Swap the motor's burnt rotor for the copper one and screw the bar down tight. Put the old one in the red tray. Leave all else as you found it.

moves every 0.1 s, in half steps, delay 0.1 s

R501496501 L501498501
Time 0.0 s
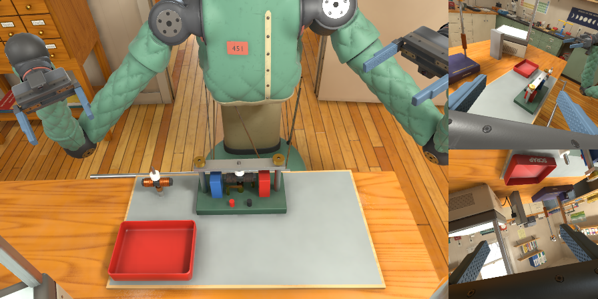C546 R406616381548538421587493549110e352708470 L566600381413527458456499590110e652700434

B495500500
B481500500
B467501500
R501490514 B458501500
B460501500
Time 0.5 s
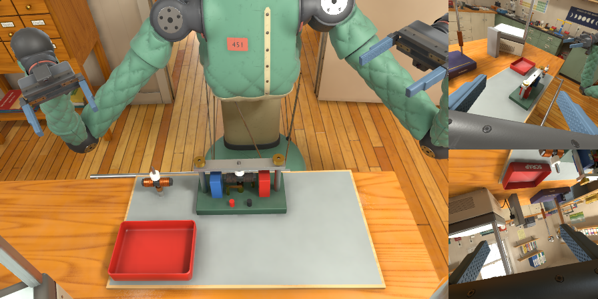C546 R406615391548538421587492549110e353707478 L566600391413527458456499590110e652700441

B470501500
B487501500
hold
hold
hold
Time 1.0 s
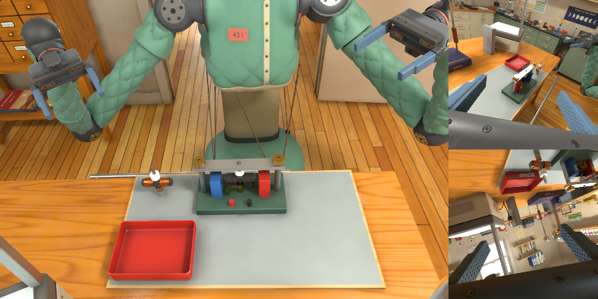C546 R407616400548538421587492549110e353708490 L567601400413527458456498590110e652700454

hold
L502494510
hold
hold
hold
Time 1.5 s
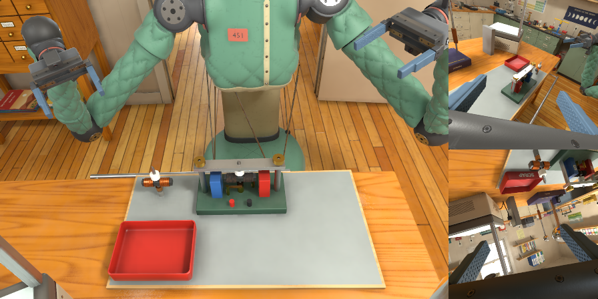C546 R407615401548538421587492549110e353707490 L567600401413527458456498590110e653700454

hold
R511498499508506494460
R522502493519514488460
R542506484536526478460
R558510477549538469460e482440436
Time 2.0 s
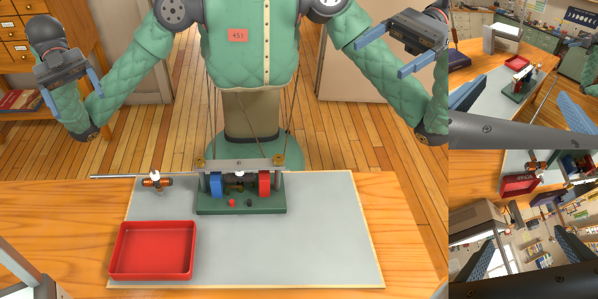C546 R410616399544543421590482541082e352705489 L567600401414527458456499590110e653700454

R568510475553548464474e494434414
R571510475555556463500e510436396
R571512475553560464500e532444384
R574512472550566465500e557454374
R571510475544564472500e549446391
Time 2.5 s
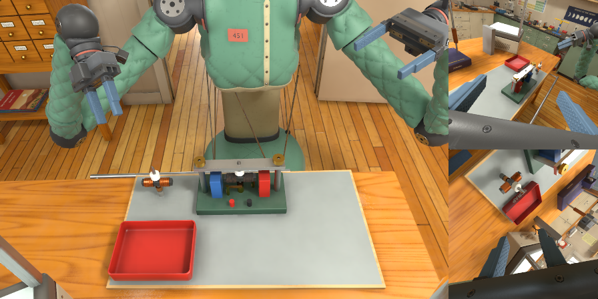C546 R429620391526569432581446476046e352688464 L567600401414527458456498590110e653700454

R567508479538556478500e507416429
R561510482534552483500e478390453
R561512482533550484500e475380459
R560514481532544488500e493390456
R561514480533544490500e503396455
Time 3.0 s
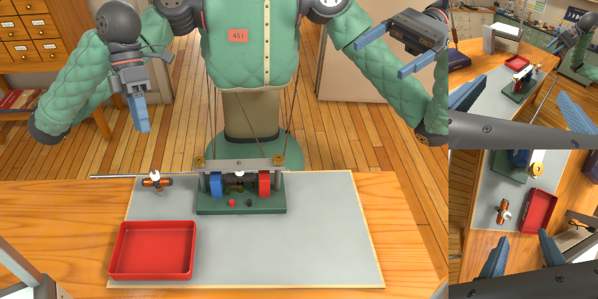C546 R447624385508586450545452424046e354663444 L567600401414527458456499590110e653700454

R568518481536540492500e518402449
R574522480539536495500e539412441
R578522479542532495500e552426439
R573522482541522496500e555450445
R562518485535514497500e553466453
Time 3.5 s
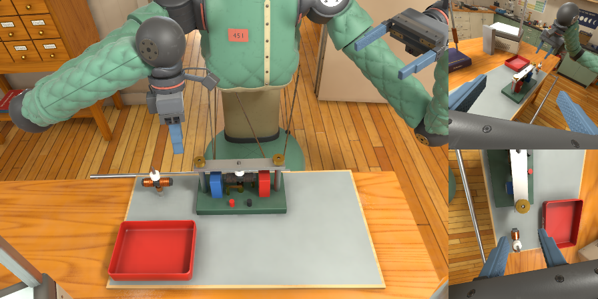C546 R466631379499599484512484402046e361637429 L567600401413527458456498590110e653700454

R541510491524508497500e538484470
R524504497515504498500e524494482
hold
hold
hold
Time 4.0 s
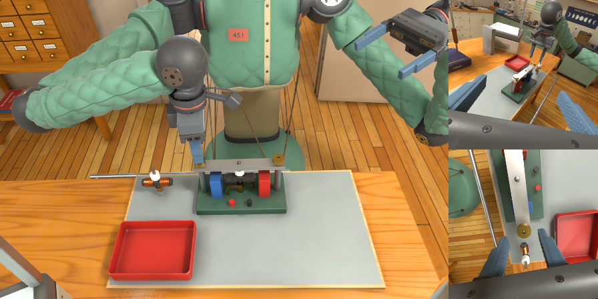C546 R474633377500600500507500400046e370631422 L567600401413527458456498590110e653700454

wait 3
R497496503
hold
R497496503
hold
hold
R499506501e495500503
R499518501500498500500e489496506
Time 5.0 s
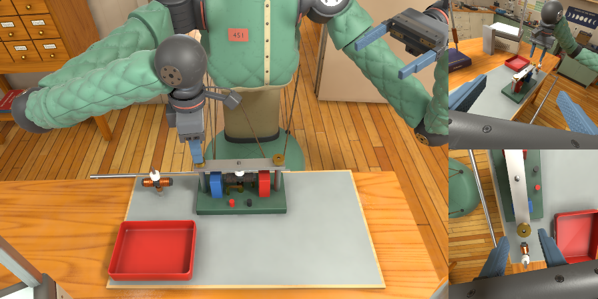C546 R474633377500600500507500400046e369631422 L567600401413527458456498590110e653700454

R497528503500496500500e486486509
R499534501e485482511
R497524500e486480509
R497518503499500499460e492492506
R499508501499500499460e499500501
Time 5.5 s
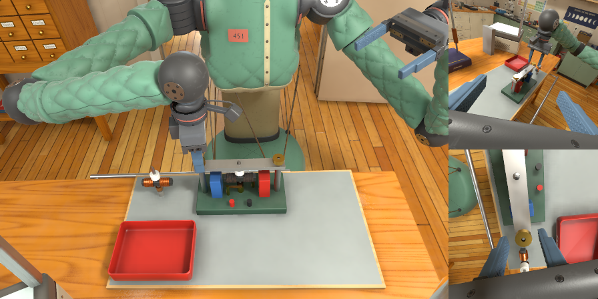C546 R474642377500600500509500400046e365626426 L567600401413527458456498590110e653700453

R499500501500500500460
R499498504500500500469
hold
hold
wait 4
R497498503500476500500e496476502
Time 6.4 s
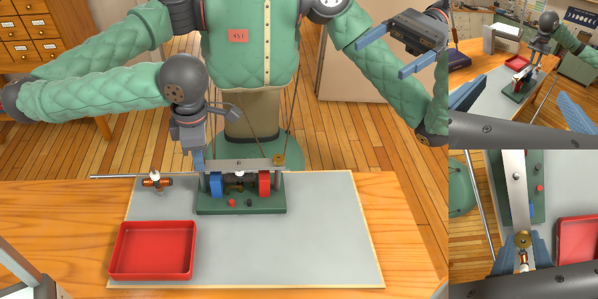C546 R474642376500600500509500400025e364625426 L567600401413527458456498590110e653700454

R499498501500450500500e491448508
R497498503500426500500e495456506
R499498501500408500500
R499498501500398500500
R499498501500392500500e504512496
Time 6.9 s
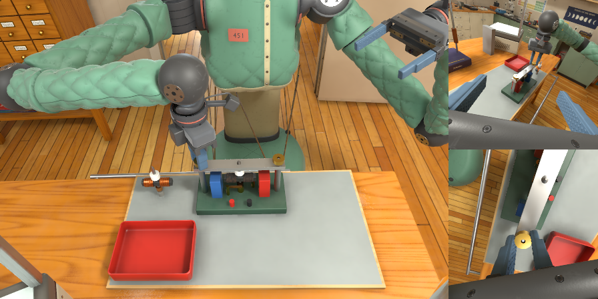C546 R474642376500600500557500418023e363617427 L567600401413527458456498590110e653700454

R499498501500390500500
R497498503500388500500
R497498503500390500500
R497498503500390500500
R499498501500390500500e508510494
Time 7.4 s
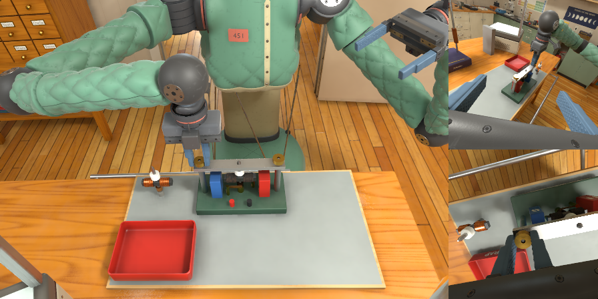C546 R474642376500600500598500518023e363620427 L567600401413527458456498590110e653700454

R499498501500390500500
R499498501500386500500
R497498503500388500500
R497498503500392500500
R497498503500390500500e507506495
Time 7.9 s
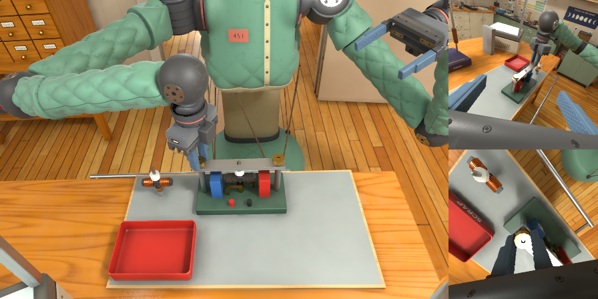C546 R474642376500600500534500594023e364623426 L567600401413527458456498590110e653700454

R499498501500388500500
R499498501500388500500
R499498501500390500500
R499498501500392500500
R497498503499392499500
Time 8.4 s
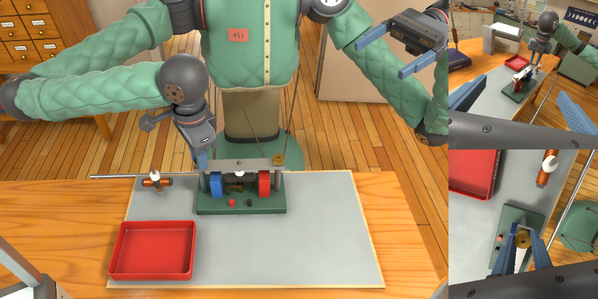C546 R474642376500600500435500576023e364624426 L567600401413527458456498590110e653700454

R497498503499396499500
R499498501500394500500
R499498501500392500500e503506497
R499498501500392500500
R499498501500396500500
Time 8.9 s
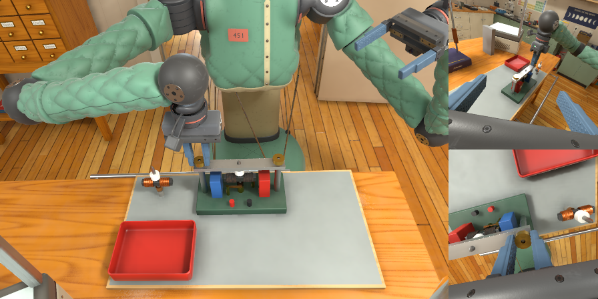C546 R474642376500600500401500486023e365626425 L567600401413527458456498590110e653700453

R499498501500394500500
R499498501500408500500
R499498501500444500500
hold
hold
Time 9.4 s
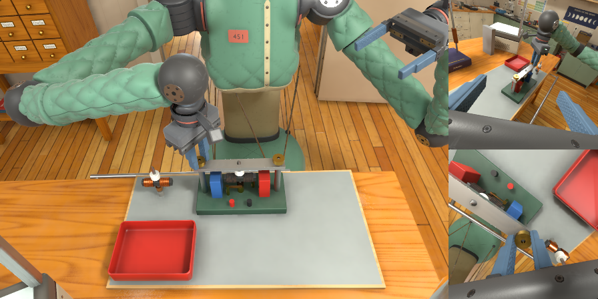C546 R474642376500600500435500424023e365628425 L567600401413527458456498590110e653700453

R499498501500498500517e500488500
R499498501500502500500e495476503
R499498501500534500500e495466503
R497498503500570500500
R499494501497590500500
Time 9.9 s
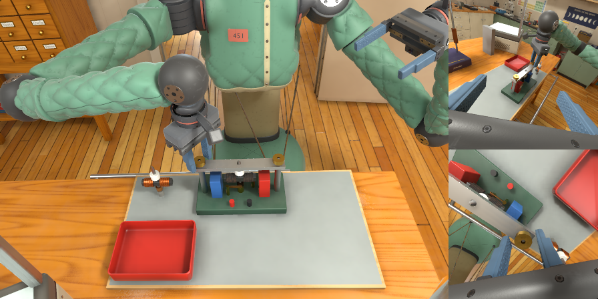C546 R474642376500600500424500435040e364621426 L567600401413527458456498590110e653700454

R500496503500598500500
R499496504500604500500
R497498503500610500500e500494500
R499498501499608499500
R499496501499608499500
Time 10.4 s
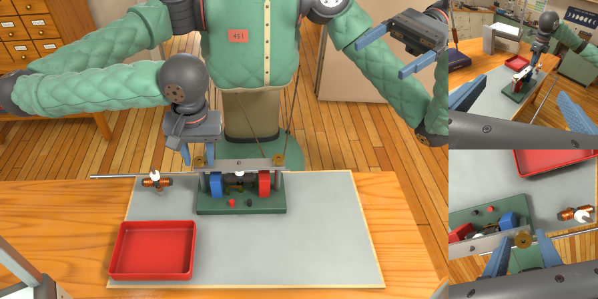C546 R474642377500600500401500516040e363620427 L567600401413527458456498590110e653700454

R499498501500608500500
R499498501500608500500e501494499
R500498503500608500500
R500496503499610499500
R499498501499610499500e499490501
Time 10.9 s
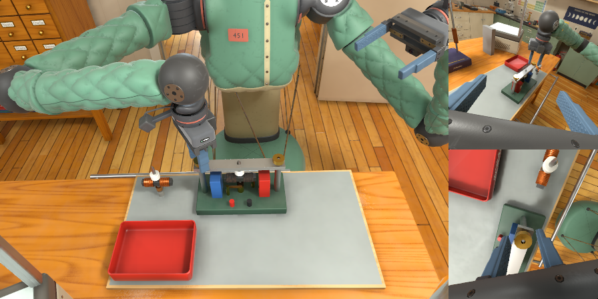C546 R474642376500600500462500592040e363617427 L567600401413527458456498590110e653700454

R499496501500610500500
R499496501500606500500
R500498503500606500500
R497498503499608499500
R499496501499608499500e499490501
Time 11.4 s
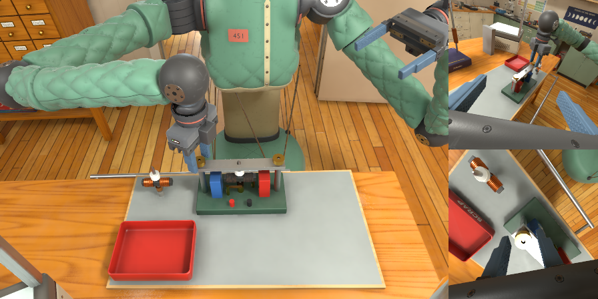C546 R474642376500600500559500580040e362614428 L567600401413527458456498590110e653700454

R499496501500610500500
R499496501500610500500
R499498501500608500500
R497498503500606500500
R499498504500608500500e500492500
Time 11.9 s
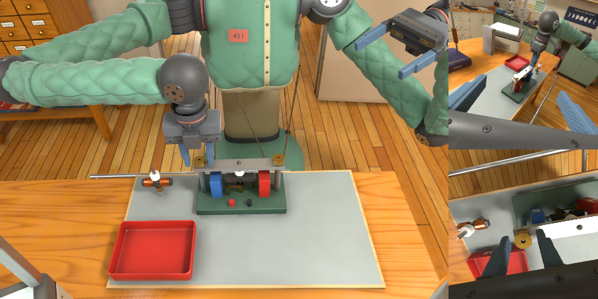C546 R474642376500600500600500491040e362611428 L567600401413527458456498590110e653700454

R500498503499610499500
R499496501500608500500
R499496501500598500500e505490497
R499498501500580500500
R499498501500554500460
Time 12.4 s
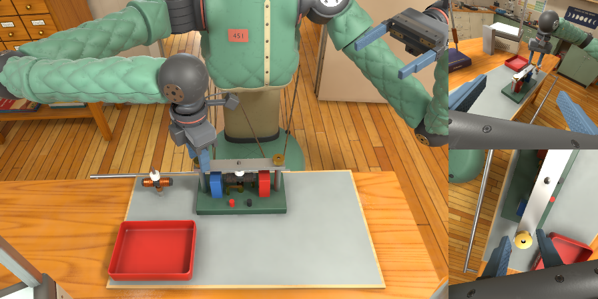C546 R474642376500600500546500411040e361608429 L567600401413527458456498590110e653700454

R499498501500528500500
R499496501500492500500
R497498503500444500500
R499498501500408500500
R499498501500394500500e505512494
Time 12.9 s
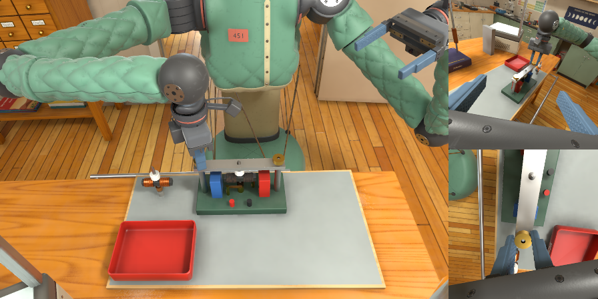C546 R474642376500600500548500412024e361609429 L567600401413527458456498590110e653700454

R500498503500390500500
R500498503500392500500
R497498503500392500500
R497498503500392500500
R497498503500392500500e504512496
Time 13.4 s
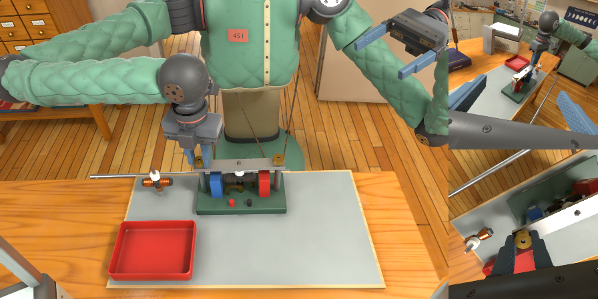C546 R474642376500600500600500495024e362612428 L567600401413527458456498590110e653700454

R499498501500392500500
R499498501500390500500
R497498503500392500500
R497498503500394500500
R497498503500392500500e504514496
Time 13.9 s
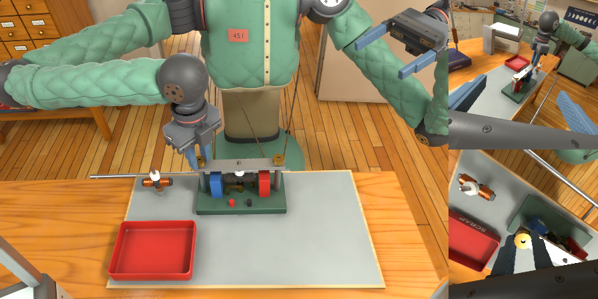C546 R474641376500600500565500576024e362614428 L567600401413527458456498590110e653700454

R497498503500392500500
R497498503500392500500
R497498503500390500500
R499498501500394500500e504510496
R499498501500394500500
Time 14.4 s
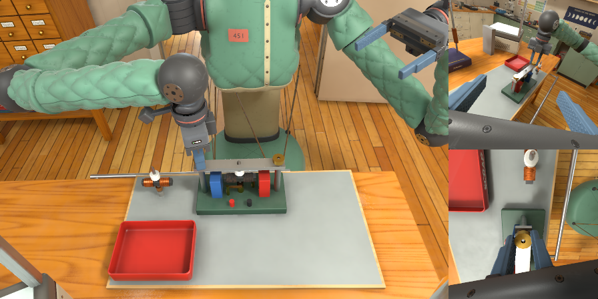C546 R474641376500600500469500595024e363618427 L567600401413527458456498590110e653700454

R499498501499390501500
R497498503499392501500
R499498501500394500500
R499498501500394500500
R499498501500392500500e505510497
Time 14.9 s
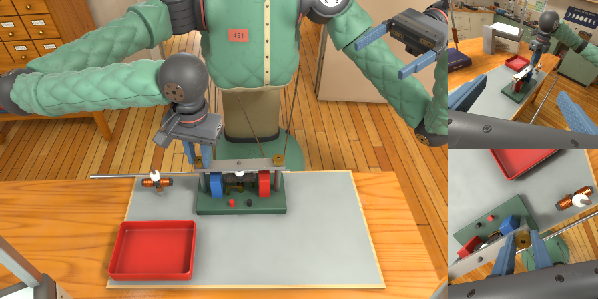C546 R474641376500600500401500514024e363621427 L567600401413527458456498590110e653700454

R499498501500392500500
R499498501500394500500
R499498501500398500500
R499498501500432500500
R499498501500476500500
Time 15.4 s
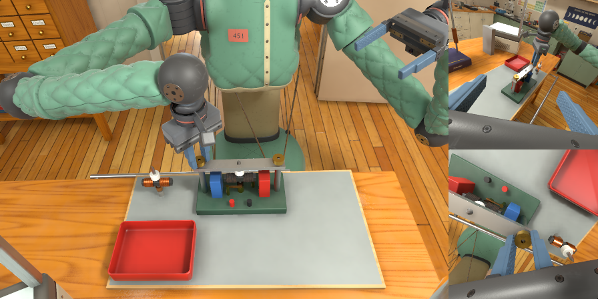C546 R474641376500600500432500426024e364623426 L567600401413527458456498590110e653700454

hold
hold
R499498501500498500516e500490497
R499498501500502500500e497472503
R499498501500532500500e497470503
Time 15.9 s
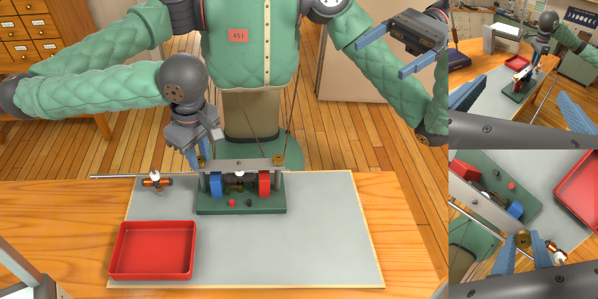C546 R474641376500600500436500423024e364621426 L567600401413527458456498590110e653700454

R499496501500566500500
R499496504500584500500e500490500
R499498504500598500500
R499496501499606499500
R499498501500610500500e500492500
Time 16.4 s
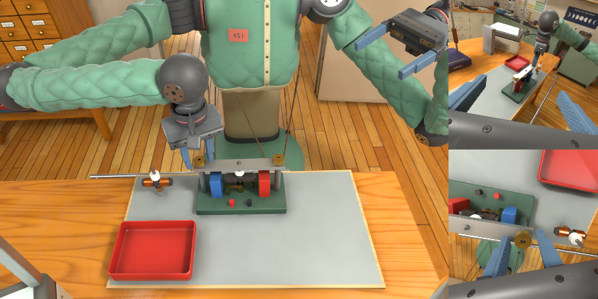C546 R474641376500600500404500472040e362615428 L567600401413527458456498590110e653700454

R499498501500608500500
R500496503500608500500
R500496503500610500500
R499498501500610500500e500492500
R499498501499608499500
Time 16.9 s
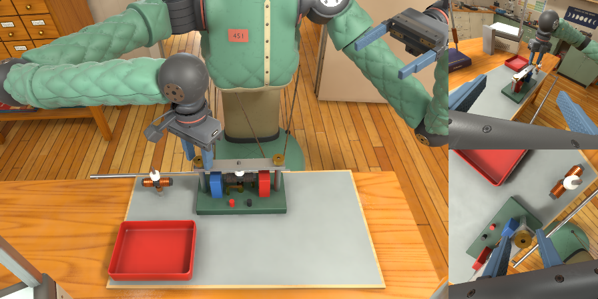C546 R474641376500600500435500576040e362612428 L567600401413527458456498590110e653700454

R497496503499606499500
R497496503500610500500e504488498
R499498501500610500500
R500498503500608500500
R499498501500608500500
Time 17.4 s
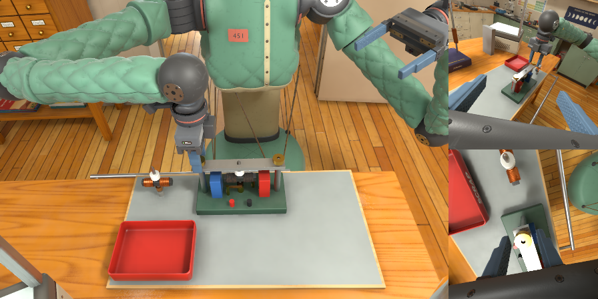C546 R474641376500600500521500598040e361609429 L567600401413527458456498590110e653700454

R499496501500608500500e504488498
R499496501500608500500
R499496501499606499500
R499498501499606499500e503490500
R497498503500608500500
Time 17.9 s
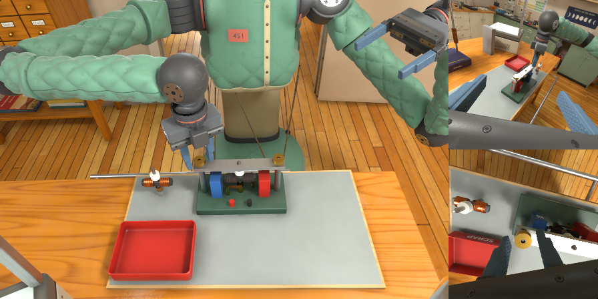C546 R474641376500600500594500533040e361606430 L567600401413527458456498590110e653700454

R500496503500610500500
R500498503500608500500
R499498501500606500500e504486498
R499496501500606500500
R497496503500602500500
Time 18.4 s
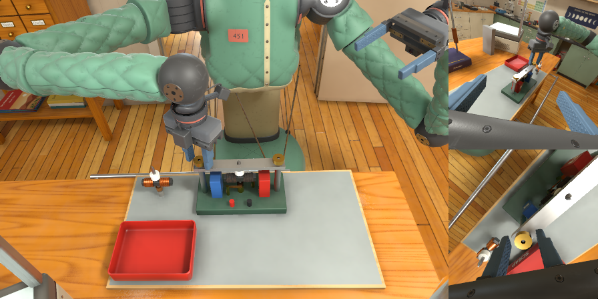C546 R474641376500600500570500429040e361600431 L567600401413527458456498590110e653700454

R499498501500582500500
R499498501500558500460
R500498503500532500500
R500498503500498500500
R500496503500448500500e505506494
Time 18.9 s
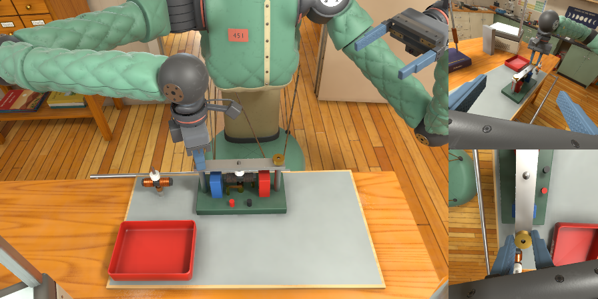C546 R474641376500600500522500402025e361599431 L567600401413527458456498590110e653700454

R499496501500408500500
R499496501500394500500
R500496503500394500500
R500496503500394500500e504516493
R499496504500390500500
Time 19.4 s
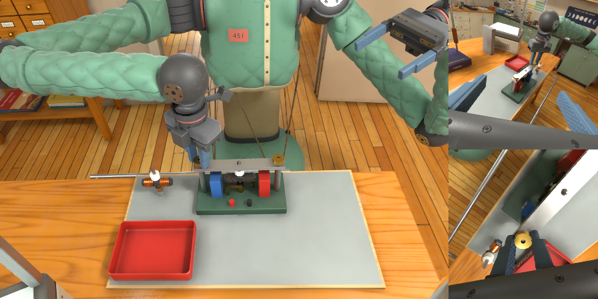C546 R474641376500600500589500454025e361603430 L567600401413527458456498590110e653700454

R499496504500392500500
R497496503500392500500
R499496504500390500500e507514493
R497496503500392500500
R497496503500392500500
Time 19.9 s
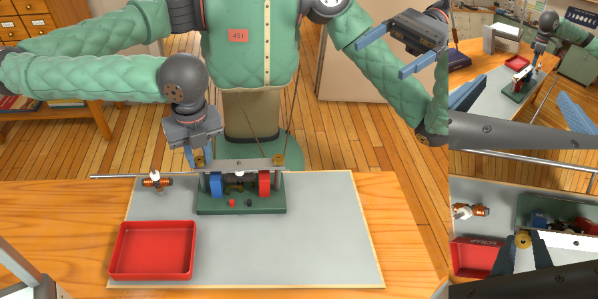C546 R474641376500600500591500542025e361606430 L567600401413527458456498590110e653700454

R497496503500392500500
R497496503500394500500e507516493
R497496503500394500500
R497496503500392500500
R497496503500394500500e505514494
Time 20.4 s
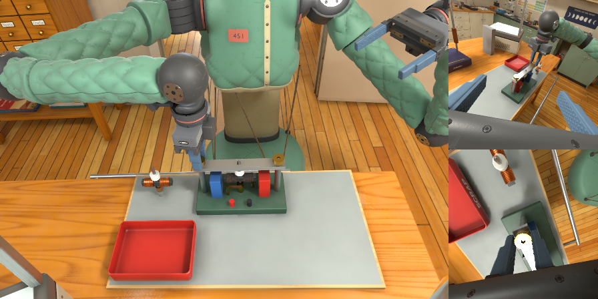C546 R474641376500600500501500600025e361611429 L567600401413527458456498590110e653700454

R497496503500392500500
R497496503500392500500
R499496501500394500500
R499496501500394500500e505510494
R499496501500394500500
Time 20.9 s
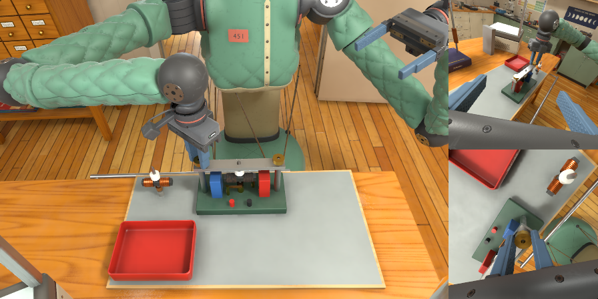C546 R474641376500600500421500562025e362613428 L567600401413527458456498590110e653700454

R499496501499394501500
R499496501500390500500
R499496501500390500500e505516494
R499496501500392500500
R499496501500396500500
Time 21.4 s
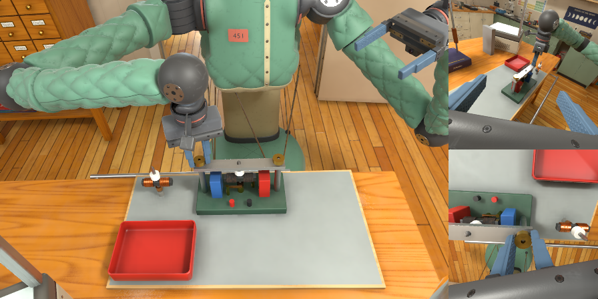C546 R474641376500600500406500466025e362616427 L567600401413527458456498590110e653700454

R499496501499428499500
R499496501500470500500e503504497
hold
hold
R499496501500498500515
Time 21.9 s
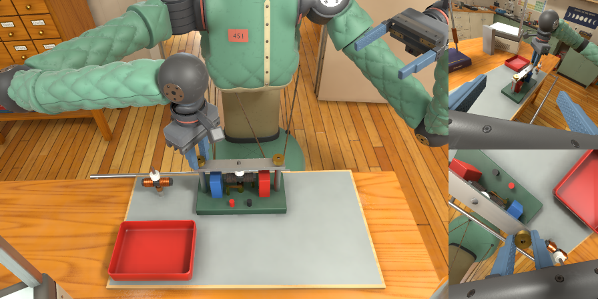C546 R474641376500600500436500423025e363617427 L567600401413527458456498590110e653700454

R499496501500504500500
R499496501500544500500
R499496501500586500500
R499496501500606500500e500490500
R499496501500610500500
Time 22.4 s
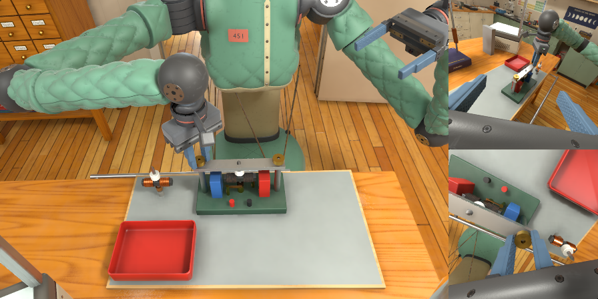C546 R474641376500600500410500456028e362616427 L567600401413527458456498590110e653700454

R500498503500608500500
R500500503500610500500
R499498501499610499500e499490501
R497496503499608499500
R497496503500606500500
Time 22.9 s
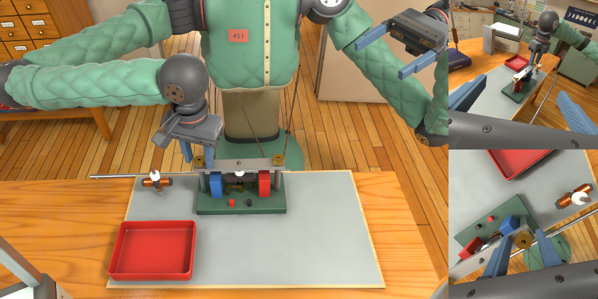C546 R474641376500600500411500546040e362613428 L567600401413527458456498590110e653700454

R499498501500608500500
R499498501500610500500e504488498
R499496501500610500500
R499496501500610500500
R500498503499608499500
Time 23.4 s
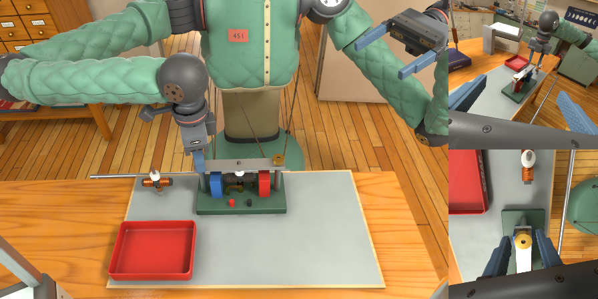C546 R474641376500600500493500600040e362610429 L567600401413527458456498590110e653700454

R499498504499608499500e503490500
R497496503500610500500
R499496501500608500500
R499498501500610500500
R499498501500608500500e504488498
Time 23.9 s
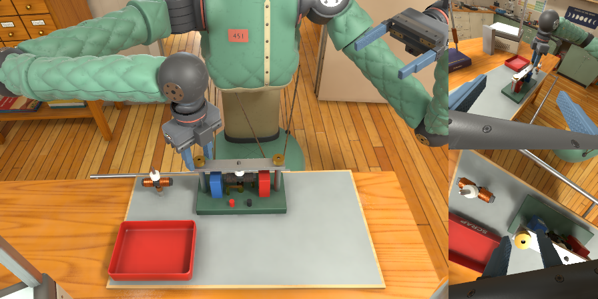C546 R474641376500600500582500558040e361606430 L567600401413527458456498590110e653700454

R499496501500608500500
R499496501499606499500
R499498501499608499500e503490500
R499498501500610500500
R500496503500608500500
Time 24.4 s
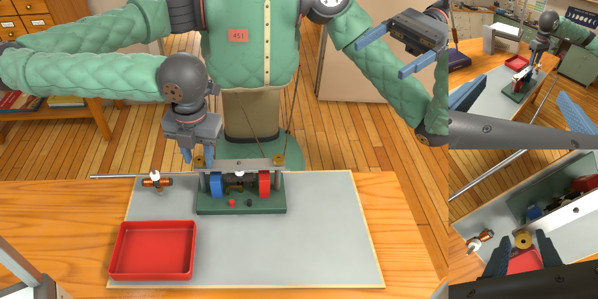C546 R474641376500600500592500460040e361602431 L567600401413527458456498590110e653700454

R500498503500608500500
R497498503500590500500e504490498
R499496501500566500460
R499496501500540500500
hold
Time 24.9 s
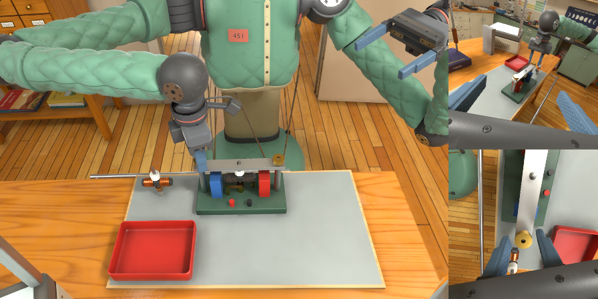C546 R474641376500600500528500404036e361599431 L567600401413527458456498590110e653700454

R499498501500468500500
R499498501500422500500
R499498501500400500500e504516493
R499498501500392500500
R499498501500390500500
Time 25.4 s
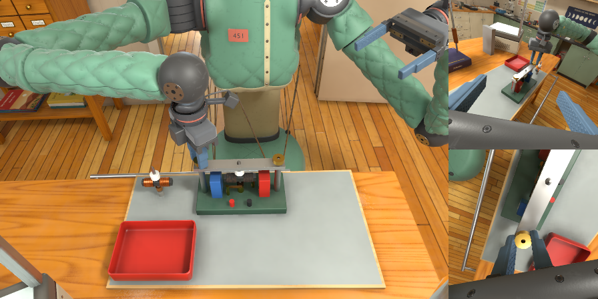C546 R474641376500600500564500423023e361601431 L567600401413527458456498590110e653700454

R499498501500392500500
R499498501500394500500e503516494
R499498501500392500500
R499498501500392500500
R499498501500390500500
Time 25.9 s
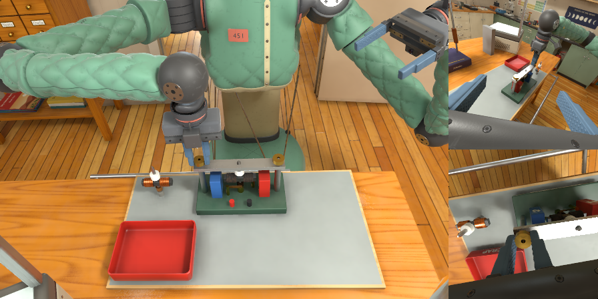C546 R474641376500600500599500513023e361604430 L567600401413527458456498590110e653700454

R499498501500392500500e507514493
R499498501500392500500
R499498501500392500500
R499498501500390500500
R499498501500390500500e505512494
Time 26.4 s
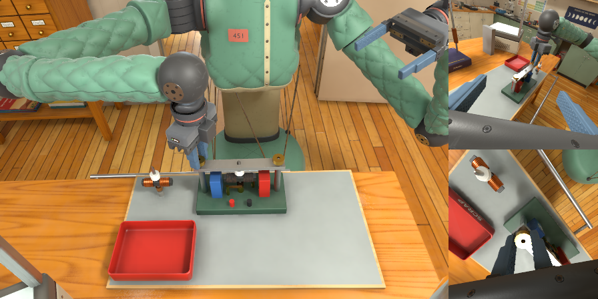C546 R474641376500600500541500591023e361608429 L567600401413527458456498590110e653700454

R499498501500392500500
R499498501500394500500
R499498501500392500500
R500498503500394500500
R500498503500390500500e505512494
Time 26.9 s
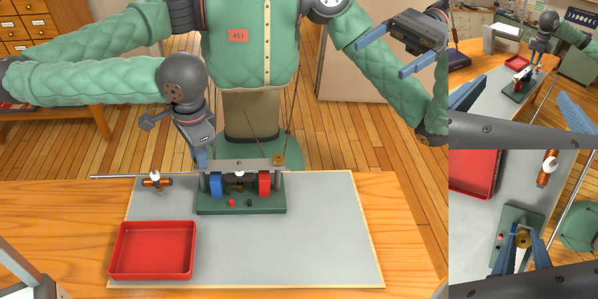C546 R474641376500600500443500582023e362612428 L567600401413527458456498590110e653700454

R499498501500392500500
R497498503500394500500
R497498503500394500500
R499498501500390500500e505514494
R500498503500390500500
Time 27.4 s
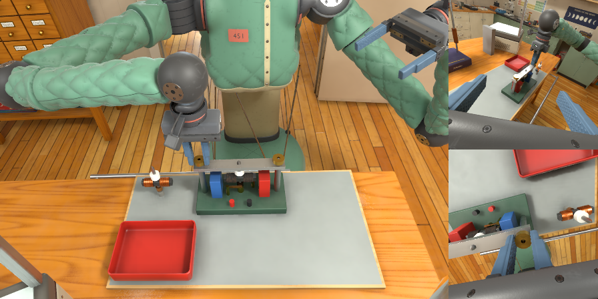C546 R474641376500600500401500485023e362616428 L567600401413527458456498590110e653700454

R500498503499390501500
R499498501500412500500
R497498503500456500500
hold
hold
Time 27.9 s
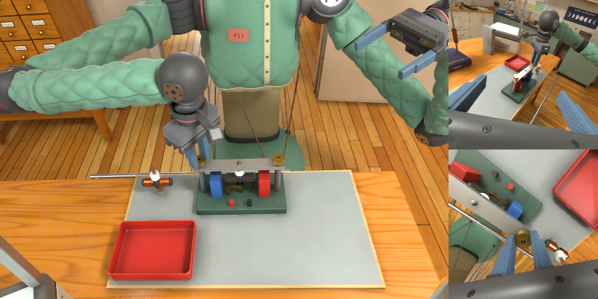C546 R474641376500600500435500424023e363618427 L567600401413527458456498590110e653700454

R499498501500498500517
R499498501500504500500
R499498501500544500500e500492500
R497498503500586500500
R499496504500604500500
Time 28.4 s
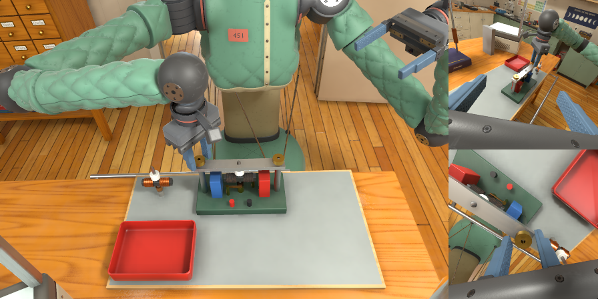C546 R474641376500600500420500440040e362616428 L567600401413527458456498590110e653700453

R500498503500604500500
R499498501500608500500
R499498501500606500500e500490500
R499498501499606499500
R499496501497606500500
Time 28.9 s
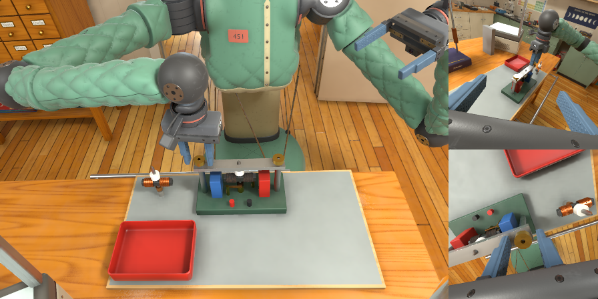C546 R474641376500600500407500536040e362613428 L567600401413527458456498590110e653700454

R497498503500606500500
R499498501500606500500e505490497
R499498501500606500500
R500496503499608499500
R500496503499608499500
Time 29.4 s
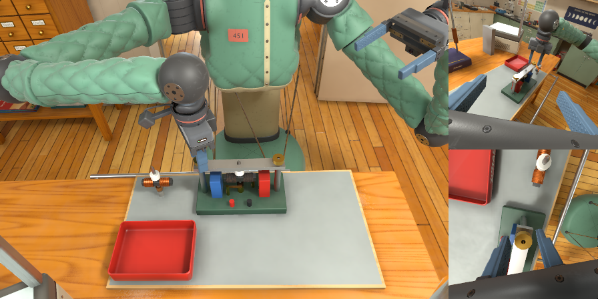C546 R474641376500600500471500596040e362610428 L567600401413527458456498590110e653700454

R499496501500608500500e500490500
R499498501501606499500
R497498503500608500500
R497498503500608500500e503486500
R499496501499608499500
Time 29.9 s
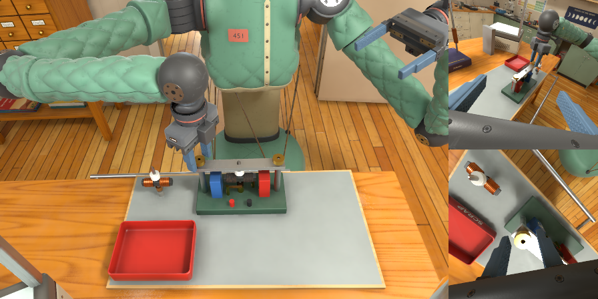C546 R474641376500600500566500575040e361608429 L567600401413527458456498590110e653700454

R499496501499608499500
R499498501500604500500
R499496501500606500500
R500496503500608500500e504488498
R500498503500608500500
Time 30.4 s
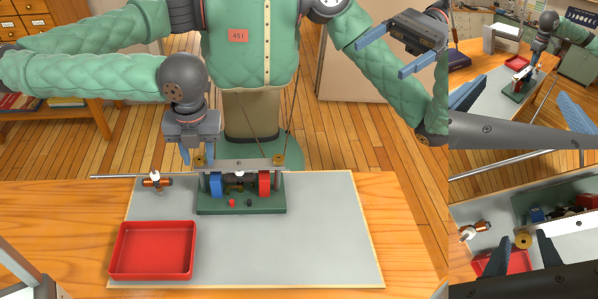C546 R474641376500600500597500474040e361603430 L567600401413527458456498590110e653700454

R499498501500588500500
R499496501500564500460
R499498501500538500500e505492497
R499498501500510500500
R497496503500464500500
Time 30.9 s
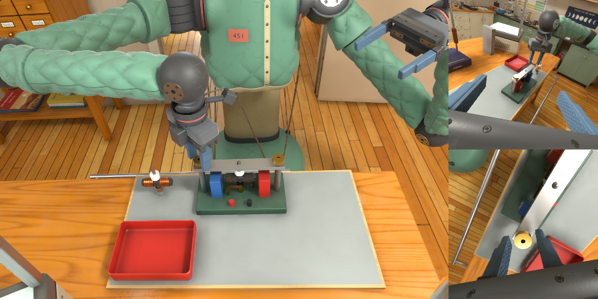C546 R474641376500600500564500423028e361600431 L567600401413527458456498590110e653700454

R499496501500418500500
R500496503500398500500
R500496503500392500500
R500496503500394500500e504518493
R499496504500392500500
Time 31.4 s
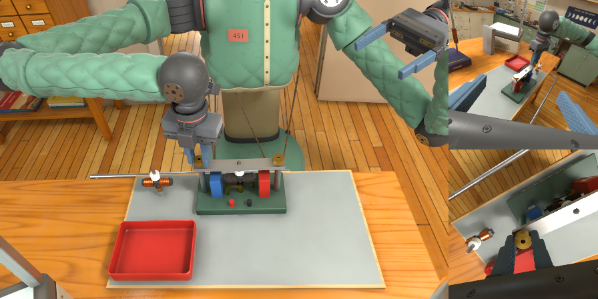C546 R474641376500600500598500482024e361604430 L567600401413527458456498590110e653700454

R497496503500394500500
R499496501500392500500e507514493
R499496501500394500500
R499496501500394500500
R499496501500392500500
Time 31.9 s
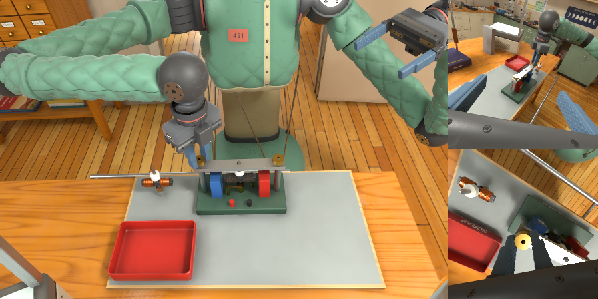C546 R474641376500600500568500574023e361607429 L567600401413527458456498590110e653700454

R500496503500392500500e507516493
R500496503500392500500
R500496503500392500500
R500496503500394500500e507516493
R500496503500394500500
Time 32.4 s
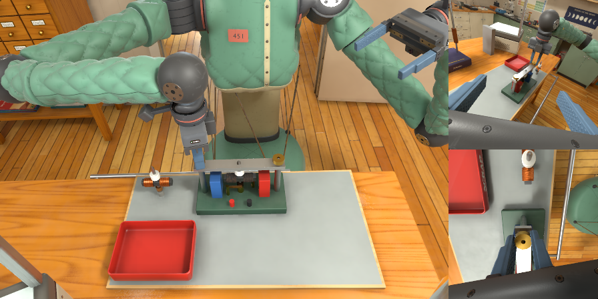C546 R474641376500600500472500596023e362611429 L567600401413527458456498590110e653700454

R500496503500394500500
R500496503500394500500e505512494
R500496503500394500500
R499494504500390500500
R499494504500392500500
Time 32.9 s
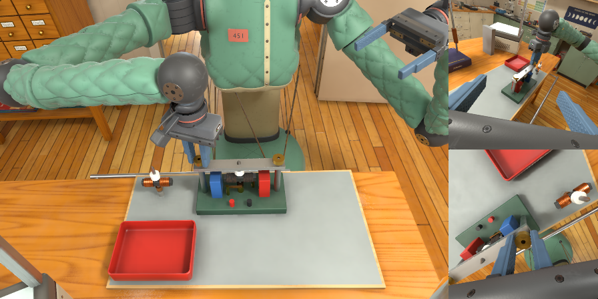C546 R474641376500600500402500519023e362615428 L567600401413527458456498590110e653700454

R499492504500392500500e509510492
R499492504500392500500e504508496
R499490504500394500500
R499494501500426500500
R499498501500468500500
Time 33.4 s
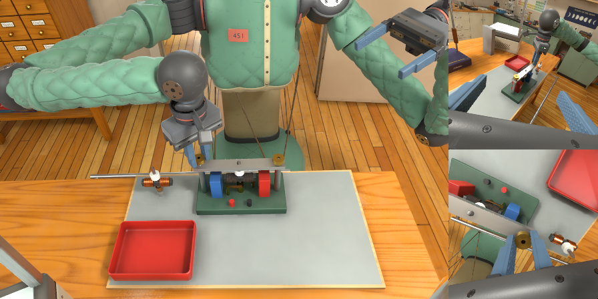C546 R474640376500600500430500429023e363617427 L567600401413527458456498590110e653700454

hold
hold
R500482503e504476498
R500468503e500454503
R497458503e506462500
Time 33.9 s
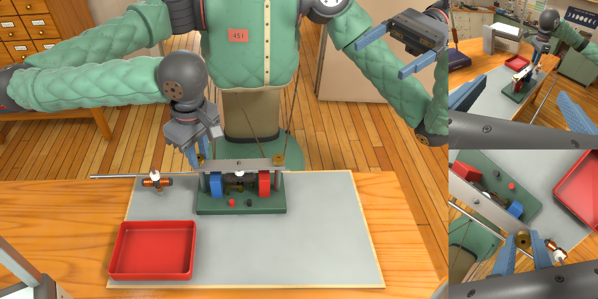C546 R474639376500600500435500424023e363615427 L567600401413527458456498590110e653700454

R500462497e511478494
R508476464500506500500e526488480
R516492428500512500500
R523508402500518500500
R525522394499520501500
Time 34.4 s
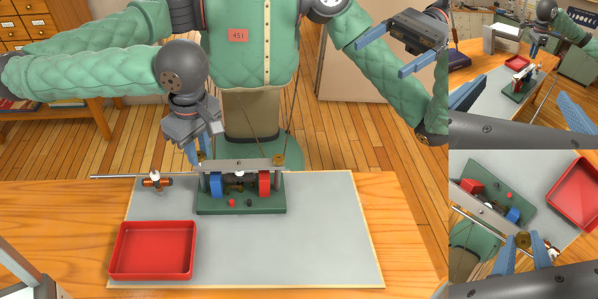C546 R476632368500600500432500427023e367607424 L567600401413527458456498590110e653700454

R523544405497518500500
R519566425497516500500
R511592448499514499500
R505604470499510499500e518548486
R502600483499508499500
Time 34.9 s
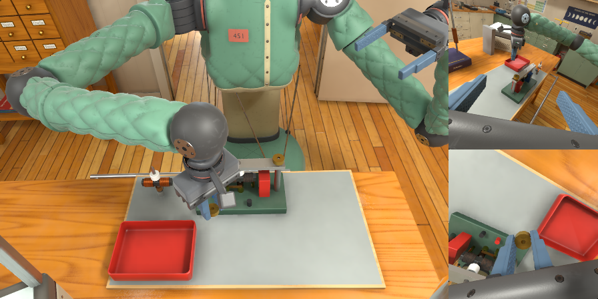C546 R481647345500600501421500439023e379614416 L567600401413527458456498590110e653700454

R501580490497506500500
R501558496
R500538497500502500500
R500524500
R499516501
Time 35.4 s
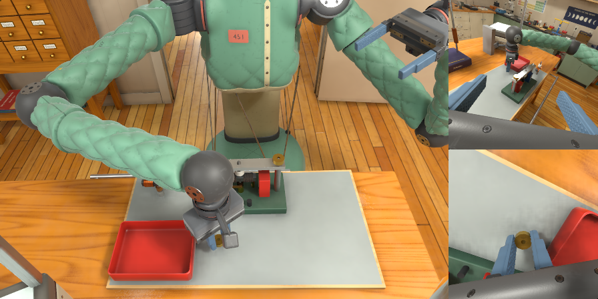C546 R482668342500600500418500443023e380623415 L567600401413527458456498590110e653700453

R499512501
R499510501
hold
R499500501
hold
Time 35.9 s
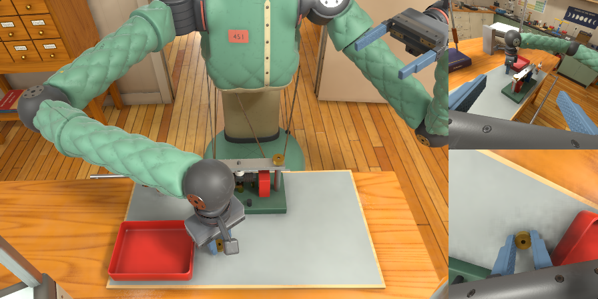C546 R482672342500600500418500443023e380625415 L567600401413527458456498590110e653700453

hold
R497496503500502500523
hold
hold
R499498501
R499496501 L497498503499500499460
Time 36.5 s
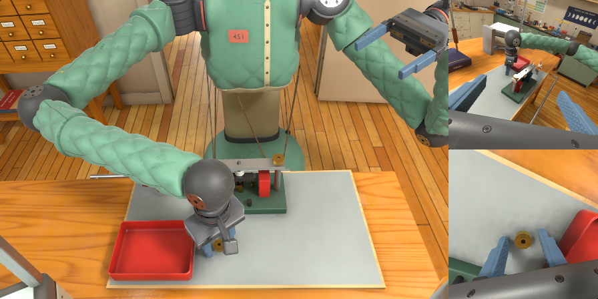C546 R482672342500600500417500444046e379625415 L567600401413527458456498590110e653700453

R499482501 L493502499492502491460
R497464503 L488506495485504481460
R493434505496500499500 L480512493470508465460
R486404509493500499500 L471520487456514447461
R474386520486500501500 L465524482450522436500e515446471
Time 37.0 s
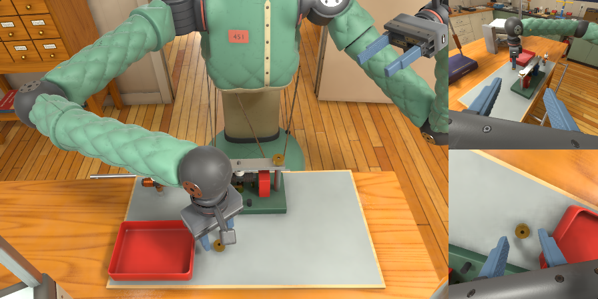C546 R481659342500600497417499444046e378619416 L563604399419539456465529589046e657693451

R462384530480500501500 L464528481446528428500e512438465
R448392540475500501500 L464528481448532426500e511436464
R436406547472500502500 L465528479451536426500e506434460
R424426558469500502500 L465528479456540426500e500434455
R413448567469500502500 L462528479459544426500e492432452
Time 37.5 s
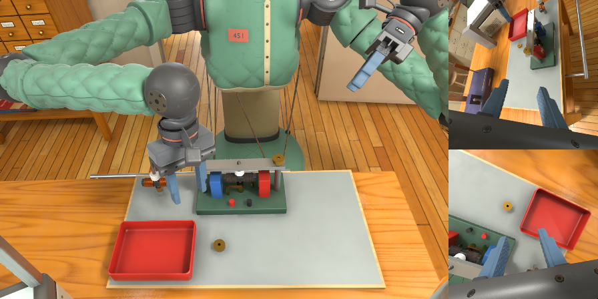C546 R466632354498596473418483446046e360607430 L553613393442566453529571564046e659674440

R408474573472500502500 L462526479465548425500e482434449
R409488574472500502500 L461526478469554424500e471436445
R422498567477500501500 L458528478478560426500
R439498553483500501500 L456528477485564430500
R462500533489500501500 L456528477492566434500
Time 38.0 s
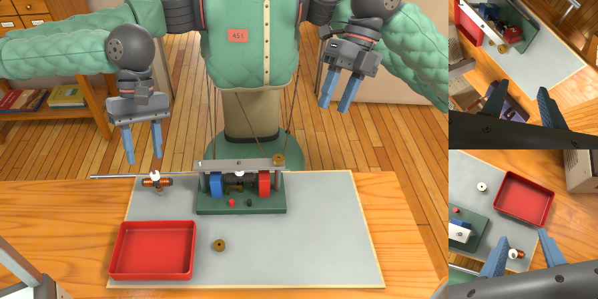C546 R446629370497588452418471451046e341609452 L543620387468584455588544520046e654659428

R477498520493500502500 L453528477499570438500e440454444
R491498510 L448526475508576443500
L443526476517576451500e442444451
L441526476522578461500e460408461
L444522479527574470500e474386472
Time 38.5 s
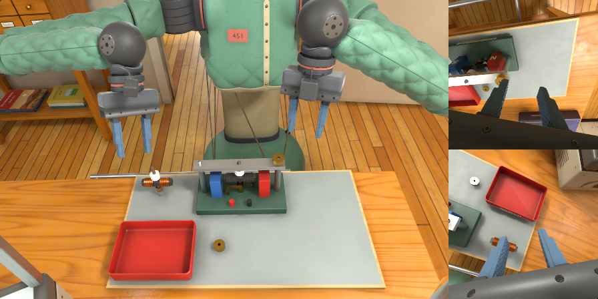C546 R441629374497586448418468452046e335610460 L528628380492597475589496454046e639643413

L451516483527562481500e472398477
L460512488525548490500e469426480
L473508492518532495500e474456487
L486502495510520498500e481476491
L496500499504510501500e488494495
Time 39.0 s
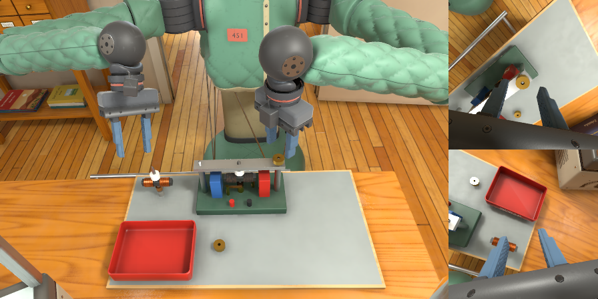C546 R441629374497586448418468452046e335610460 L517633375501600499557499418046e632619408

hold
hold
L500498503
hold
hold
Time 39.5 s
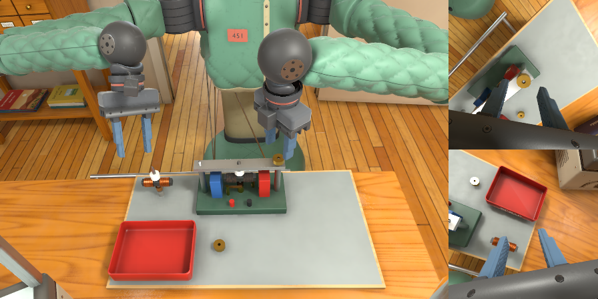C546 R441629374497586448418468452046e335610460 L516633375500600500555500417046e632617407

R503496503 L503496503
R504496501 L504496504
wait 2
R503496503
hold
L501502501e494502497
L501510501e501492501
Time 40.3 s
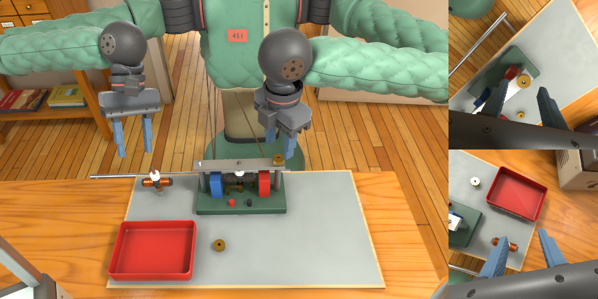C546 R441629374497586448418468452046e335610460 L517633375500600500555500417046e632617408

L501522501e503488503
L501532501500502500500e509486505
L501530501e504480504
L501524501500500500500e504480504
L501510501500500500460e501490501
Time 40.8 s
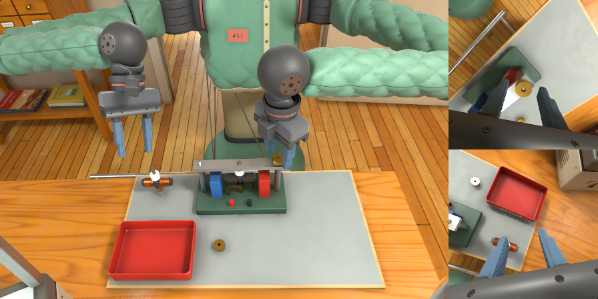C546 R441629374497586448418468452046e335610460 L516641375500600500554500416046e634612409

L501502501500500500460
L501498501500500500460
L503498503500500500461
hold
hold
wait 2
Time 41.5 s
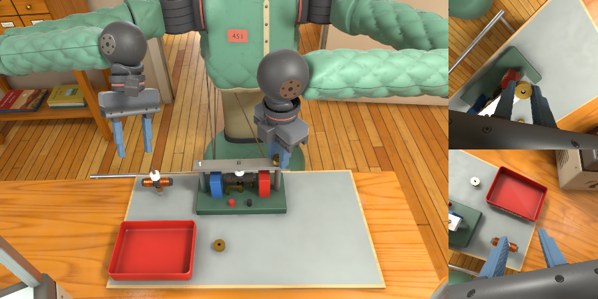C546 R441629374497586448418468452046e335610460 L517642375500600500555500416025e635610410

L503498503500476500500
L501498501500450500500
L500498503500424500500
L502498504500404500500e496492499
L503498503500394500500
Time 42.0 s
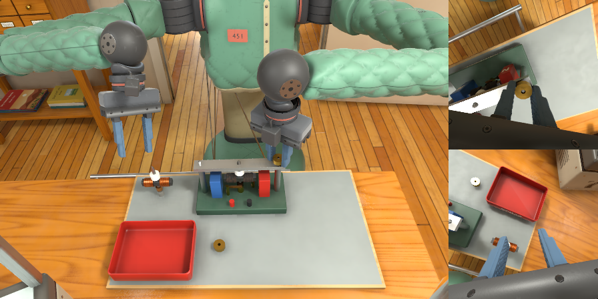C546 R442629374497586448418468452046e335610459 L517642375500600500590500456025e635609410

L503498503500394500500
L502498504500394500500e497486500
L500498503499392499500
L500498503499392499500
L500498503500392500500
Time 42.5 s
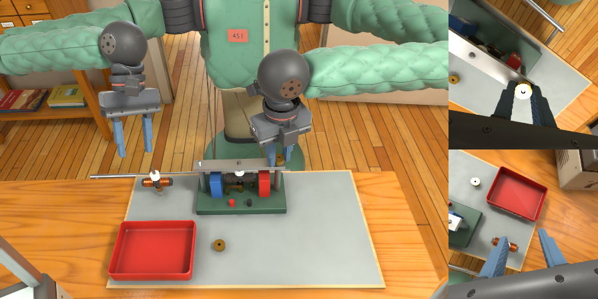C546 R442629374497586448418468452046e335610460 L517642375500600500590500544025e636605411

L500498503500394500500
L500498503500394500500e497488500
L500498503499392501500
L500498503499392501500
L500498503499392501500e499486501
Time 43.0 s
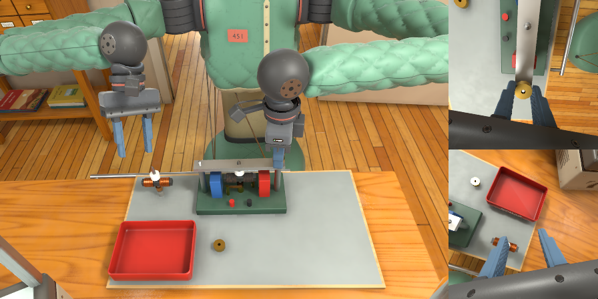C546 R441629374497586448418468452046e335610460 L517642375501600500511500599025e636601412

L500498503499388501500
L500498503500388500500
L501498501500390500500
L501498501499388499500e494484500
L501498501499386499500
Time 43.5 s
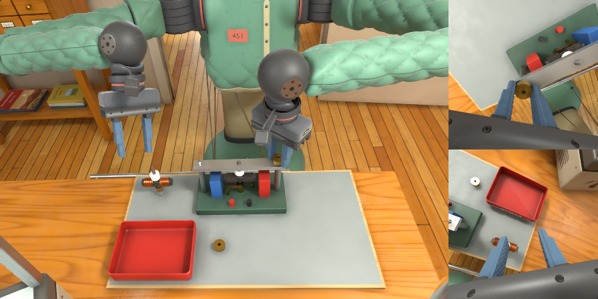C546 R441629374497586448418468452046e335610460 L517642375500600501419500559025e636596413

L501498501499386499500e493478502
L501498501499388499500
L501498501499388499500
L501498501500388500500e493480502
L501498501500388500500
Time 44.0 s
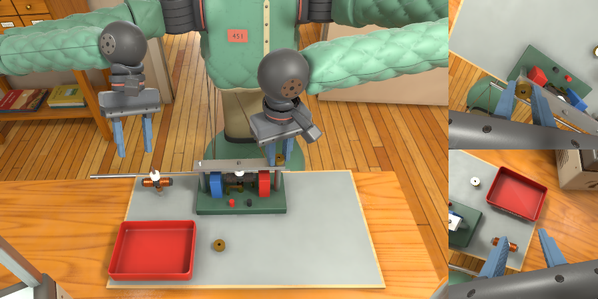C546 R441629374497586448418468452046e335610460 L517642375500600500409500458025e636589414

L501498501500390500500
L501498501499390499500
L501498501499404499500
L501498501500448500500
L501498501500486500500
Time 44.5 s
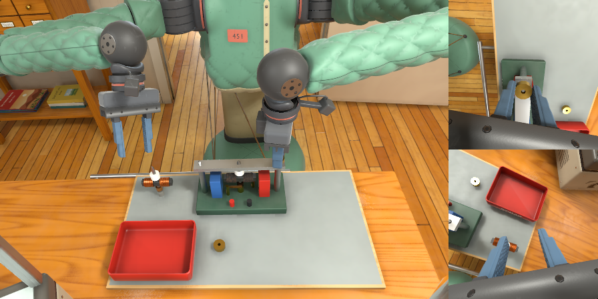C546 R441629374497586448418468452046e335610460 L516642375500600500481500402025e636583416

hold
hold
L501498501500498500516e496500496
L501498501500504500500
L501498501500546500500
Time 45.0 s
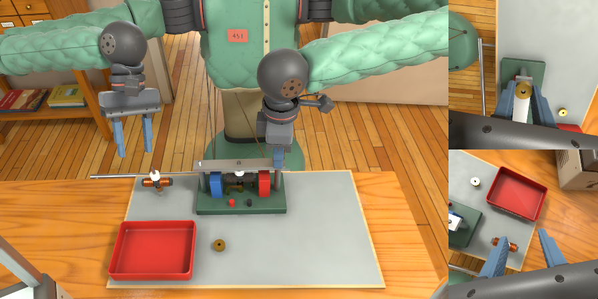C546 R441629374497586448418468452046e335610459 L516642375500600500484500401025e636582416

L503498503500590500500
L503496503500606500500
L503496503500606500500e497530489
L500498503500608500500
L500496503500608500500
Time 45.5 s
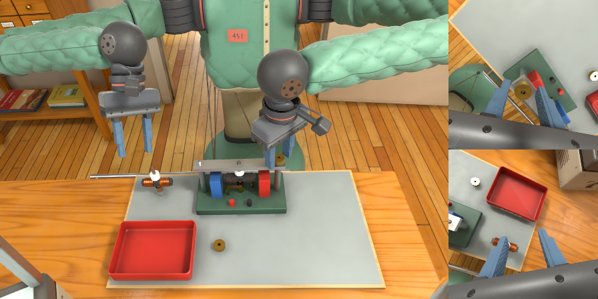C546 R442629374497586448418468452046e335610459 L517642375501600500415501447041e636587415

L501498501501606501500e494528489
L504498501501606501500
L503498503500606500500
L501498501500606500500e495526490
L501496501500608500500
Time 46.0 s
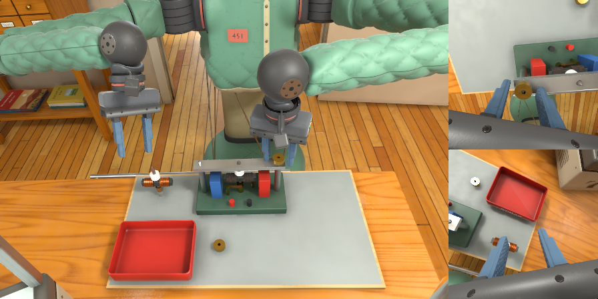C546 R441629374497586448418468452046e335610460 L517642375501600500410500544041e636594413

L503498503500606500500
L502498504500606500500
L501498501501608501500e495522493
L501498501501608501500
L501496501500606500500
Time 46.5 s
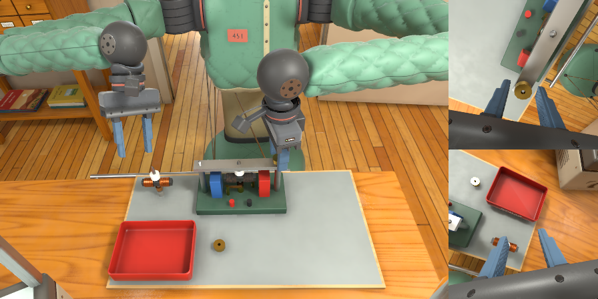C546 R441629374497586448418468452046e335610460 L517642375500600500491500600041e636599412

L500496503500606500500
L500498503500608500500e495522493
L503500503500608500500
L503496503501606501500
L501496501501606501500e497522495
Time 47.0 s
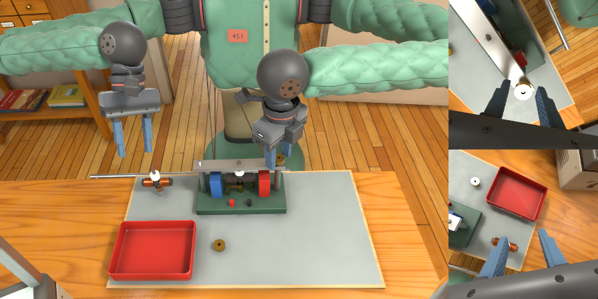C546 R441629374497586448418468452046e335610460 L517642375501600500580500560041e636604411

L501498501500606500500
L501498501500608500500
L500498503500608500500
L501498501500604500500e494516495
L503498503500586500500
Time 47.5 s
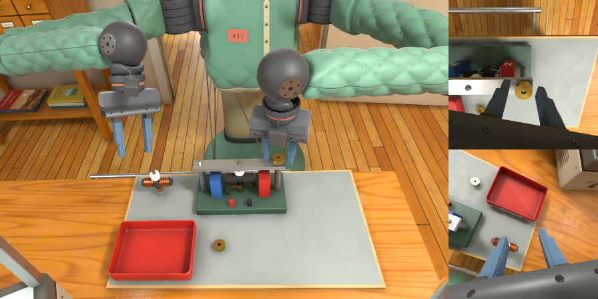C546 R441629374497586448418468452046e335610460 L516642375500600500594500465041e635609410

L503496503500566500460
L501496501500538500500
L501496501500510500500
L500498503500464500500
L501498501500418500500
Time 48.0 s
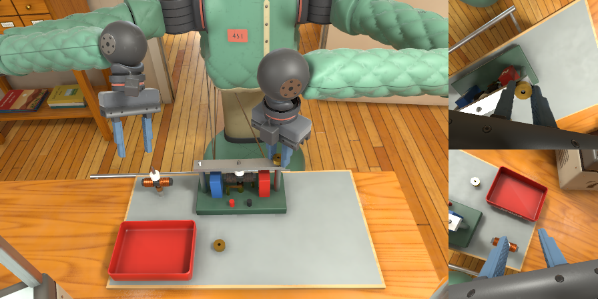C546 R441629374497586448418468452046e335610460 L517642375500600500574500433025e635610410

L501498501500396500500e497486500
L501498501500392500500
L501498501499394499500
L501498501499390499500
L501498501500390500500
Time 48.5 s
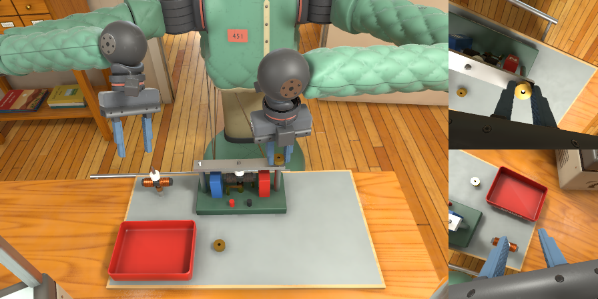C546 R441629374497586448418468452046e335610460 L517642375500600500597500524025e636606410

L501498501500394500500e497486500
L503498503499392499500
L503498503499392499500
L501498501500394500500
L501498501500392500500e499486501
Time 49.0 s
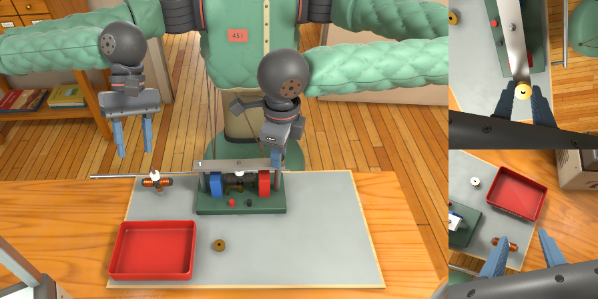C546 R441629374497586448418468452046e335610460 L517642375500600500531500595025e636602411

L501498501500392500500
L503498503500390500500
L503498503500392500500
L503498503500392500500e494484500
L502498504499392499500
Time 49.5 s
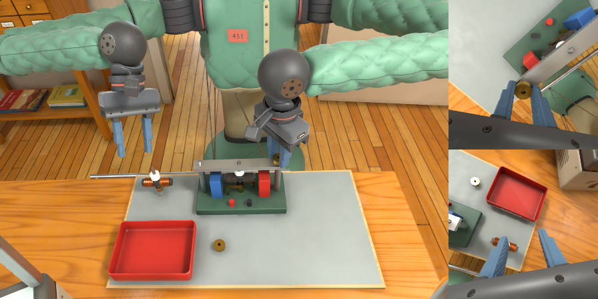C546 R441629374497586448418468452046e335610460 L517641375500600500436500577025e637597412

L502498504499392499500
L502498504500390500500e492482500
L502498504500394500500
L502498504500394500500
L502498504500394500500
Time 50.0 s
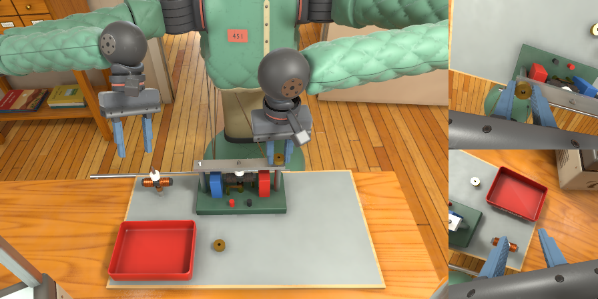C546 R441629374497586448418468452046e335610460 L517641375500600500401500485025e637591414

L502498504500394500500e492480500
L500498503500392500500
L500498503500394500500
L500498503500394500500
L500498503500416500500e489482501
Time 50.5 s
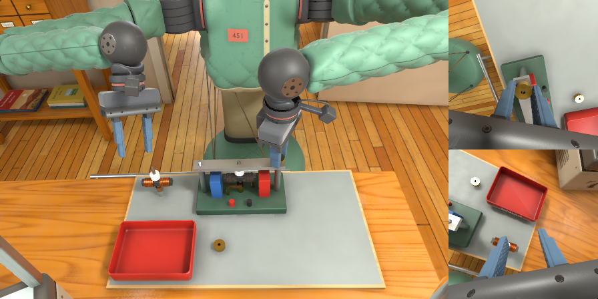C546 R442629374497586448418468452046e335610460 L517641375500600500471500404025e636583416

L503498503500460500500
hold
hold
L500498503
L500498503500500500515
L500498503500498500500
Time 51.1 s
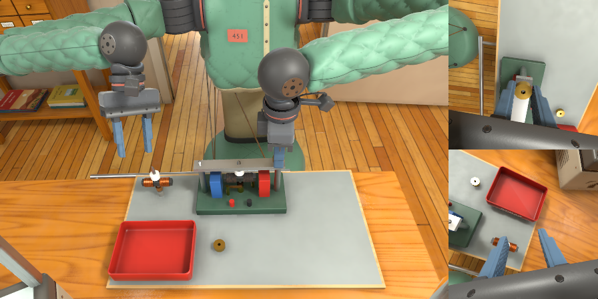C546 R442629374497586448418468452046e335610460 L517641375500600500488500401025e636581417

L501498501500522500500
L501496501500566500500
L503496503500598500500
L503498503500606500500
L501498501500608500500e497528489
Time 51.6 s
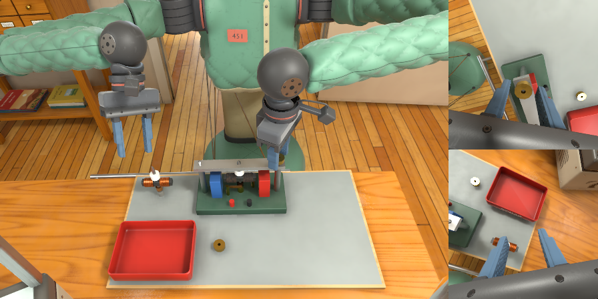C546 R441629374497586448418468452046e335610459 L517641375500600500432500427040e636586415

L501498501500608500500
L501496501500606500500
L503498503500610500500
L503498503500608500500e495526490
L503498503500610500500
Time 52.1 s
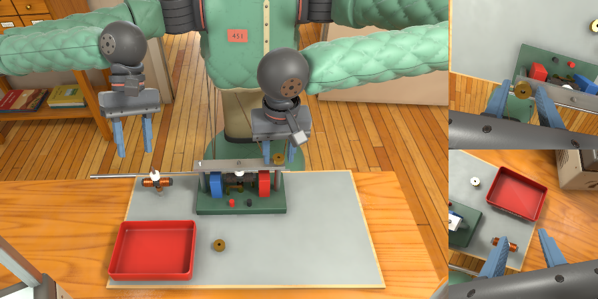C546 R441629374497586448418468452046e335610460 L517641375500600500401500510040e636592414

L500496503500606500500
L501498501500606500500
L501498501501608501500e494524492
L501498501501610501500
L501496501500610500500
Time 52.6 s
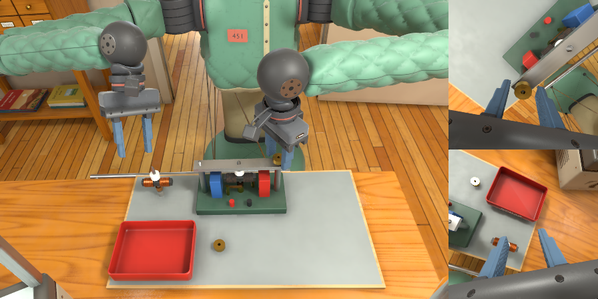C546 R441629374497586448418468452046e335610460 L517641375500600501466500594040e636598412

L503498503500610500500
L503498503500608500500e495522493
L501498501499606501500
L500498503500610500500
L503498503500610500500e491524492
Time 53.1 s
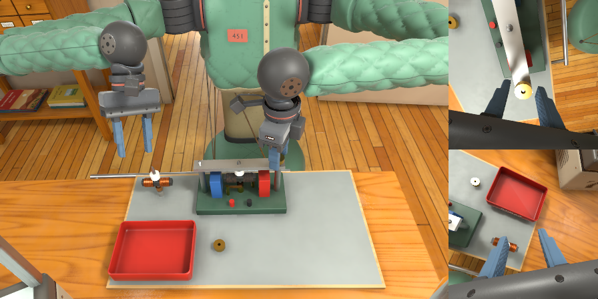C546 R441629374497586448418468452046e335610460 L517642375500600500563500577040e636604411

L501496501500606500500
L501498501500608500500
L500498503500608500500e493520493
L503496503500606500500
L503498503500608500500
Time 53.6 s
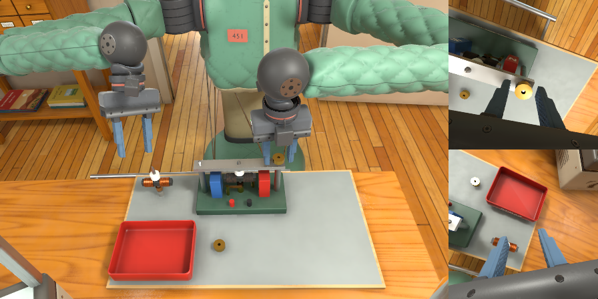C546 R441629374497586448418468452046e335610460 L517641375500600500599500487040e636608410

L501498501500602500500
L500498503500582500500e490514493
L500498503501554499460
L503496503500528500500
L501496501500494500500
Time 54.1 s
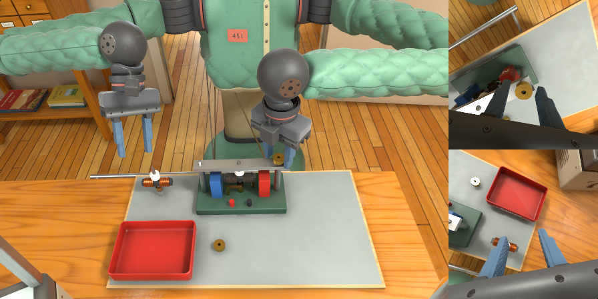C546 R441629374497586448418468452046e335610460 L516642375500600500572500431030e635610410

L503496503500444500500
L501496501500406500500e496490499
L501496501500392500500
L501496501500392500500
L501496501500394500500e497486500
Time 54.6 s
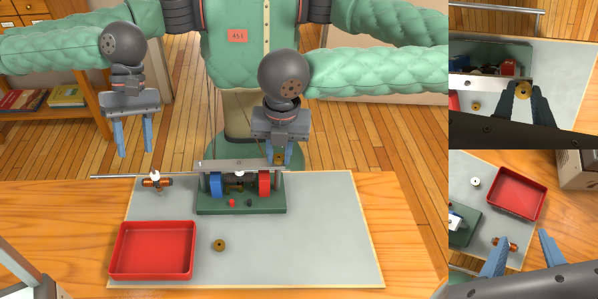C546 R442629374497586448418468452046e335610460 L517641375500600501600500492025e635608410

L501496501499394499500
L501496501499392499500
L501496501500390500500
L501496501500394500500
L501496501499392499500e497486500
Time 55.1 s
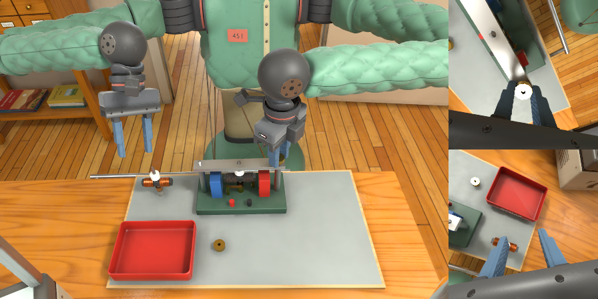C546 R441629374497586448418468452046e335610460 L517641375500600500552500586025e636603411

L501496501499390499500
L501496501500394500500e494484500
L501496501500394500500
L501496501500394500500
L501496501499392501500
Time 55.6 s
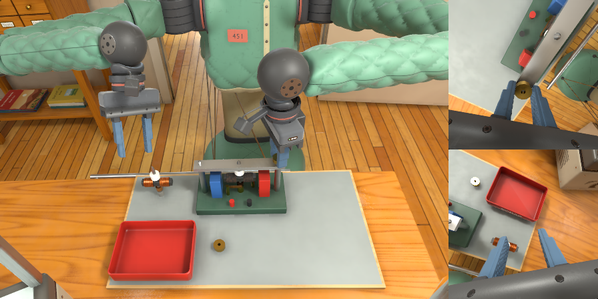C546 R441629374497586448418468452046e335610460 L517641375500600500463500593025e636598412

L501496501497392500500e496482502
L501496501499392499500
L501496501500394500500
L501496501500392500500e496482502
L501496501499390499500
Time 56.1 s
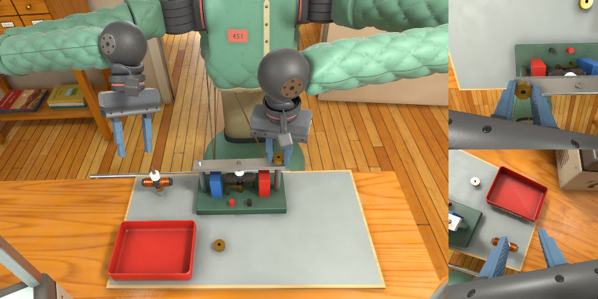C546 R441629374497586448418468452046e335610460 L517641375500600501402500518025e637594413

L501496501499392499500
L501496501500394500500
L501496501500392500500e493478502
L501496501499394499500
L501496501499392499500
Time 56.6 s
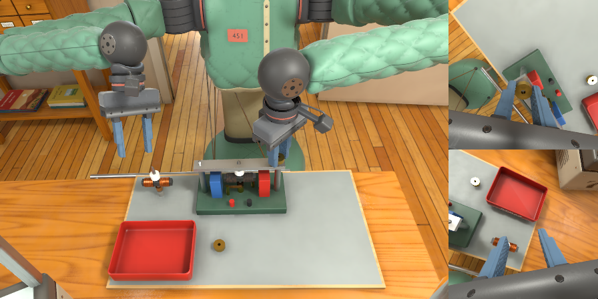C546 R442629374497586448418468452046e335610460 L517641375500600500434500425025e636587415

L501496501500398500500
L501496501500430500500
hold
L501496501500496500500
hold
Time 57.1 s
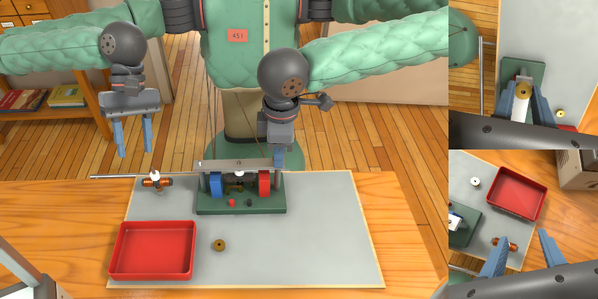C546 R441629374497586448418468452046e335610460 L517641375500600500488500401025e636582416

L501496501500500500516
hold
L501496501500504500500
L503498503500538500500e495512493
L503498503500582500500
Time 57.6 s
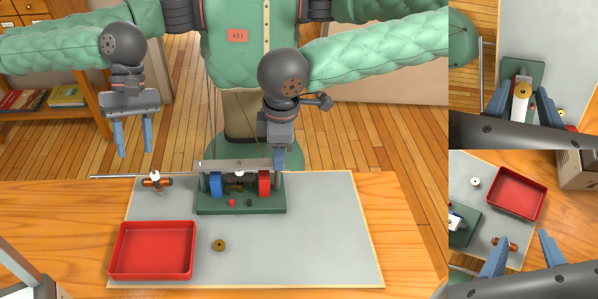C546 R441629374497586448418468452046e335610460 L517641375500600500477500403041e636582416

L503498503500604500500
L501498501500610500500
L501498501500606500500e494528489
L502496504500606500500
L502496504500608500500
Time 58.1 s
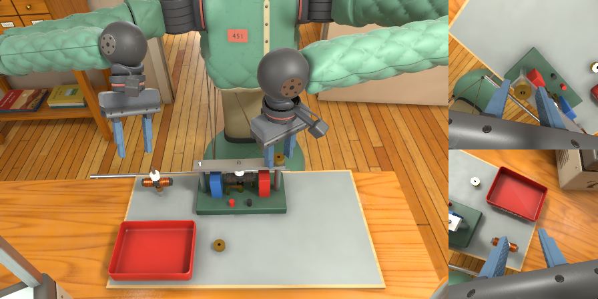C546 R442629374497586448418468452046e335610460 L517641375500600500409500458041e636588415

L501498501500610500500e497532489
L501498501500608500500
L501498501500606500500e495526490
L503498503500608500500
L503498503500606500500
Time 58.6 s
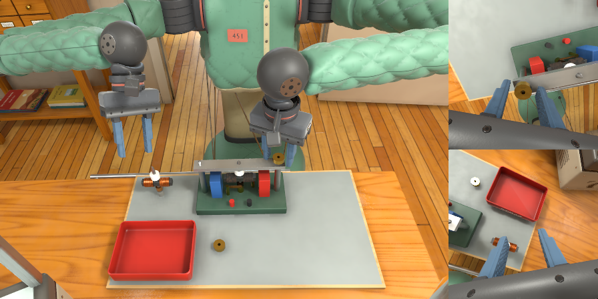C546 R441629374497586448418468452046e335610460 L517641375501600500424501565041e637595413

L501498501501606501500e494526492
L501496501501610501500
L500496503500608500500
L500498503500606500500e494522492
L501498501500610500500
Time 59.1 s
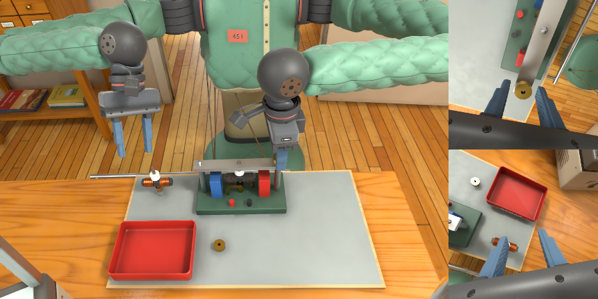C546 R441629374497586448418468452046e335610460 L516641375500600500504500600041e636600412

L503496503500610500500
L503498503500606500500
L501498501500606500500e497520495
L501498501500608500500
L502498504500608500500
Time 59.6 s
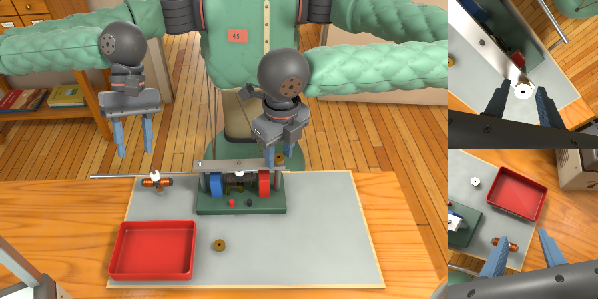C546 R441629374497586448418468452046e335610460 L517641375500600500592500538041e636605411

L502498504500608500500
L501496501500610500500e493520493
L501498501500606500500
L501498501500592500500
L501498501500570500460
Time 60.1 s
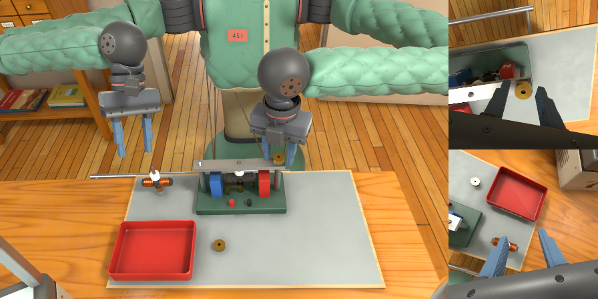C546 R441629374497586448418468452046e335610460 L517641375500600500587500451041e635609410

L501496501500544500500e493504496
hold
L502496504500474500500
L503496503500426500500
L503496503500400500500
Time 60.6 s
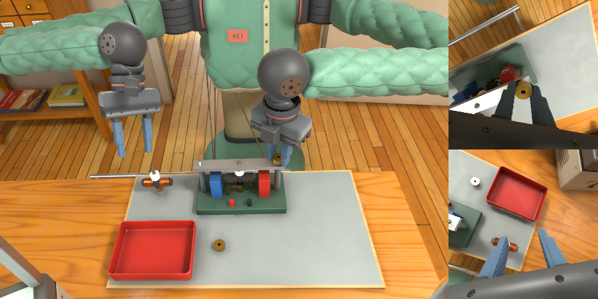C546 R441629374497586448418468452046e335610460 L517641375500600500582500442024e635610410

L502496504500392500500e496490499
L502496504500390500500
L502496504500390500500
L502496504500392500500e497486500
L502496504500392500500
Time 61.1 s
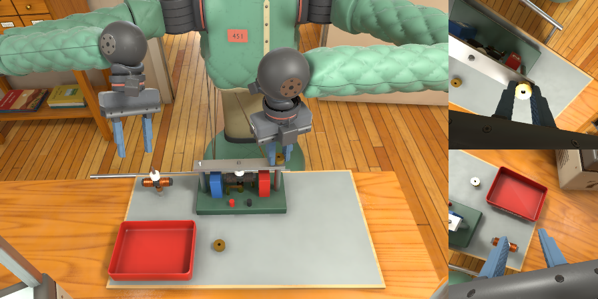C546 R441629374497586448418468452046e335610460 L517641375500600500592500539023e636606410

L502496504500394500500
L502496504500392500500
L500496503500390500500e493484499
L500496503500392500500
L500496503500394500500
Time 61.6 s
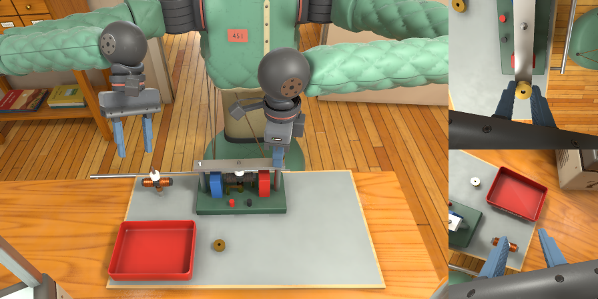C546 R442629374497586448418468452046e335610460 L517641375500600500515500599023e636601411

L501496501500394500500
L501496501500392500500e496482502
L501496501500390500500
L501496501500392500500
L501496501500392500500
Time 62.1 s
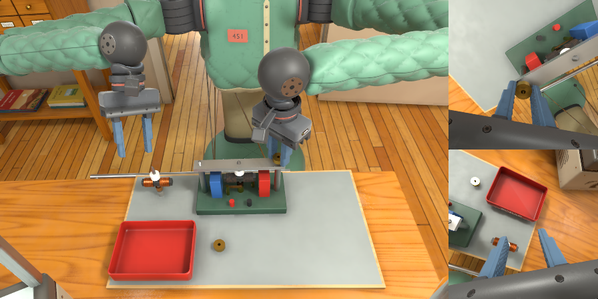C546 R441629374497586448418468452046e335610460 L517641375500600500418500557023e637595413

L501496501500394500500e496480502
L501496501500392500500
L501496501500394500500
L501496501500392500500
L501496501500392500500e489478501
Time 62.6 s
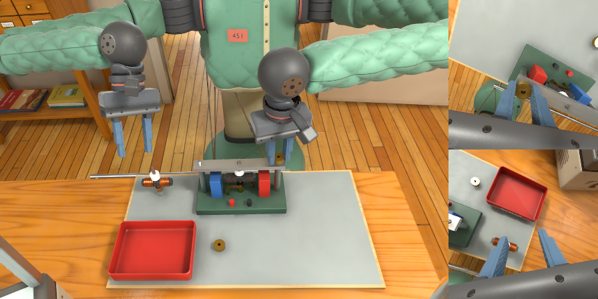C546 R441629374497586448418468452046e335610460 L517641375500600500405500470023e637590414

L501496501500390500500
L501496501500392500500
L503496503500394500500
L503496503500408500500
L503498503500452500500e493490499
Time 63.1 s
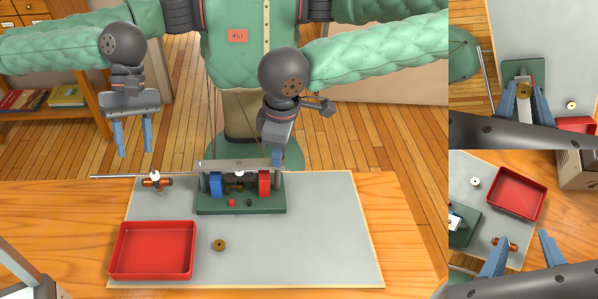C546 R441629374497586448418468452046e335610460 L516641375500600500474500403023e636584416

hold
hold
hold
L503498503500498500517
L503498503500504500500
L503498503500544500500
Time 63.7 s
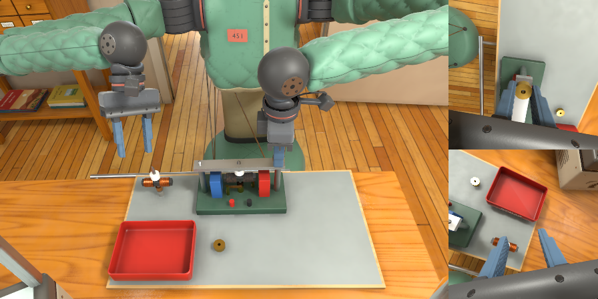C546 R441629374497586448418468452046e335610459 L516641375500600500488500401025e636582416

L501496501500588500500
L501498501500610500500
L501498501500612500500e495530488
L501498501500612500500
L500494503500612500500
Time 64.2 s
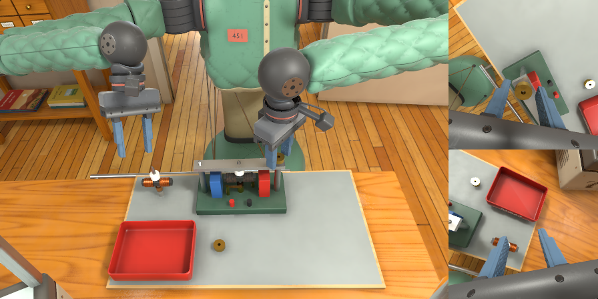C546 R442629374497586448418468452046e335610460 L517641375500600500417500444040e636588415

L502498504500614500500
L503498503500610500500e495528490
L501498501500612500500
L501496501500612500500
L503498503500610500500e497526492
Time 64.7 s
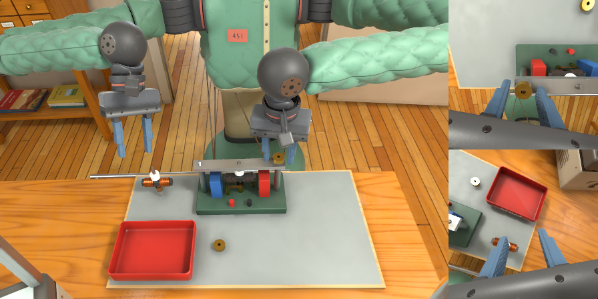C546 R441629374497586448418468452046e335610460 L516641375501600500411500545040e636595413

L501498501500612500500
L501498501500612500500
L501498501501614501500e494526492
L503498503501610501500
L503496503500606500500
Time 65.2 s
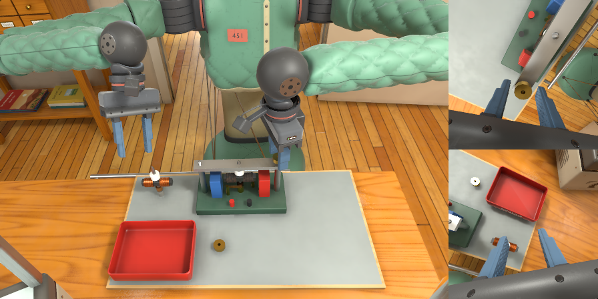C546 R441629374497586448418468452046e335610460 L517641375500600500496500600040e636600412

L500496503500606500500
L500498503500606500500e491520492
L501498501500606500500
L503496503500606500500
L503498503501606501500
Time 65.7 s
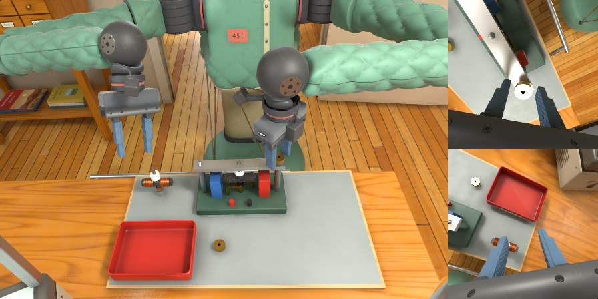C546 R441629374497586448418468452046e335610460 L517641375501600500576500565040e636604411

L501498501501604501500e494518495
L501498501500592500500
L500498503500572500460
L500498503500548500500
L501496501500520500500
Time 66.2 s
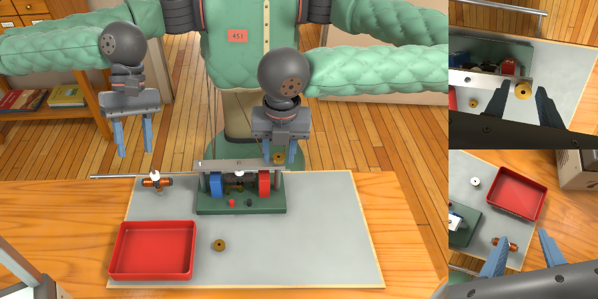C546 R441629374497586448418468452046e335610460 L517641375500600500598500482040e635608410

L501496501500478500500
L501496501500430500500
L503496503500400500500e497488500
L503496503499392499500
L503496503499388499500
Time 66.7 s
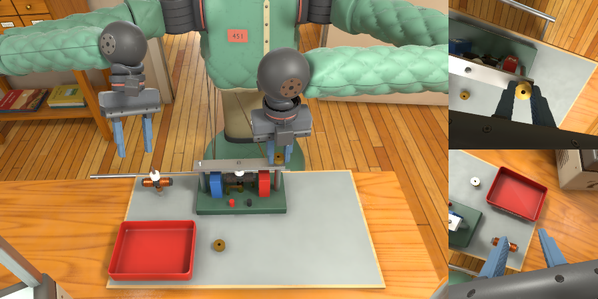C546 R441629374497586448418468452046e335610460 L517641375500600501599500517024e636607410

L501496501500386500500
L501496501500388500500e499482501
L501496501499388499500
L503496503499390499500
L503496503500390500500
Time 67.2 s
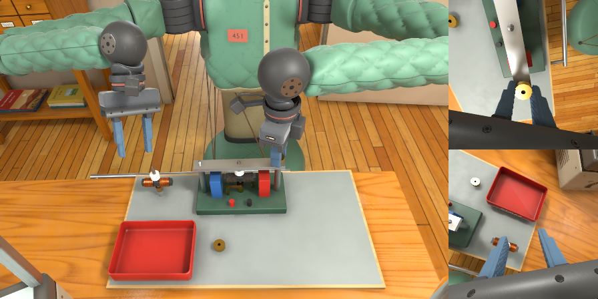C546 R441629374497586448418468452046e335610460 L517641375500600500524500597024e636601412

L503496503500388500500
L501496501499390499500e494482500
L501496501500386500500
L501496501500388500500
L503496503499388499500e494482500
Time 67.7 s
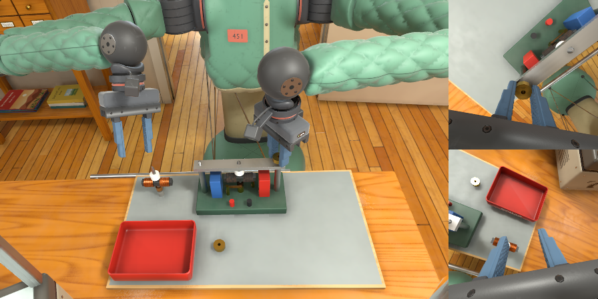C546 R442629374497586448418468452046e335610460 L517641375500600500435500576023e637597412

L503496503500388500500
L501496501500388500500
L501496501499386499500e493478502
L501494501500388500500
L503494503500390500500
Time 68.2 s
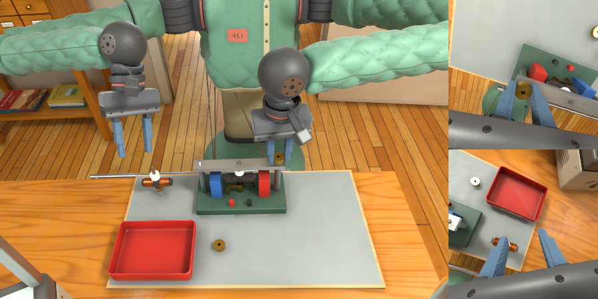C546 R442629374497586448418468452046e335610460 L517641375500600500402500481023e637591414

L503492503499388499500e490476502
L500494503500386500500e492472503
L500494503500390500500
L503494503500410500500
L503494503500456500500
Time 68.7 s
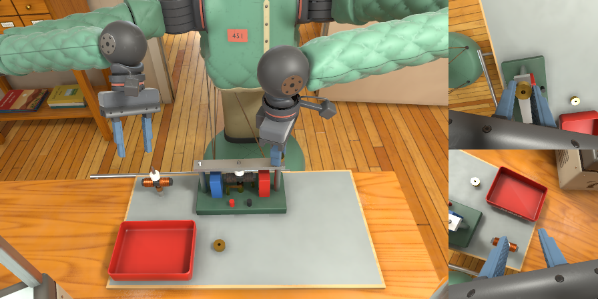C546 R441629374497586448418468452046e335610460 L516640375500600500469500405023e636583416

L501498501500488500500
L501498501
hold
L503490503
L503476503
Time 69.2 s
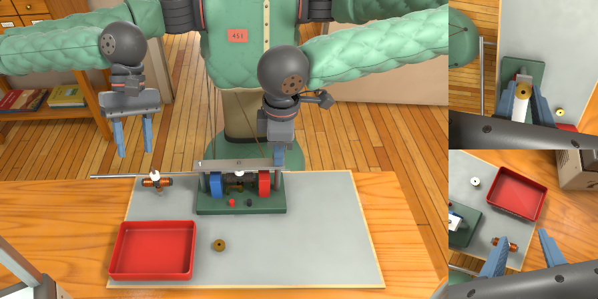C546 R441629374497586448418468452046e335610460 L517640375500600500488500401023e636581416

L501464501
L501460501
L519466506500512500500
L556482512500540500500
L589500518500564500500
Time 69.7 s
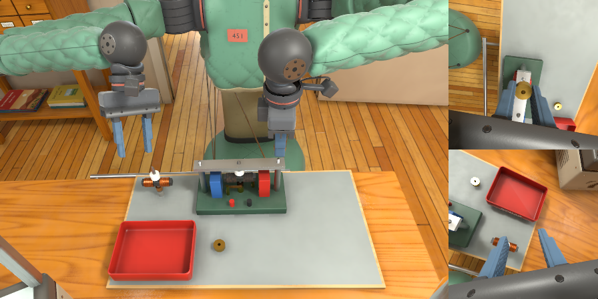C546 R441629374497586448418468452046e335610459 L519632376501600500480500402023e641580420

L605510521501576501500e580540542
L607522521500582500500
L597542520500582500500
L579570517501574499500
L554596511500560500500
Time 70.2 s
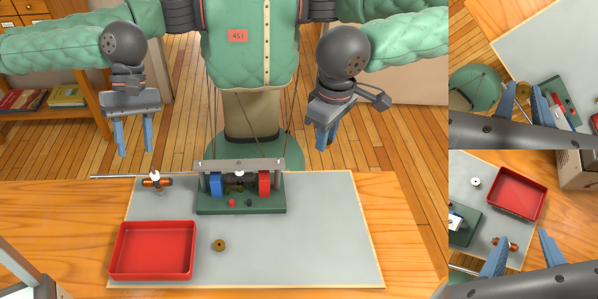C546 R442629374497586448418468452046e335610460 L546640380500600500420500440023e662593432

L536606508500548500500e528560511
L522600506500538500500e516552503
L513578504500528500500e507540498
L507556504500518500500
L504536504499510499500
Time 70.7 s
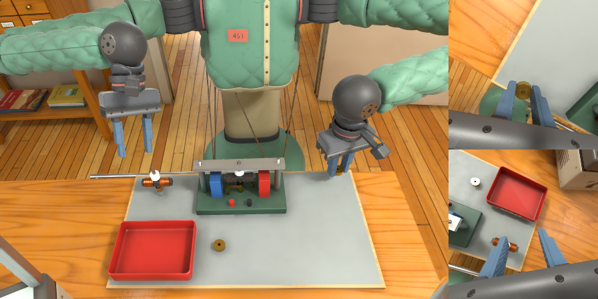C546 R442629374497586448418468452046e335610460 L553664381500600501404500472023e667604435

L503524503499506499500
L501514501
L501512501
L501508501
L501502501
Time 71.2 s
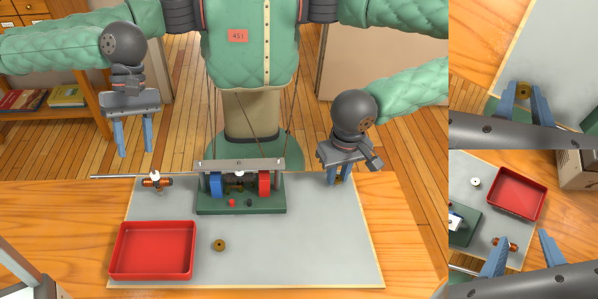C546 R442629374497586448418468452046e335610460 L554671382501600500403501477023e668607434

hold
hold
L500498503499500501527
hold
hold
hold
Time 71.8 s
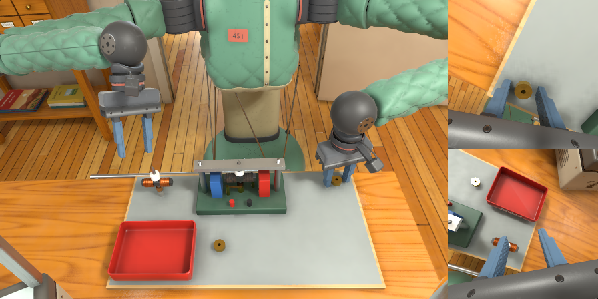C546 R442629374497586448418468452046e335610460 L554672382500600500403500477050e668608435

L501490501
L501478501
L497456500501506501500
L489428498500518506500
L476410497499536513500e493476496
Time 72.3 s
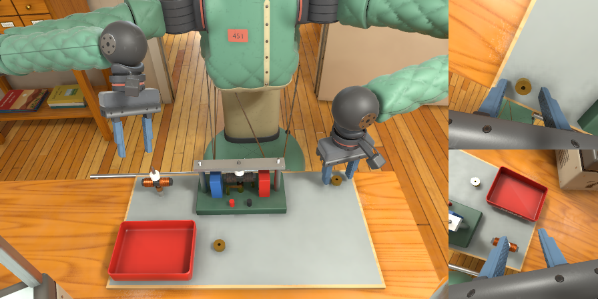C546 R442629374497586448418468452046e335610460 L554667382500600500402500479050e668606435

L461408495495560520500e490482493
L450416493493576526500e485496487
L444426490489584528500e488510484
L440434489483586531500e483518480
L436446491479582529500
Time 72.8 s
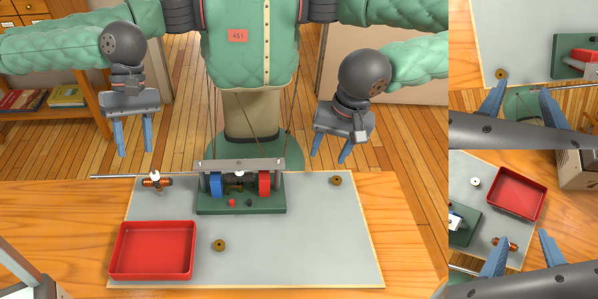C546 R441629374497586448418468452046e335610460 L542645379481598500408482536050e666602434

L427452491473582530500
L416462492470580530500
L409478494469574529500
L399494493466566526500e451544453
L405506495470554521500e447536455
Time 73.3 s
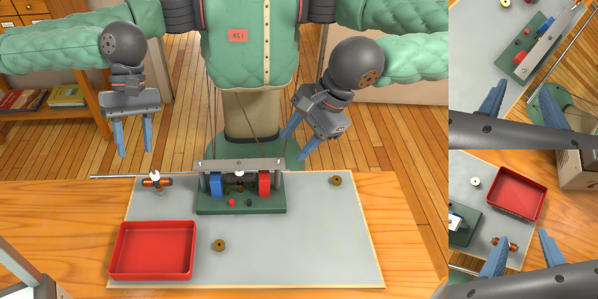C546 R441629374497586448418468452046e335610460 L521634377456590502465481592050e658610425

L419510497476542518500
L439510499482530514500
L463504499488518508500
L482500502492508506500
L495498503
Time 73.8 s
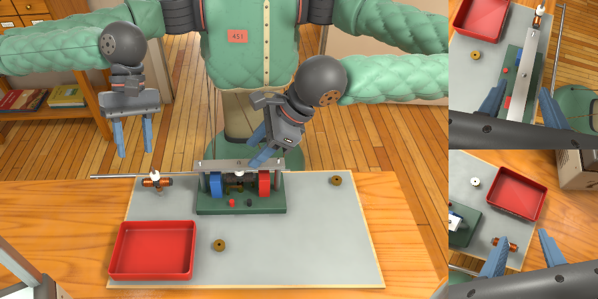C546 R441629374497586448418468452046e335611459 L501637375444583502502498600050e648617417

hold
L501498501500500500500
hold
L500500503
L497506503
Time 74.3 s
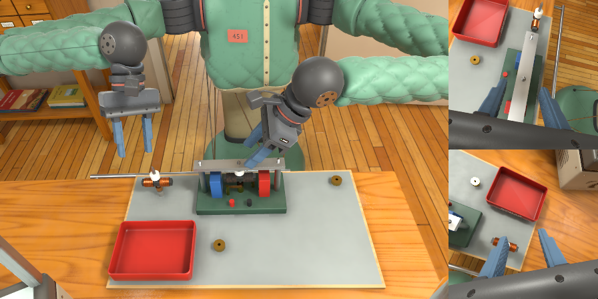C546 R441629374497586448418468452046e335611460 L500637376443582502503500600050e647618416

L492514500
L485524502
L482528502
L480528504
L485520502
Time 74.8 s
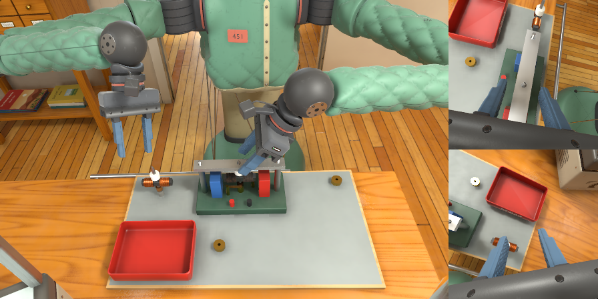C546 R441629374497586448418468452046e335611460 L496643375443582502503500600050e645621415

L490514502
L496506502500500500460
L500500503500500500460
L501498501500500500460
L501498501500500500471
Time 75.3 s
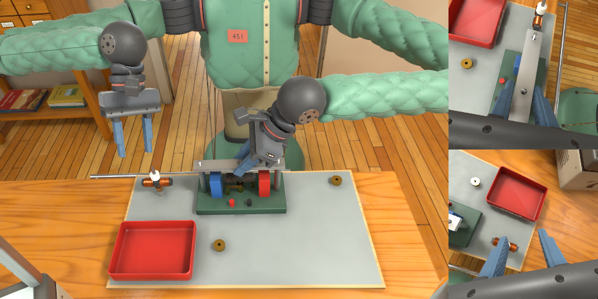C546 R442629374497586448418468452046e335610460 L494646376443582502503500600026e643623414

hold
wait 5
L500482503
R503496503 L500464503
R514496505500502497500 L503448503e491480495
R530496511500508494500 L506442503
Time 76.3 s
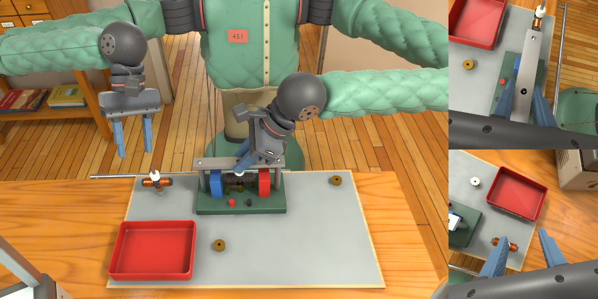C546 R442629374497586448418468452046e335611460 L494643375443582502503500600026e642621413

R558498517498516490500 L523448502
R582500522499522486500 L544460499
R605498527498528482500 L579474496e550500534
R614496529499532480500e570492415 L607488494e574510550
R618498530497532479500 L624494493e581520562
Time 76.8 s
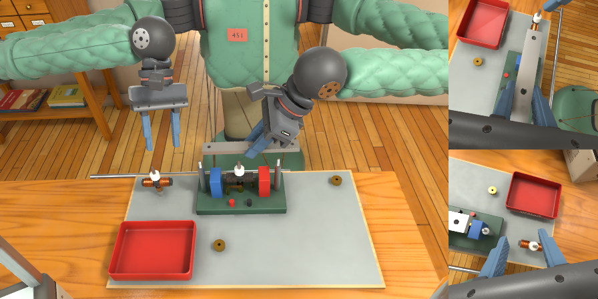C546 R462630379498585448407479470046e349608442 L506632375443582502503500600026e654617421

R618502530497532479500 L631496494e582520568
R609516522499532480500 L630500493e573518568
R600524511499528480500 L626500492e566514567
R574536499501520484500 L607502494e551514557
R548536489499514489500 L585496495
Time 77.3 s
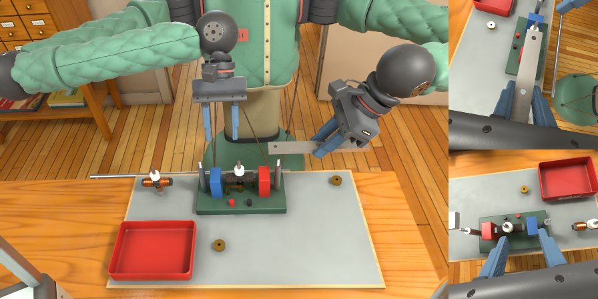C546 R489633384498585447400495496046e367608424 L538632372443582502503500600026e671620437

R519532488 L555496498
R504520490 L534496498
R498506496 L513498501
R499500501500500500500 L503498503
hold
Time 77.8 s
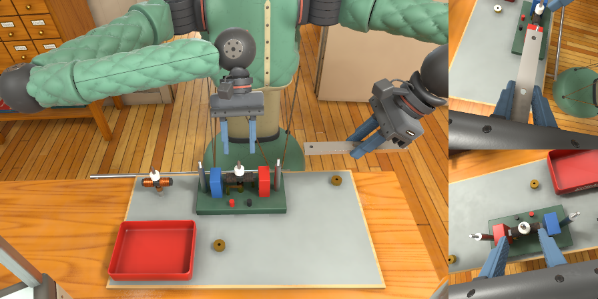C546 R496640381499585447400500503046e373612420 L553632371443582502503500600026e679621446

R499498501
hold
hold
R497498503 L496496502
R495498503 L493496502
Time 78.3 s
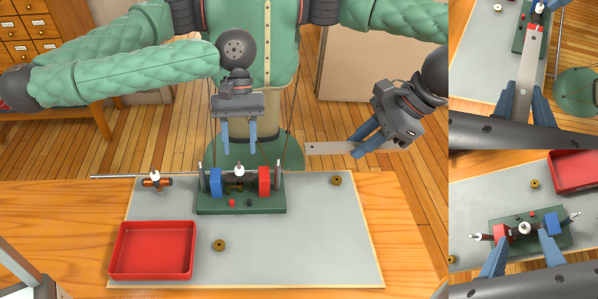C546 R496640381498585447400500503046e373612420 L553632371443582502503500600026e679621446

hold
hold
hold
R499504499
R497510495
R495520488
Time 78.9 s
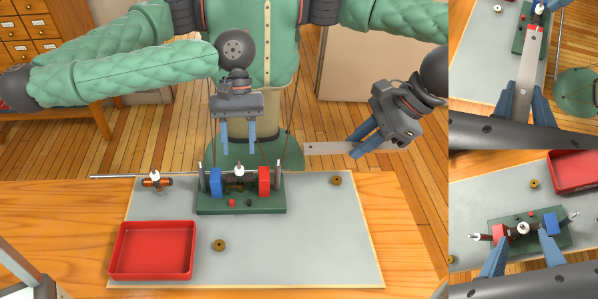C546 R495641380498585447400500503046e373613420 L552632371443582502503500600026e679621446

R496528483
R498530482
R498526485
R499518489
R500510494500502500460
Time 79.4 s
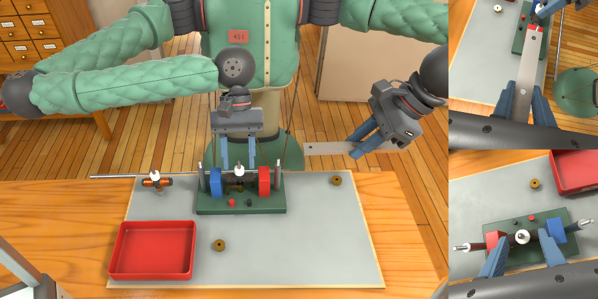C546 R495648376498585447400500503046e372617420 L552632371443582502503500600026e678621446

R499502499500500500460
R499498501499500499460
R497498503499500499479
hold
hold
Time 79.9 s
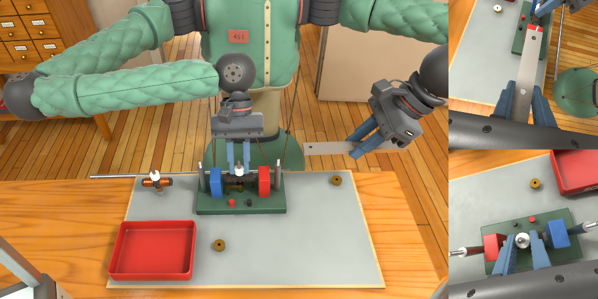C546 R495650375498585447400500503021e372618420 L552632371443582502503500600026e679621446

hold
hold
R499482501
R499462501
R499438501
R497424503
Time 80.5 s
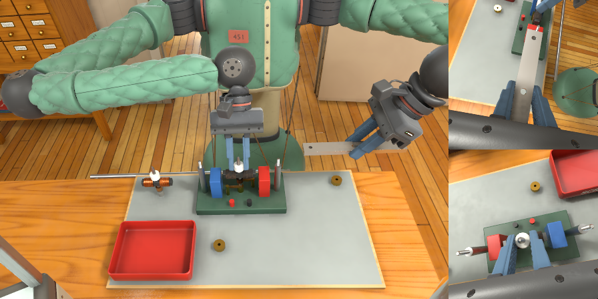C546 R495645375498585447400500503021e372616420 L552632371443582502503500600026e679621446

R496418502500502497500
R490422496501508493500
R472442483503522476500
R452460470508538459500
R431476457512552444500
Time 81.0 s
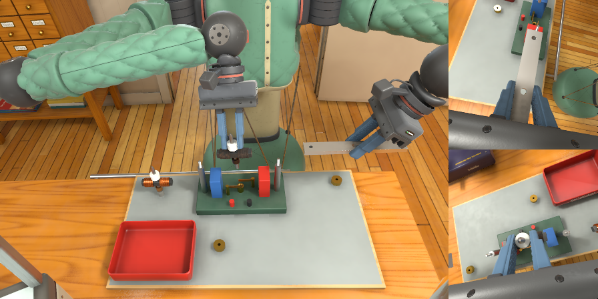C546 R489626371505586450403517520021e368611424 L552632371443582502503500600026e678621445

R424488450516562437500e433552550
R422500449520564435500
R426506450523564438500
R425520449529566437500
R428528452532562440500
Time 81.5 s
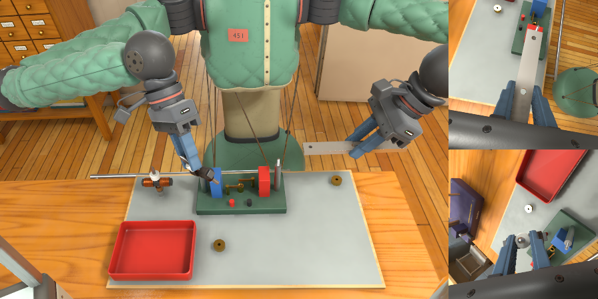C546 R471627358527586457448550569021e354622435 L552632371443582502503500600026e679620446

R430542456536560441500
R433554458538560443500
R440566459540558447500
R446574465540552452500
R454568470538542461500
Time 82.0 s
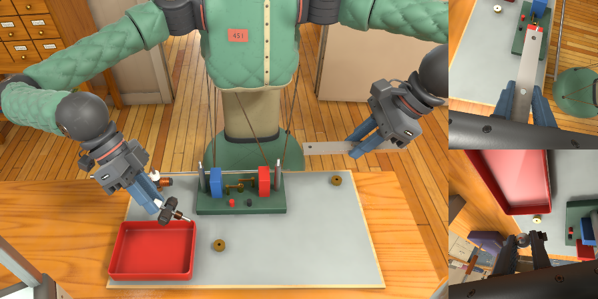C546 R452644345552579466526523594021e342640452 L552632371443582502503500600026e679620446

R465552476530532470500e494530516
R478536486522522479500
R487520494512514487500
R493506499505506494500
R497498500501502499500
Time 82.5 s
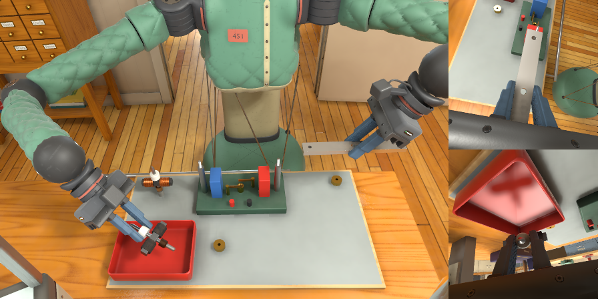C546 R446654341560574470545500589021e340645456 L552632371443582502503500600026e679620446

hold
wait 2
L500496503
R503494503
R506494503
hold
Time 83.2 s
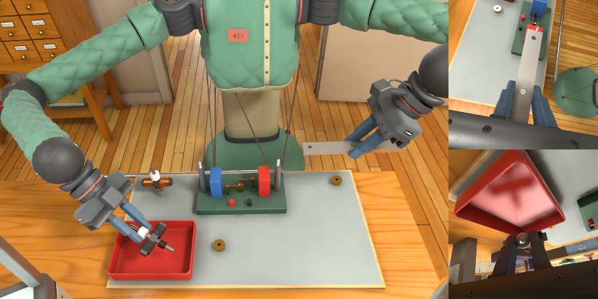C546 R446654341560574470545500589021e340645456 L552632371443582502503500600026e679620446

hold
hold
R500502503
R497510503
R497522503
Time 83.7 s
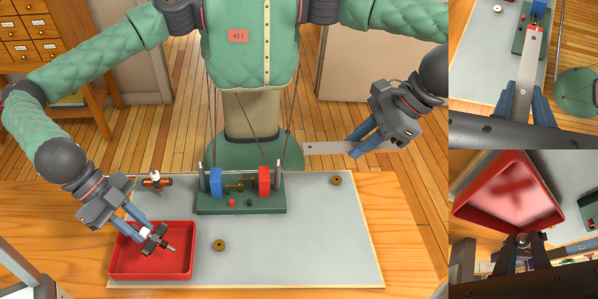C546 R446655341560574470545500589021e340645455 L552632371443582502503500600026e679620446

R497532503
R500536503
R500528503
R500520503
R499514501
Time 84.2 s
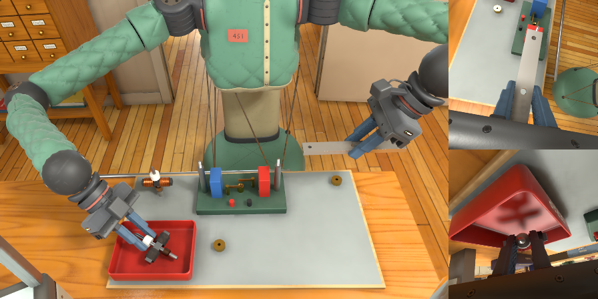C546 R446664341560574470545500589021e339649458 L552632371443582502503500600026e679620446

R501510501
R501506501
hold
hold
hold
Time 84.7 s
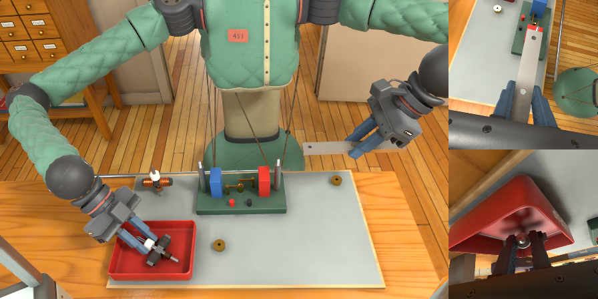C546 R446667341560574470545500589021e339650458 L552632371443582502503500600026e679620446

R500496503500500500515
hold
hold
hold
R499490501
R495474503
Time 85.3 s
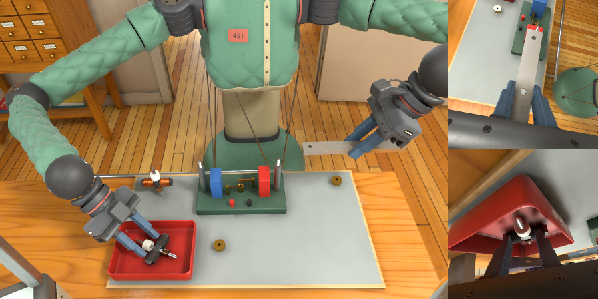C546 R446666341560574470545500589036e339650458 L552632371443582502503500600026e679620446

R488448511499498501500
R481420521493494505500
R482412535481480518510
R489418554464460537500
R499434567455446551500e489458506
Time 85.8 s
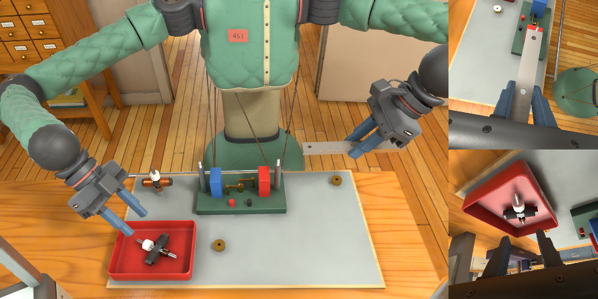C546 R442647349553578467529520594046e336641460 L552632371443582502503500600026e679620446

R505446569452440556500e490458505
R507458568454436561500
R507468570458432565500
R508476569464432564500
R508486569468430565500
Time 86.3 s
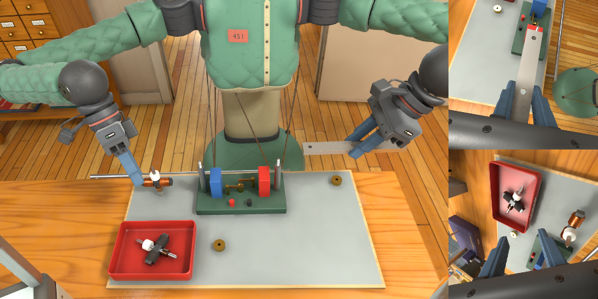C546 R443638365531586459460551576046e333632463 L552632371443582502503500600026e679621446

R509496567471428568500
R509510565477430571500
R507520558482436565500
R505526548489446554500e505490491
R503522535494462540500e505492491
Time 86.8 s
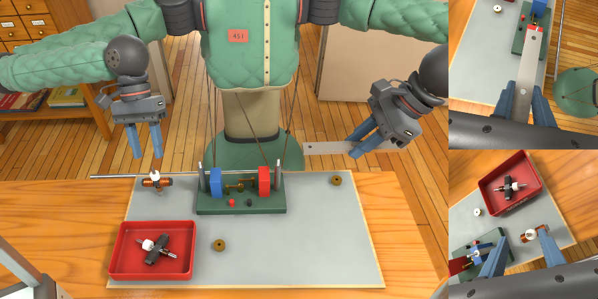C546 R445640382505586450404517520046e333627462 L552632371443582502503500600026e679621446

R503516524497476527500
R501510514499486516500
R500502506
hold
hold
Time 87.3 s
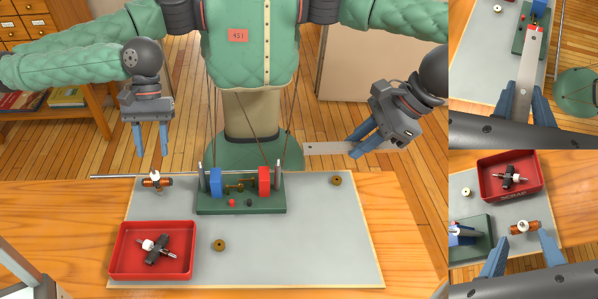C546 R446644386498586449400500504046e334625461 L552632371443582502503500600026e679620446

hold
R500504497
R500514492
R499526483
R497534479
R499536477
R500530482
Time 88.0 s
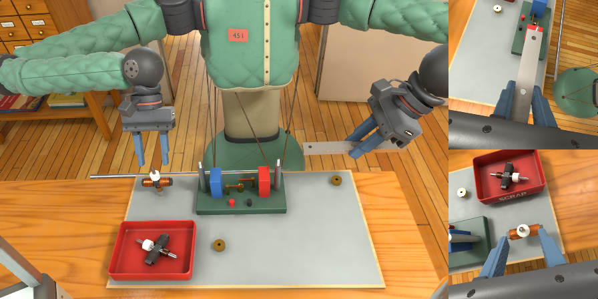C546 R445650382498586449400500504046e334628461 L552632371443582502503500600026e679620446

R501522487
R500514494499500499460
R500504497499500499460
R500498500500500500460
R499496501500500500462
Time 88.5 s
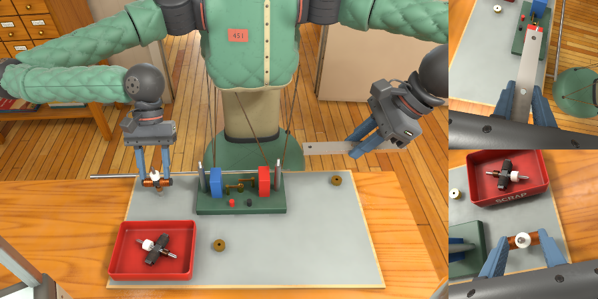C546 R445656379499586448400501504038e334631461 L552632371443582502503500600026e679620446

hold
hold
hold
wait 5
R499482501
R499460501
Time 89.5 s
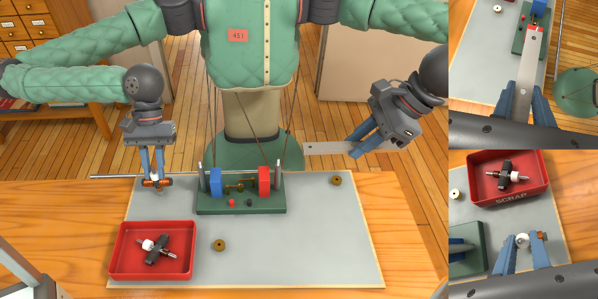C546 R445656379499586449400501504021e334631461 L552632371443582502503500600026e679620446

R500424503
R500394503
R500380503e516454474
R503380503e520450472
R516392501
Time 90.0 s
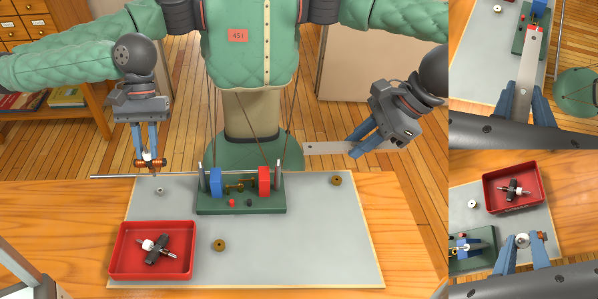C546 R445635379499586449400501504021e336623457 L552632371443582502503500600026e679620446

R535416499
R571438496
R606458493
R626476492
R633490493e600474404
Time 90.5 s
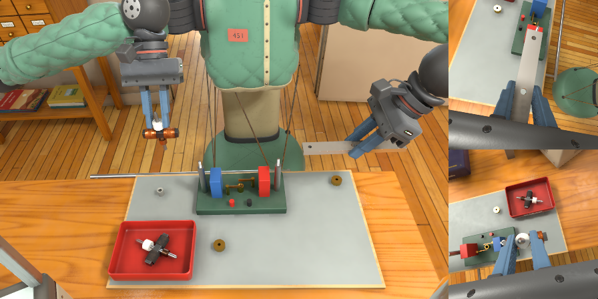C546 R463614377498586449400500504021e355611435 L552632371443582502503500600026e679620446

R619504493e584456430
R605512497e572464444
R579526498e560494454
R556542497
R532556497
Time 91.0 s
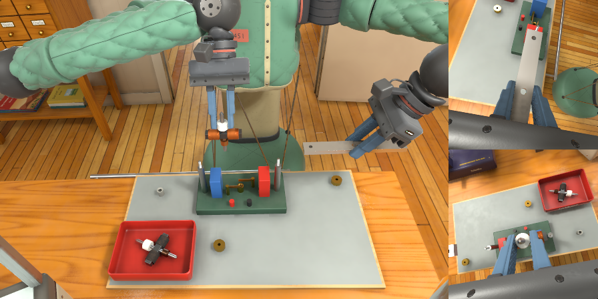C546 R490617375498586449400500504021e371603422 L552632371443582502503500600026e679620446

R513564501
R502566504
R499562504
R497548503
R497530503
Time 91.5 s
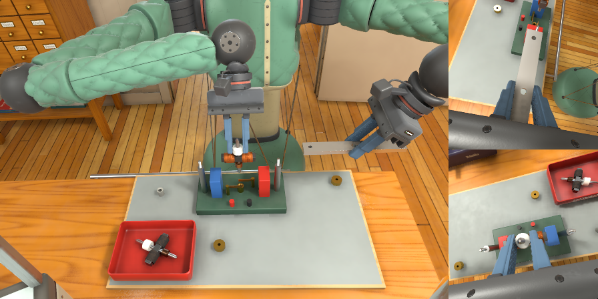C546 R495635375498586448400500504021e374612419 L552632371443582502503500600026e679620446

R500510503
R500500503
hold
hold
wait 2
R496496502
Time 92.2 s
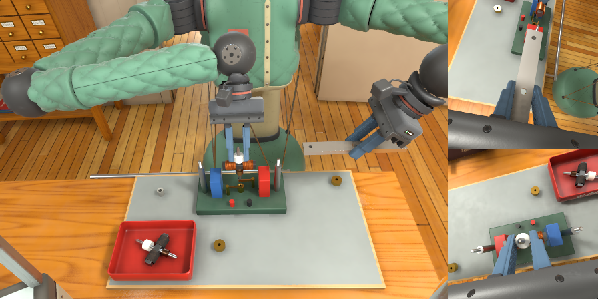C546 R495639375498586449400500504021e374615419 L552632371443582502503500600026e679620446

hold
hold
hold
R499498501499500499500
R499500501
R497502503
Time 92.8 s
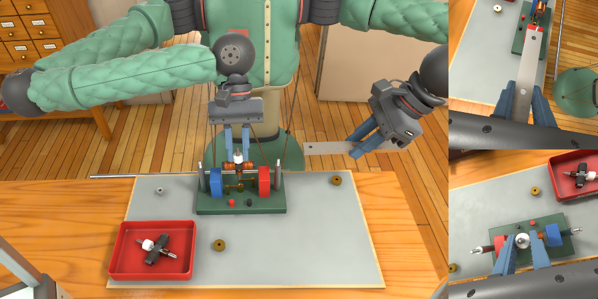C546 R495640375499586448400501504021e373615419 L552632371443582502503500600026e679620446

R499504504
R500506503
R499508501
R497508503
R497508503
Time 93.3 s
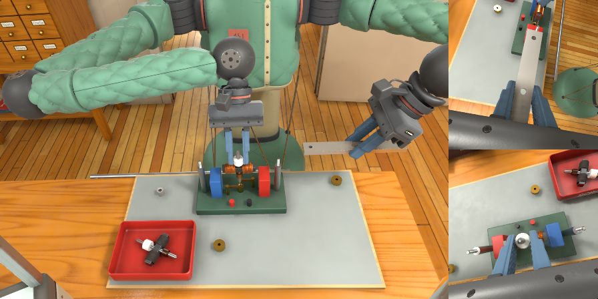C546 R495642375499586448400501504021e373616419 L552632371443582502503500600026e679620446

R500508503
R500508503
R499506501
R497506503
R497506503
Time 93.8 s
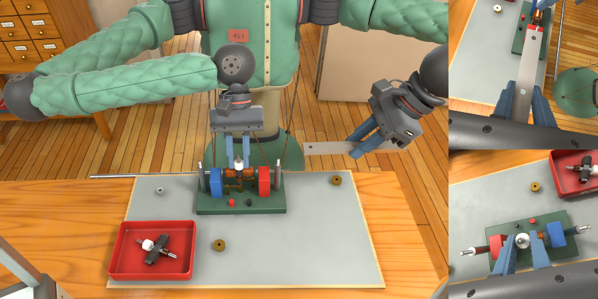C546 R495645375499586448400501504021e373618419 L552632371443582502503500600026e679620446

R497508503
R499508501
R499508501
R497508503
R497508503
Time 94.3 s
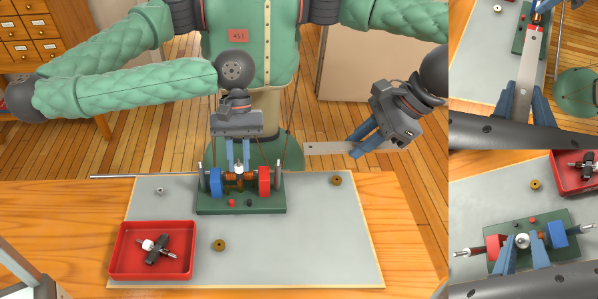C546 R495648375499586448400501504021e372620420 L552632371443582502503500600026e679620446

R497508503
R499508501
R499506501
hold
R499496501500500500500
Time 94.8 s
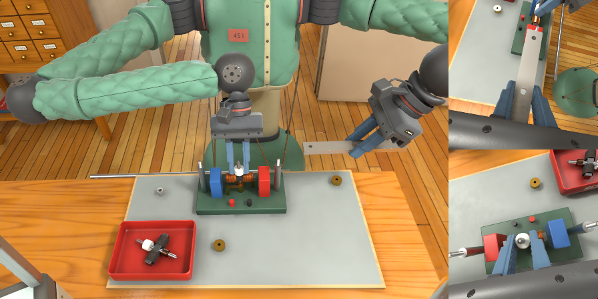C546 R495650375499585448400501504021e372621420 L552632371443582502503500600026e679620446

hold
hold
hold
hold
hold
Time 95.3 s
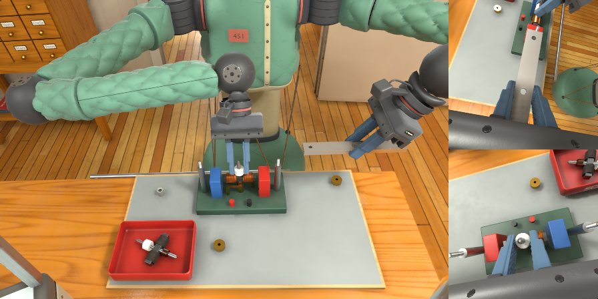C546 R495650375499585448400501504021e372621420 L552632371443582502503500600026e679620446

R497498503500500500525
hold
hold
hold
hold
R500486508
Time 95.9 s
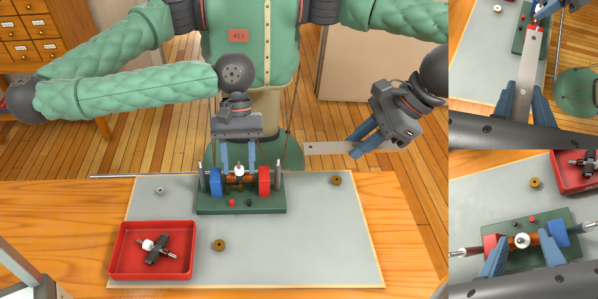C546 R495650375499585448400501504046e372621420 L552632371443582502503500600026e679620446

R499470516 L497496503
R498446523 L486496504
R497428524 L472496504
R489426515500498500500 L444496506
R476438506501498501500 L415498508
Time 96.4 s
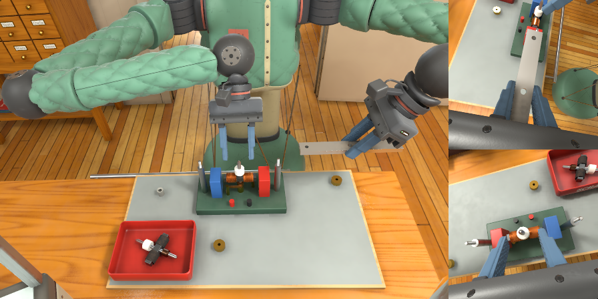C546 R495640379499585448400501504046e373615420 L549632371443582502503500600026e677620444

R443452497501498501500 L396500509e443498435
R409464494500494503500 L384500509e430492429
R386478489499492504500 L380496511e427496429
R375490487500492506500 L377498511
R377490487500494506500 L383496511
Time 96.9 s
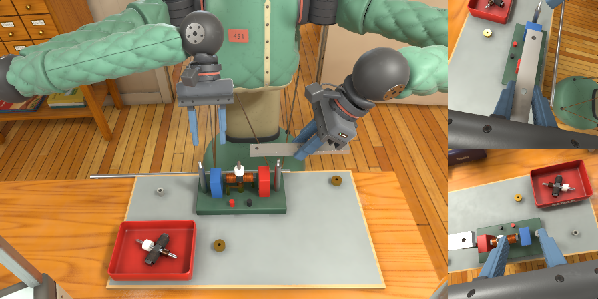C546 R477629378499586448400498499046e358611432 L522633373443582502503499600026e661619427

R382500488500494506500 L392506510e416496438
R399498487500494506500 L411510506e432494453
R422496492500494506500 L435518506e446508465
R449494494 L465518506
R472498499499498501500 L492518503
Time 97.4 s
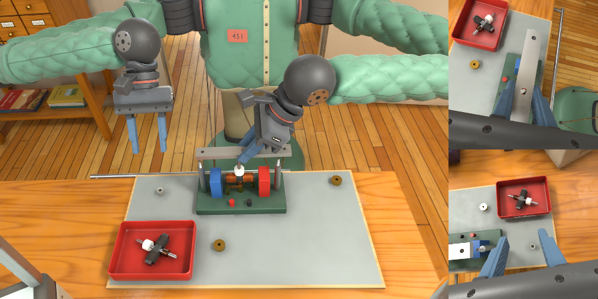C546 R447628374498586449400494493046e339614453 L495636375443582502503499600026e643617414

R487496499 L501510501
hold
hold
L500496503
hold
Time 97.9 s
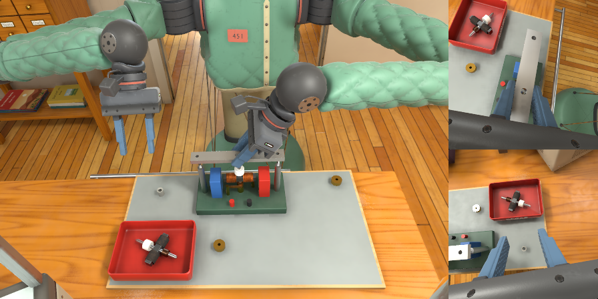C546 R443628373498585448401493492046e336615457 L493639375443582502503500600026e642618413

hold
L506496503
R509496502 L509496502
hold
hold
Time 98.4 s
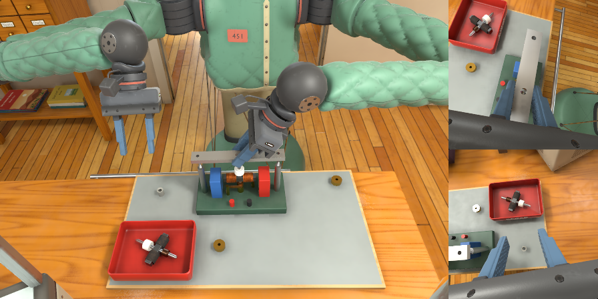C546 R443628373498585448401493492046e337615457 L494639376443582502503500600026e642618413

hold
hold
L503498503
L504502504
L503506503
L501508501
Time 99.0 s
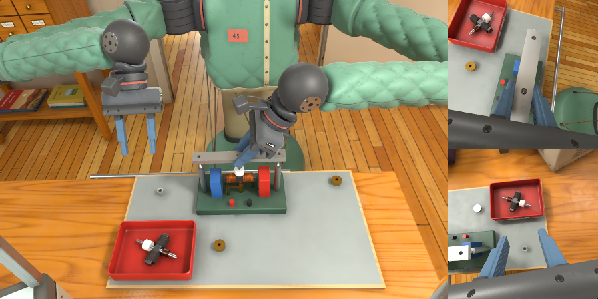C546 R444628373498585448401493492046e337615457 L494640376443582502503500600026e643619413

L501508501
L503508503
L503506503
L501506501
L501508501
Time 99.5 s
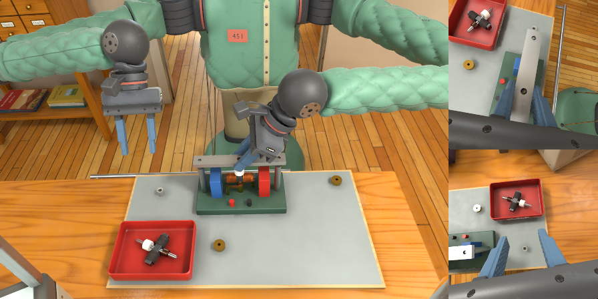C546 R444628373498585448401493492046e337615457 L494643376443582502503500600026e643620414

L503508503
L503506503
L501506501
L501508501
L501508501
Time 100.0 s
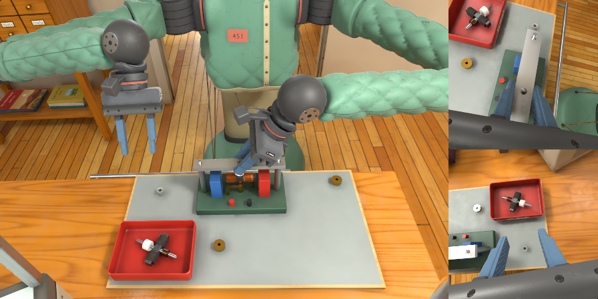C546 R444628373498585448401493492046e337615457 L494646376443582502503500600026e643622414

L503508503
hold
L501498501
hold
hold
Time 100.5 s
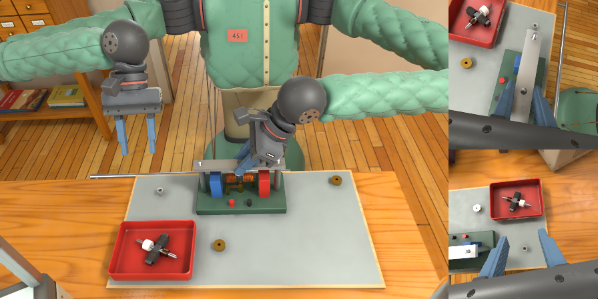C546 R444628373498586448401493492046e337615457 L494646376443582502503500600026e643622414

L503498503
hold
hold
L503498503500500500524
hold
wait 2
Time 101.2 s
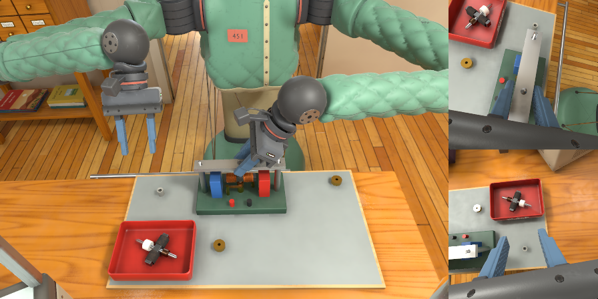C546 R444628373498585448401493492046e337615457 L494646376443582502503500600041e643623414

L503494503
L510482501
L518468500
L523448502
L527436503501498499500
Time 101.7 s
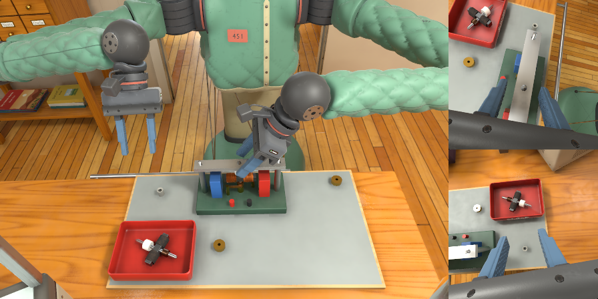C546 R444628373498585448401493492046e337615457 L496643375443582502503500600050e645621415

L534442504507490495500
L546458506515478492500
L571474510526458483500e531458525
L596488513533440476500
L606494514535430473500
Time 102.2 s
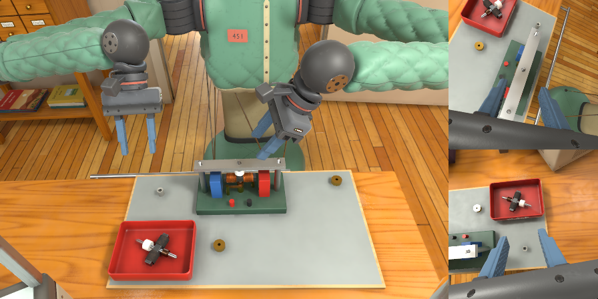C546 R444628373498586448401493492046e337615457 L508631376449586502484489598050e651612419

L607502515532428473500
L606512514530424470500
L603524514527420470500e539472540
L594542512521418471500e533480535
L581560511515420471500e521488524
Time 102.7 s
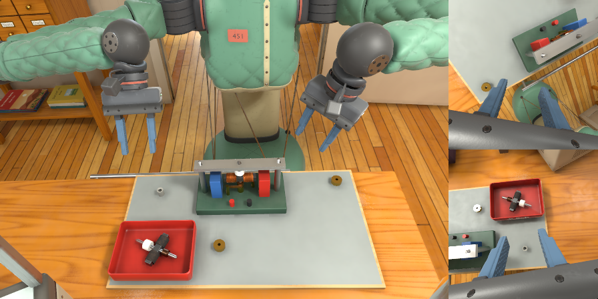C546 R444628373498585448401493492046e337615457 L536634380472596501421477557050e664601432

L560580508513426474500
L546592506509432475500
L531584504505444480500
L523568504502456486500
L514542505501472490500
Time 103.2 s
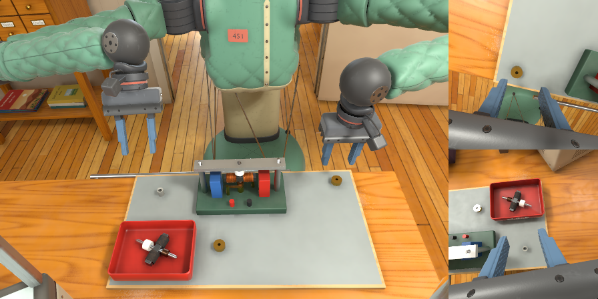C546 R444628373498586448401493492046e337615457 L552655381495600500400495493050e668602436

L509524505500484494500
L503510503500494497500
hold
hold
hold
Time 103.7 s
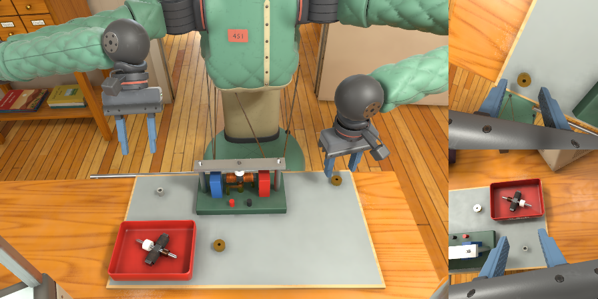C546 R444628373498585448401493492046e337615457 L554662382500600501402500479050e668604435

hold
hold
L499496501
hold
L499498501
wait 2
L501504501
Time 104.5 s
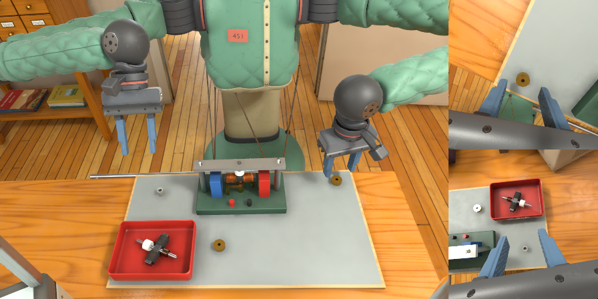C546 R444628373498585448401493492046e337615457 L554662382500600500402500479050e668604435

L501510501e498502496
L502522504
L502528504
L501532501
L501528501
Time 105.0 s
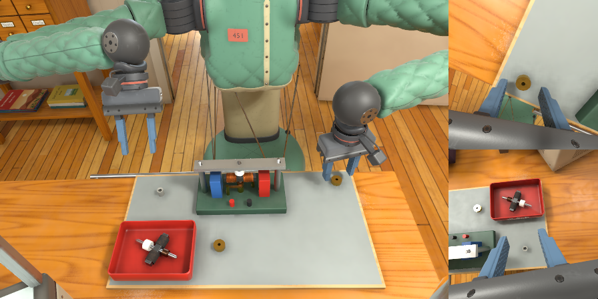C546 R444628373498585448401493492046e337615457 L554667382500600501402500479050e668605435

L500518503
L500510503497500500460
L501504501497500500460
L501500501500500500460
L501498501500500500460
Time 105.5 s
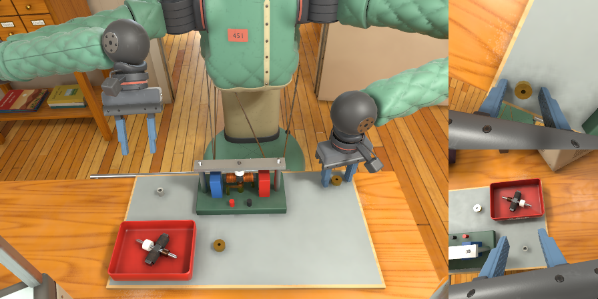C546 R444628373498585448401493492046e337615457 L554672382500600499402500479035e668608435

L500498503500500500476
hold
hold
hold
L499480501500492500500
L497458500500484500500
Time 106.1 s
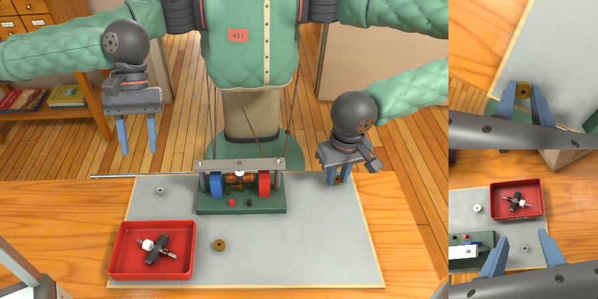C546 R444628373498585448401493492046e337615457 L554672382500600500402500478024e668608435

L493424499500470500500e487464494
L489396501500458500500
L480380498500448500500
L469376496500440500500
L444394493500434500500e444436466
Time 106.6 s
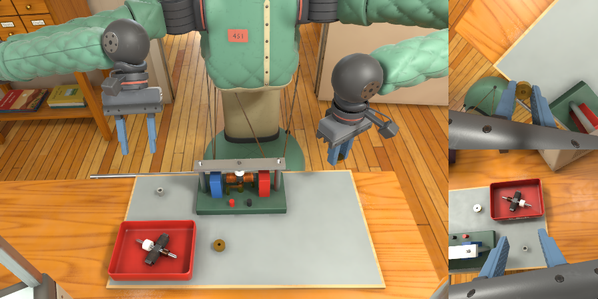C546 R444628374498585448401493492046e337615457 L549644381500600500421500439024e663594433

L421420489500430500500
L397452483500428500500
L387480482500432500500
L399494484499442501500
L417498488499454501500e423480458
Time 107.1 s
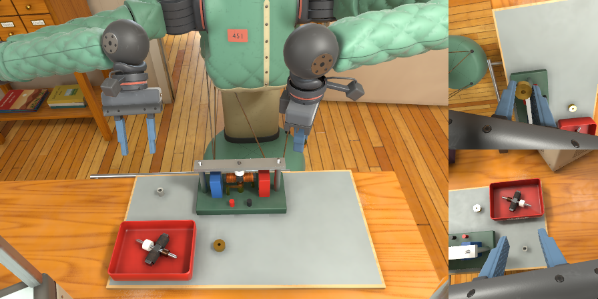C546 R444628373498586448401493492046e337615457 L525633377501600500467501406024e645582422

L450506493499470501500
L477512498499484501500
L493508502
hold
L501498501500500500500
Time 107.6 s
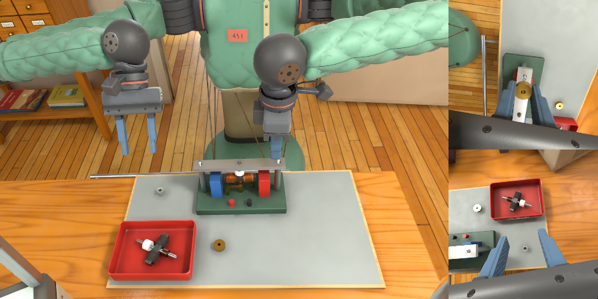C546 R444628373498585448401493492046e337615456 L515635375500600500486500401024e635579417

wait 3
L503496503
hold
L503496503
hold
hold
L503498503
L504502501
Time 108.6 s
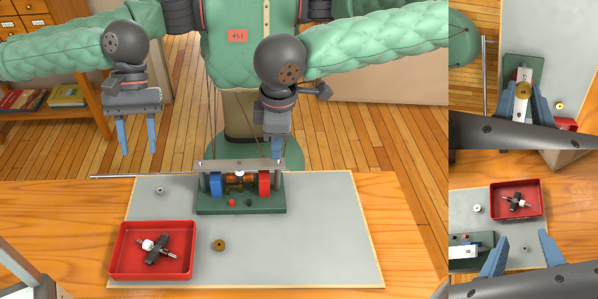C546 R444628373498585448401493492046e337615456 L515635375500600500486500401024e635579417

L508504500
L508506500
L508506500
L507506501
L504506501
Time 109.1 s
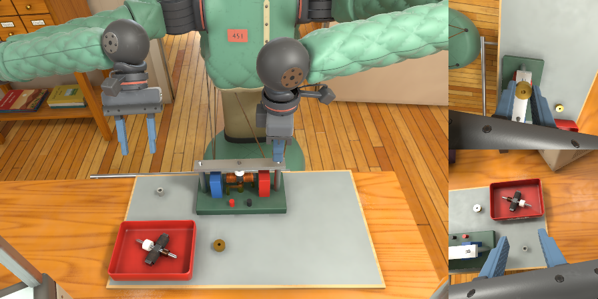C546 R444628373498585448401493492046e337615456 L516637375500600500486500401024e636580417

L504508501
L501510501
L501510501
L501510501
L503514503
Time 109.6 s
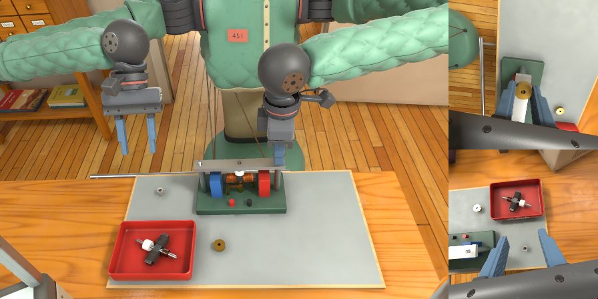C546 R444628374498585448401493492046e337615456 L517639375500600500486500401024e636581416

L501498501
hold
hold
hold
hold
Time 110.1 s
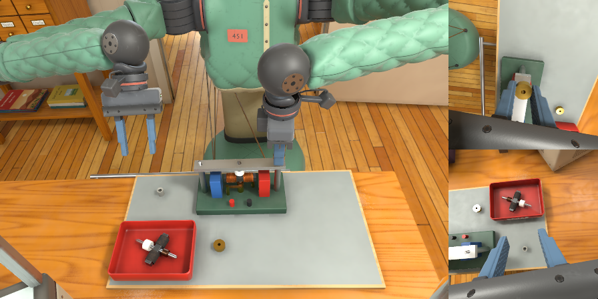C546 R444628373498586448401493492046e337615456 L517639374500600500486500401024e636581416

hold
hold
L503498503
L502500504
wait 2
L503502503
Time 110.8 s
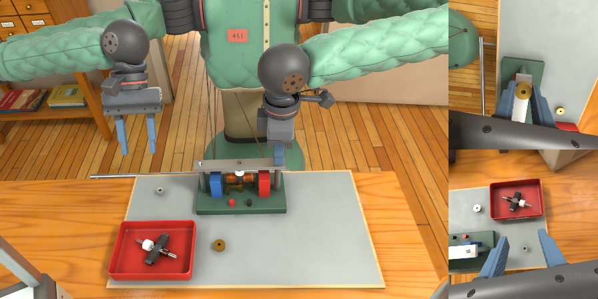C546 R444628373498585448401493492046e337615456 L517639375500600500486500401024e636582416

L503506503
L503508503
L504508501
L504508501
L504510501
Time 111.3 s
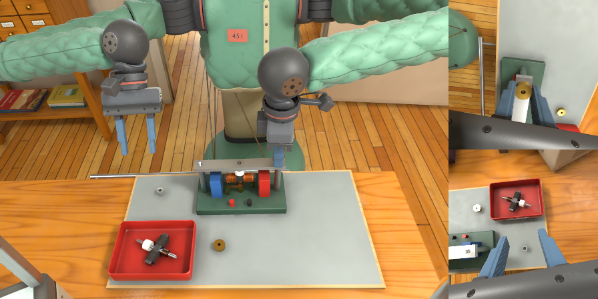C546 R444628374498585448401493492046e337615456 L517641375500600500486500401024e636582416

hold
L501498501
L504498501
hold
L504498501
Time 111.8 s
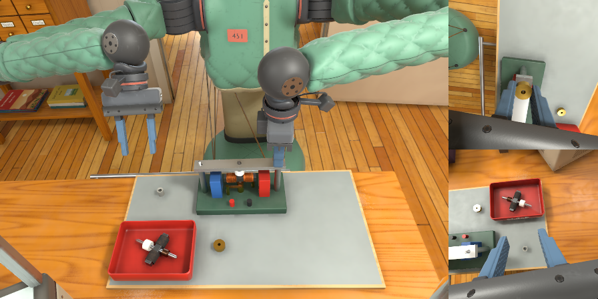C546 R444628373498585448401493492046e337615456 L517641375500600500486500401023e636583416

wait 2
L504498501500504500500
L504498501500522500500
L504498501500548500500
L504498501500578500500
L504498501500600500500
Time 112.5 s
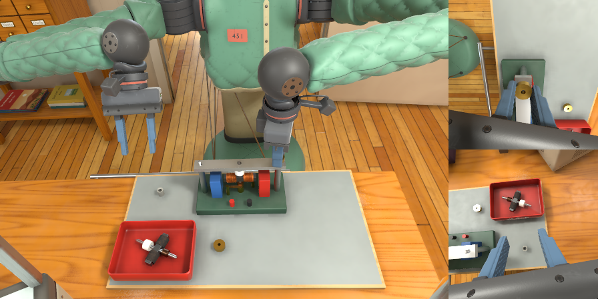C546 R444628373498585448401493492046e337615456 L517641375500600500468500405023e636584416

L504498501500612500500e497528489
L504498501500612500500
L504498501500612500500
L504498501500612500500
L504498501500612500500e495528490
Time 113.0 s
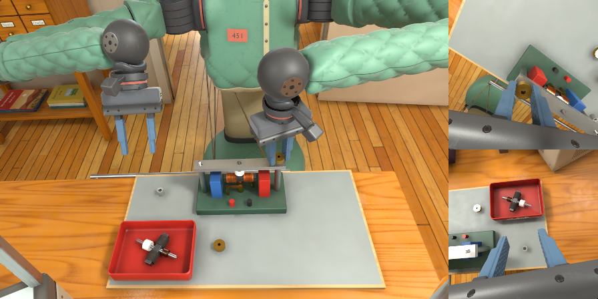C546 R444628373498585448401493492046e337615456 L517641375500600500401500485023e637592414

L504498501500616500500
L504498501500612500500
L504498501500610500500e497528492
L504498501500614500500
L504498501500614500500e494524492
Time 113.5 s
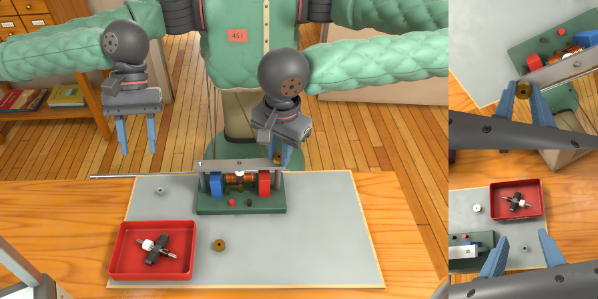C546 R444628373498585448401493492046e337615456 L517641375500600500430500572023e637597412

L504498501500614500500
L503498503500610500500
L503498503500610500500
L503498503500608500500e493520493
L503498503500606500500
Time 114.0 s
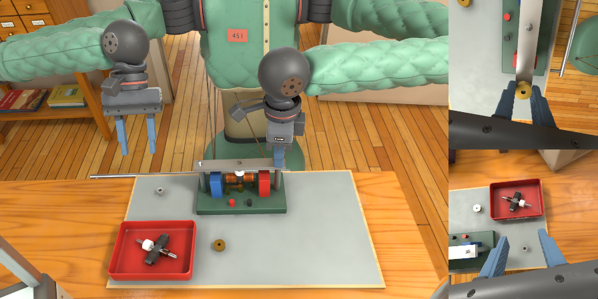C546 R444628373498586448401493492046e337615456 L517641375500600500527500596023e637603411

L503498503501606499500
L503498503501608499500
L503498503500606500500e493518493
L503498503500608500500
L503498503500606500500
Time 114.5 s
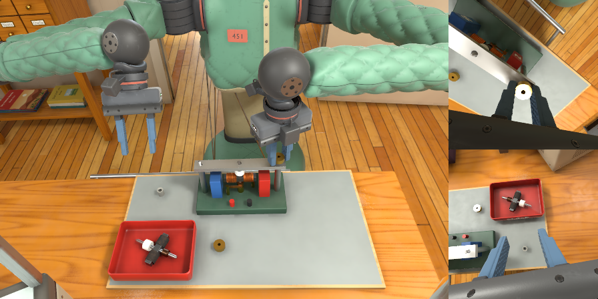C546 R444628373498585448401493492046e337615456 L517641375500600500596500528023e636607411

L503498503500606500500
L503498503500606500500e490516493
L503498503499606499500
L504498501499592499500
L504498501500554500500
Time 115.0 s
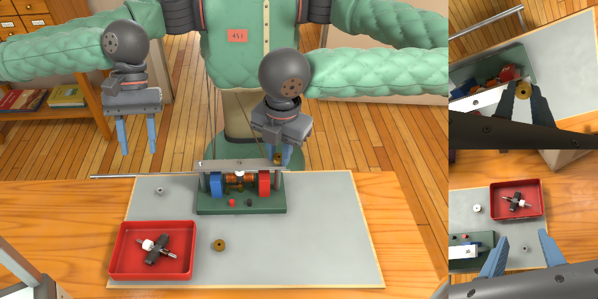C546 R444628373498585448401493492046e337615456 L517641375500600500575500434023e636610410

hold
hold
L501498501500500500500
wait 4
L501498501500500500500
hold
hold
hold
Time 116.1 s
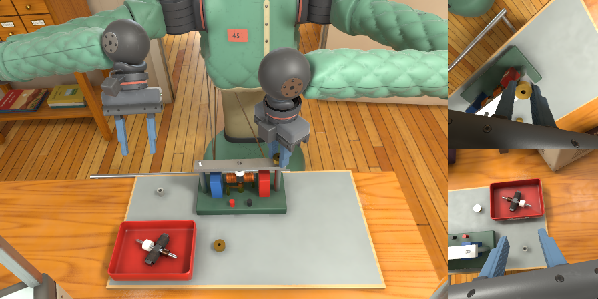C546 R444628373498585448401493492046e337615456 L517641375499600500557500418023e635612410

L503498503500502500517
L503498503499496499500
L504498501499456499500
L503498503500414500500
L502496504500394500500
L500496503500394500500e496488499
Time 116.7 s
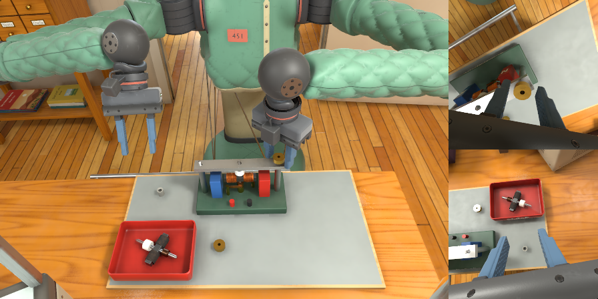C546 R444628373498585448401493492046e337615456 L517642375500600500580500440040e635611410

L501498501500394500500
L501498501500392500500
L501496501499392501500
L501496501499394501500e497488500
L503498503500392500500
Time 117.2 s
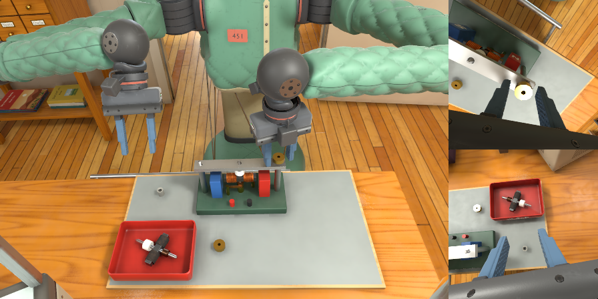C546 R444628373498585448401493492046e337615457 L517641375500600500594500535040e636607410

L503496503500392500500
L501498501499392501500
L501498501499394501500e497490500
L503498503500392500500
L503496503500394500500e499484501
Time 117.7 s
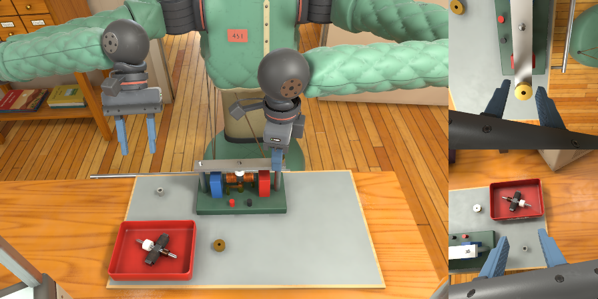C546 R444628373498585448401493492046e337615457 L517642375500600500509500600040e636602411

L501498501500392500500
L500496503499394501500
L500496503499392501500
L503496503500392500500e494484500
L503498503500394500500
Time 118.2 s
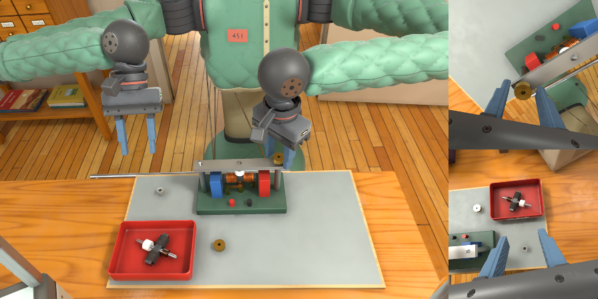C546 R444628373498585448401493492046e337615457 L517641375500600500426500567040e637598412

L501496501500394500500
L501498501500394500500e494484500
L501498501500392500500
L501496501500394500500
L501496501500394500500
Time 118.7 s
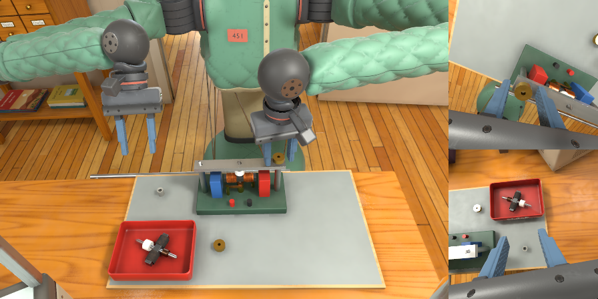C546 R444628373498585448401493492046e337615457 L517642375500600500404500473040e637592414

L503498503500394500500e493480502
L503496503500410500500
L500496503500434500460
L501498501500462500500
L501498501
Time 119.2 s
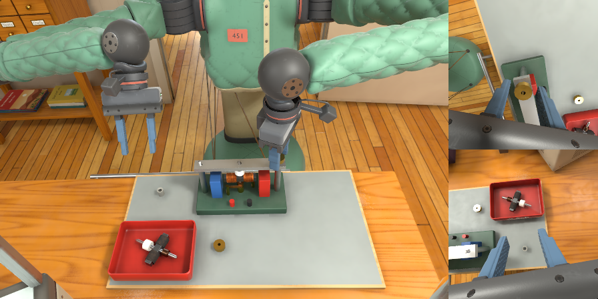C546 R444628374498585448401493492046e337615457 L517641375500600500458500409040e636586415

L501498501499530501500
L501498501499578501500
L501498501500604500500
L501496501500608500500e495524490
L501496501499608501500
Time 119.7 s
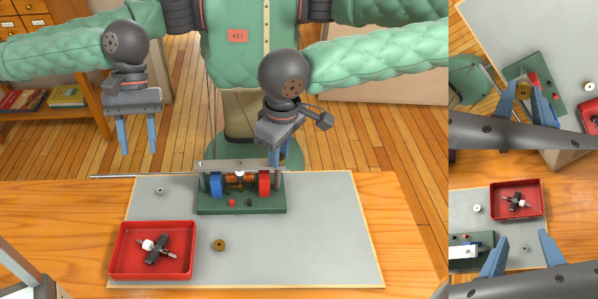C546 R444628373498585448401493492046e337615457 L517642375500600500425500433025e636590414

L501496501499608501500
L501496501500606500500
L501498501500606500500
L501498501499606501500e494524492
L501496501500608500500
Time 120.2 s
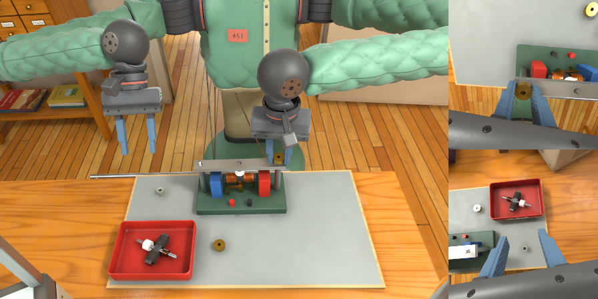C546 R444628373498585448401493492046e337615457 L517642375500600500404500528025e636596413

L501496501500606500500
L501496501500608500500
L501496501500608500500e495520493
L501496501501608501500
L501496501501610501500
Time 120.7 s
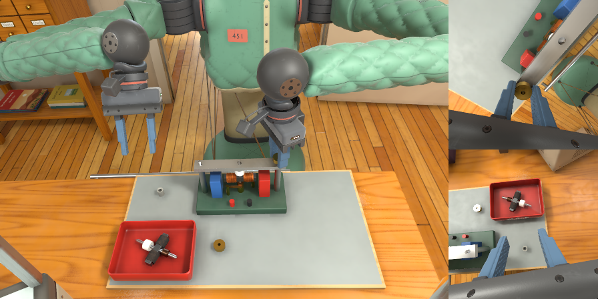C546 R444628373498585448401493492046e337615457 L517642375501600500484500599025e636601411

L501498501500608500500
L501498501500606500500e497520495
L501498501500608500500
L501498501500608500500
L501496501500608500500
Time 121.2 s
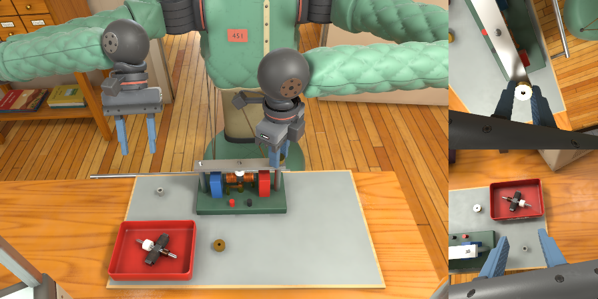C546 R444628373498585448401493492046e337615457 L517642375500600500568500573025e636605411

L501496501500610500500e494516495
L501498501500608500500
L501498501500608500500
L501498501500608500500
L501498501500610500500
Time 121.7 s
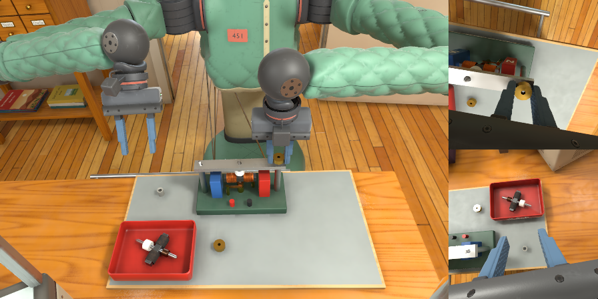C546 R444628373498585448401493492046e337615457 L517642375500600500598500481025e636609410

L501496501500608500500e490516493
L501496501500588500500
L501496501500546500500
hold
hold
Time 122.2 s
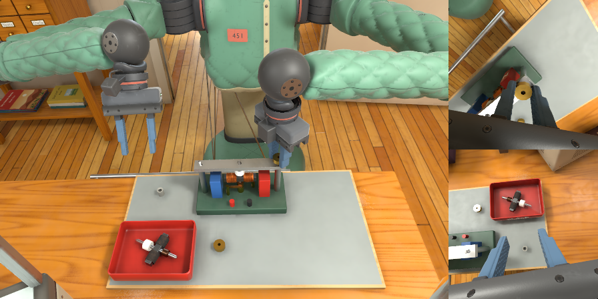C546 R444628373498585448401493492046e337615457 L517642375500600500553500415025e635613409

L501496501500500500516
L501496501500496500500
L501496501500456500500
L500498503500414500500e496490499
L502498504500394500500
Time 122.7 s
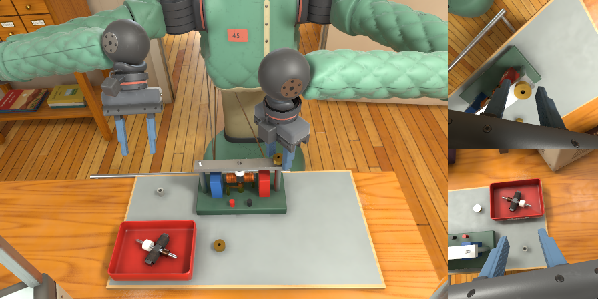C546 R444628373498585448401493492046e337615457 L517642375500600500563500423041e635612409

L503496503500390500500
L501496501500394500500
L501498501500392500500
L501498501499392501500e497486500
L503496503499394501500
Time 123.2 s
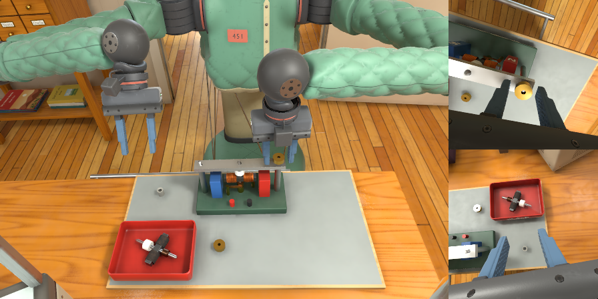C546 R444628373498585448401493492046e337615456 L517642375500600500597500523041e636607410

L502496504500392500500
L503498503500390500500
L501498501500392500500e497488500
L501498501500392500500
L501496501499392501500
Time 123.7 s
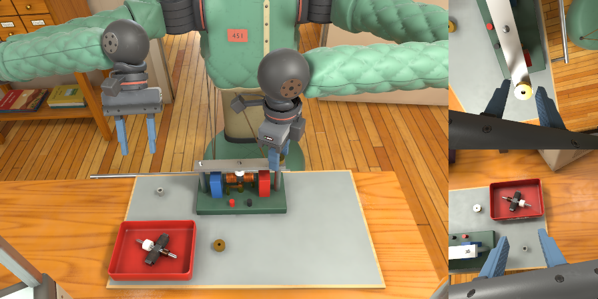C546 R444628373498586448401493492046e337615457 L517642375500600500541500591041e636604411

L503496503499392501500
L503498503500392500500e497488500
L501498501500394500500
L500496503500394500500
L502496504500392500500e494484500
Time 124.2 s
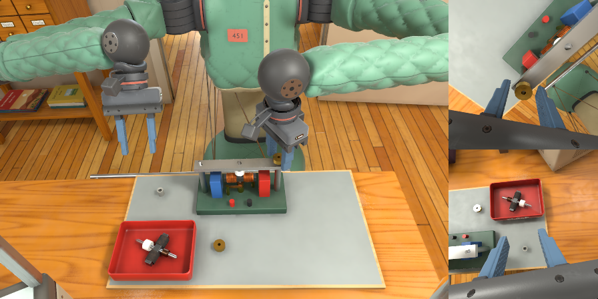C546 R444628373498585448401493492046e337615457 L517642375500600500443500582041e637599412

L501496501500392500500
L501496501499392501500
L501498501500394500500
L503498503500390500500e496482502
L501498501500390500500
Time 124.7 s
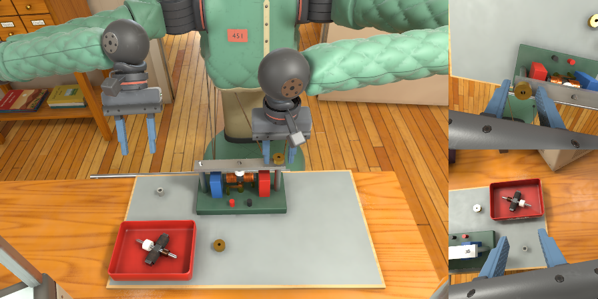C546 R444628373498585448401493492046e337615457 L517642375500600500400500495041e637594413

L501496501500392500500
L503498503500392500500
L503496503500408500500e493482502
L501496501500432500460
L500496503500460500500
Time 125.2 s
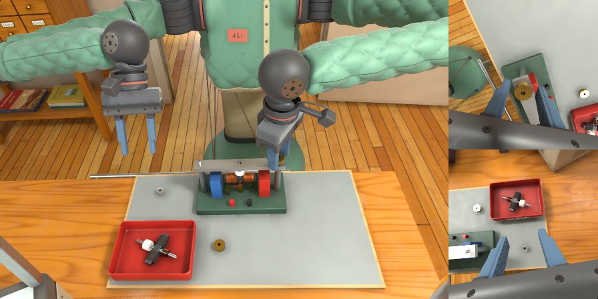C546 R444628373498586448401493492046e337615457 L517642375500600500454500411041e636587415

hold
L501498501500532500500
L503498503500578500500
L503498503500602500500
L501498501500610500500e497530489
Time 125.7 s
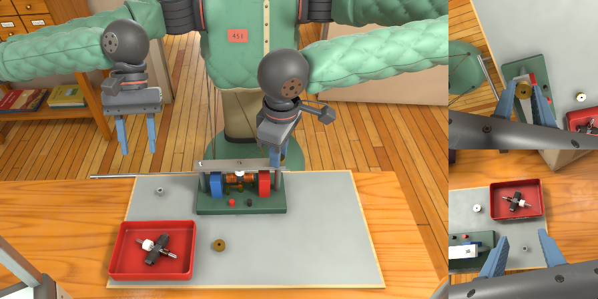C546 R444628373498585448401493492046e337615456 L517642375500600500441500419025e636588415

L501498501500608500500
L501498501500606500500
L501498501500608500500e495528490
L501498501500606500500
L501498501500608500500
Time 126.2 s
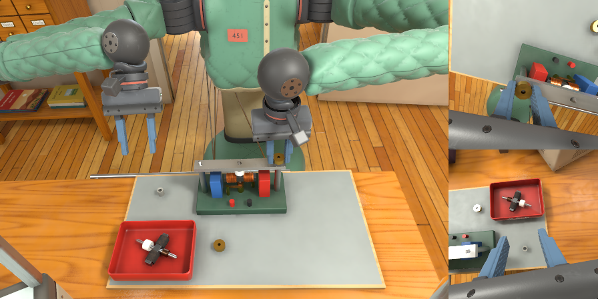C546 R444628373498585448401493492046e337615457 L517642375500600500402500519025e637596413

L501498501500608500500e494524492
L501498501500606500500
L501498501500608500500
L501498501500606500500e494524492
L501498501500610500500
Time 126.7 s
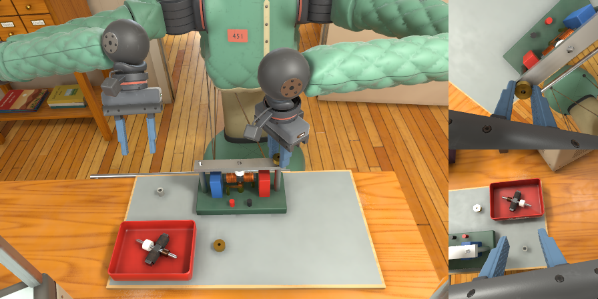C546 R444628373498585448401493492046e337615457 L517642375500600500454500589025e636600412

L500498503500610500500
L500498503500606500500e491522492
L500498503500608500500
L500498503500606500500
L500498503500608500500e493520493
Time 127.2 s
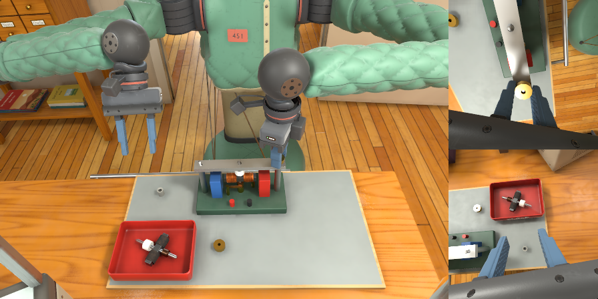C546 R444628373498585448401493492046e337615457 L517642375500600500552500585025e636605411

L500498503500608500500
L500498503500608500500
L502498504501608499500
L502498504501606499500e494516495
L502498504500606500500
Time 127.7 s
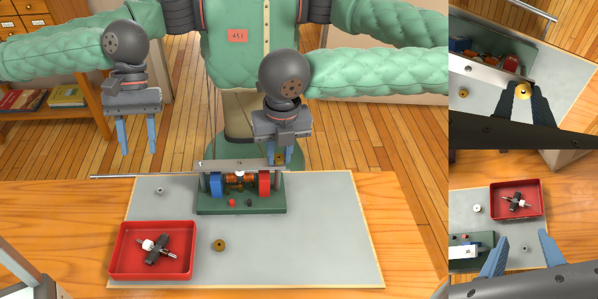C546 R444628373498585448401493492046e337615457 L517642375500600500600500500025e636609410

L502498504500608500500
L502498504500610500500
L503498503500588500500e491512495
L503498503500546500500
hold
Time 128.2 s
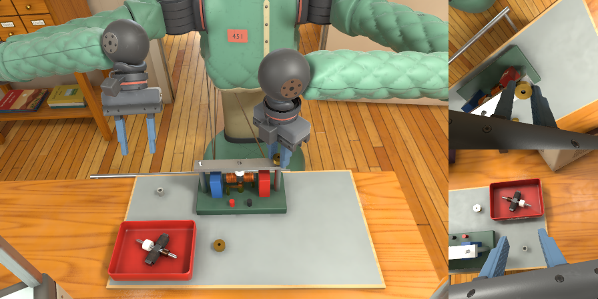C546 R444628373498585448401493492046e337615457 L517642375500600500558500418025e635612409

hold
L503498503499502499515
L503498503499496499500
L503498503500456500500
L500498503500414500500
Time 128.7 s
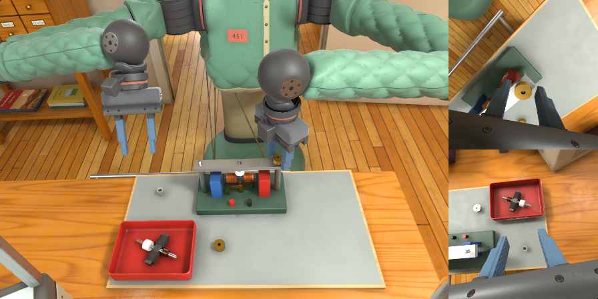C546 R444628373498585448401493492046e337615456 L517642375500600500553500415040e635612409

L500498503500396500500
L500498503500392500500e500490500
L501496501500392500500
L501496501500390500500
L501498501499394501500
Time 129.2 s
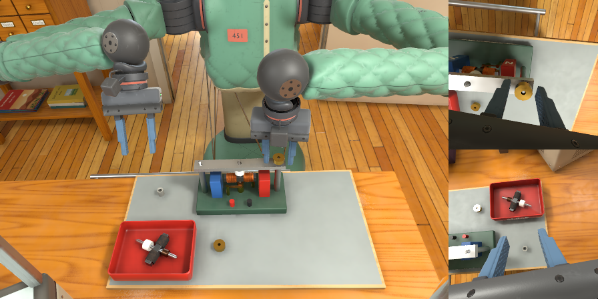C546 R444628373498585448401493492046e337615457 L517642375500600500600500493040e635609410

L501498501499392501500e497488500
L503496503500392500500
L503496503500392500500
L501496501499392501500
L501498501500392500500e497488500
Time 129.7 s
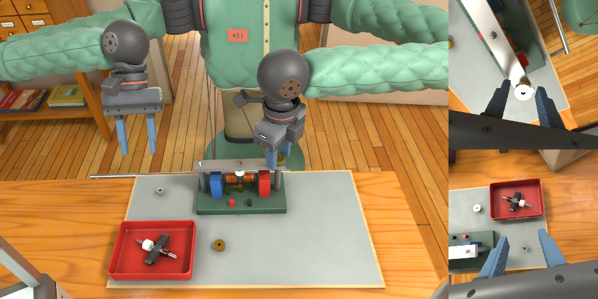C546 R444628373498585448401493492046e337615457 L517642375500600500559500581040e636605411

L503498503500390500500
L501496501499392501500
L501496501499390501500e497488500
L503498503500390500500
L503496503500394500500
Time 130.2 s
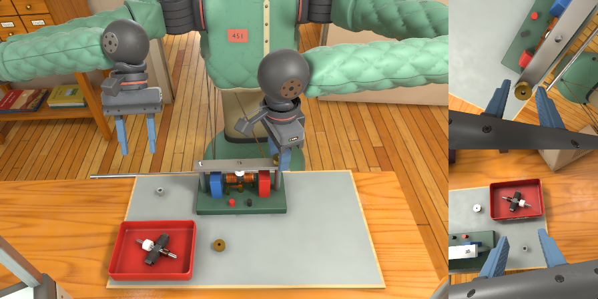C546 R444628373498585448401493492046e337615457 L517642375500600500460500592040e636600412

L501498501500394500500e494486500
L501498501500392500500
L500496503500394500500
L501496501499392501500
L503496503499390501500e496482502
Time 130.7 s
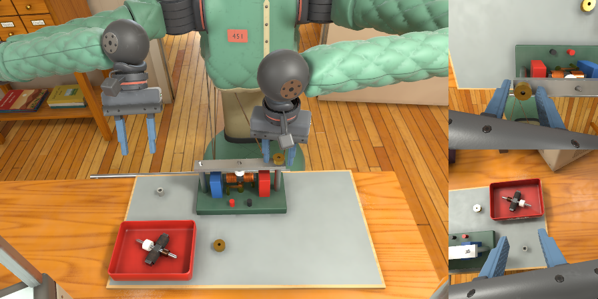C546 R444628373498585448401493492046e337615457 L516642375500600500401500515040e636595413

L503498503500392500500
L500496503500392500500
L501498501500394500500
L501498501500408500500e496484502
L501496501500430500460
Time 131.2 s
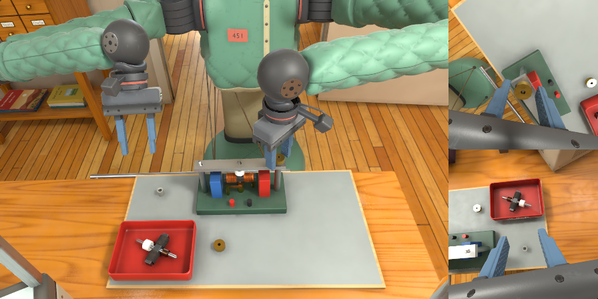C546 R444628373498585448401493492046e337615457 L517642375500600500436500424040e637590414

L503496503500460500500
hold
L501498501500532500500
L501498501500578500500
L501498501500602500500
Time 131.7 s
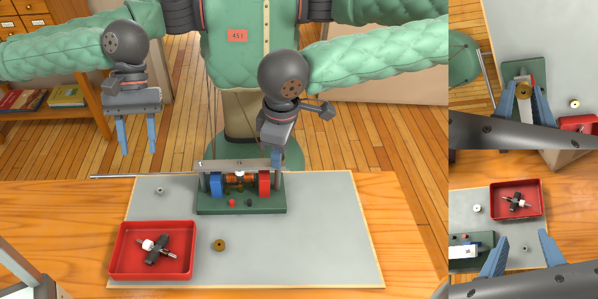C546 R444628373498585448401493492046e337615457 L517642375500600500456500410025e636588415

L501498501500608500500e495526490
L501498501500610500500
L501498501500610500500
L501498501500606500500
L501498501500610500500e492524491
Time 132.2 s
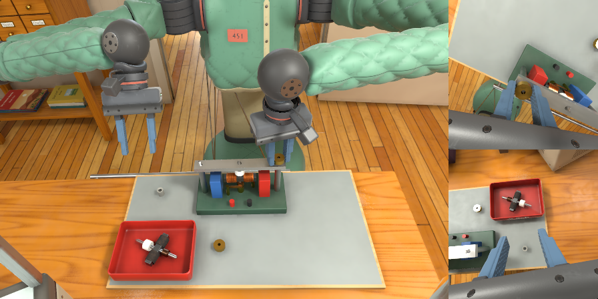C546 R444628373498585448401493492046e337615457 L517642375500600500401500487025e637594413

L501498501500608500500
L501498501500608500500
L501498501500608500500
L501498501500608500500e494524492
L499498501500608500500
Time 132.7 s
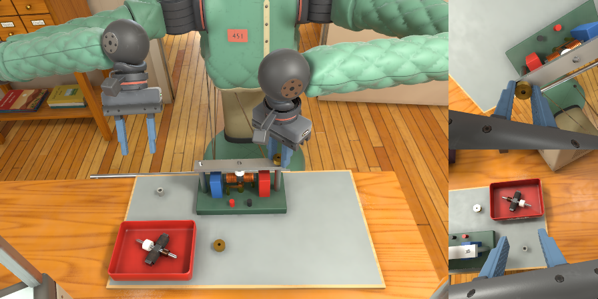C546 R444628373498585448401493492046e337615457 L517642375500600500446500584025e637600412

L499498501500606500500
L500498503500608500500
L500498503500608500500e493518493
L500498503500606500500
L500498503500606500500
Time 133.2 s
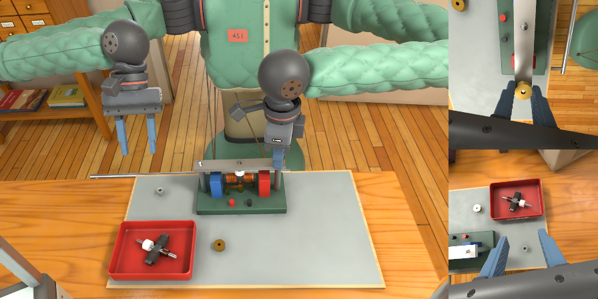C546 R444628373498586448401493492046e337615457 L517642375500600500534500594025e636604411

L500498503500608500500
L500498503500610500500e493520493
L500498503500610500500
L500498503500606500500
L500498503500610500500
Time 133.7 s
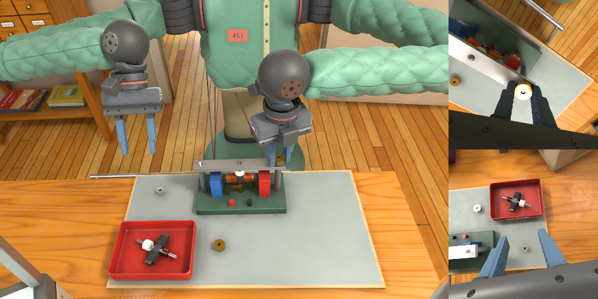C546 R444628373498585448401493492046e337615457 L517642375500600500599500511025e636609410

L500498503500608500500e490516493
L500498503501608499500
L502498504501608499500
L502498504500586500500
L502498504500544500500
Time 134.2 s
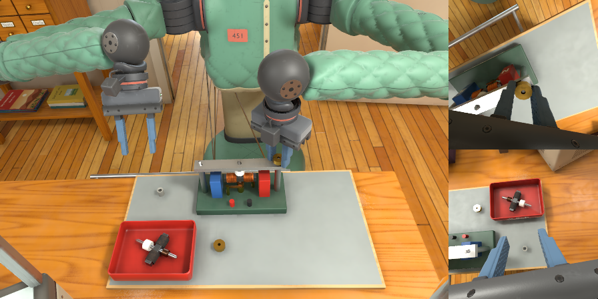C546 R444628373498586448401493492046e337615457 L517642375500600500563500422025e635613409

L502498504500514500500
hold
hold
L501498501
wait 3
L503498503500502500515
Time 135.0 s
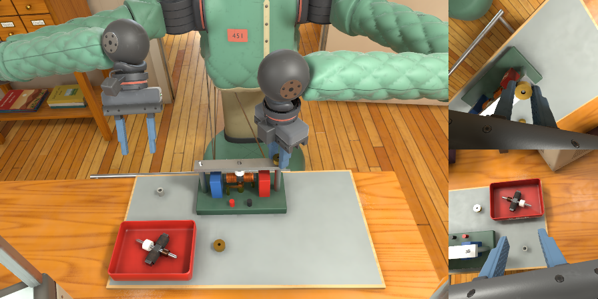C546 R444628373498585448401493492046e337615457 L517642375500600500553500415025e635613409

L503498503500494500500
L503498503500456500500
L503498503500414500500
L500496503500394500500
L500496503500390500500e496488499
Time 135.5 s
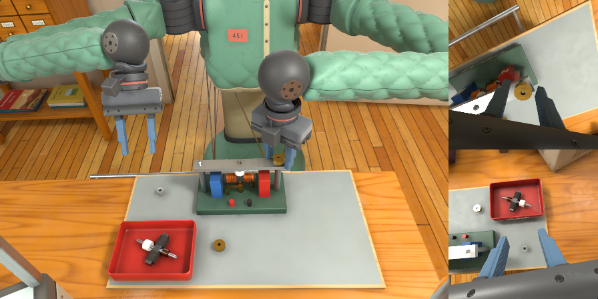C546 R444628373498585448401493492046e337615457 L517642375500600500588500453040e635612409

L501496501500390500500
L503496503500390500500
L503498503499390501500
L501498501499390501500e497488500
L501496501500392500500
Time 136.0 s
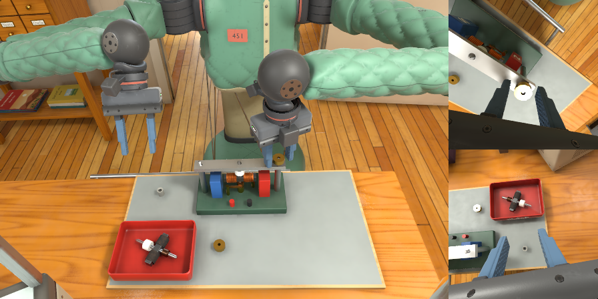C546 R444628373498585448401493492046e337615457 L517642375500600500590500543040e636609410

L501496501500390500500
L501498501500390500500
L503496503500390500500
L503496503500392500500e497486500
L501498501499390501500
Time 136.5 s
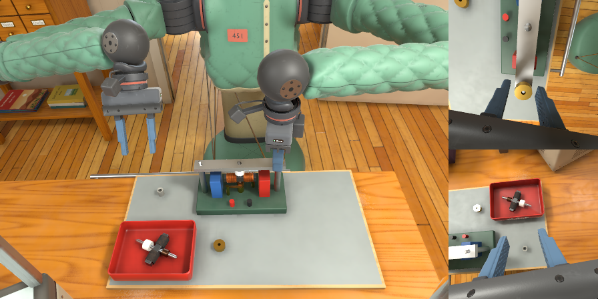C546 R444628373498585448401493492046e337615457 L517642375500600500498500600040e636603411

L501498501499392501500
L503498503500390500500
L501496501500390500500e494484500
L501496501500392500500
L502496504500390500500
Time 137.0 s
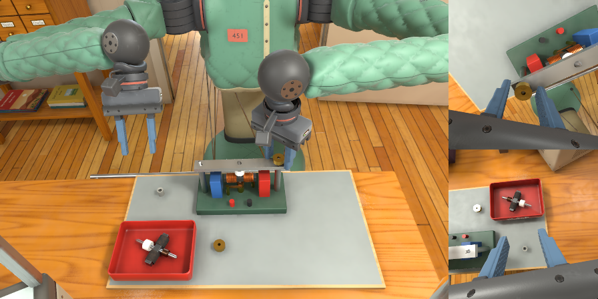C546 R444628373498586448401493492046e337615457 L517642375500600500413500550040e637599412

L503498503500388500500
L501498501500388500500e494482500
L501496501500392500500
L500496503500394500500
L501498501500390500500
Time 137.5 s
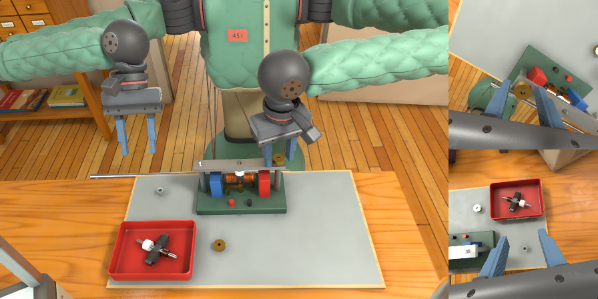C546 R444628373498585448401493492046e337615457 L517642375500600500408500460040e637594413

L501496501500390500500e492480500
L503496503500408500500
L503498503499430499460
L501498501500458500500
hold
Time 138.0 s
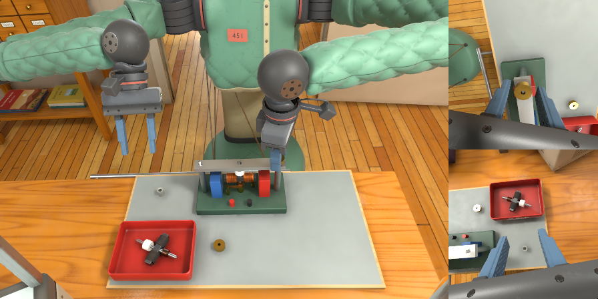C546 R444628374498585448401493492046e337615457 L517642375500600500469500405034e636588414

L503498503500532500500
L501498501499578501500
L501498501499600501500
L501498501500608500500e495524490
L501498501500606500500
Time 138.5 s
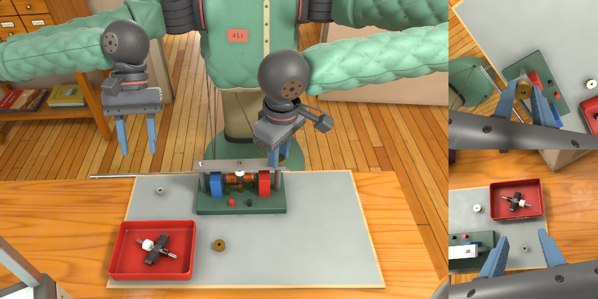C546 R444628373498585448401493492046e337615456 L517642375500600500423500436025e637592414

L501498501500608500500
L501498501500606500500
L501498501500606500500e494524492
L501498501499608501500
L500498500499606501500
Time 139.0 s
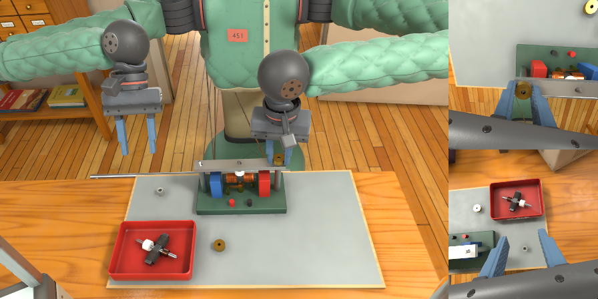C546 R444628373498586448401493492046e337615457 L517642375500600500405500530025e637597412

L500498500500608500500
L500498500500608500500e494522492
L500498500499608501500
L500498500499604501500
L501498501500608500500
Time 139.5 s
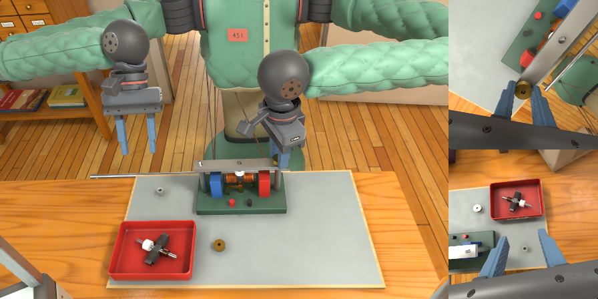C546 R444628373498585448401493492046e337614457 L517642375500600500475500597025e636602411

L500498503500606500500e493520493
L500498503501608501500
L500498503501604501500
L500498503500568500500
L500498503500530500500
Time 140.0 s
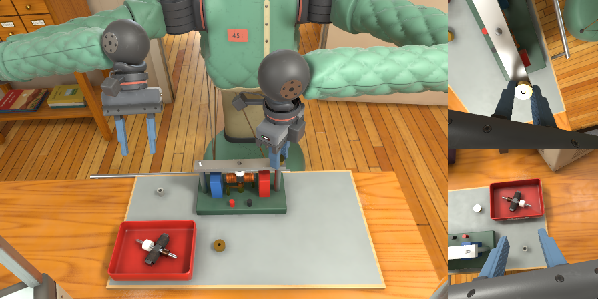C546 R444628373498585448401493492046e337615457 L517642375500600500565500576024e636607410

hold
hold
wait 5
L500498500500518500500
L500498500500534500500e497504497
L500498500500540500500
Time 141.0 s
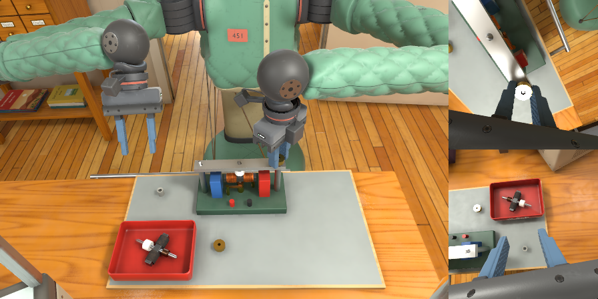C546 R444628374498585448401493492046e337615457 L517642375501600500575500566024e636607410

L501498501500542500500
L501498501499532501500
L500498500499522501500
L501498501500492500500
hold
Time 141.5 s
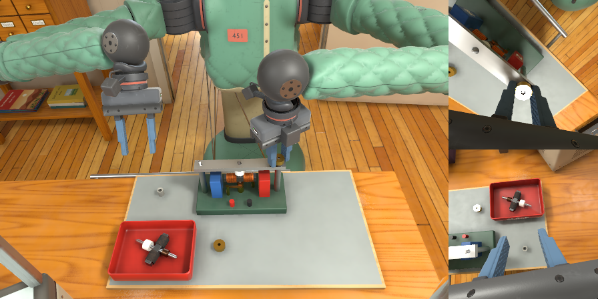C546 R444628373498585448401493492046e337615457 L517642375500600500589500545023e635608410

hold
hold
hold
L501498501500512500500
L501498501500524500500
L501498501500532500500
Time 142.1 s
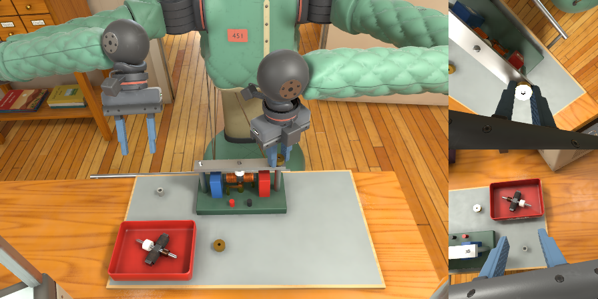C546 R444628373498585448401493492046e337615457 L517642375500600500588500547023e636608410

L501498501500532500500
L501498501500522500500
hold
hold
L502498504500504500527
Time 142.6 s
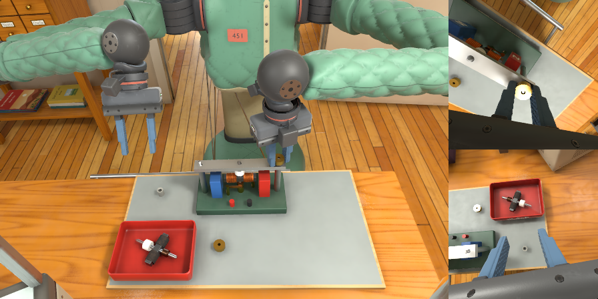C546 R444628373498585448401493492046e337615457 L517642375501600500595500530024e635609410

hold
hold
L501496501
R504496501 L501494501
R512500492503502500500 L501482501
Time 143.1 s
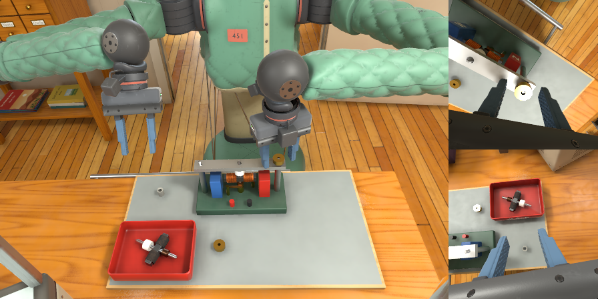C546 R444628373498585448401493492046e337615457 L517642375501600500596499528051e635609410

R529502480508502500500 L504466501
R552506460515504498500 L517448499494494500500
R573510442522506496500 L535440497486486504500
R590514430528508496500 L569442492473474506500e560472541
R596518425531510495500 L598450486462464509500
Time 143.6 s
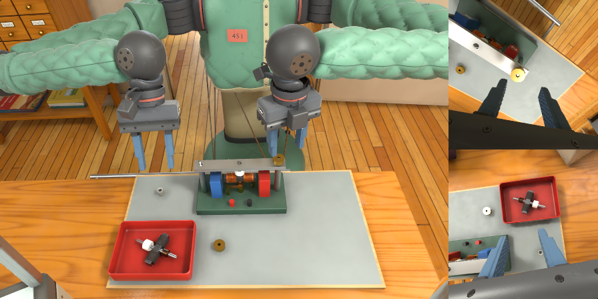C546 R459631360499593464400497496046e353614437 L524630373499599489592505538051e643602415

R594530428531510495500 L612456485455458514500
R586548434530510497500 L608466487456460517500
R569576444530510497500 L594472488461466516500
R552594460525508499500 L576480490470472516500
R530594476520506499500 L548484495479482511500
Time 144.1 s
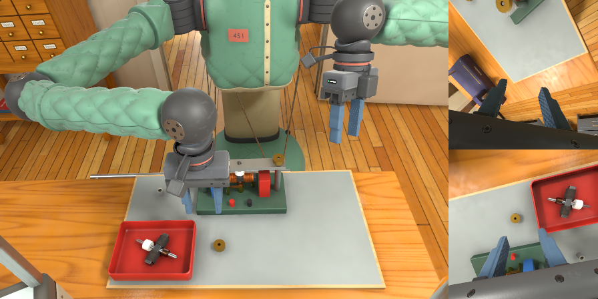C546 R480648344499600492400500505046e377620417 L551622369495588453572536559051e668604435

R515578489513504498500 L527488497488490505500
R505552497507504498500 L510492501495494503500
R503530500504502498500 L500496503499498501500
R503512500
hold
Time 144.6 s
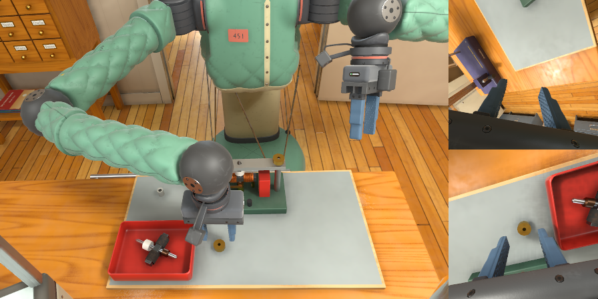C546 R483662342500600500400500507046e381627414 L555620369495585448568541561051e672605439

R499496501500500500500
hold
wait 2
R496498502
R493498502 L496496502
R493498502 Le493498493
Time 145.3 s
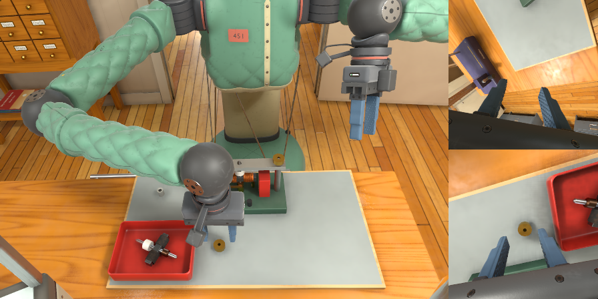C546 R483662341500600500400500507046e381627414 L555621369495585448568541561051e672605439

L496496502
L497496503
hold
hold
R497502503
R497508503
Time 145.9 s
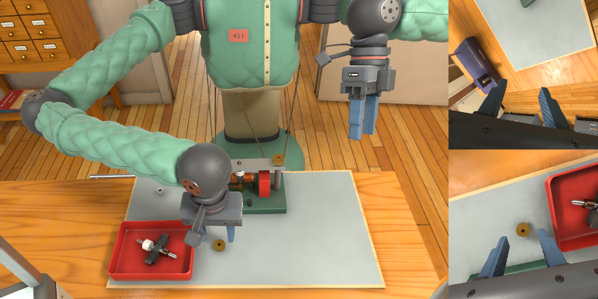C546 R482662341500600500400500507046e380627414 L555620369495585448568541561051e672604439

R500520503
R500528503
R500530503
R497528503
R497520503
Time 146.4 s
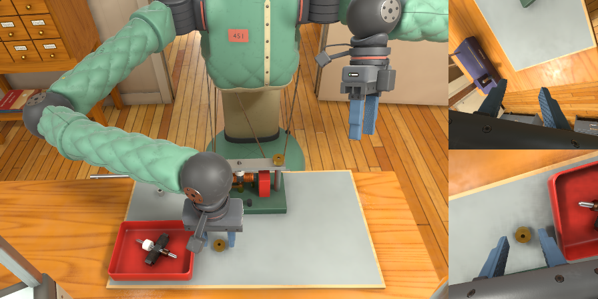C546 R482669342500600500400500507046e380631415 L555620368495585448568541561051e672604439

R499512501500500500460
R499504501500500500460
R500500503500500500460
R499496501500500500460
R499496501500500500476
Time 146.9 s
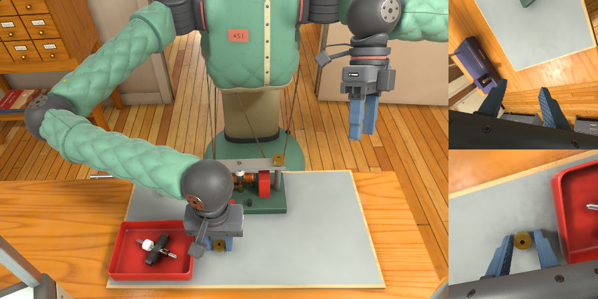C546 R482672342500600500400500507024e380632415 L555620369495585448568541561051e672604439

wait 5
R500496503
hold
hold
R499482501499496499500e508488494
R499462504499490499500e508484494
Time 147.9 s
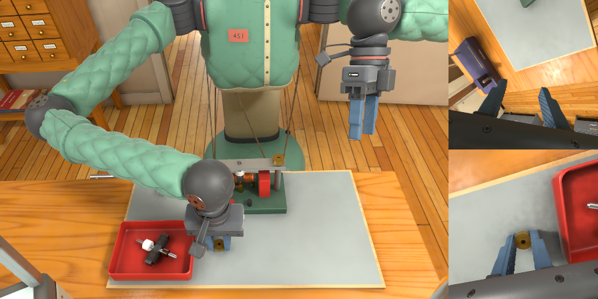C546 R482672342500600500400500507023e380632415 L555620369495585448568541561051e672604439

R498430509500480500500e509472492
R496406513500470500500
R495384517500464500500
R493380526500458500500
R488390546500452500500e488424511
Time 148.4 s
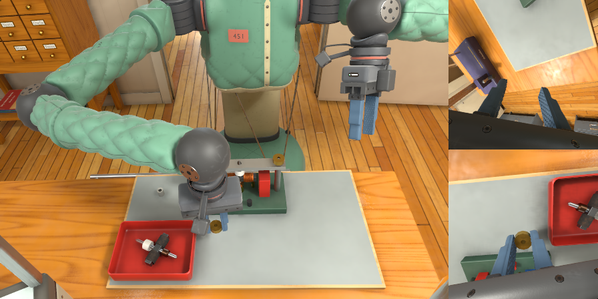C546 R482649345500600500402500481023e379618415 L555620369495585448568541561051e672604439

R484416566500448500500e469414526
R478444588500446500500e458436535
R476472602501446501500e455474535
R477492595503454500500e461504529
R480500576503464500500e465514525
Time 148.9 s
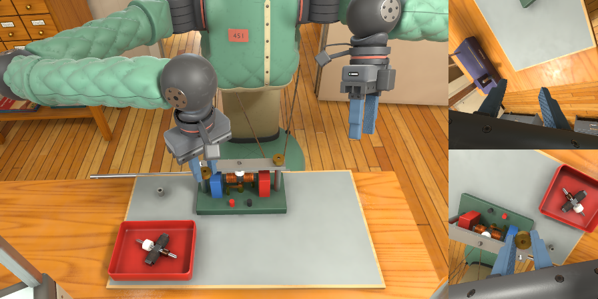C546 R478633363500600499420499440023e369604423 L555620369495585448568541561051e672604439

R486508549500476500500
R494512524500488500500
R498510511
hold
hold
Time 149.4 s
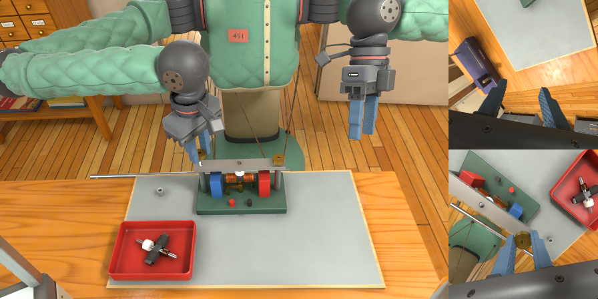C546 R475635375500600500433500426023e363606428 L555620368495585448568541561051e672605439

hold
R499500501
R496504504
R496506507
R495506509
R493506507
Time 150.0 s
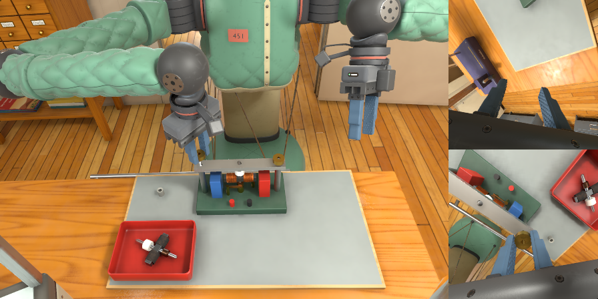C546 R474636376500600500433500426023e363607428 L555620369495585448568541561051e672605439

R496506504
R499506501
R500508503
R500508503
R499508501
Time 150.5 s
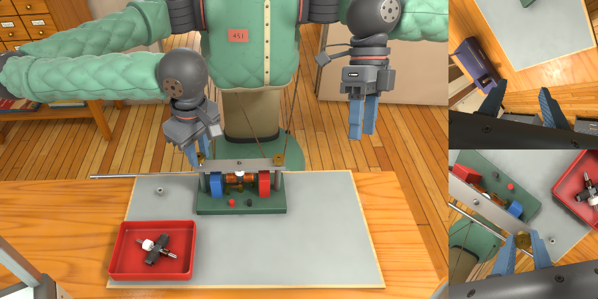C546 R474639376500600500433500426023e362608429 L555620369495585448568541561051e672605439

R499508501
R497508503
R500508503
R500508503
hold
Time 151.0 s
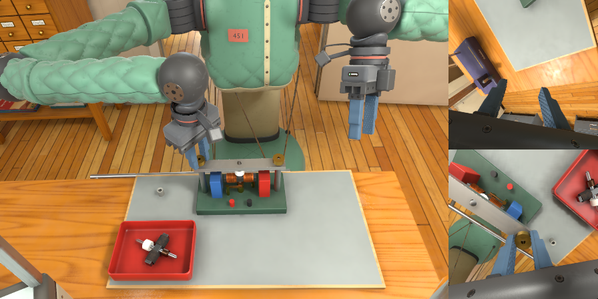C546 R474641376500600500433500426023e361609429 L555620369495585448568541561051e672604439

R499498501
hold
hold
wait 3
R500498503500504500500
R500498503500524500500
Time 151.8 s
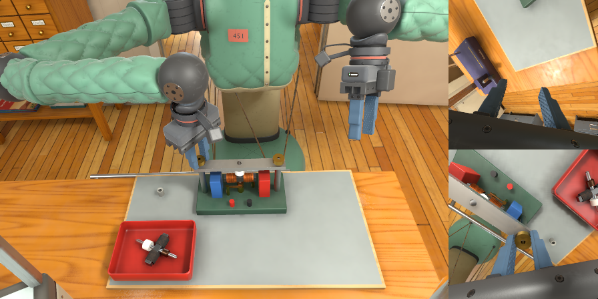C546 R474641376500600500433500426023e361610429 L555620369495585448568541561051e672605439

R500498503500548500500
R500498503501574499500
R500498503501596499500e505492497
R500498503500604500500
R500498503500606500500
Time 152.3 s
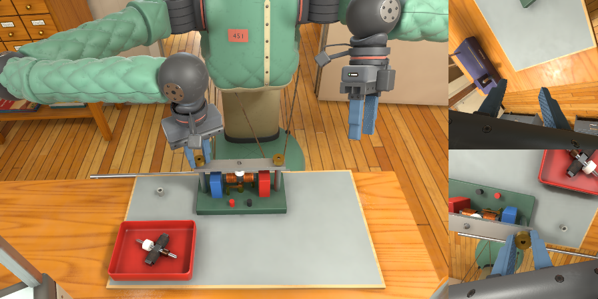C546 R474641376500600500402500480023e361607429 L555620369495585448568541561051e672604439

R500498503501608499500e504492498
R500498503500604500500
R499498501500606500500
R499498501499608499500e504492498
R499498501500606500500
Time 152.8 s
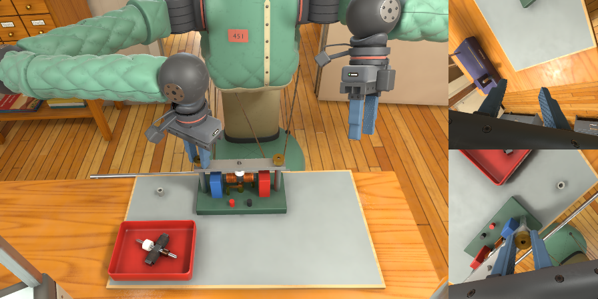C546 R474641376500600500424500565023e361605430 L555620369495585448568541561051e672605439

R500498503500608500500e504488498
R500498503499612499500
R500498503500612500500
R499498501500612500500e504488498
R500498503499612499500
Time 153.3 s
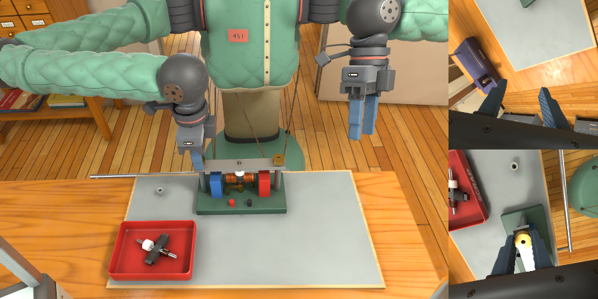C546 R474641376500600500517500599023e361601431 L555620368495585448568541561051e672605439

R500498503500610500500
R499498501500612500500e507486498
R500498503500610500500
R500498503500610500500
R500498503500612500500e507486498
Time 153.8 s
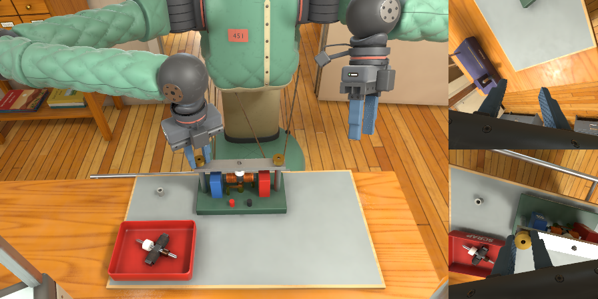C546 R474641376500600500594500534023e361596432 L555620369495585448568541561051e672605439

R500498503500614500500
R500498503500612500500
R500498503500612500500e508486497
R500498503500610500500
R500498503500612500500
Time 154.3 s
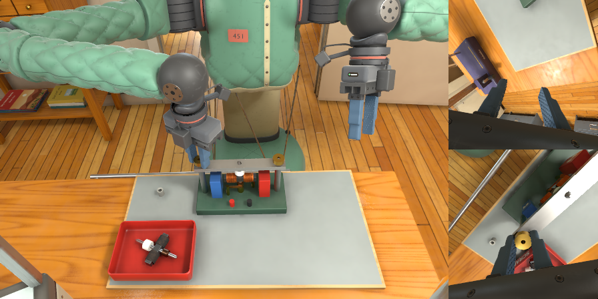C546 R474641376500600500576500435023e361591433 L555620369495585448568541561051e672605439

R500498503500610500500e510482498
R500498503500588500500
R500498503500544500500
hold
hold
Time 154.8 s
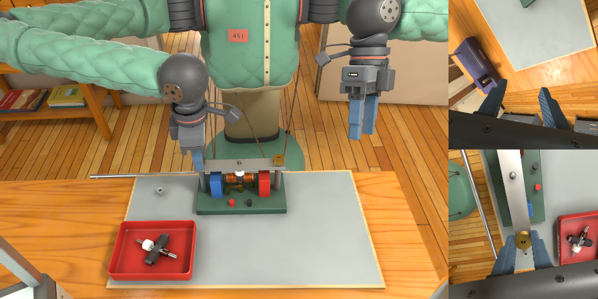C546 R474641376500600500503500400023e361586435 L555620369495585448568541561051e672605439

R500498503500502500517
R500498503500496500500
R500498503500456500500
R499498501500414500500
R499498501500396500500e501524490
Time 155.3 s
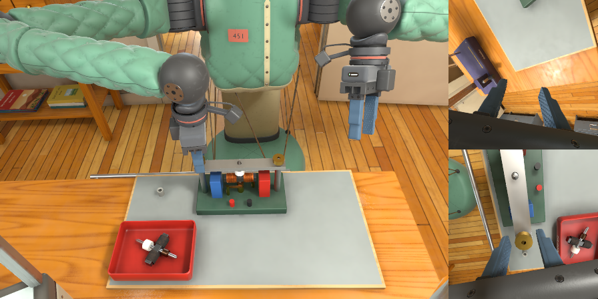C546 R474642376500600500523500403040e361588434 L555620369495585448568541561051e672605439

R499498501500392500500
R499494501500390500500
R499498501500392500500e505524488
R499498501500394500500
R500498503500392500500
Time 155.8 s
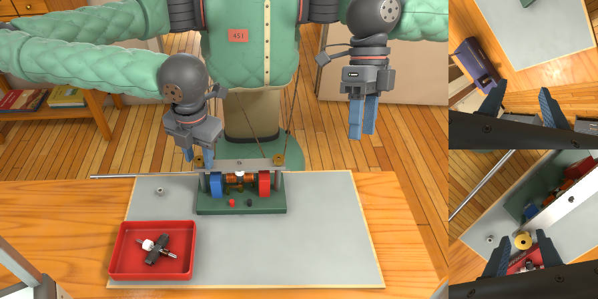C546 R474641376500600500595500468040e361593433 L555620369495585448568541561051e672604439

R500498503500392500500e508522488
R499496501500392500500
R499496501500394500500
R500498503500394500500e507518490
R500498503500392500500
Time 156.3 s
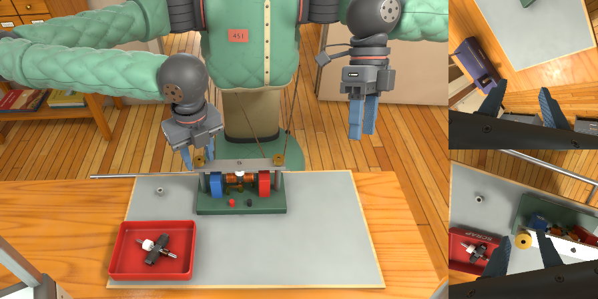C546 R474641376500600500583500556040e361597432 L555620369495585448568541561051e672605439

R500498503500392500500
R499498501500392500500e505520491
R499498501499394499500
R499496501499394499500
R499498501500390500500e505520491
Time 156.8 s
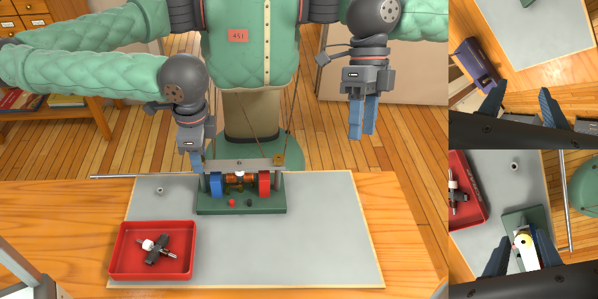C546 R474641376500600500486500599040e361602431 L555620369495585448568541561051e672605439

R500498503501392501500
R500496503500394500500
R500498503500392500500e504520493
R499498501500392500500
R499496501500390500500
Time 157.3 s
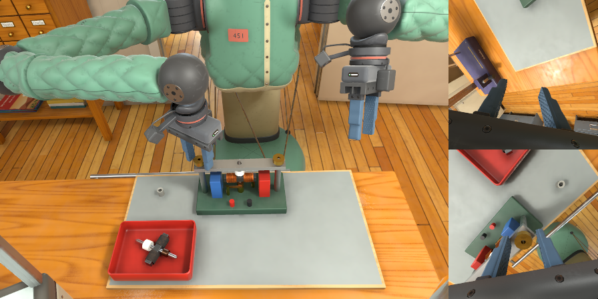C546 R474642376500600500413500550040e361605430 L555620369495585448568541561051e672604439

R499498501500392500500e507516493
R499498501500392500500
R500496503500410500500
R500498503500434500460
R499498501500460500500
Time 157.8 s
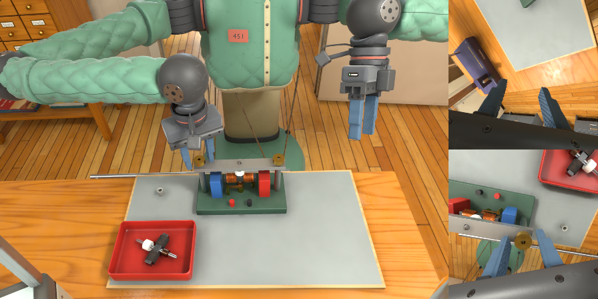C546 R474641376500600500413500451040e362610429 L555620369495585448568541561051e672605439

hold
R500498503500532500500e501494499
R500498503500578500500
R500498503500602500500
R500498503500606500500
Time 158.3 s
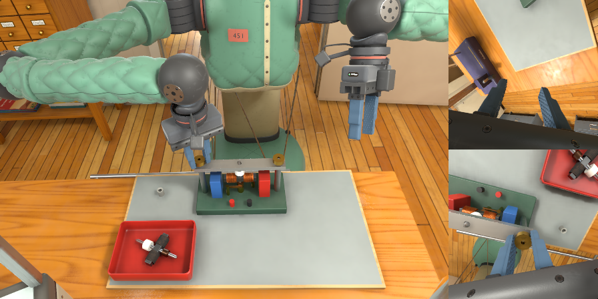C546 R474641376500600500403500474024e361608429 L555620369495585448568541561051e672604439

R500498503500610500500e504488498
R500498503500606500500
R500498503500608500500
R500498503500606500500
R500498503500606500500e504488498
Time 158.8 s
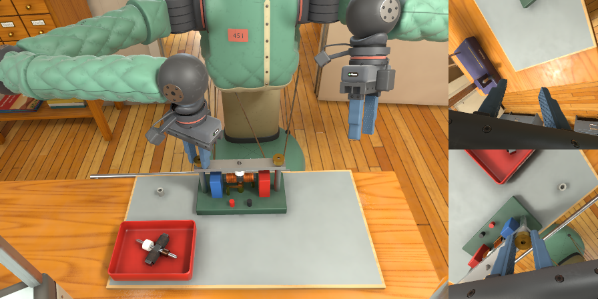C546 R474642376500600500422500562024e361605430 L555620369495585448568541561051e672604439

R500498503500608500500
R500498503500608500500
R500498503500610500500e504490498
R500498503500608500500
R500498503500606500500
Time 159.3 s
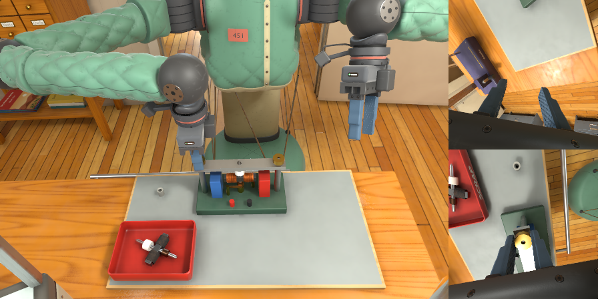C546 R474642376500600500512500599024e361601431 L555620369495585448568541561051e672604439

R500498503500608500500e504490498
R500498503500606500500
R500498503500608500500e503486500
R500498503500610500500
R499498501500606500500
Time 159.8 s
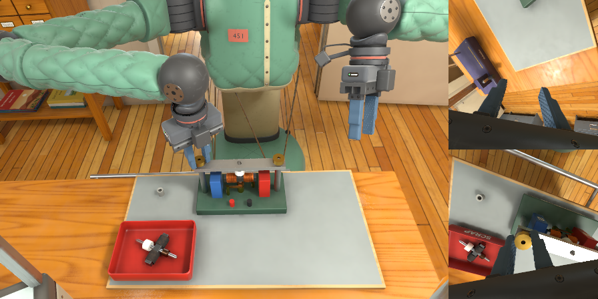C546 R474642376500600500594500533024e361595432 L555620369495585448568541561051e672604439

R499498501500608500500e503488500
R499498501500606500500
R499498501500610500500
R499498501499610499500e506484500
R499498501500606500500
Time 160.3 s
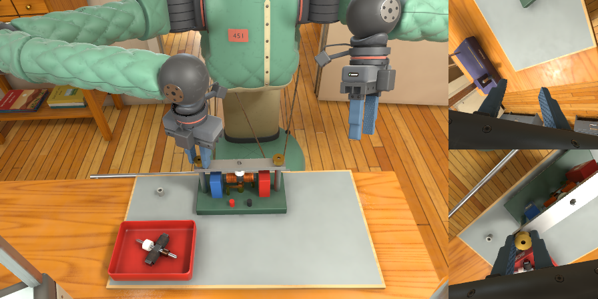C546 R474642376500600500578500437024e361590433 L555620369495585448568541561051e672604439

R499498501500608500500
R499498501500606500500e508482500
R499498501500588500500
R499498501500548500500
hold
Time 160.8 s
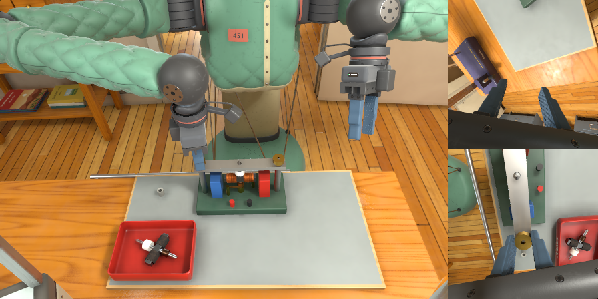C546 R474642376500600500500500400024e361586435 L555620369495585448568541561051e672605439

hold
R499498501500502500516
R499498501500496500500
R499498501500456500500
R499496501500414500500
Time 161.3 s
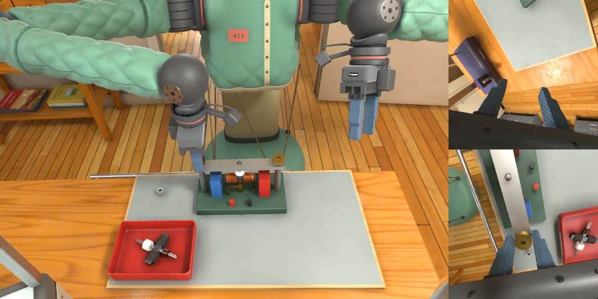C546 R474642376500600500503500400040e361587434 L555620369495585448568541561051e672604439

R500496503500396500500
R499498504500390500500e505522488
R500498503499392499500
R499498501499394499500
R499498501500392500500e504524490
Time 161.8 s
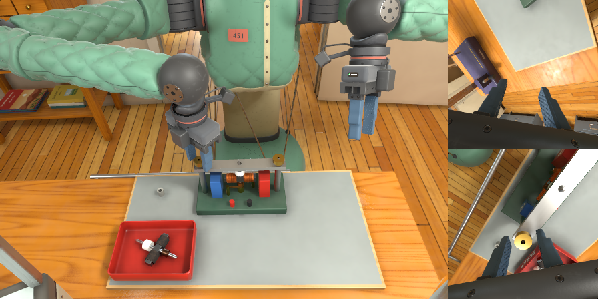C546 R474642376500600500579500439040e361591433 L555620369495585448568541561051e672604439

R499498501499392501500
R500498503500394500500
R500496503500392500500e504522490
R499496501500392500500
R500498503500392500500
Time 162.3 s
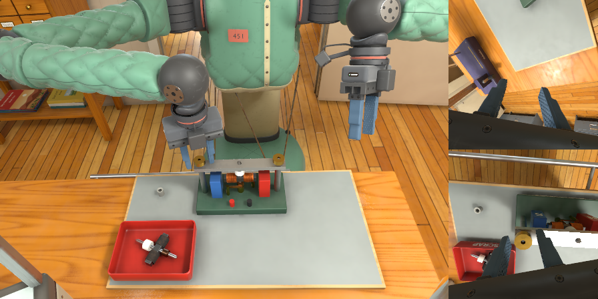C546 R474642376500600500593500536040e361596432 L555620368495585448568541561051e672604439

R500500503500390500500e505518491
R499498501500392500500
R499496501500392500500
R499498501500392500500
R499496501500392500500e504518493
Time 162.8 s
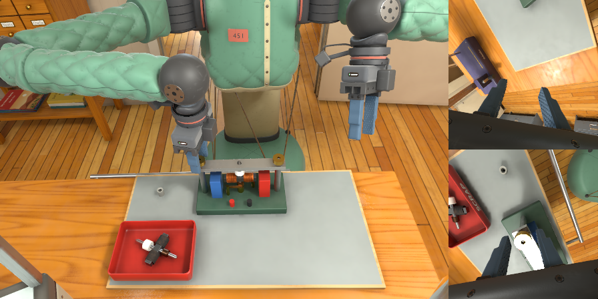C546 R474642376500600500518500598040e361601431 L555620369495585448568541561051e672604439

R499498504500390500500
R500496503500390500500
R499498501500390500500e504520493
R499498501500394500500
R500496503500392500500
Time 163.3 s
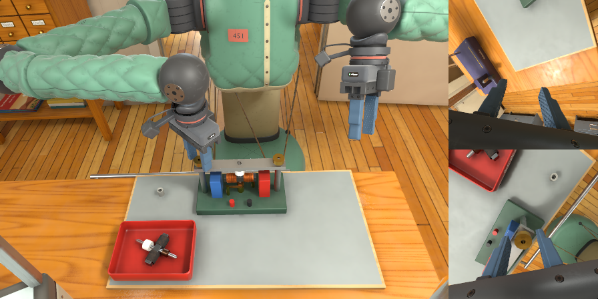C546 R474642376500600500419500558040e361606430 L555620368495585448568541561051e672604439

R500498503500392500500e507514493
R499498501500392500500
R499496501500392500500
R499498501500412500500
R499498501500432500460
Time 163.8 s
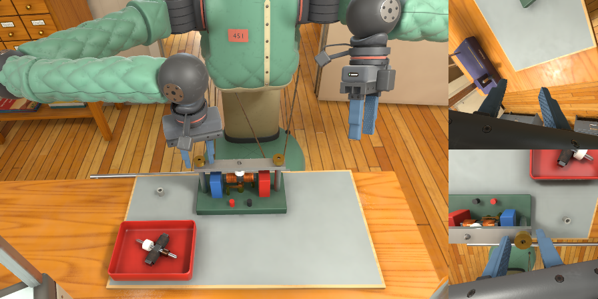C546 R474642376500600500404500471040e361608429 L555620369495585448568541561051e672604439

R500498503500458500500
hold
R500498503500532500500e507496495
R500498503500580500500
R499498501500602500500e504488498
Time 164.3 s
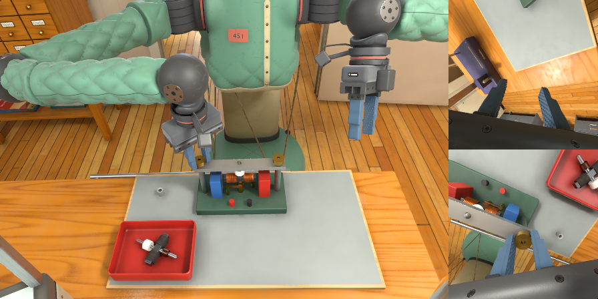C546 R474642376500600500414500449025e361609429 L555620369495585448568541561051e672604439

R499498501500608500500
R500498503500608500500
R500498503500610500500e505490497
R500498503500608500500
R500498503500608500500
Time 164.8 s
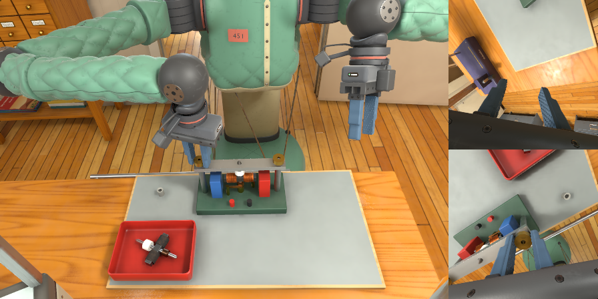C546 R474642376500600500411500545025e361606430 L555620368495585448568541561051e672604439

R500498503500608500500e505492497
R500498503500610500500
R500498503500608500500e504488498
R500498503500608500500
R500498503500608500500
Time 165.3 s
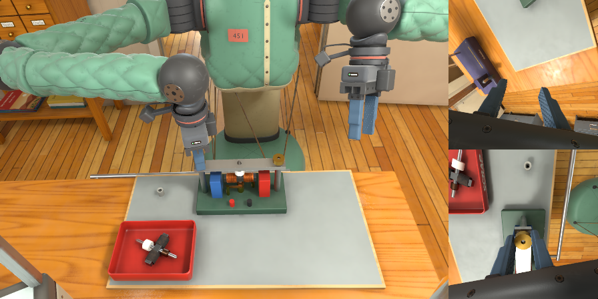C546 R474642376500600500491500600025e361602431 L555620369495585448568541561051e672604439

R500498503500608500500e504490498
R500498503500608500500
R500498503500606500500
R500498503499610499500e503488500
R500498503499608499500
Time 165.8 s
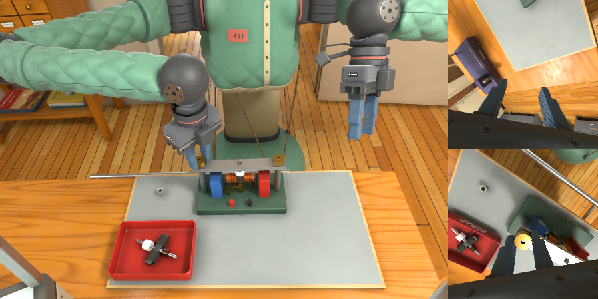C546 R474642376500600500586500552025e361597432 L555620369495585448568541561051e672604439

R499498501500608500500
R499498501500610500500e507486498
R500498503500608500500
R500498503500606500500
R500498503500608500500e508486497
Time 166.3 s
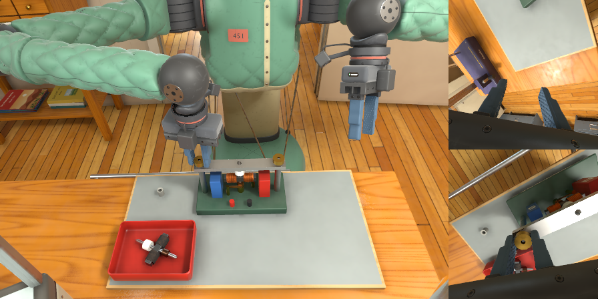C546 R474642376500600500593500463025e361593433 L555620369495585448568541561051e672605439

R500498503500608500500
R499498501500606500500
R499498501500606500500e506484500
R499498501500586500500
R499498501500546500500
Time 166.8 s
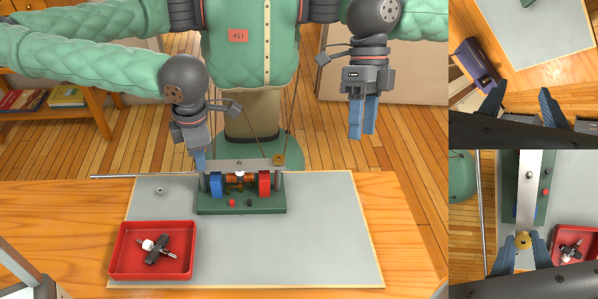C546 R474642376500600500518500402025e361587434 L555620369495585448568541561051e672604439

hold
hold
R500498503500502500515
R500498503500496500500
R500498503500456500500
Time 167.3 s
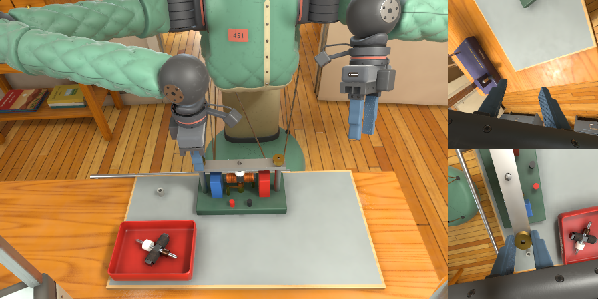C546 R474642376500600500497500400025e362586434 L555620369495585448568541561051e672604439

R499496501500414500500
R499498501500394500500e504520490
R499498501499392499500
R500496503499392499500
R499498504500392500500
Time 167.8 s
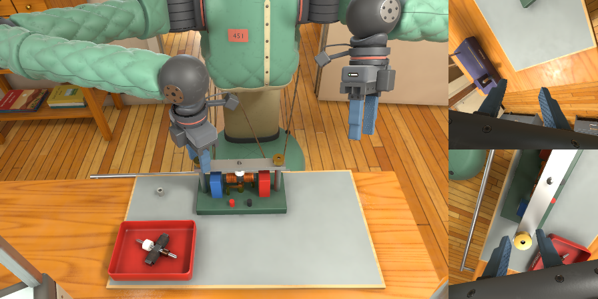C546 R474642376500600500565500424040e361590433 L555620368495585448568541561051e672604439

R499498501500390500500e504522490
R499498501500392500500
R500496503500392500500
R500498503500390500500e508522488
R499498501500392500500
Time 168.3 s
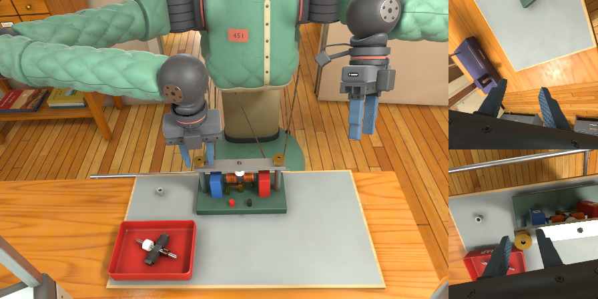C546 R474642376500600500596500526040e361596432 L555620369495585448568541561051e672604439

R499496501500392500500
R499498501500392500500e505518491
R500498503500392500500
R500498503500392500500
R499498501500390500500
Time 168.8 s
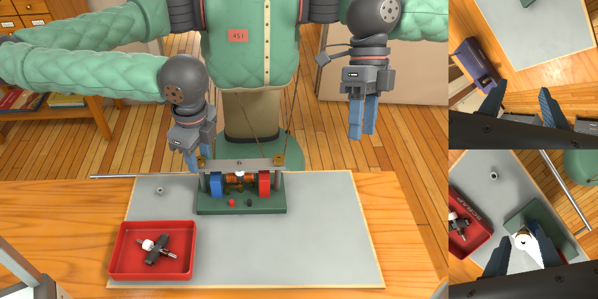C546 R474642377500600500528500596040e361601431 L555620369495585448568541561051e672604439

R499496501499392499500e503518494
R499498501500394500500
R500496503500392500500
R500498503500392500500e504520493
R499498501500390500500
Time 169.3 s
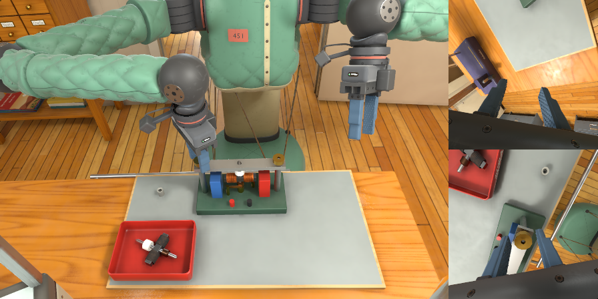C546 R474642376500600500441500581040e361604430 L555620369495585448568541561051e672604439

R499496501500390500500
R499498501500392500500e507514493
R500498503500392500500
R500496503500394500500
R499498501500410500500
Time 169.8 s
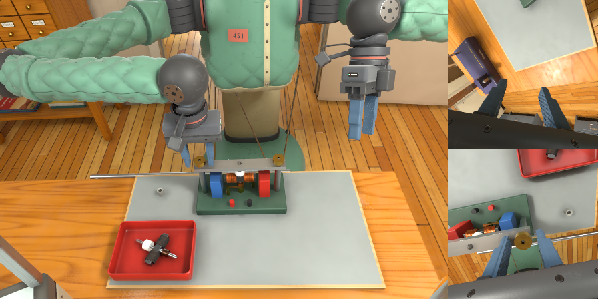C546 R474642376500600500401500490040e361608429 L555620369495585448568541561051e672604439

R499498501500430500460
R500498503500460500500e504504496
hold
R499498501500530500500
R499498501500578500500
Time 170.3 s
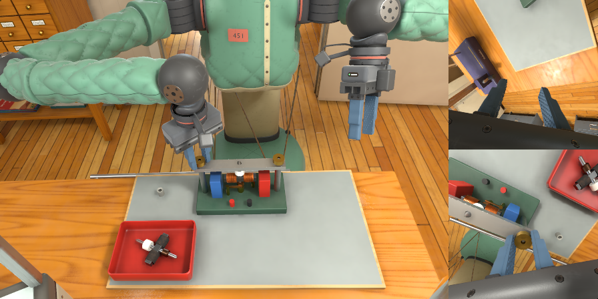C546 R474642376500600500419500441025e361609429 L555620369495585448568541561051e672604439

R499498501500602500500
R500498503500608500500e505492497
R500498503500610500500
R500498503500606500500e504488498
R500498503500606500500
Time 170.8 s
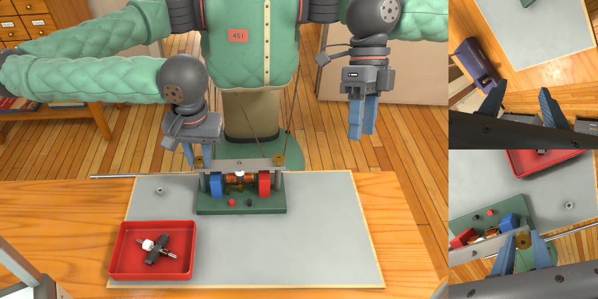C546 R474642376500600500406500535025e361606430 L555620368495585448568541561051e672604439

R500498503500608500500
R500498503500608500500e504488498
R500498503500608500500
R500498503500608500500
R500498503500606500500
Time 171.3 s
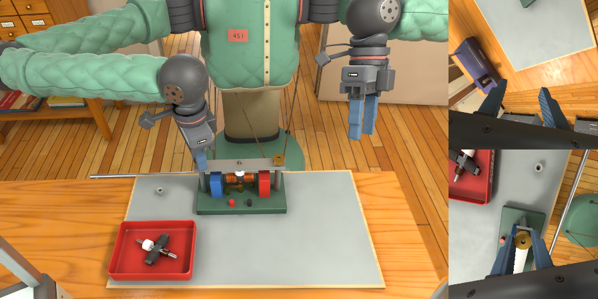C546 R474642376500600500481500598025e361602431 L555620369495585448568541561051e672605439

R500498503500606500500e504488498
R500498503500610500500
R500498503500610500500
R499498501500606500500e504490498
R499498501500608500500
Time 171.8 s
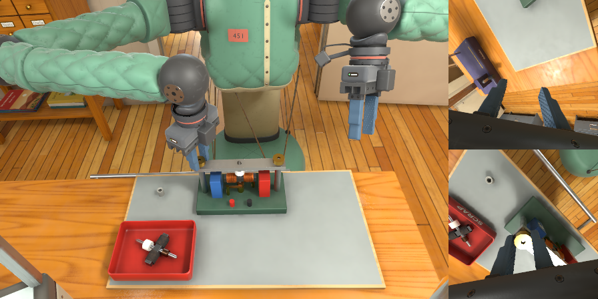C546 R474642376500600500573500568025e361598431 L555620369495585448568541561051e672604439

R499498501500608500500e504490498
R500498503500608500500
R500498503500608500500e507484498
R500498503500610500500
R499498501500608500500
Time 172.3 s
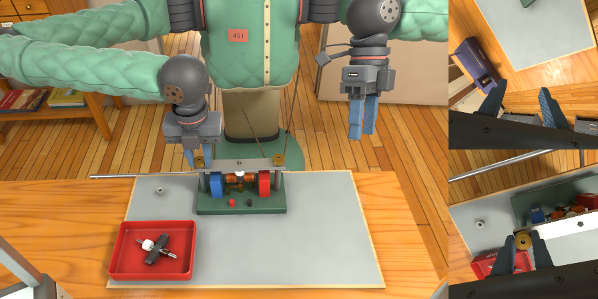C546 R474642376500600500596500473025e361593433 L555620368495585448568541561051e672605439

R499498501500606500500e507486498
R499498501500608500500
R499498501500608500500
R499498501500610500500
R499498501500588500500e507486498
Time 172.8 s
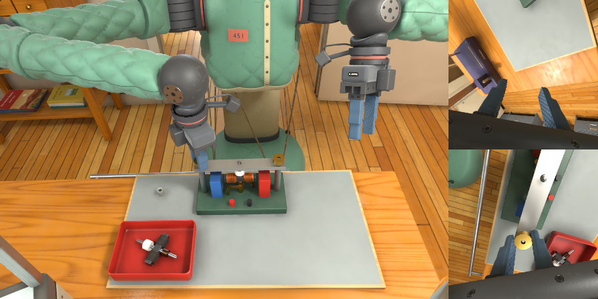C546 R474642376500600500538500407025e361589434 L555620369495585448568541561051e672605439

R499498501500546500500
hold
hold
R499498501500502500515
R499498501500496500500
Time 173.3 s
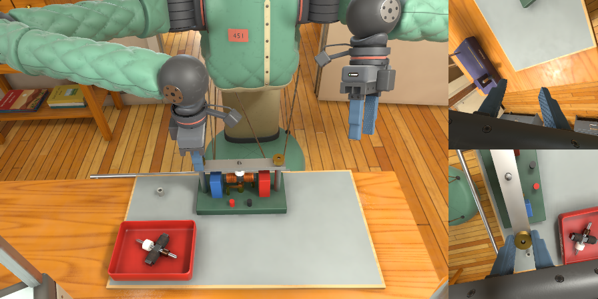C546 R474642376500600500498500400025e361587434 L555620369495585448568541561051e672604439

R499498501500456500500
R500498503500412500500
R500498503500394500500e501524490
R500496503499392499500
R500496503499390499500
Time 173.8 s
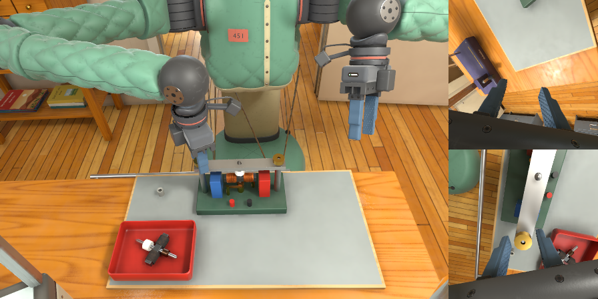C546 R474642376500600500558500419040e361591433 L555620368495585448568541561051e672604439

R497498503500392500500e504522490
R499498501499392501500
R499498501499390501500
R500498503500392500500e507520490
R499498501500390500500
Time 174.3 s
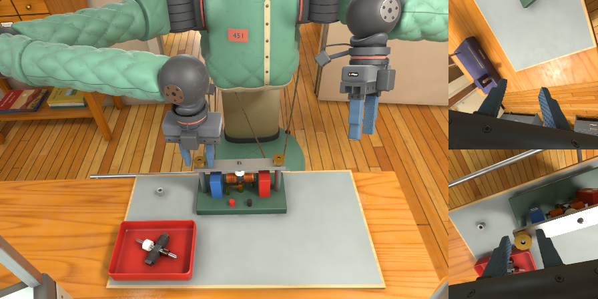C546 R474642376500600500600500508040e361596432 L555620369495585448568541561051e672604439

R500498503500390500500
R500498503500388500500
R499496501500390500500e505518491
R499498501500392500500
R499496501500392500500
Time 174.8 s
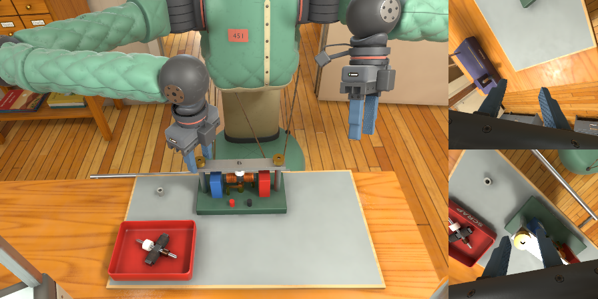C546 R474642376500600500544500590040e361600431 L555620368495585448568541561051e672604439

R500498503500390500500e505520491
R500498503500392500500
R499498501500392500500
R499498501500390500500e504522493
R499498501500392500500
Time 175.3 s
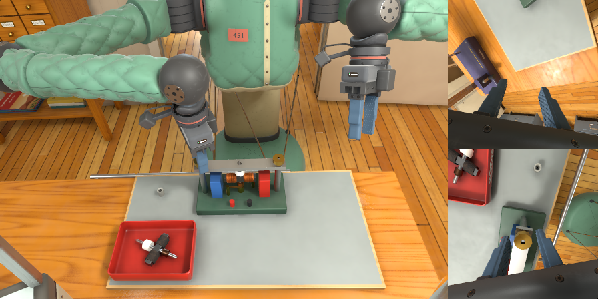C546 R474642376500600500454500589040e361604430 L555620369495585448568541561051e672604439

R500496503500392500500e508516491
R500496503500390500500
R499498501500392500500
R499498501500392500500e507516493
R499498501500390500500
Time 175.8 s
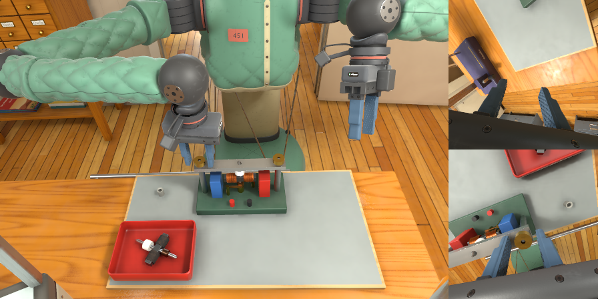C546 R474642376500600500400500496040e361608429 L555620369495585448568541561051e672605439

R500496503500408500500
R500498503500432500460
R499498501500458500500
hold
R499498501500532500500e505492497
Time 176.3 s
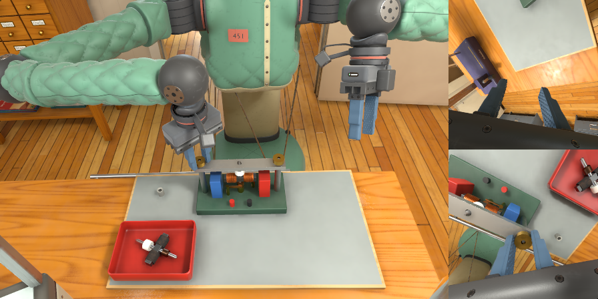C546 R474642376500600500422500437025e361611429 L555620369495585448568541561051e672605439

R499498501500578500500
R499498501500602500500
R500498503500608500500
R500498503500606500500e505490497
R500498503500604500500
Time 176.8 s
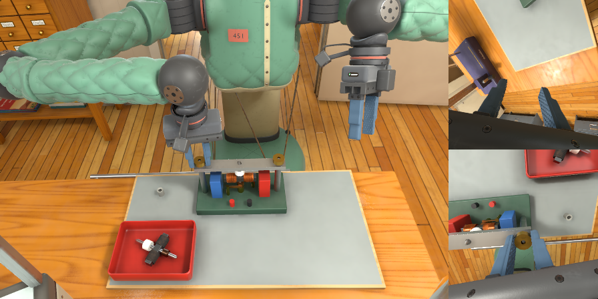C546 R474642376500600500400500499024e361608429 L555620369495585448568541561051e672605439

R500498503500606500500
R499498501500608500500e504490498
R500498503500606500500
R500498503500606500500
R500498503500608500500e505490497
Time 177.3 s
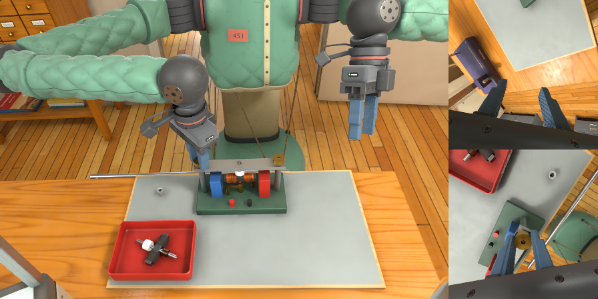C546 R474642376500600500445500583024e361604430 L555620369495585448568541561051e672604439

R500498503500606500500
R500498503500604500500
R500498503500606500500e504490498
R500498503500606500500
R500498503500608500500e504488498
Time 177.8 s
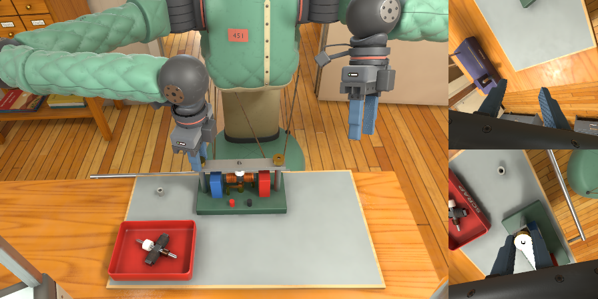C546 R474642376500600500541500591024e361600431 L555620369495585448568541561051e672604439

R499498501500606500500
R499498501500604500500
R499498501500570500500e504492498
hold
R499498501500506500500
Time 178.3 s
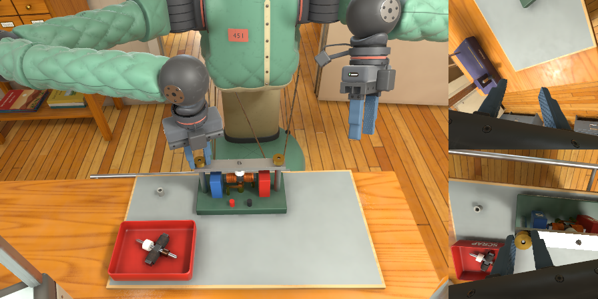C546 R474642376500600500597500525024e361596432 L555620369495585448568541561051e672604439

hold
R500498503500502500500
R500498503500510500500
R500498503500522500500
R499498501500528500500
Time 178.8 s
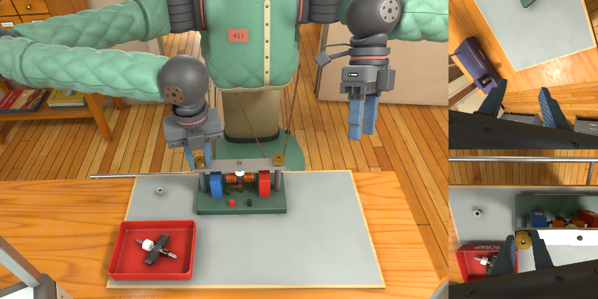C546 R474642376500600500598500517024e361596432 L555620368495585448568541561051e672605439

R499496501500528500500
R499496501500518500500
hold
hold
R500496503499514499500
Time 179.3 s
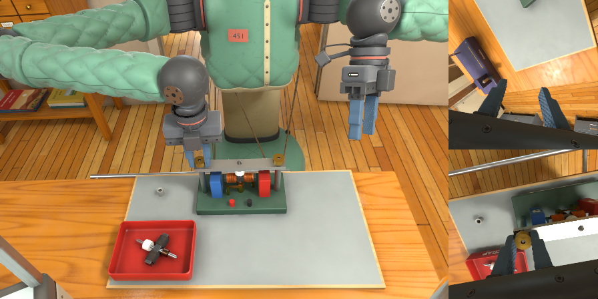C546 R474642376500600500600500502023e361595432 L555620369495585448568541561051e672605439

R500496503499524499500
R500496503500528500500
R500496503500528500500
R500496503500518500500
hold
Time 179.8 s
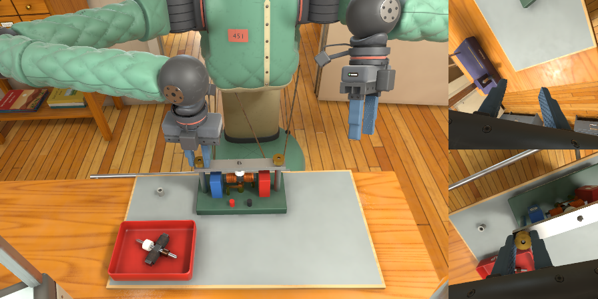C546 R474642376500600500598500482023e361595432 L555620369495585448568541561051e672604439

hold
R499496501500514500500
R499496501500524500500
R499496501500518500500
hold
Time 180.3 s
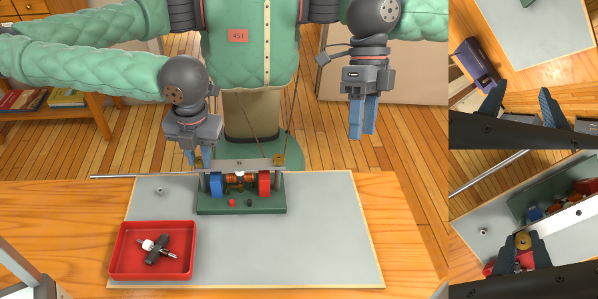C546 R474642376500600500596500471023e361594432 L555620369495585448568541561051e672604439

hold
R500496503500504500527
hold
hold
R499498501
R499496501
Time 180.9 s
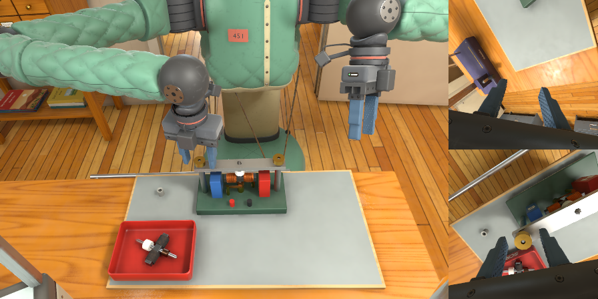C546 R474642376500600500595500470050e361594432 L555620369495585448568541561051e672604439

R499482501e505492497
R496466502497498500500
R486450501494494500500
R466440499487488502500
R432442495473474506500
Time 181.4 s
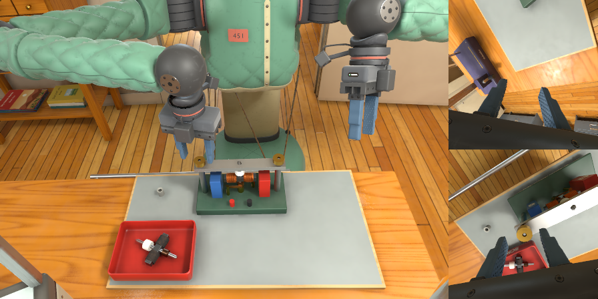C546 R472636376500600498596500472050e360591434 L555620369495585448568541561051e672604439

R402450493462462509500
R386458489457458512500e421510588
R386466489456458517500
R402474493461464516500
R425478494470474516500
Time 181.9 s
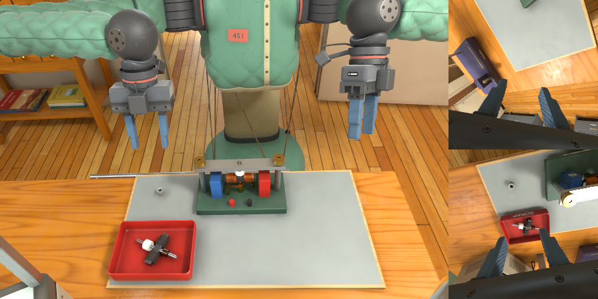C546 R448624374496593465600505504050e342592455 L554620369495585448568541561051e672604439

R450484496479482511500
R473490497489490506500
R487494499495496503500
R499496501
hold
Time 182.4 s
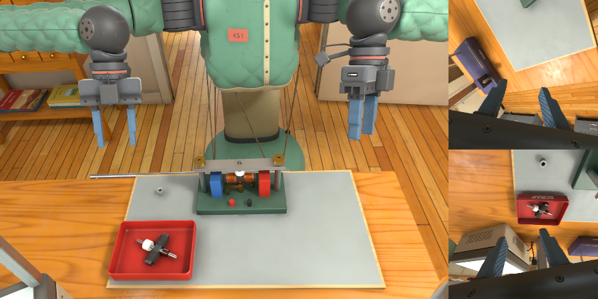C546 R435621372495586449597516517050e333596467 L554620368495585448568541561051e672605439

hold
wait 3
R504496501
hold
hold
hold
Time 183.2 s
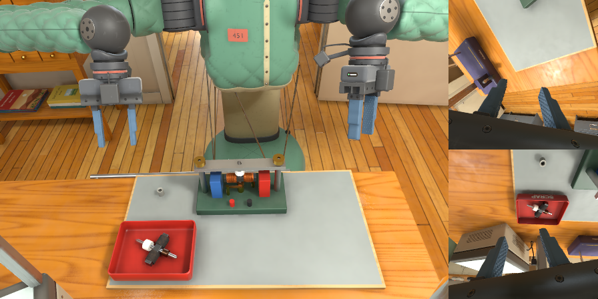C546 R435621372495586448597516517050e333596467 L554620369495585448568541561051e672605439

hold
hold
hold
hold
hold
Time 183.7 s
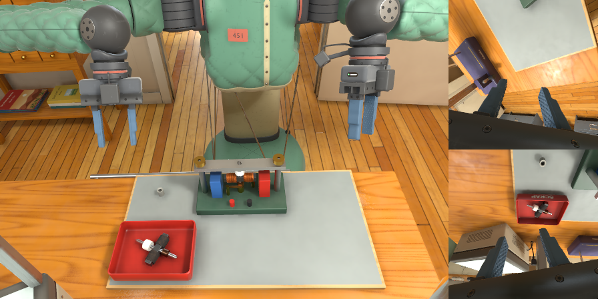C546 R435621372495586448597516517050e333596467 L554620369495585448568541561051e672605439

hold
hold
hold
hold
hold
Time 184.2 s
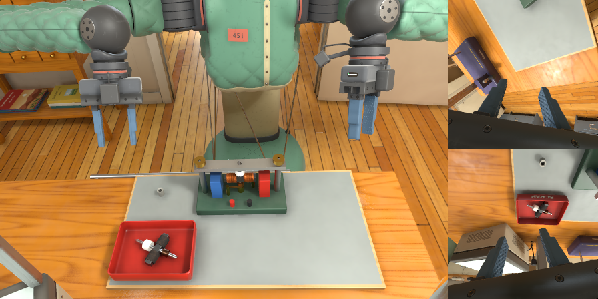C546 R435621372495586448597516517050e333596467 L554620369495585448568541561051e672605439

done
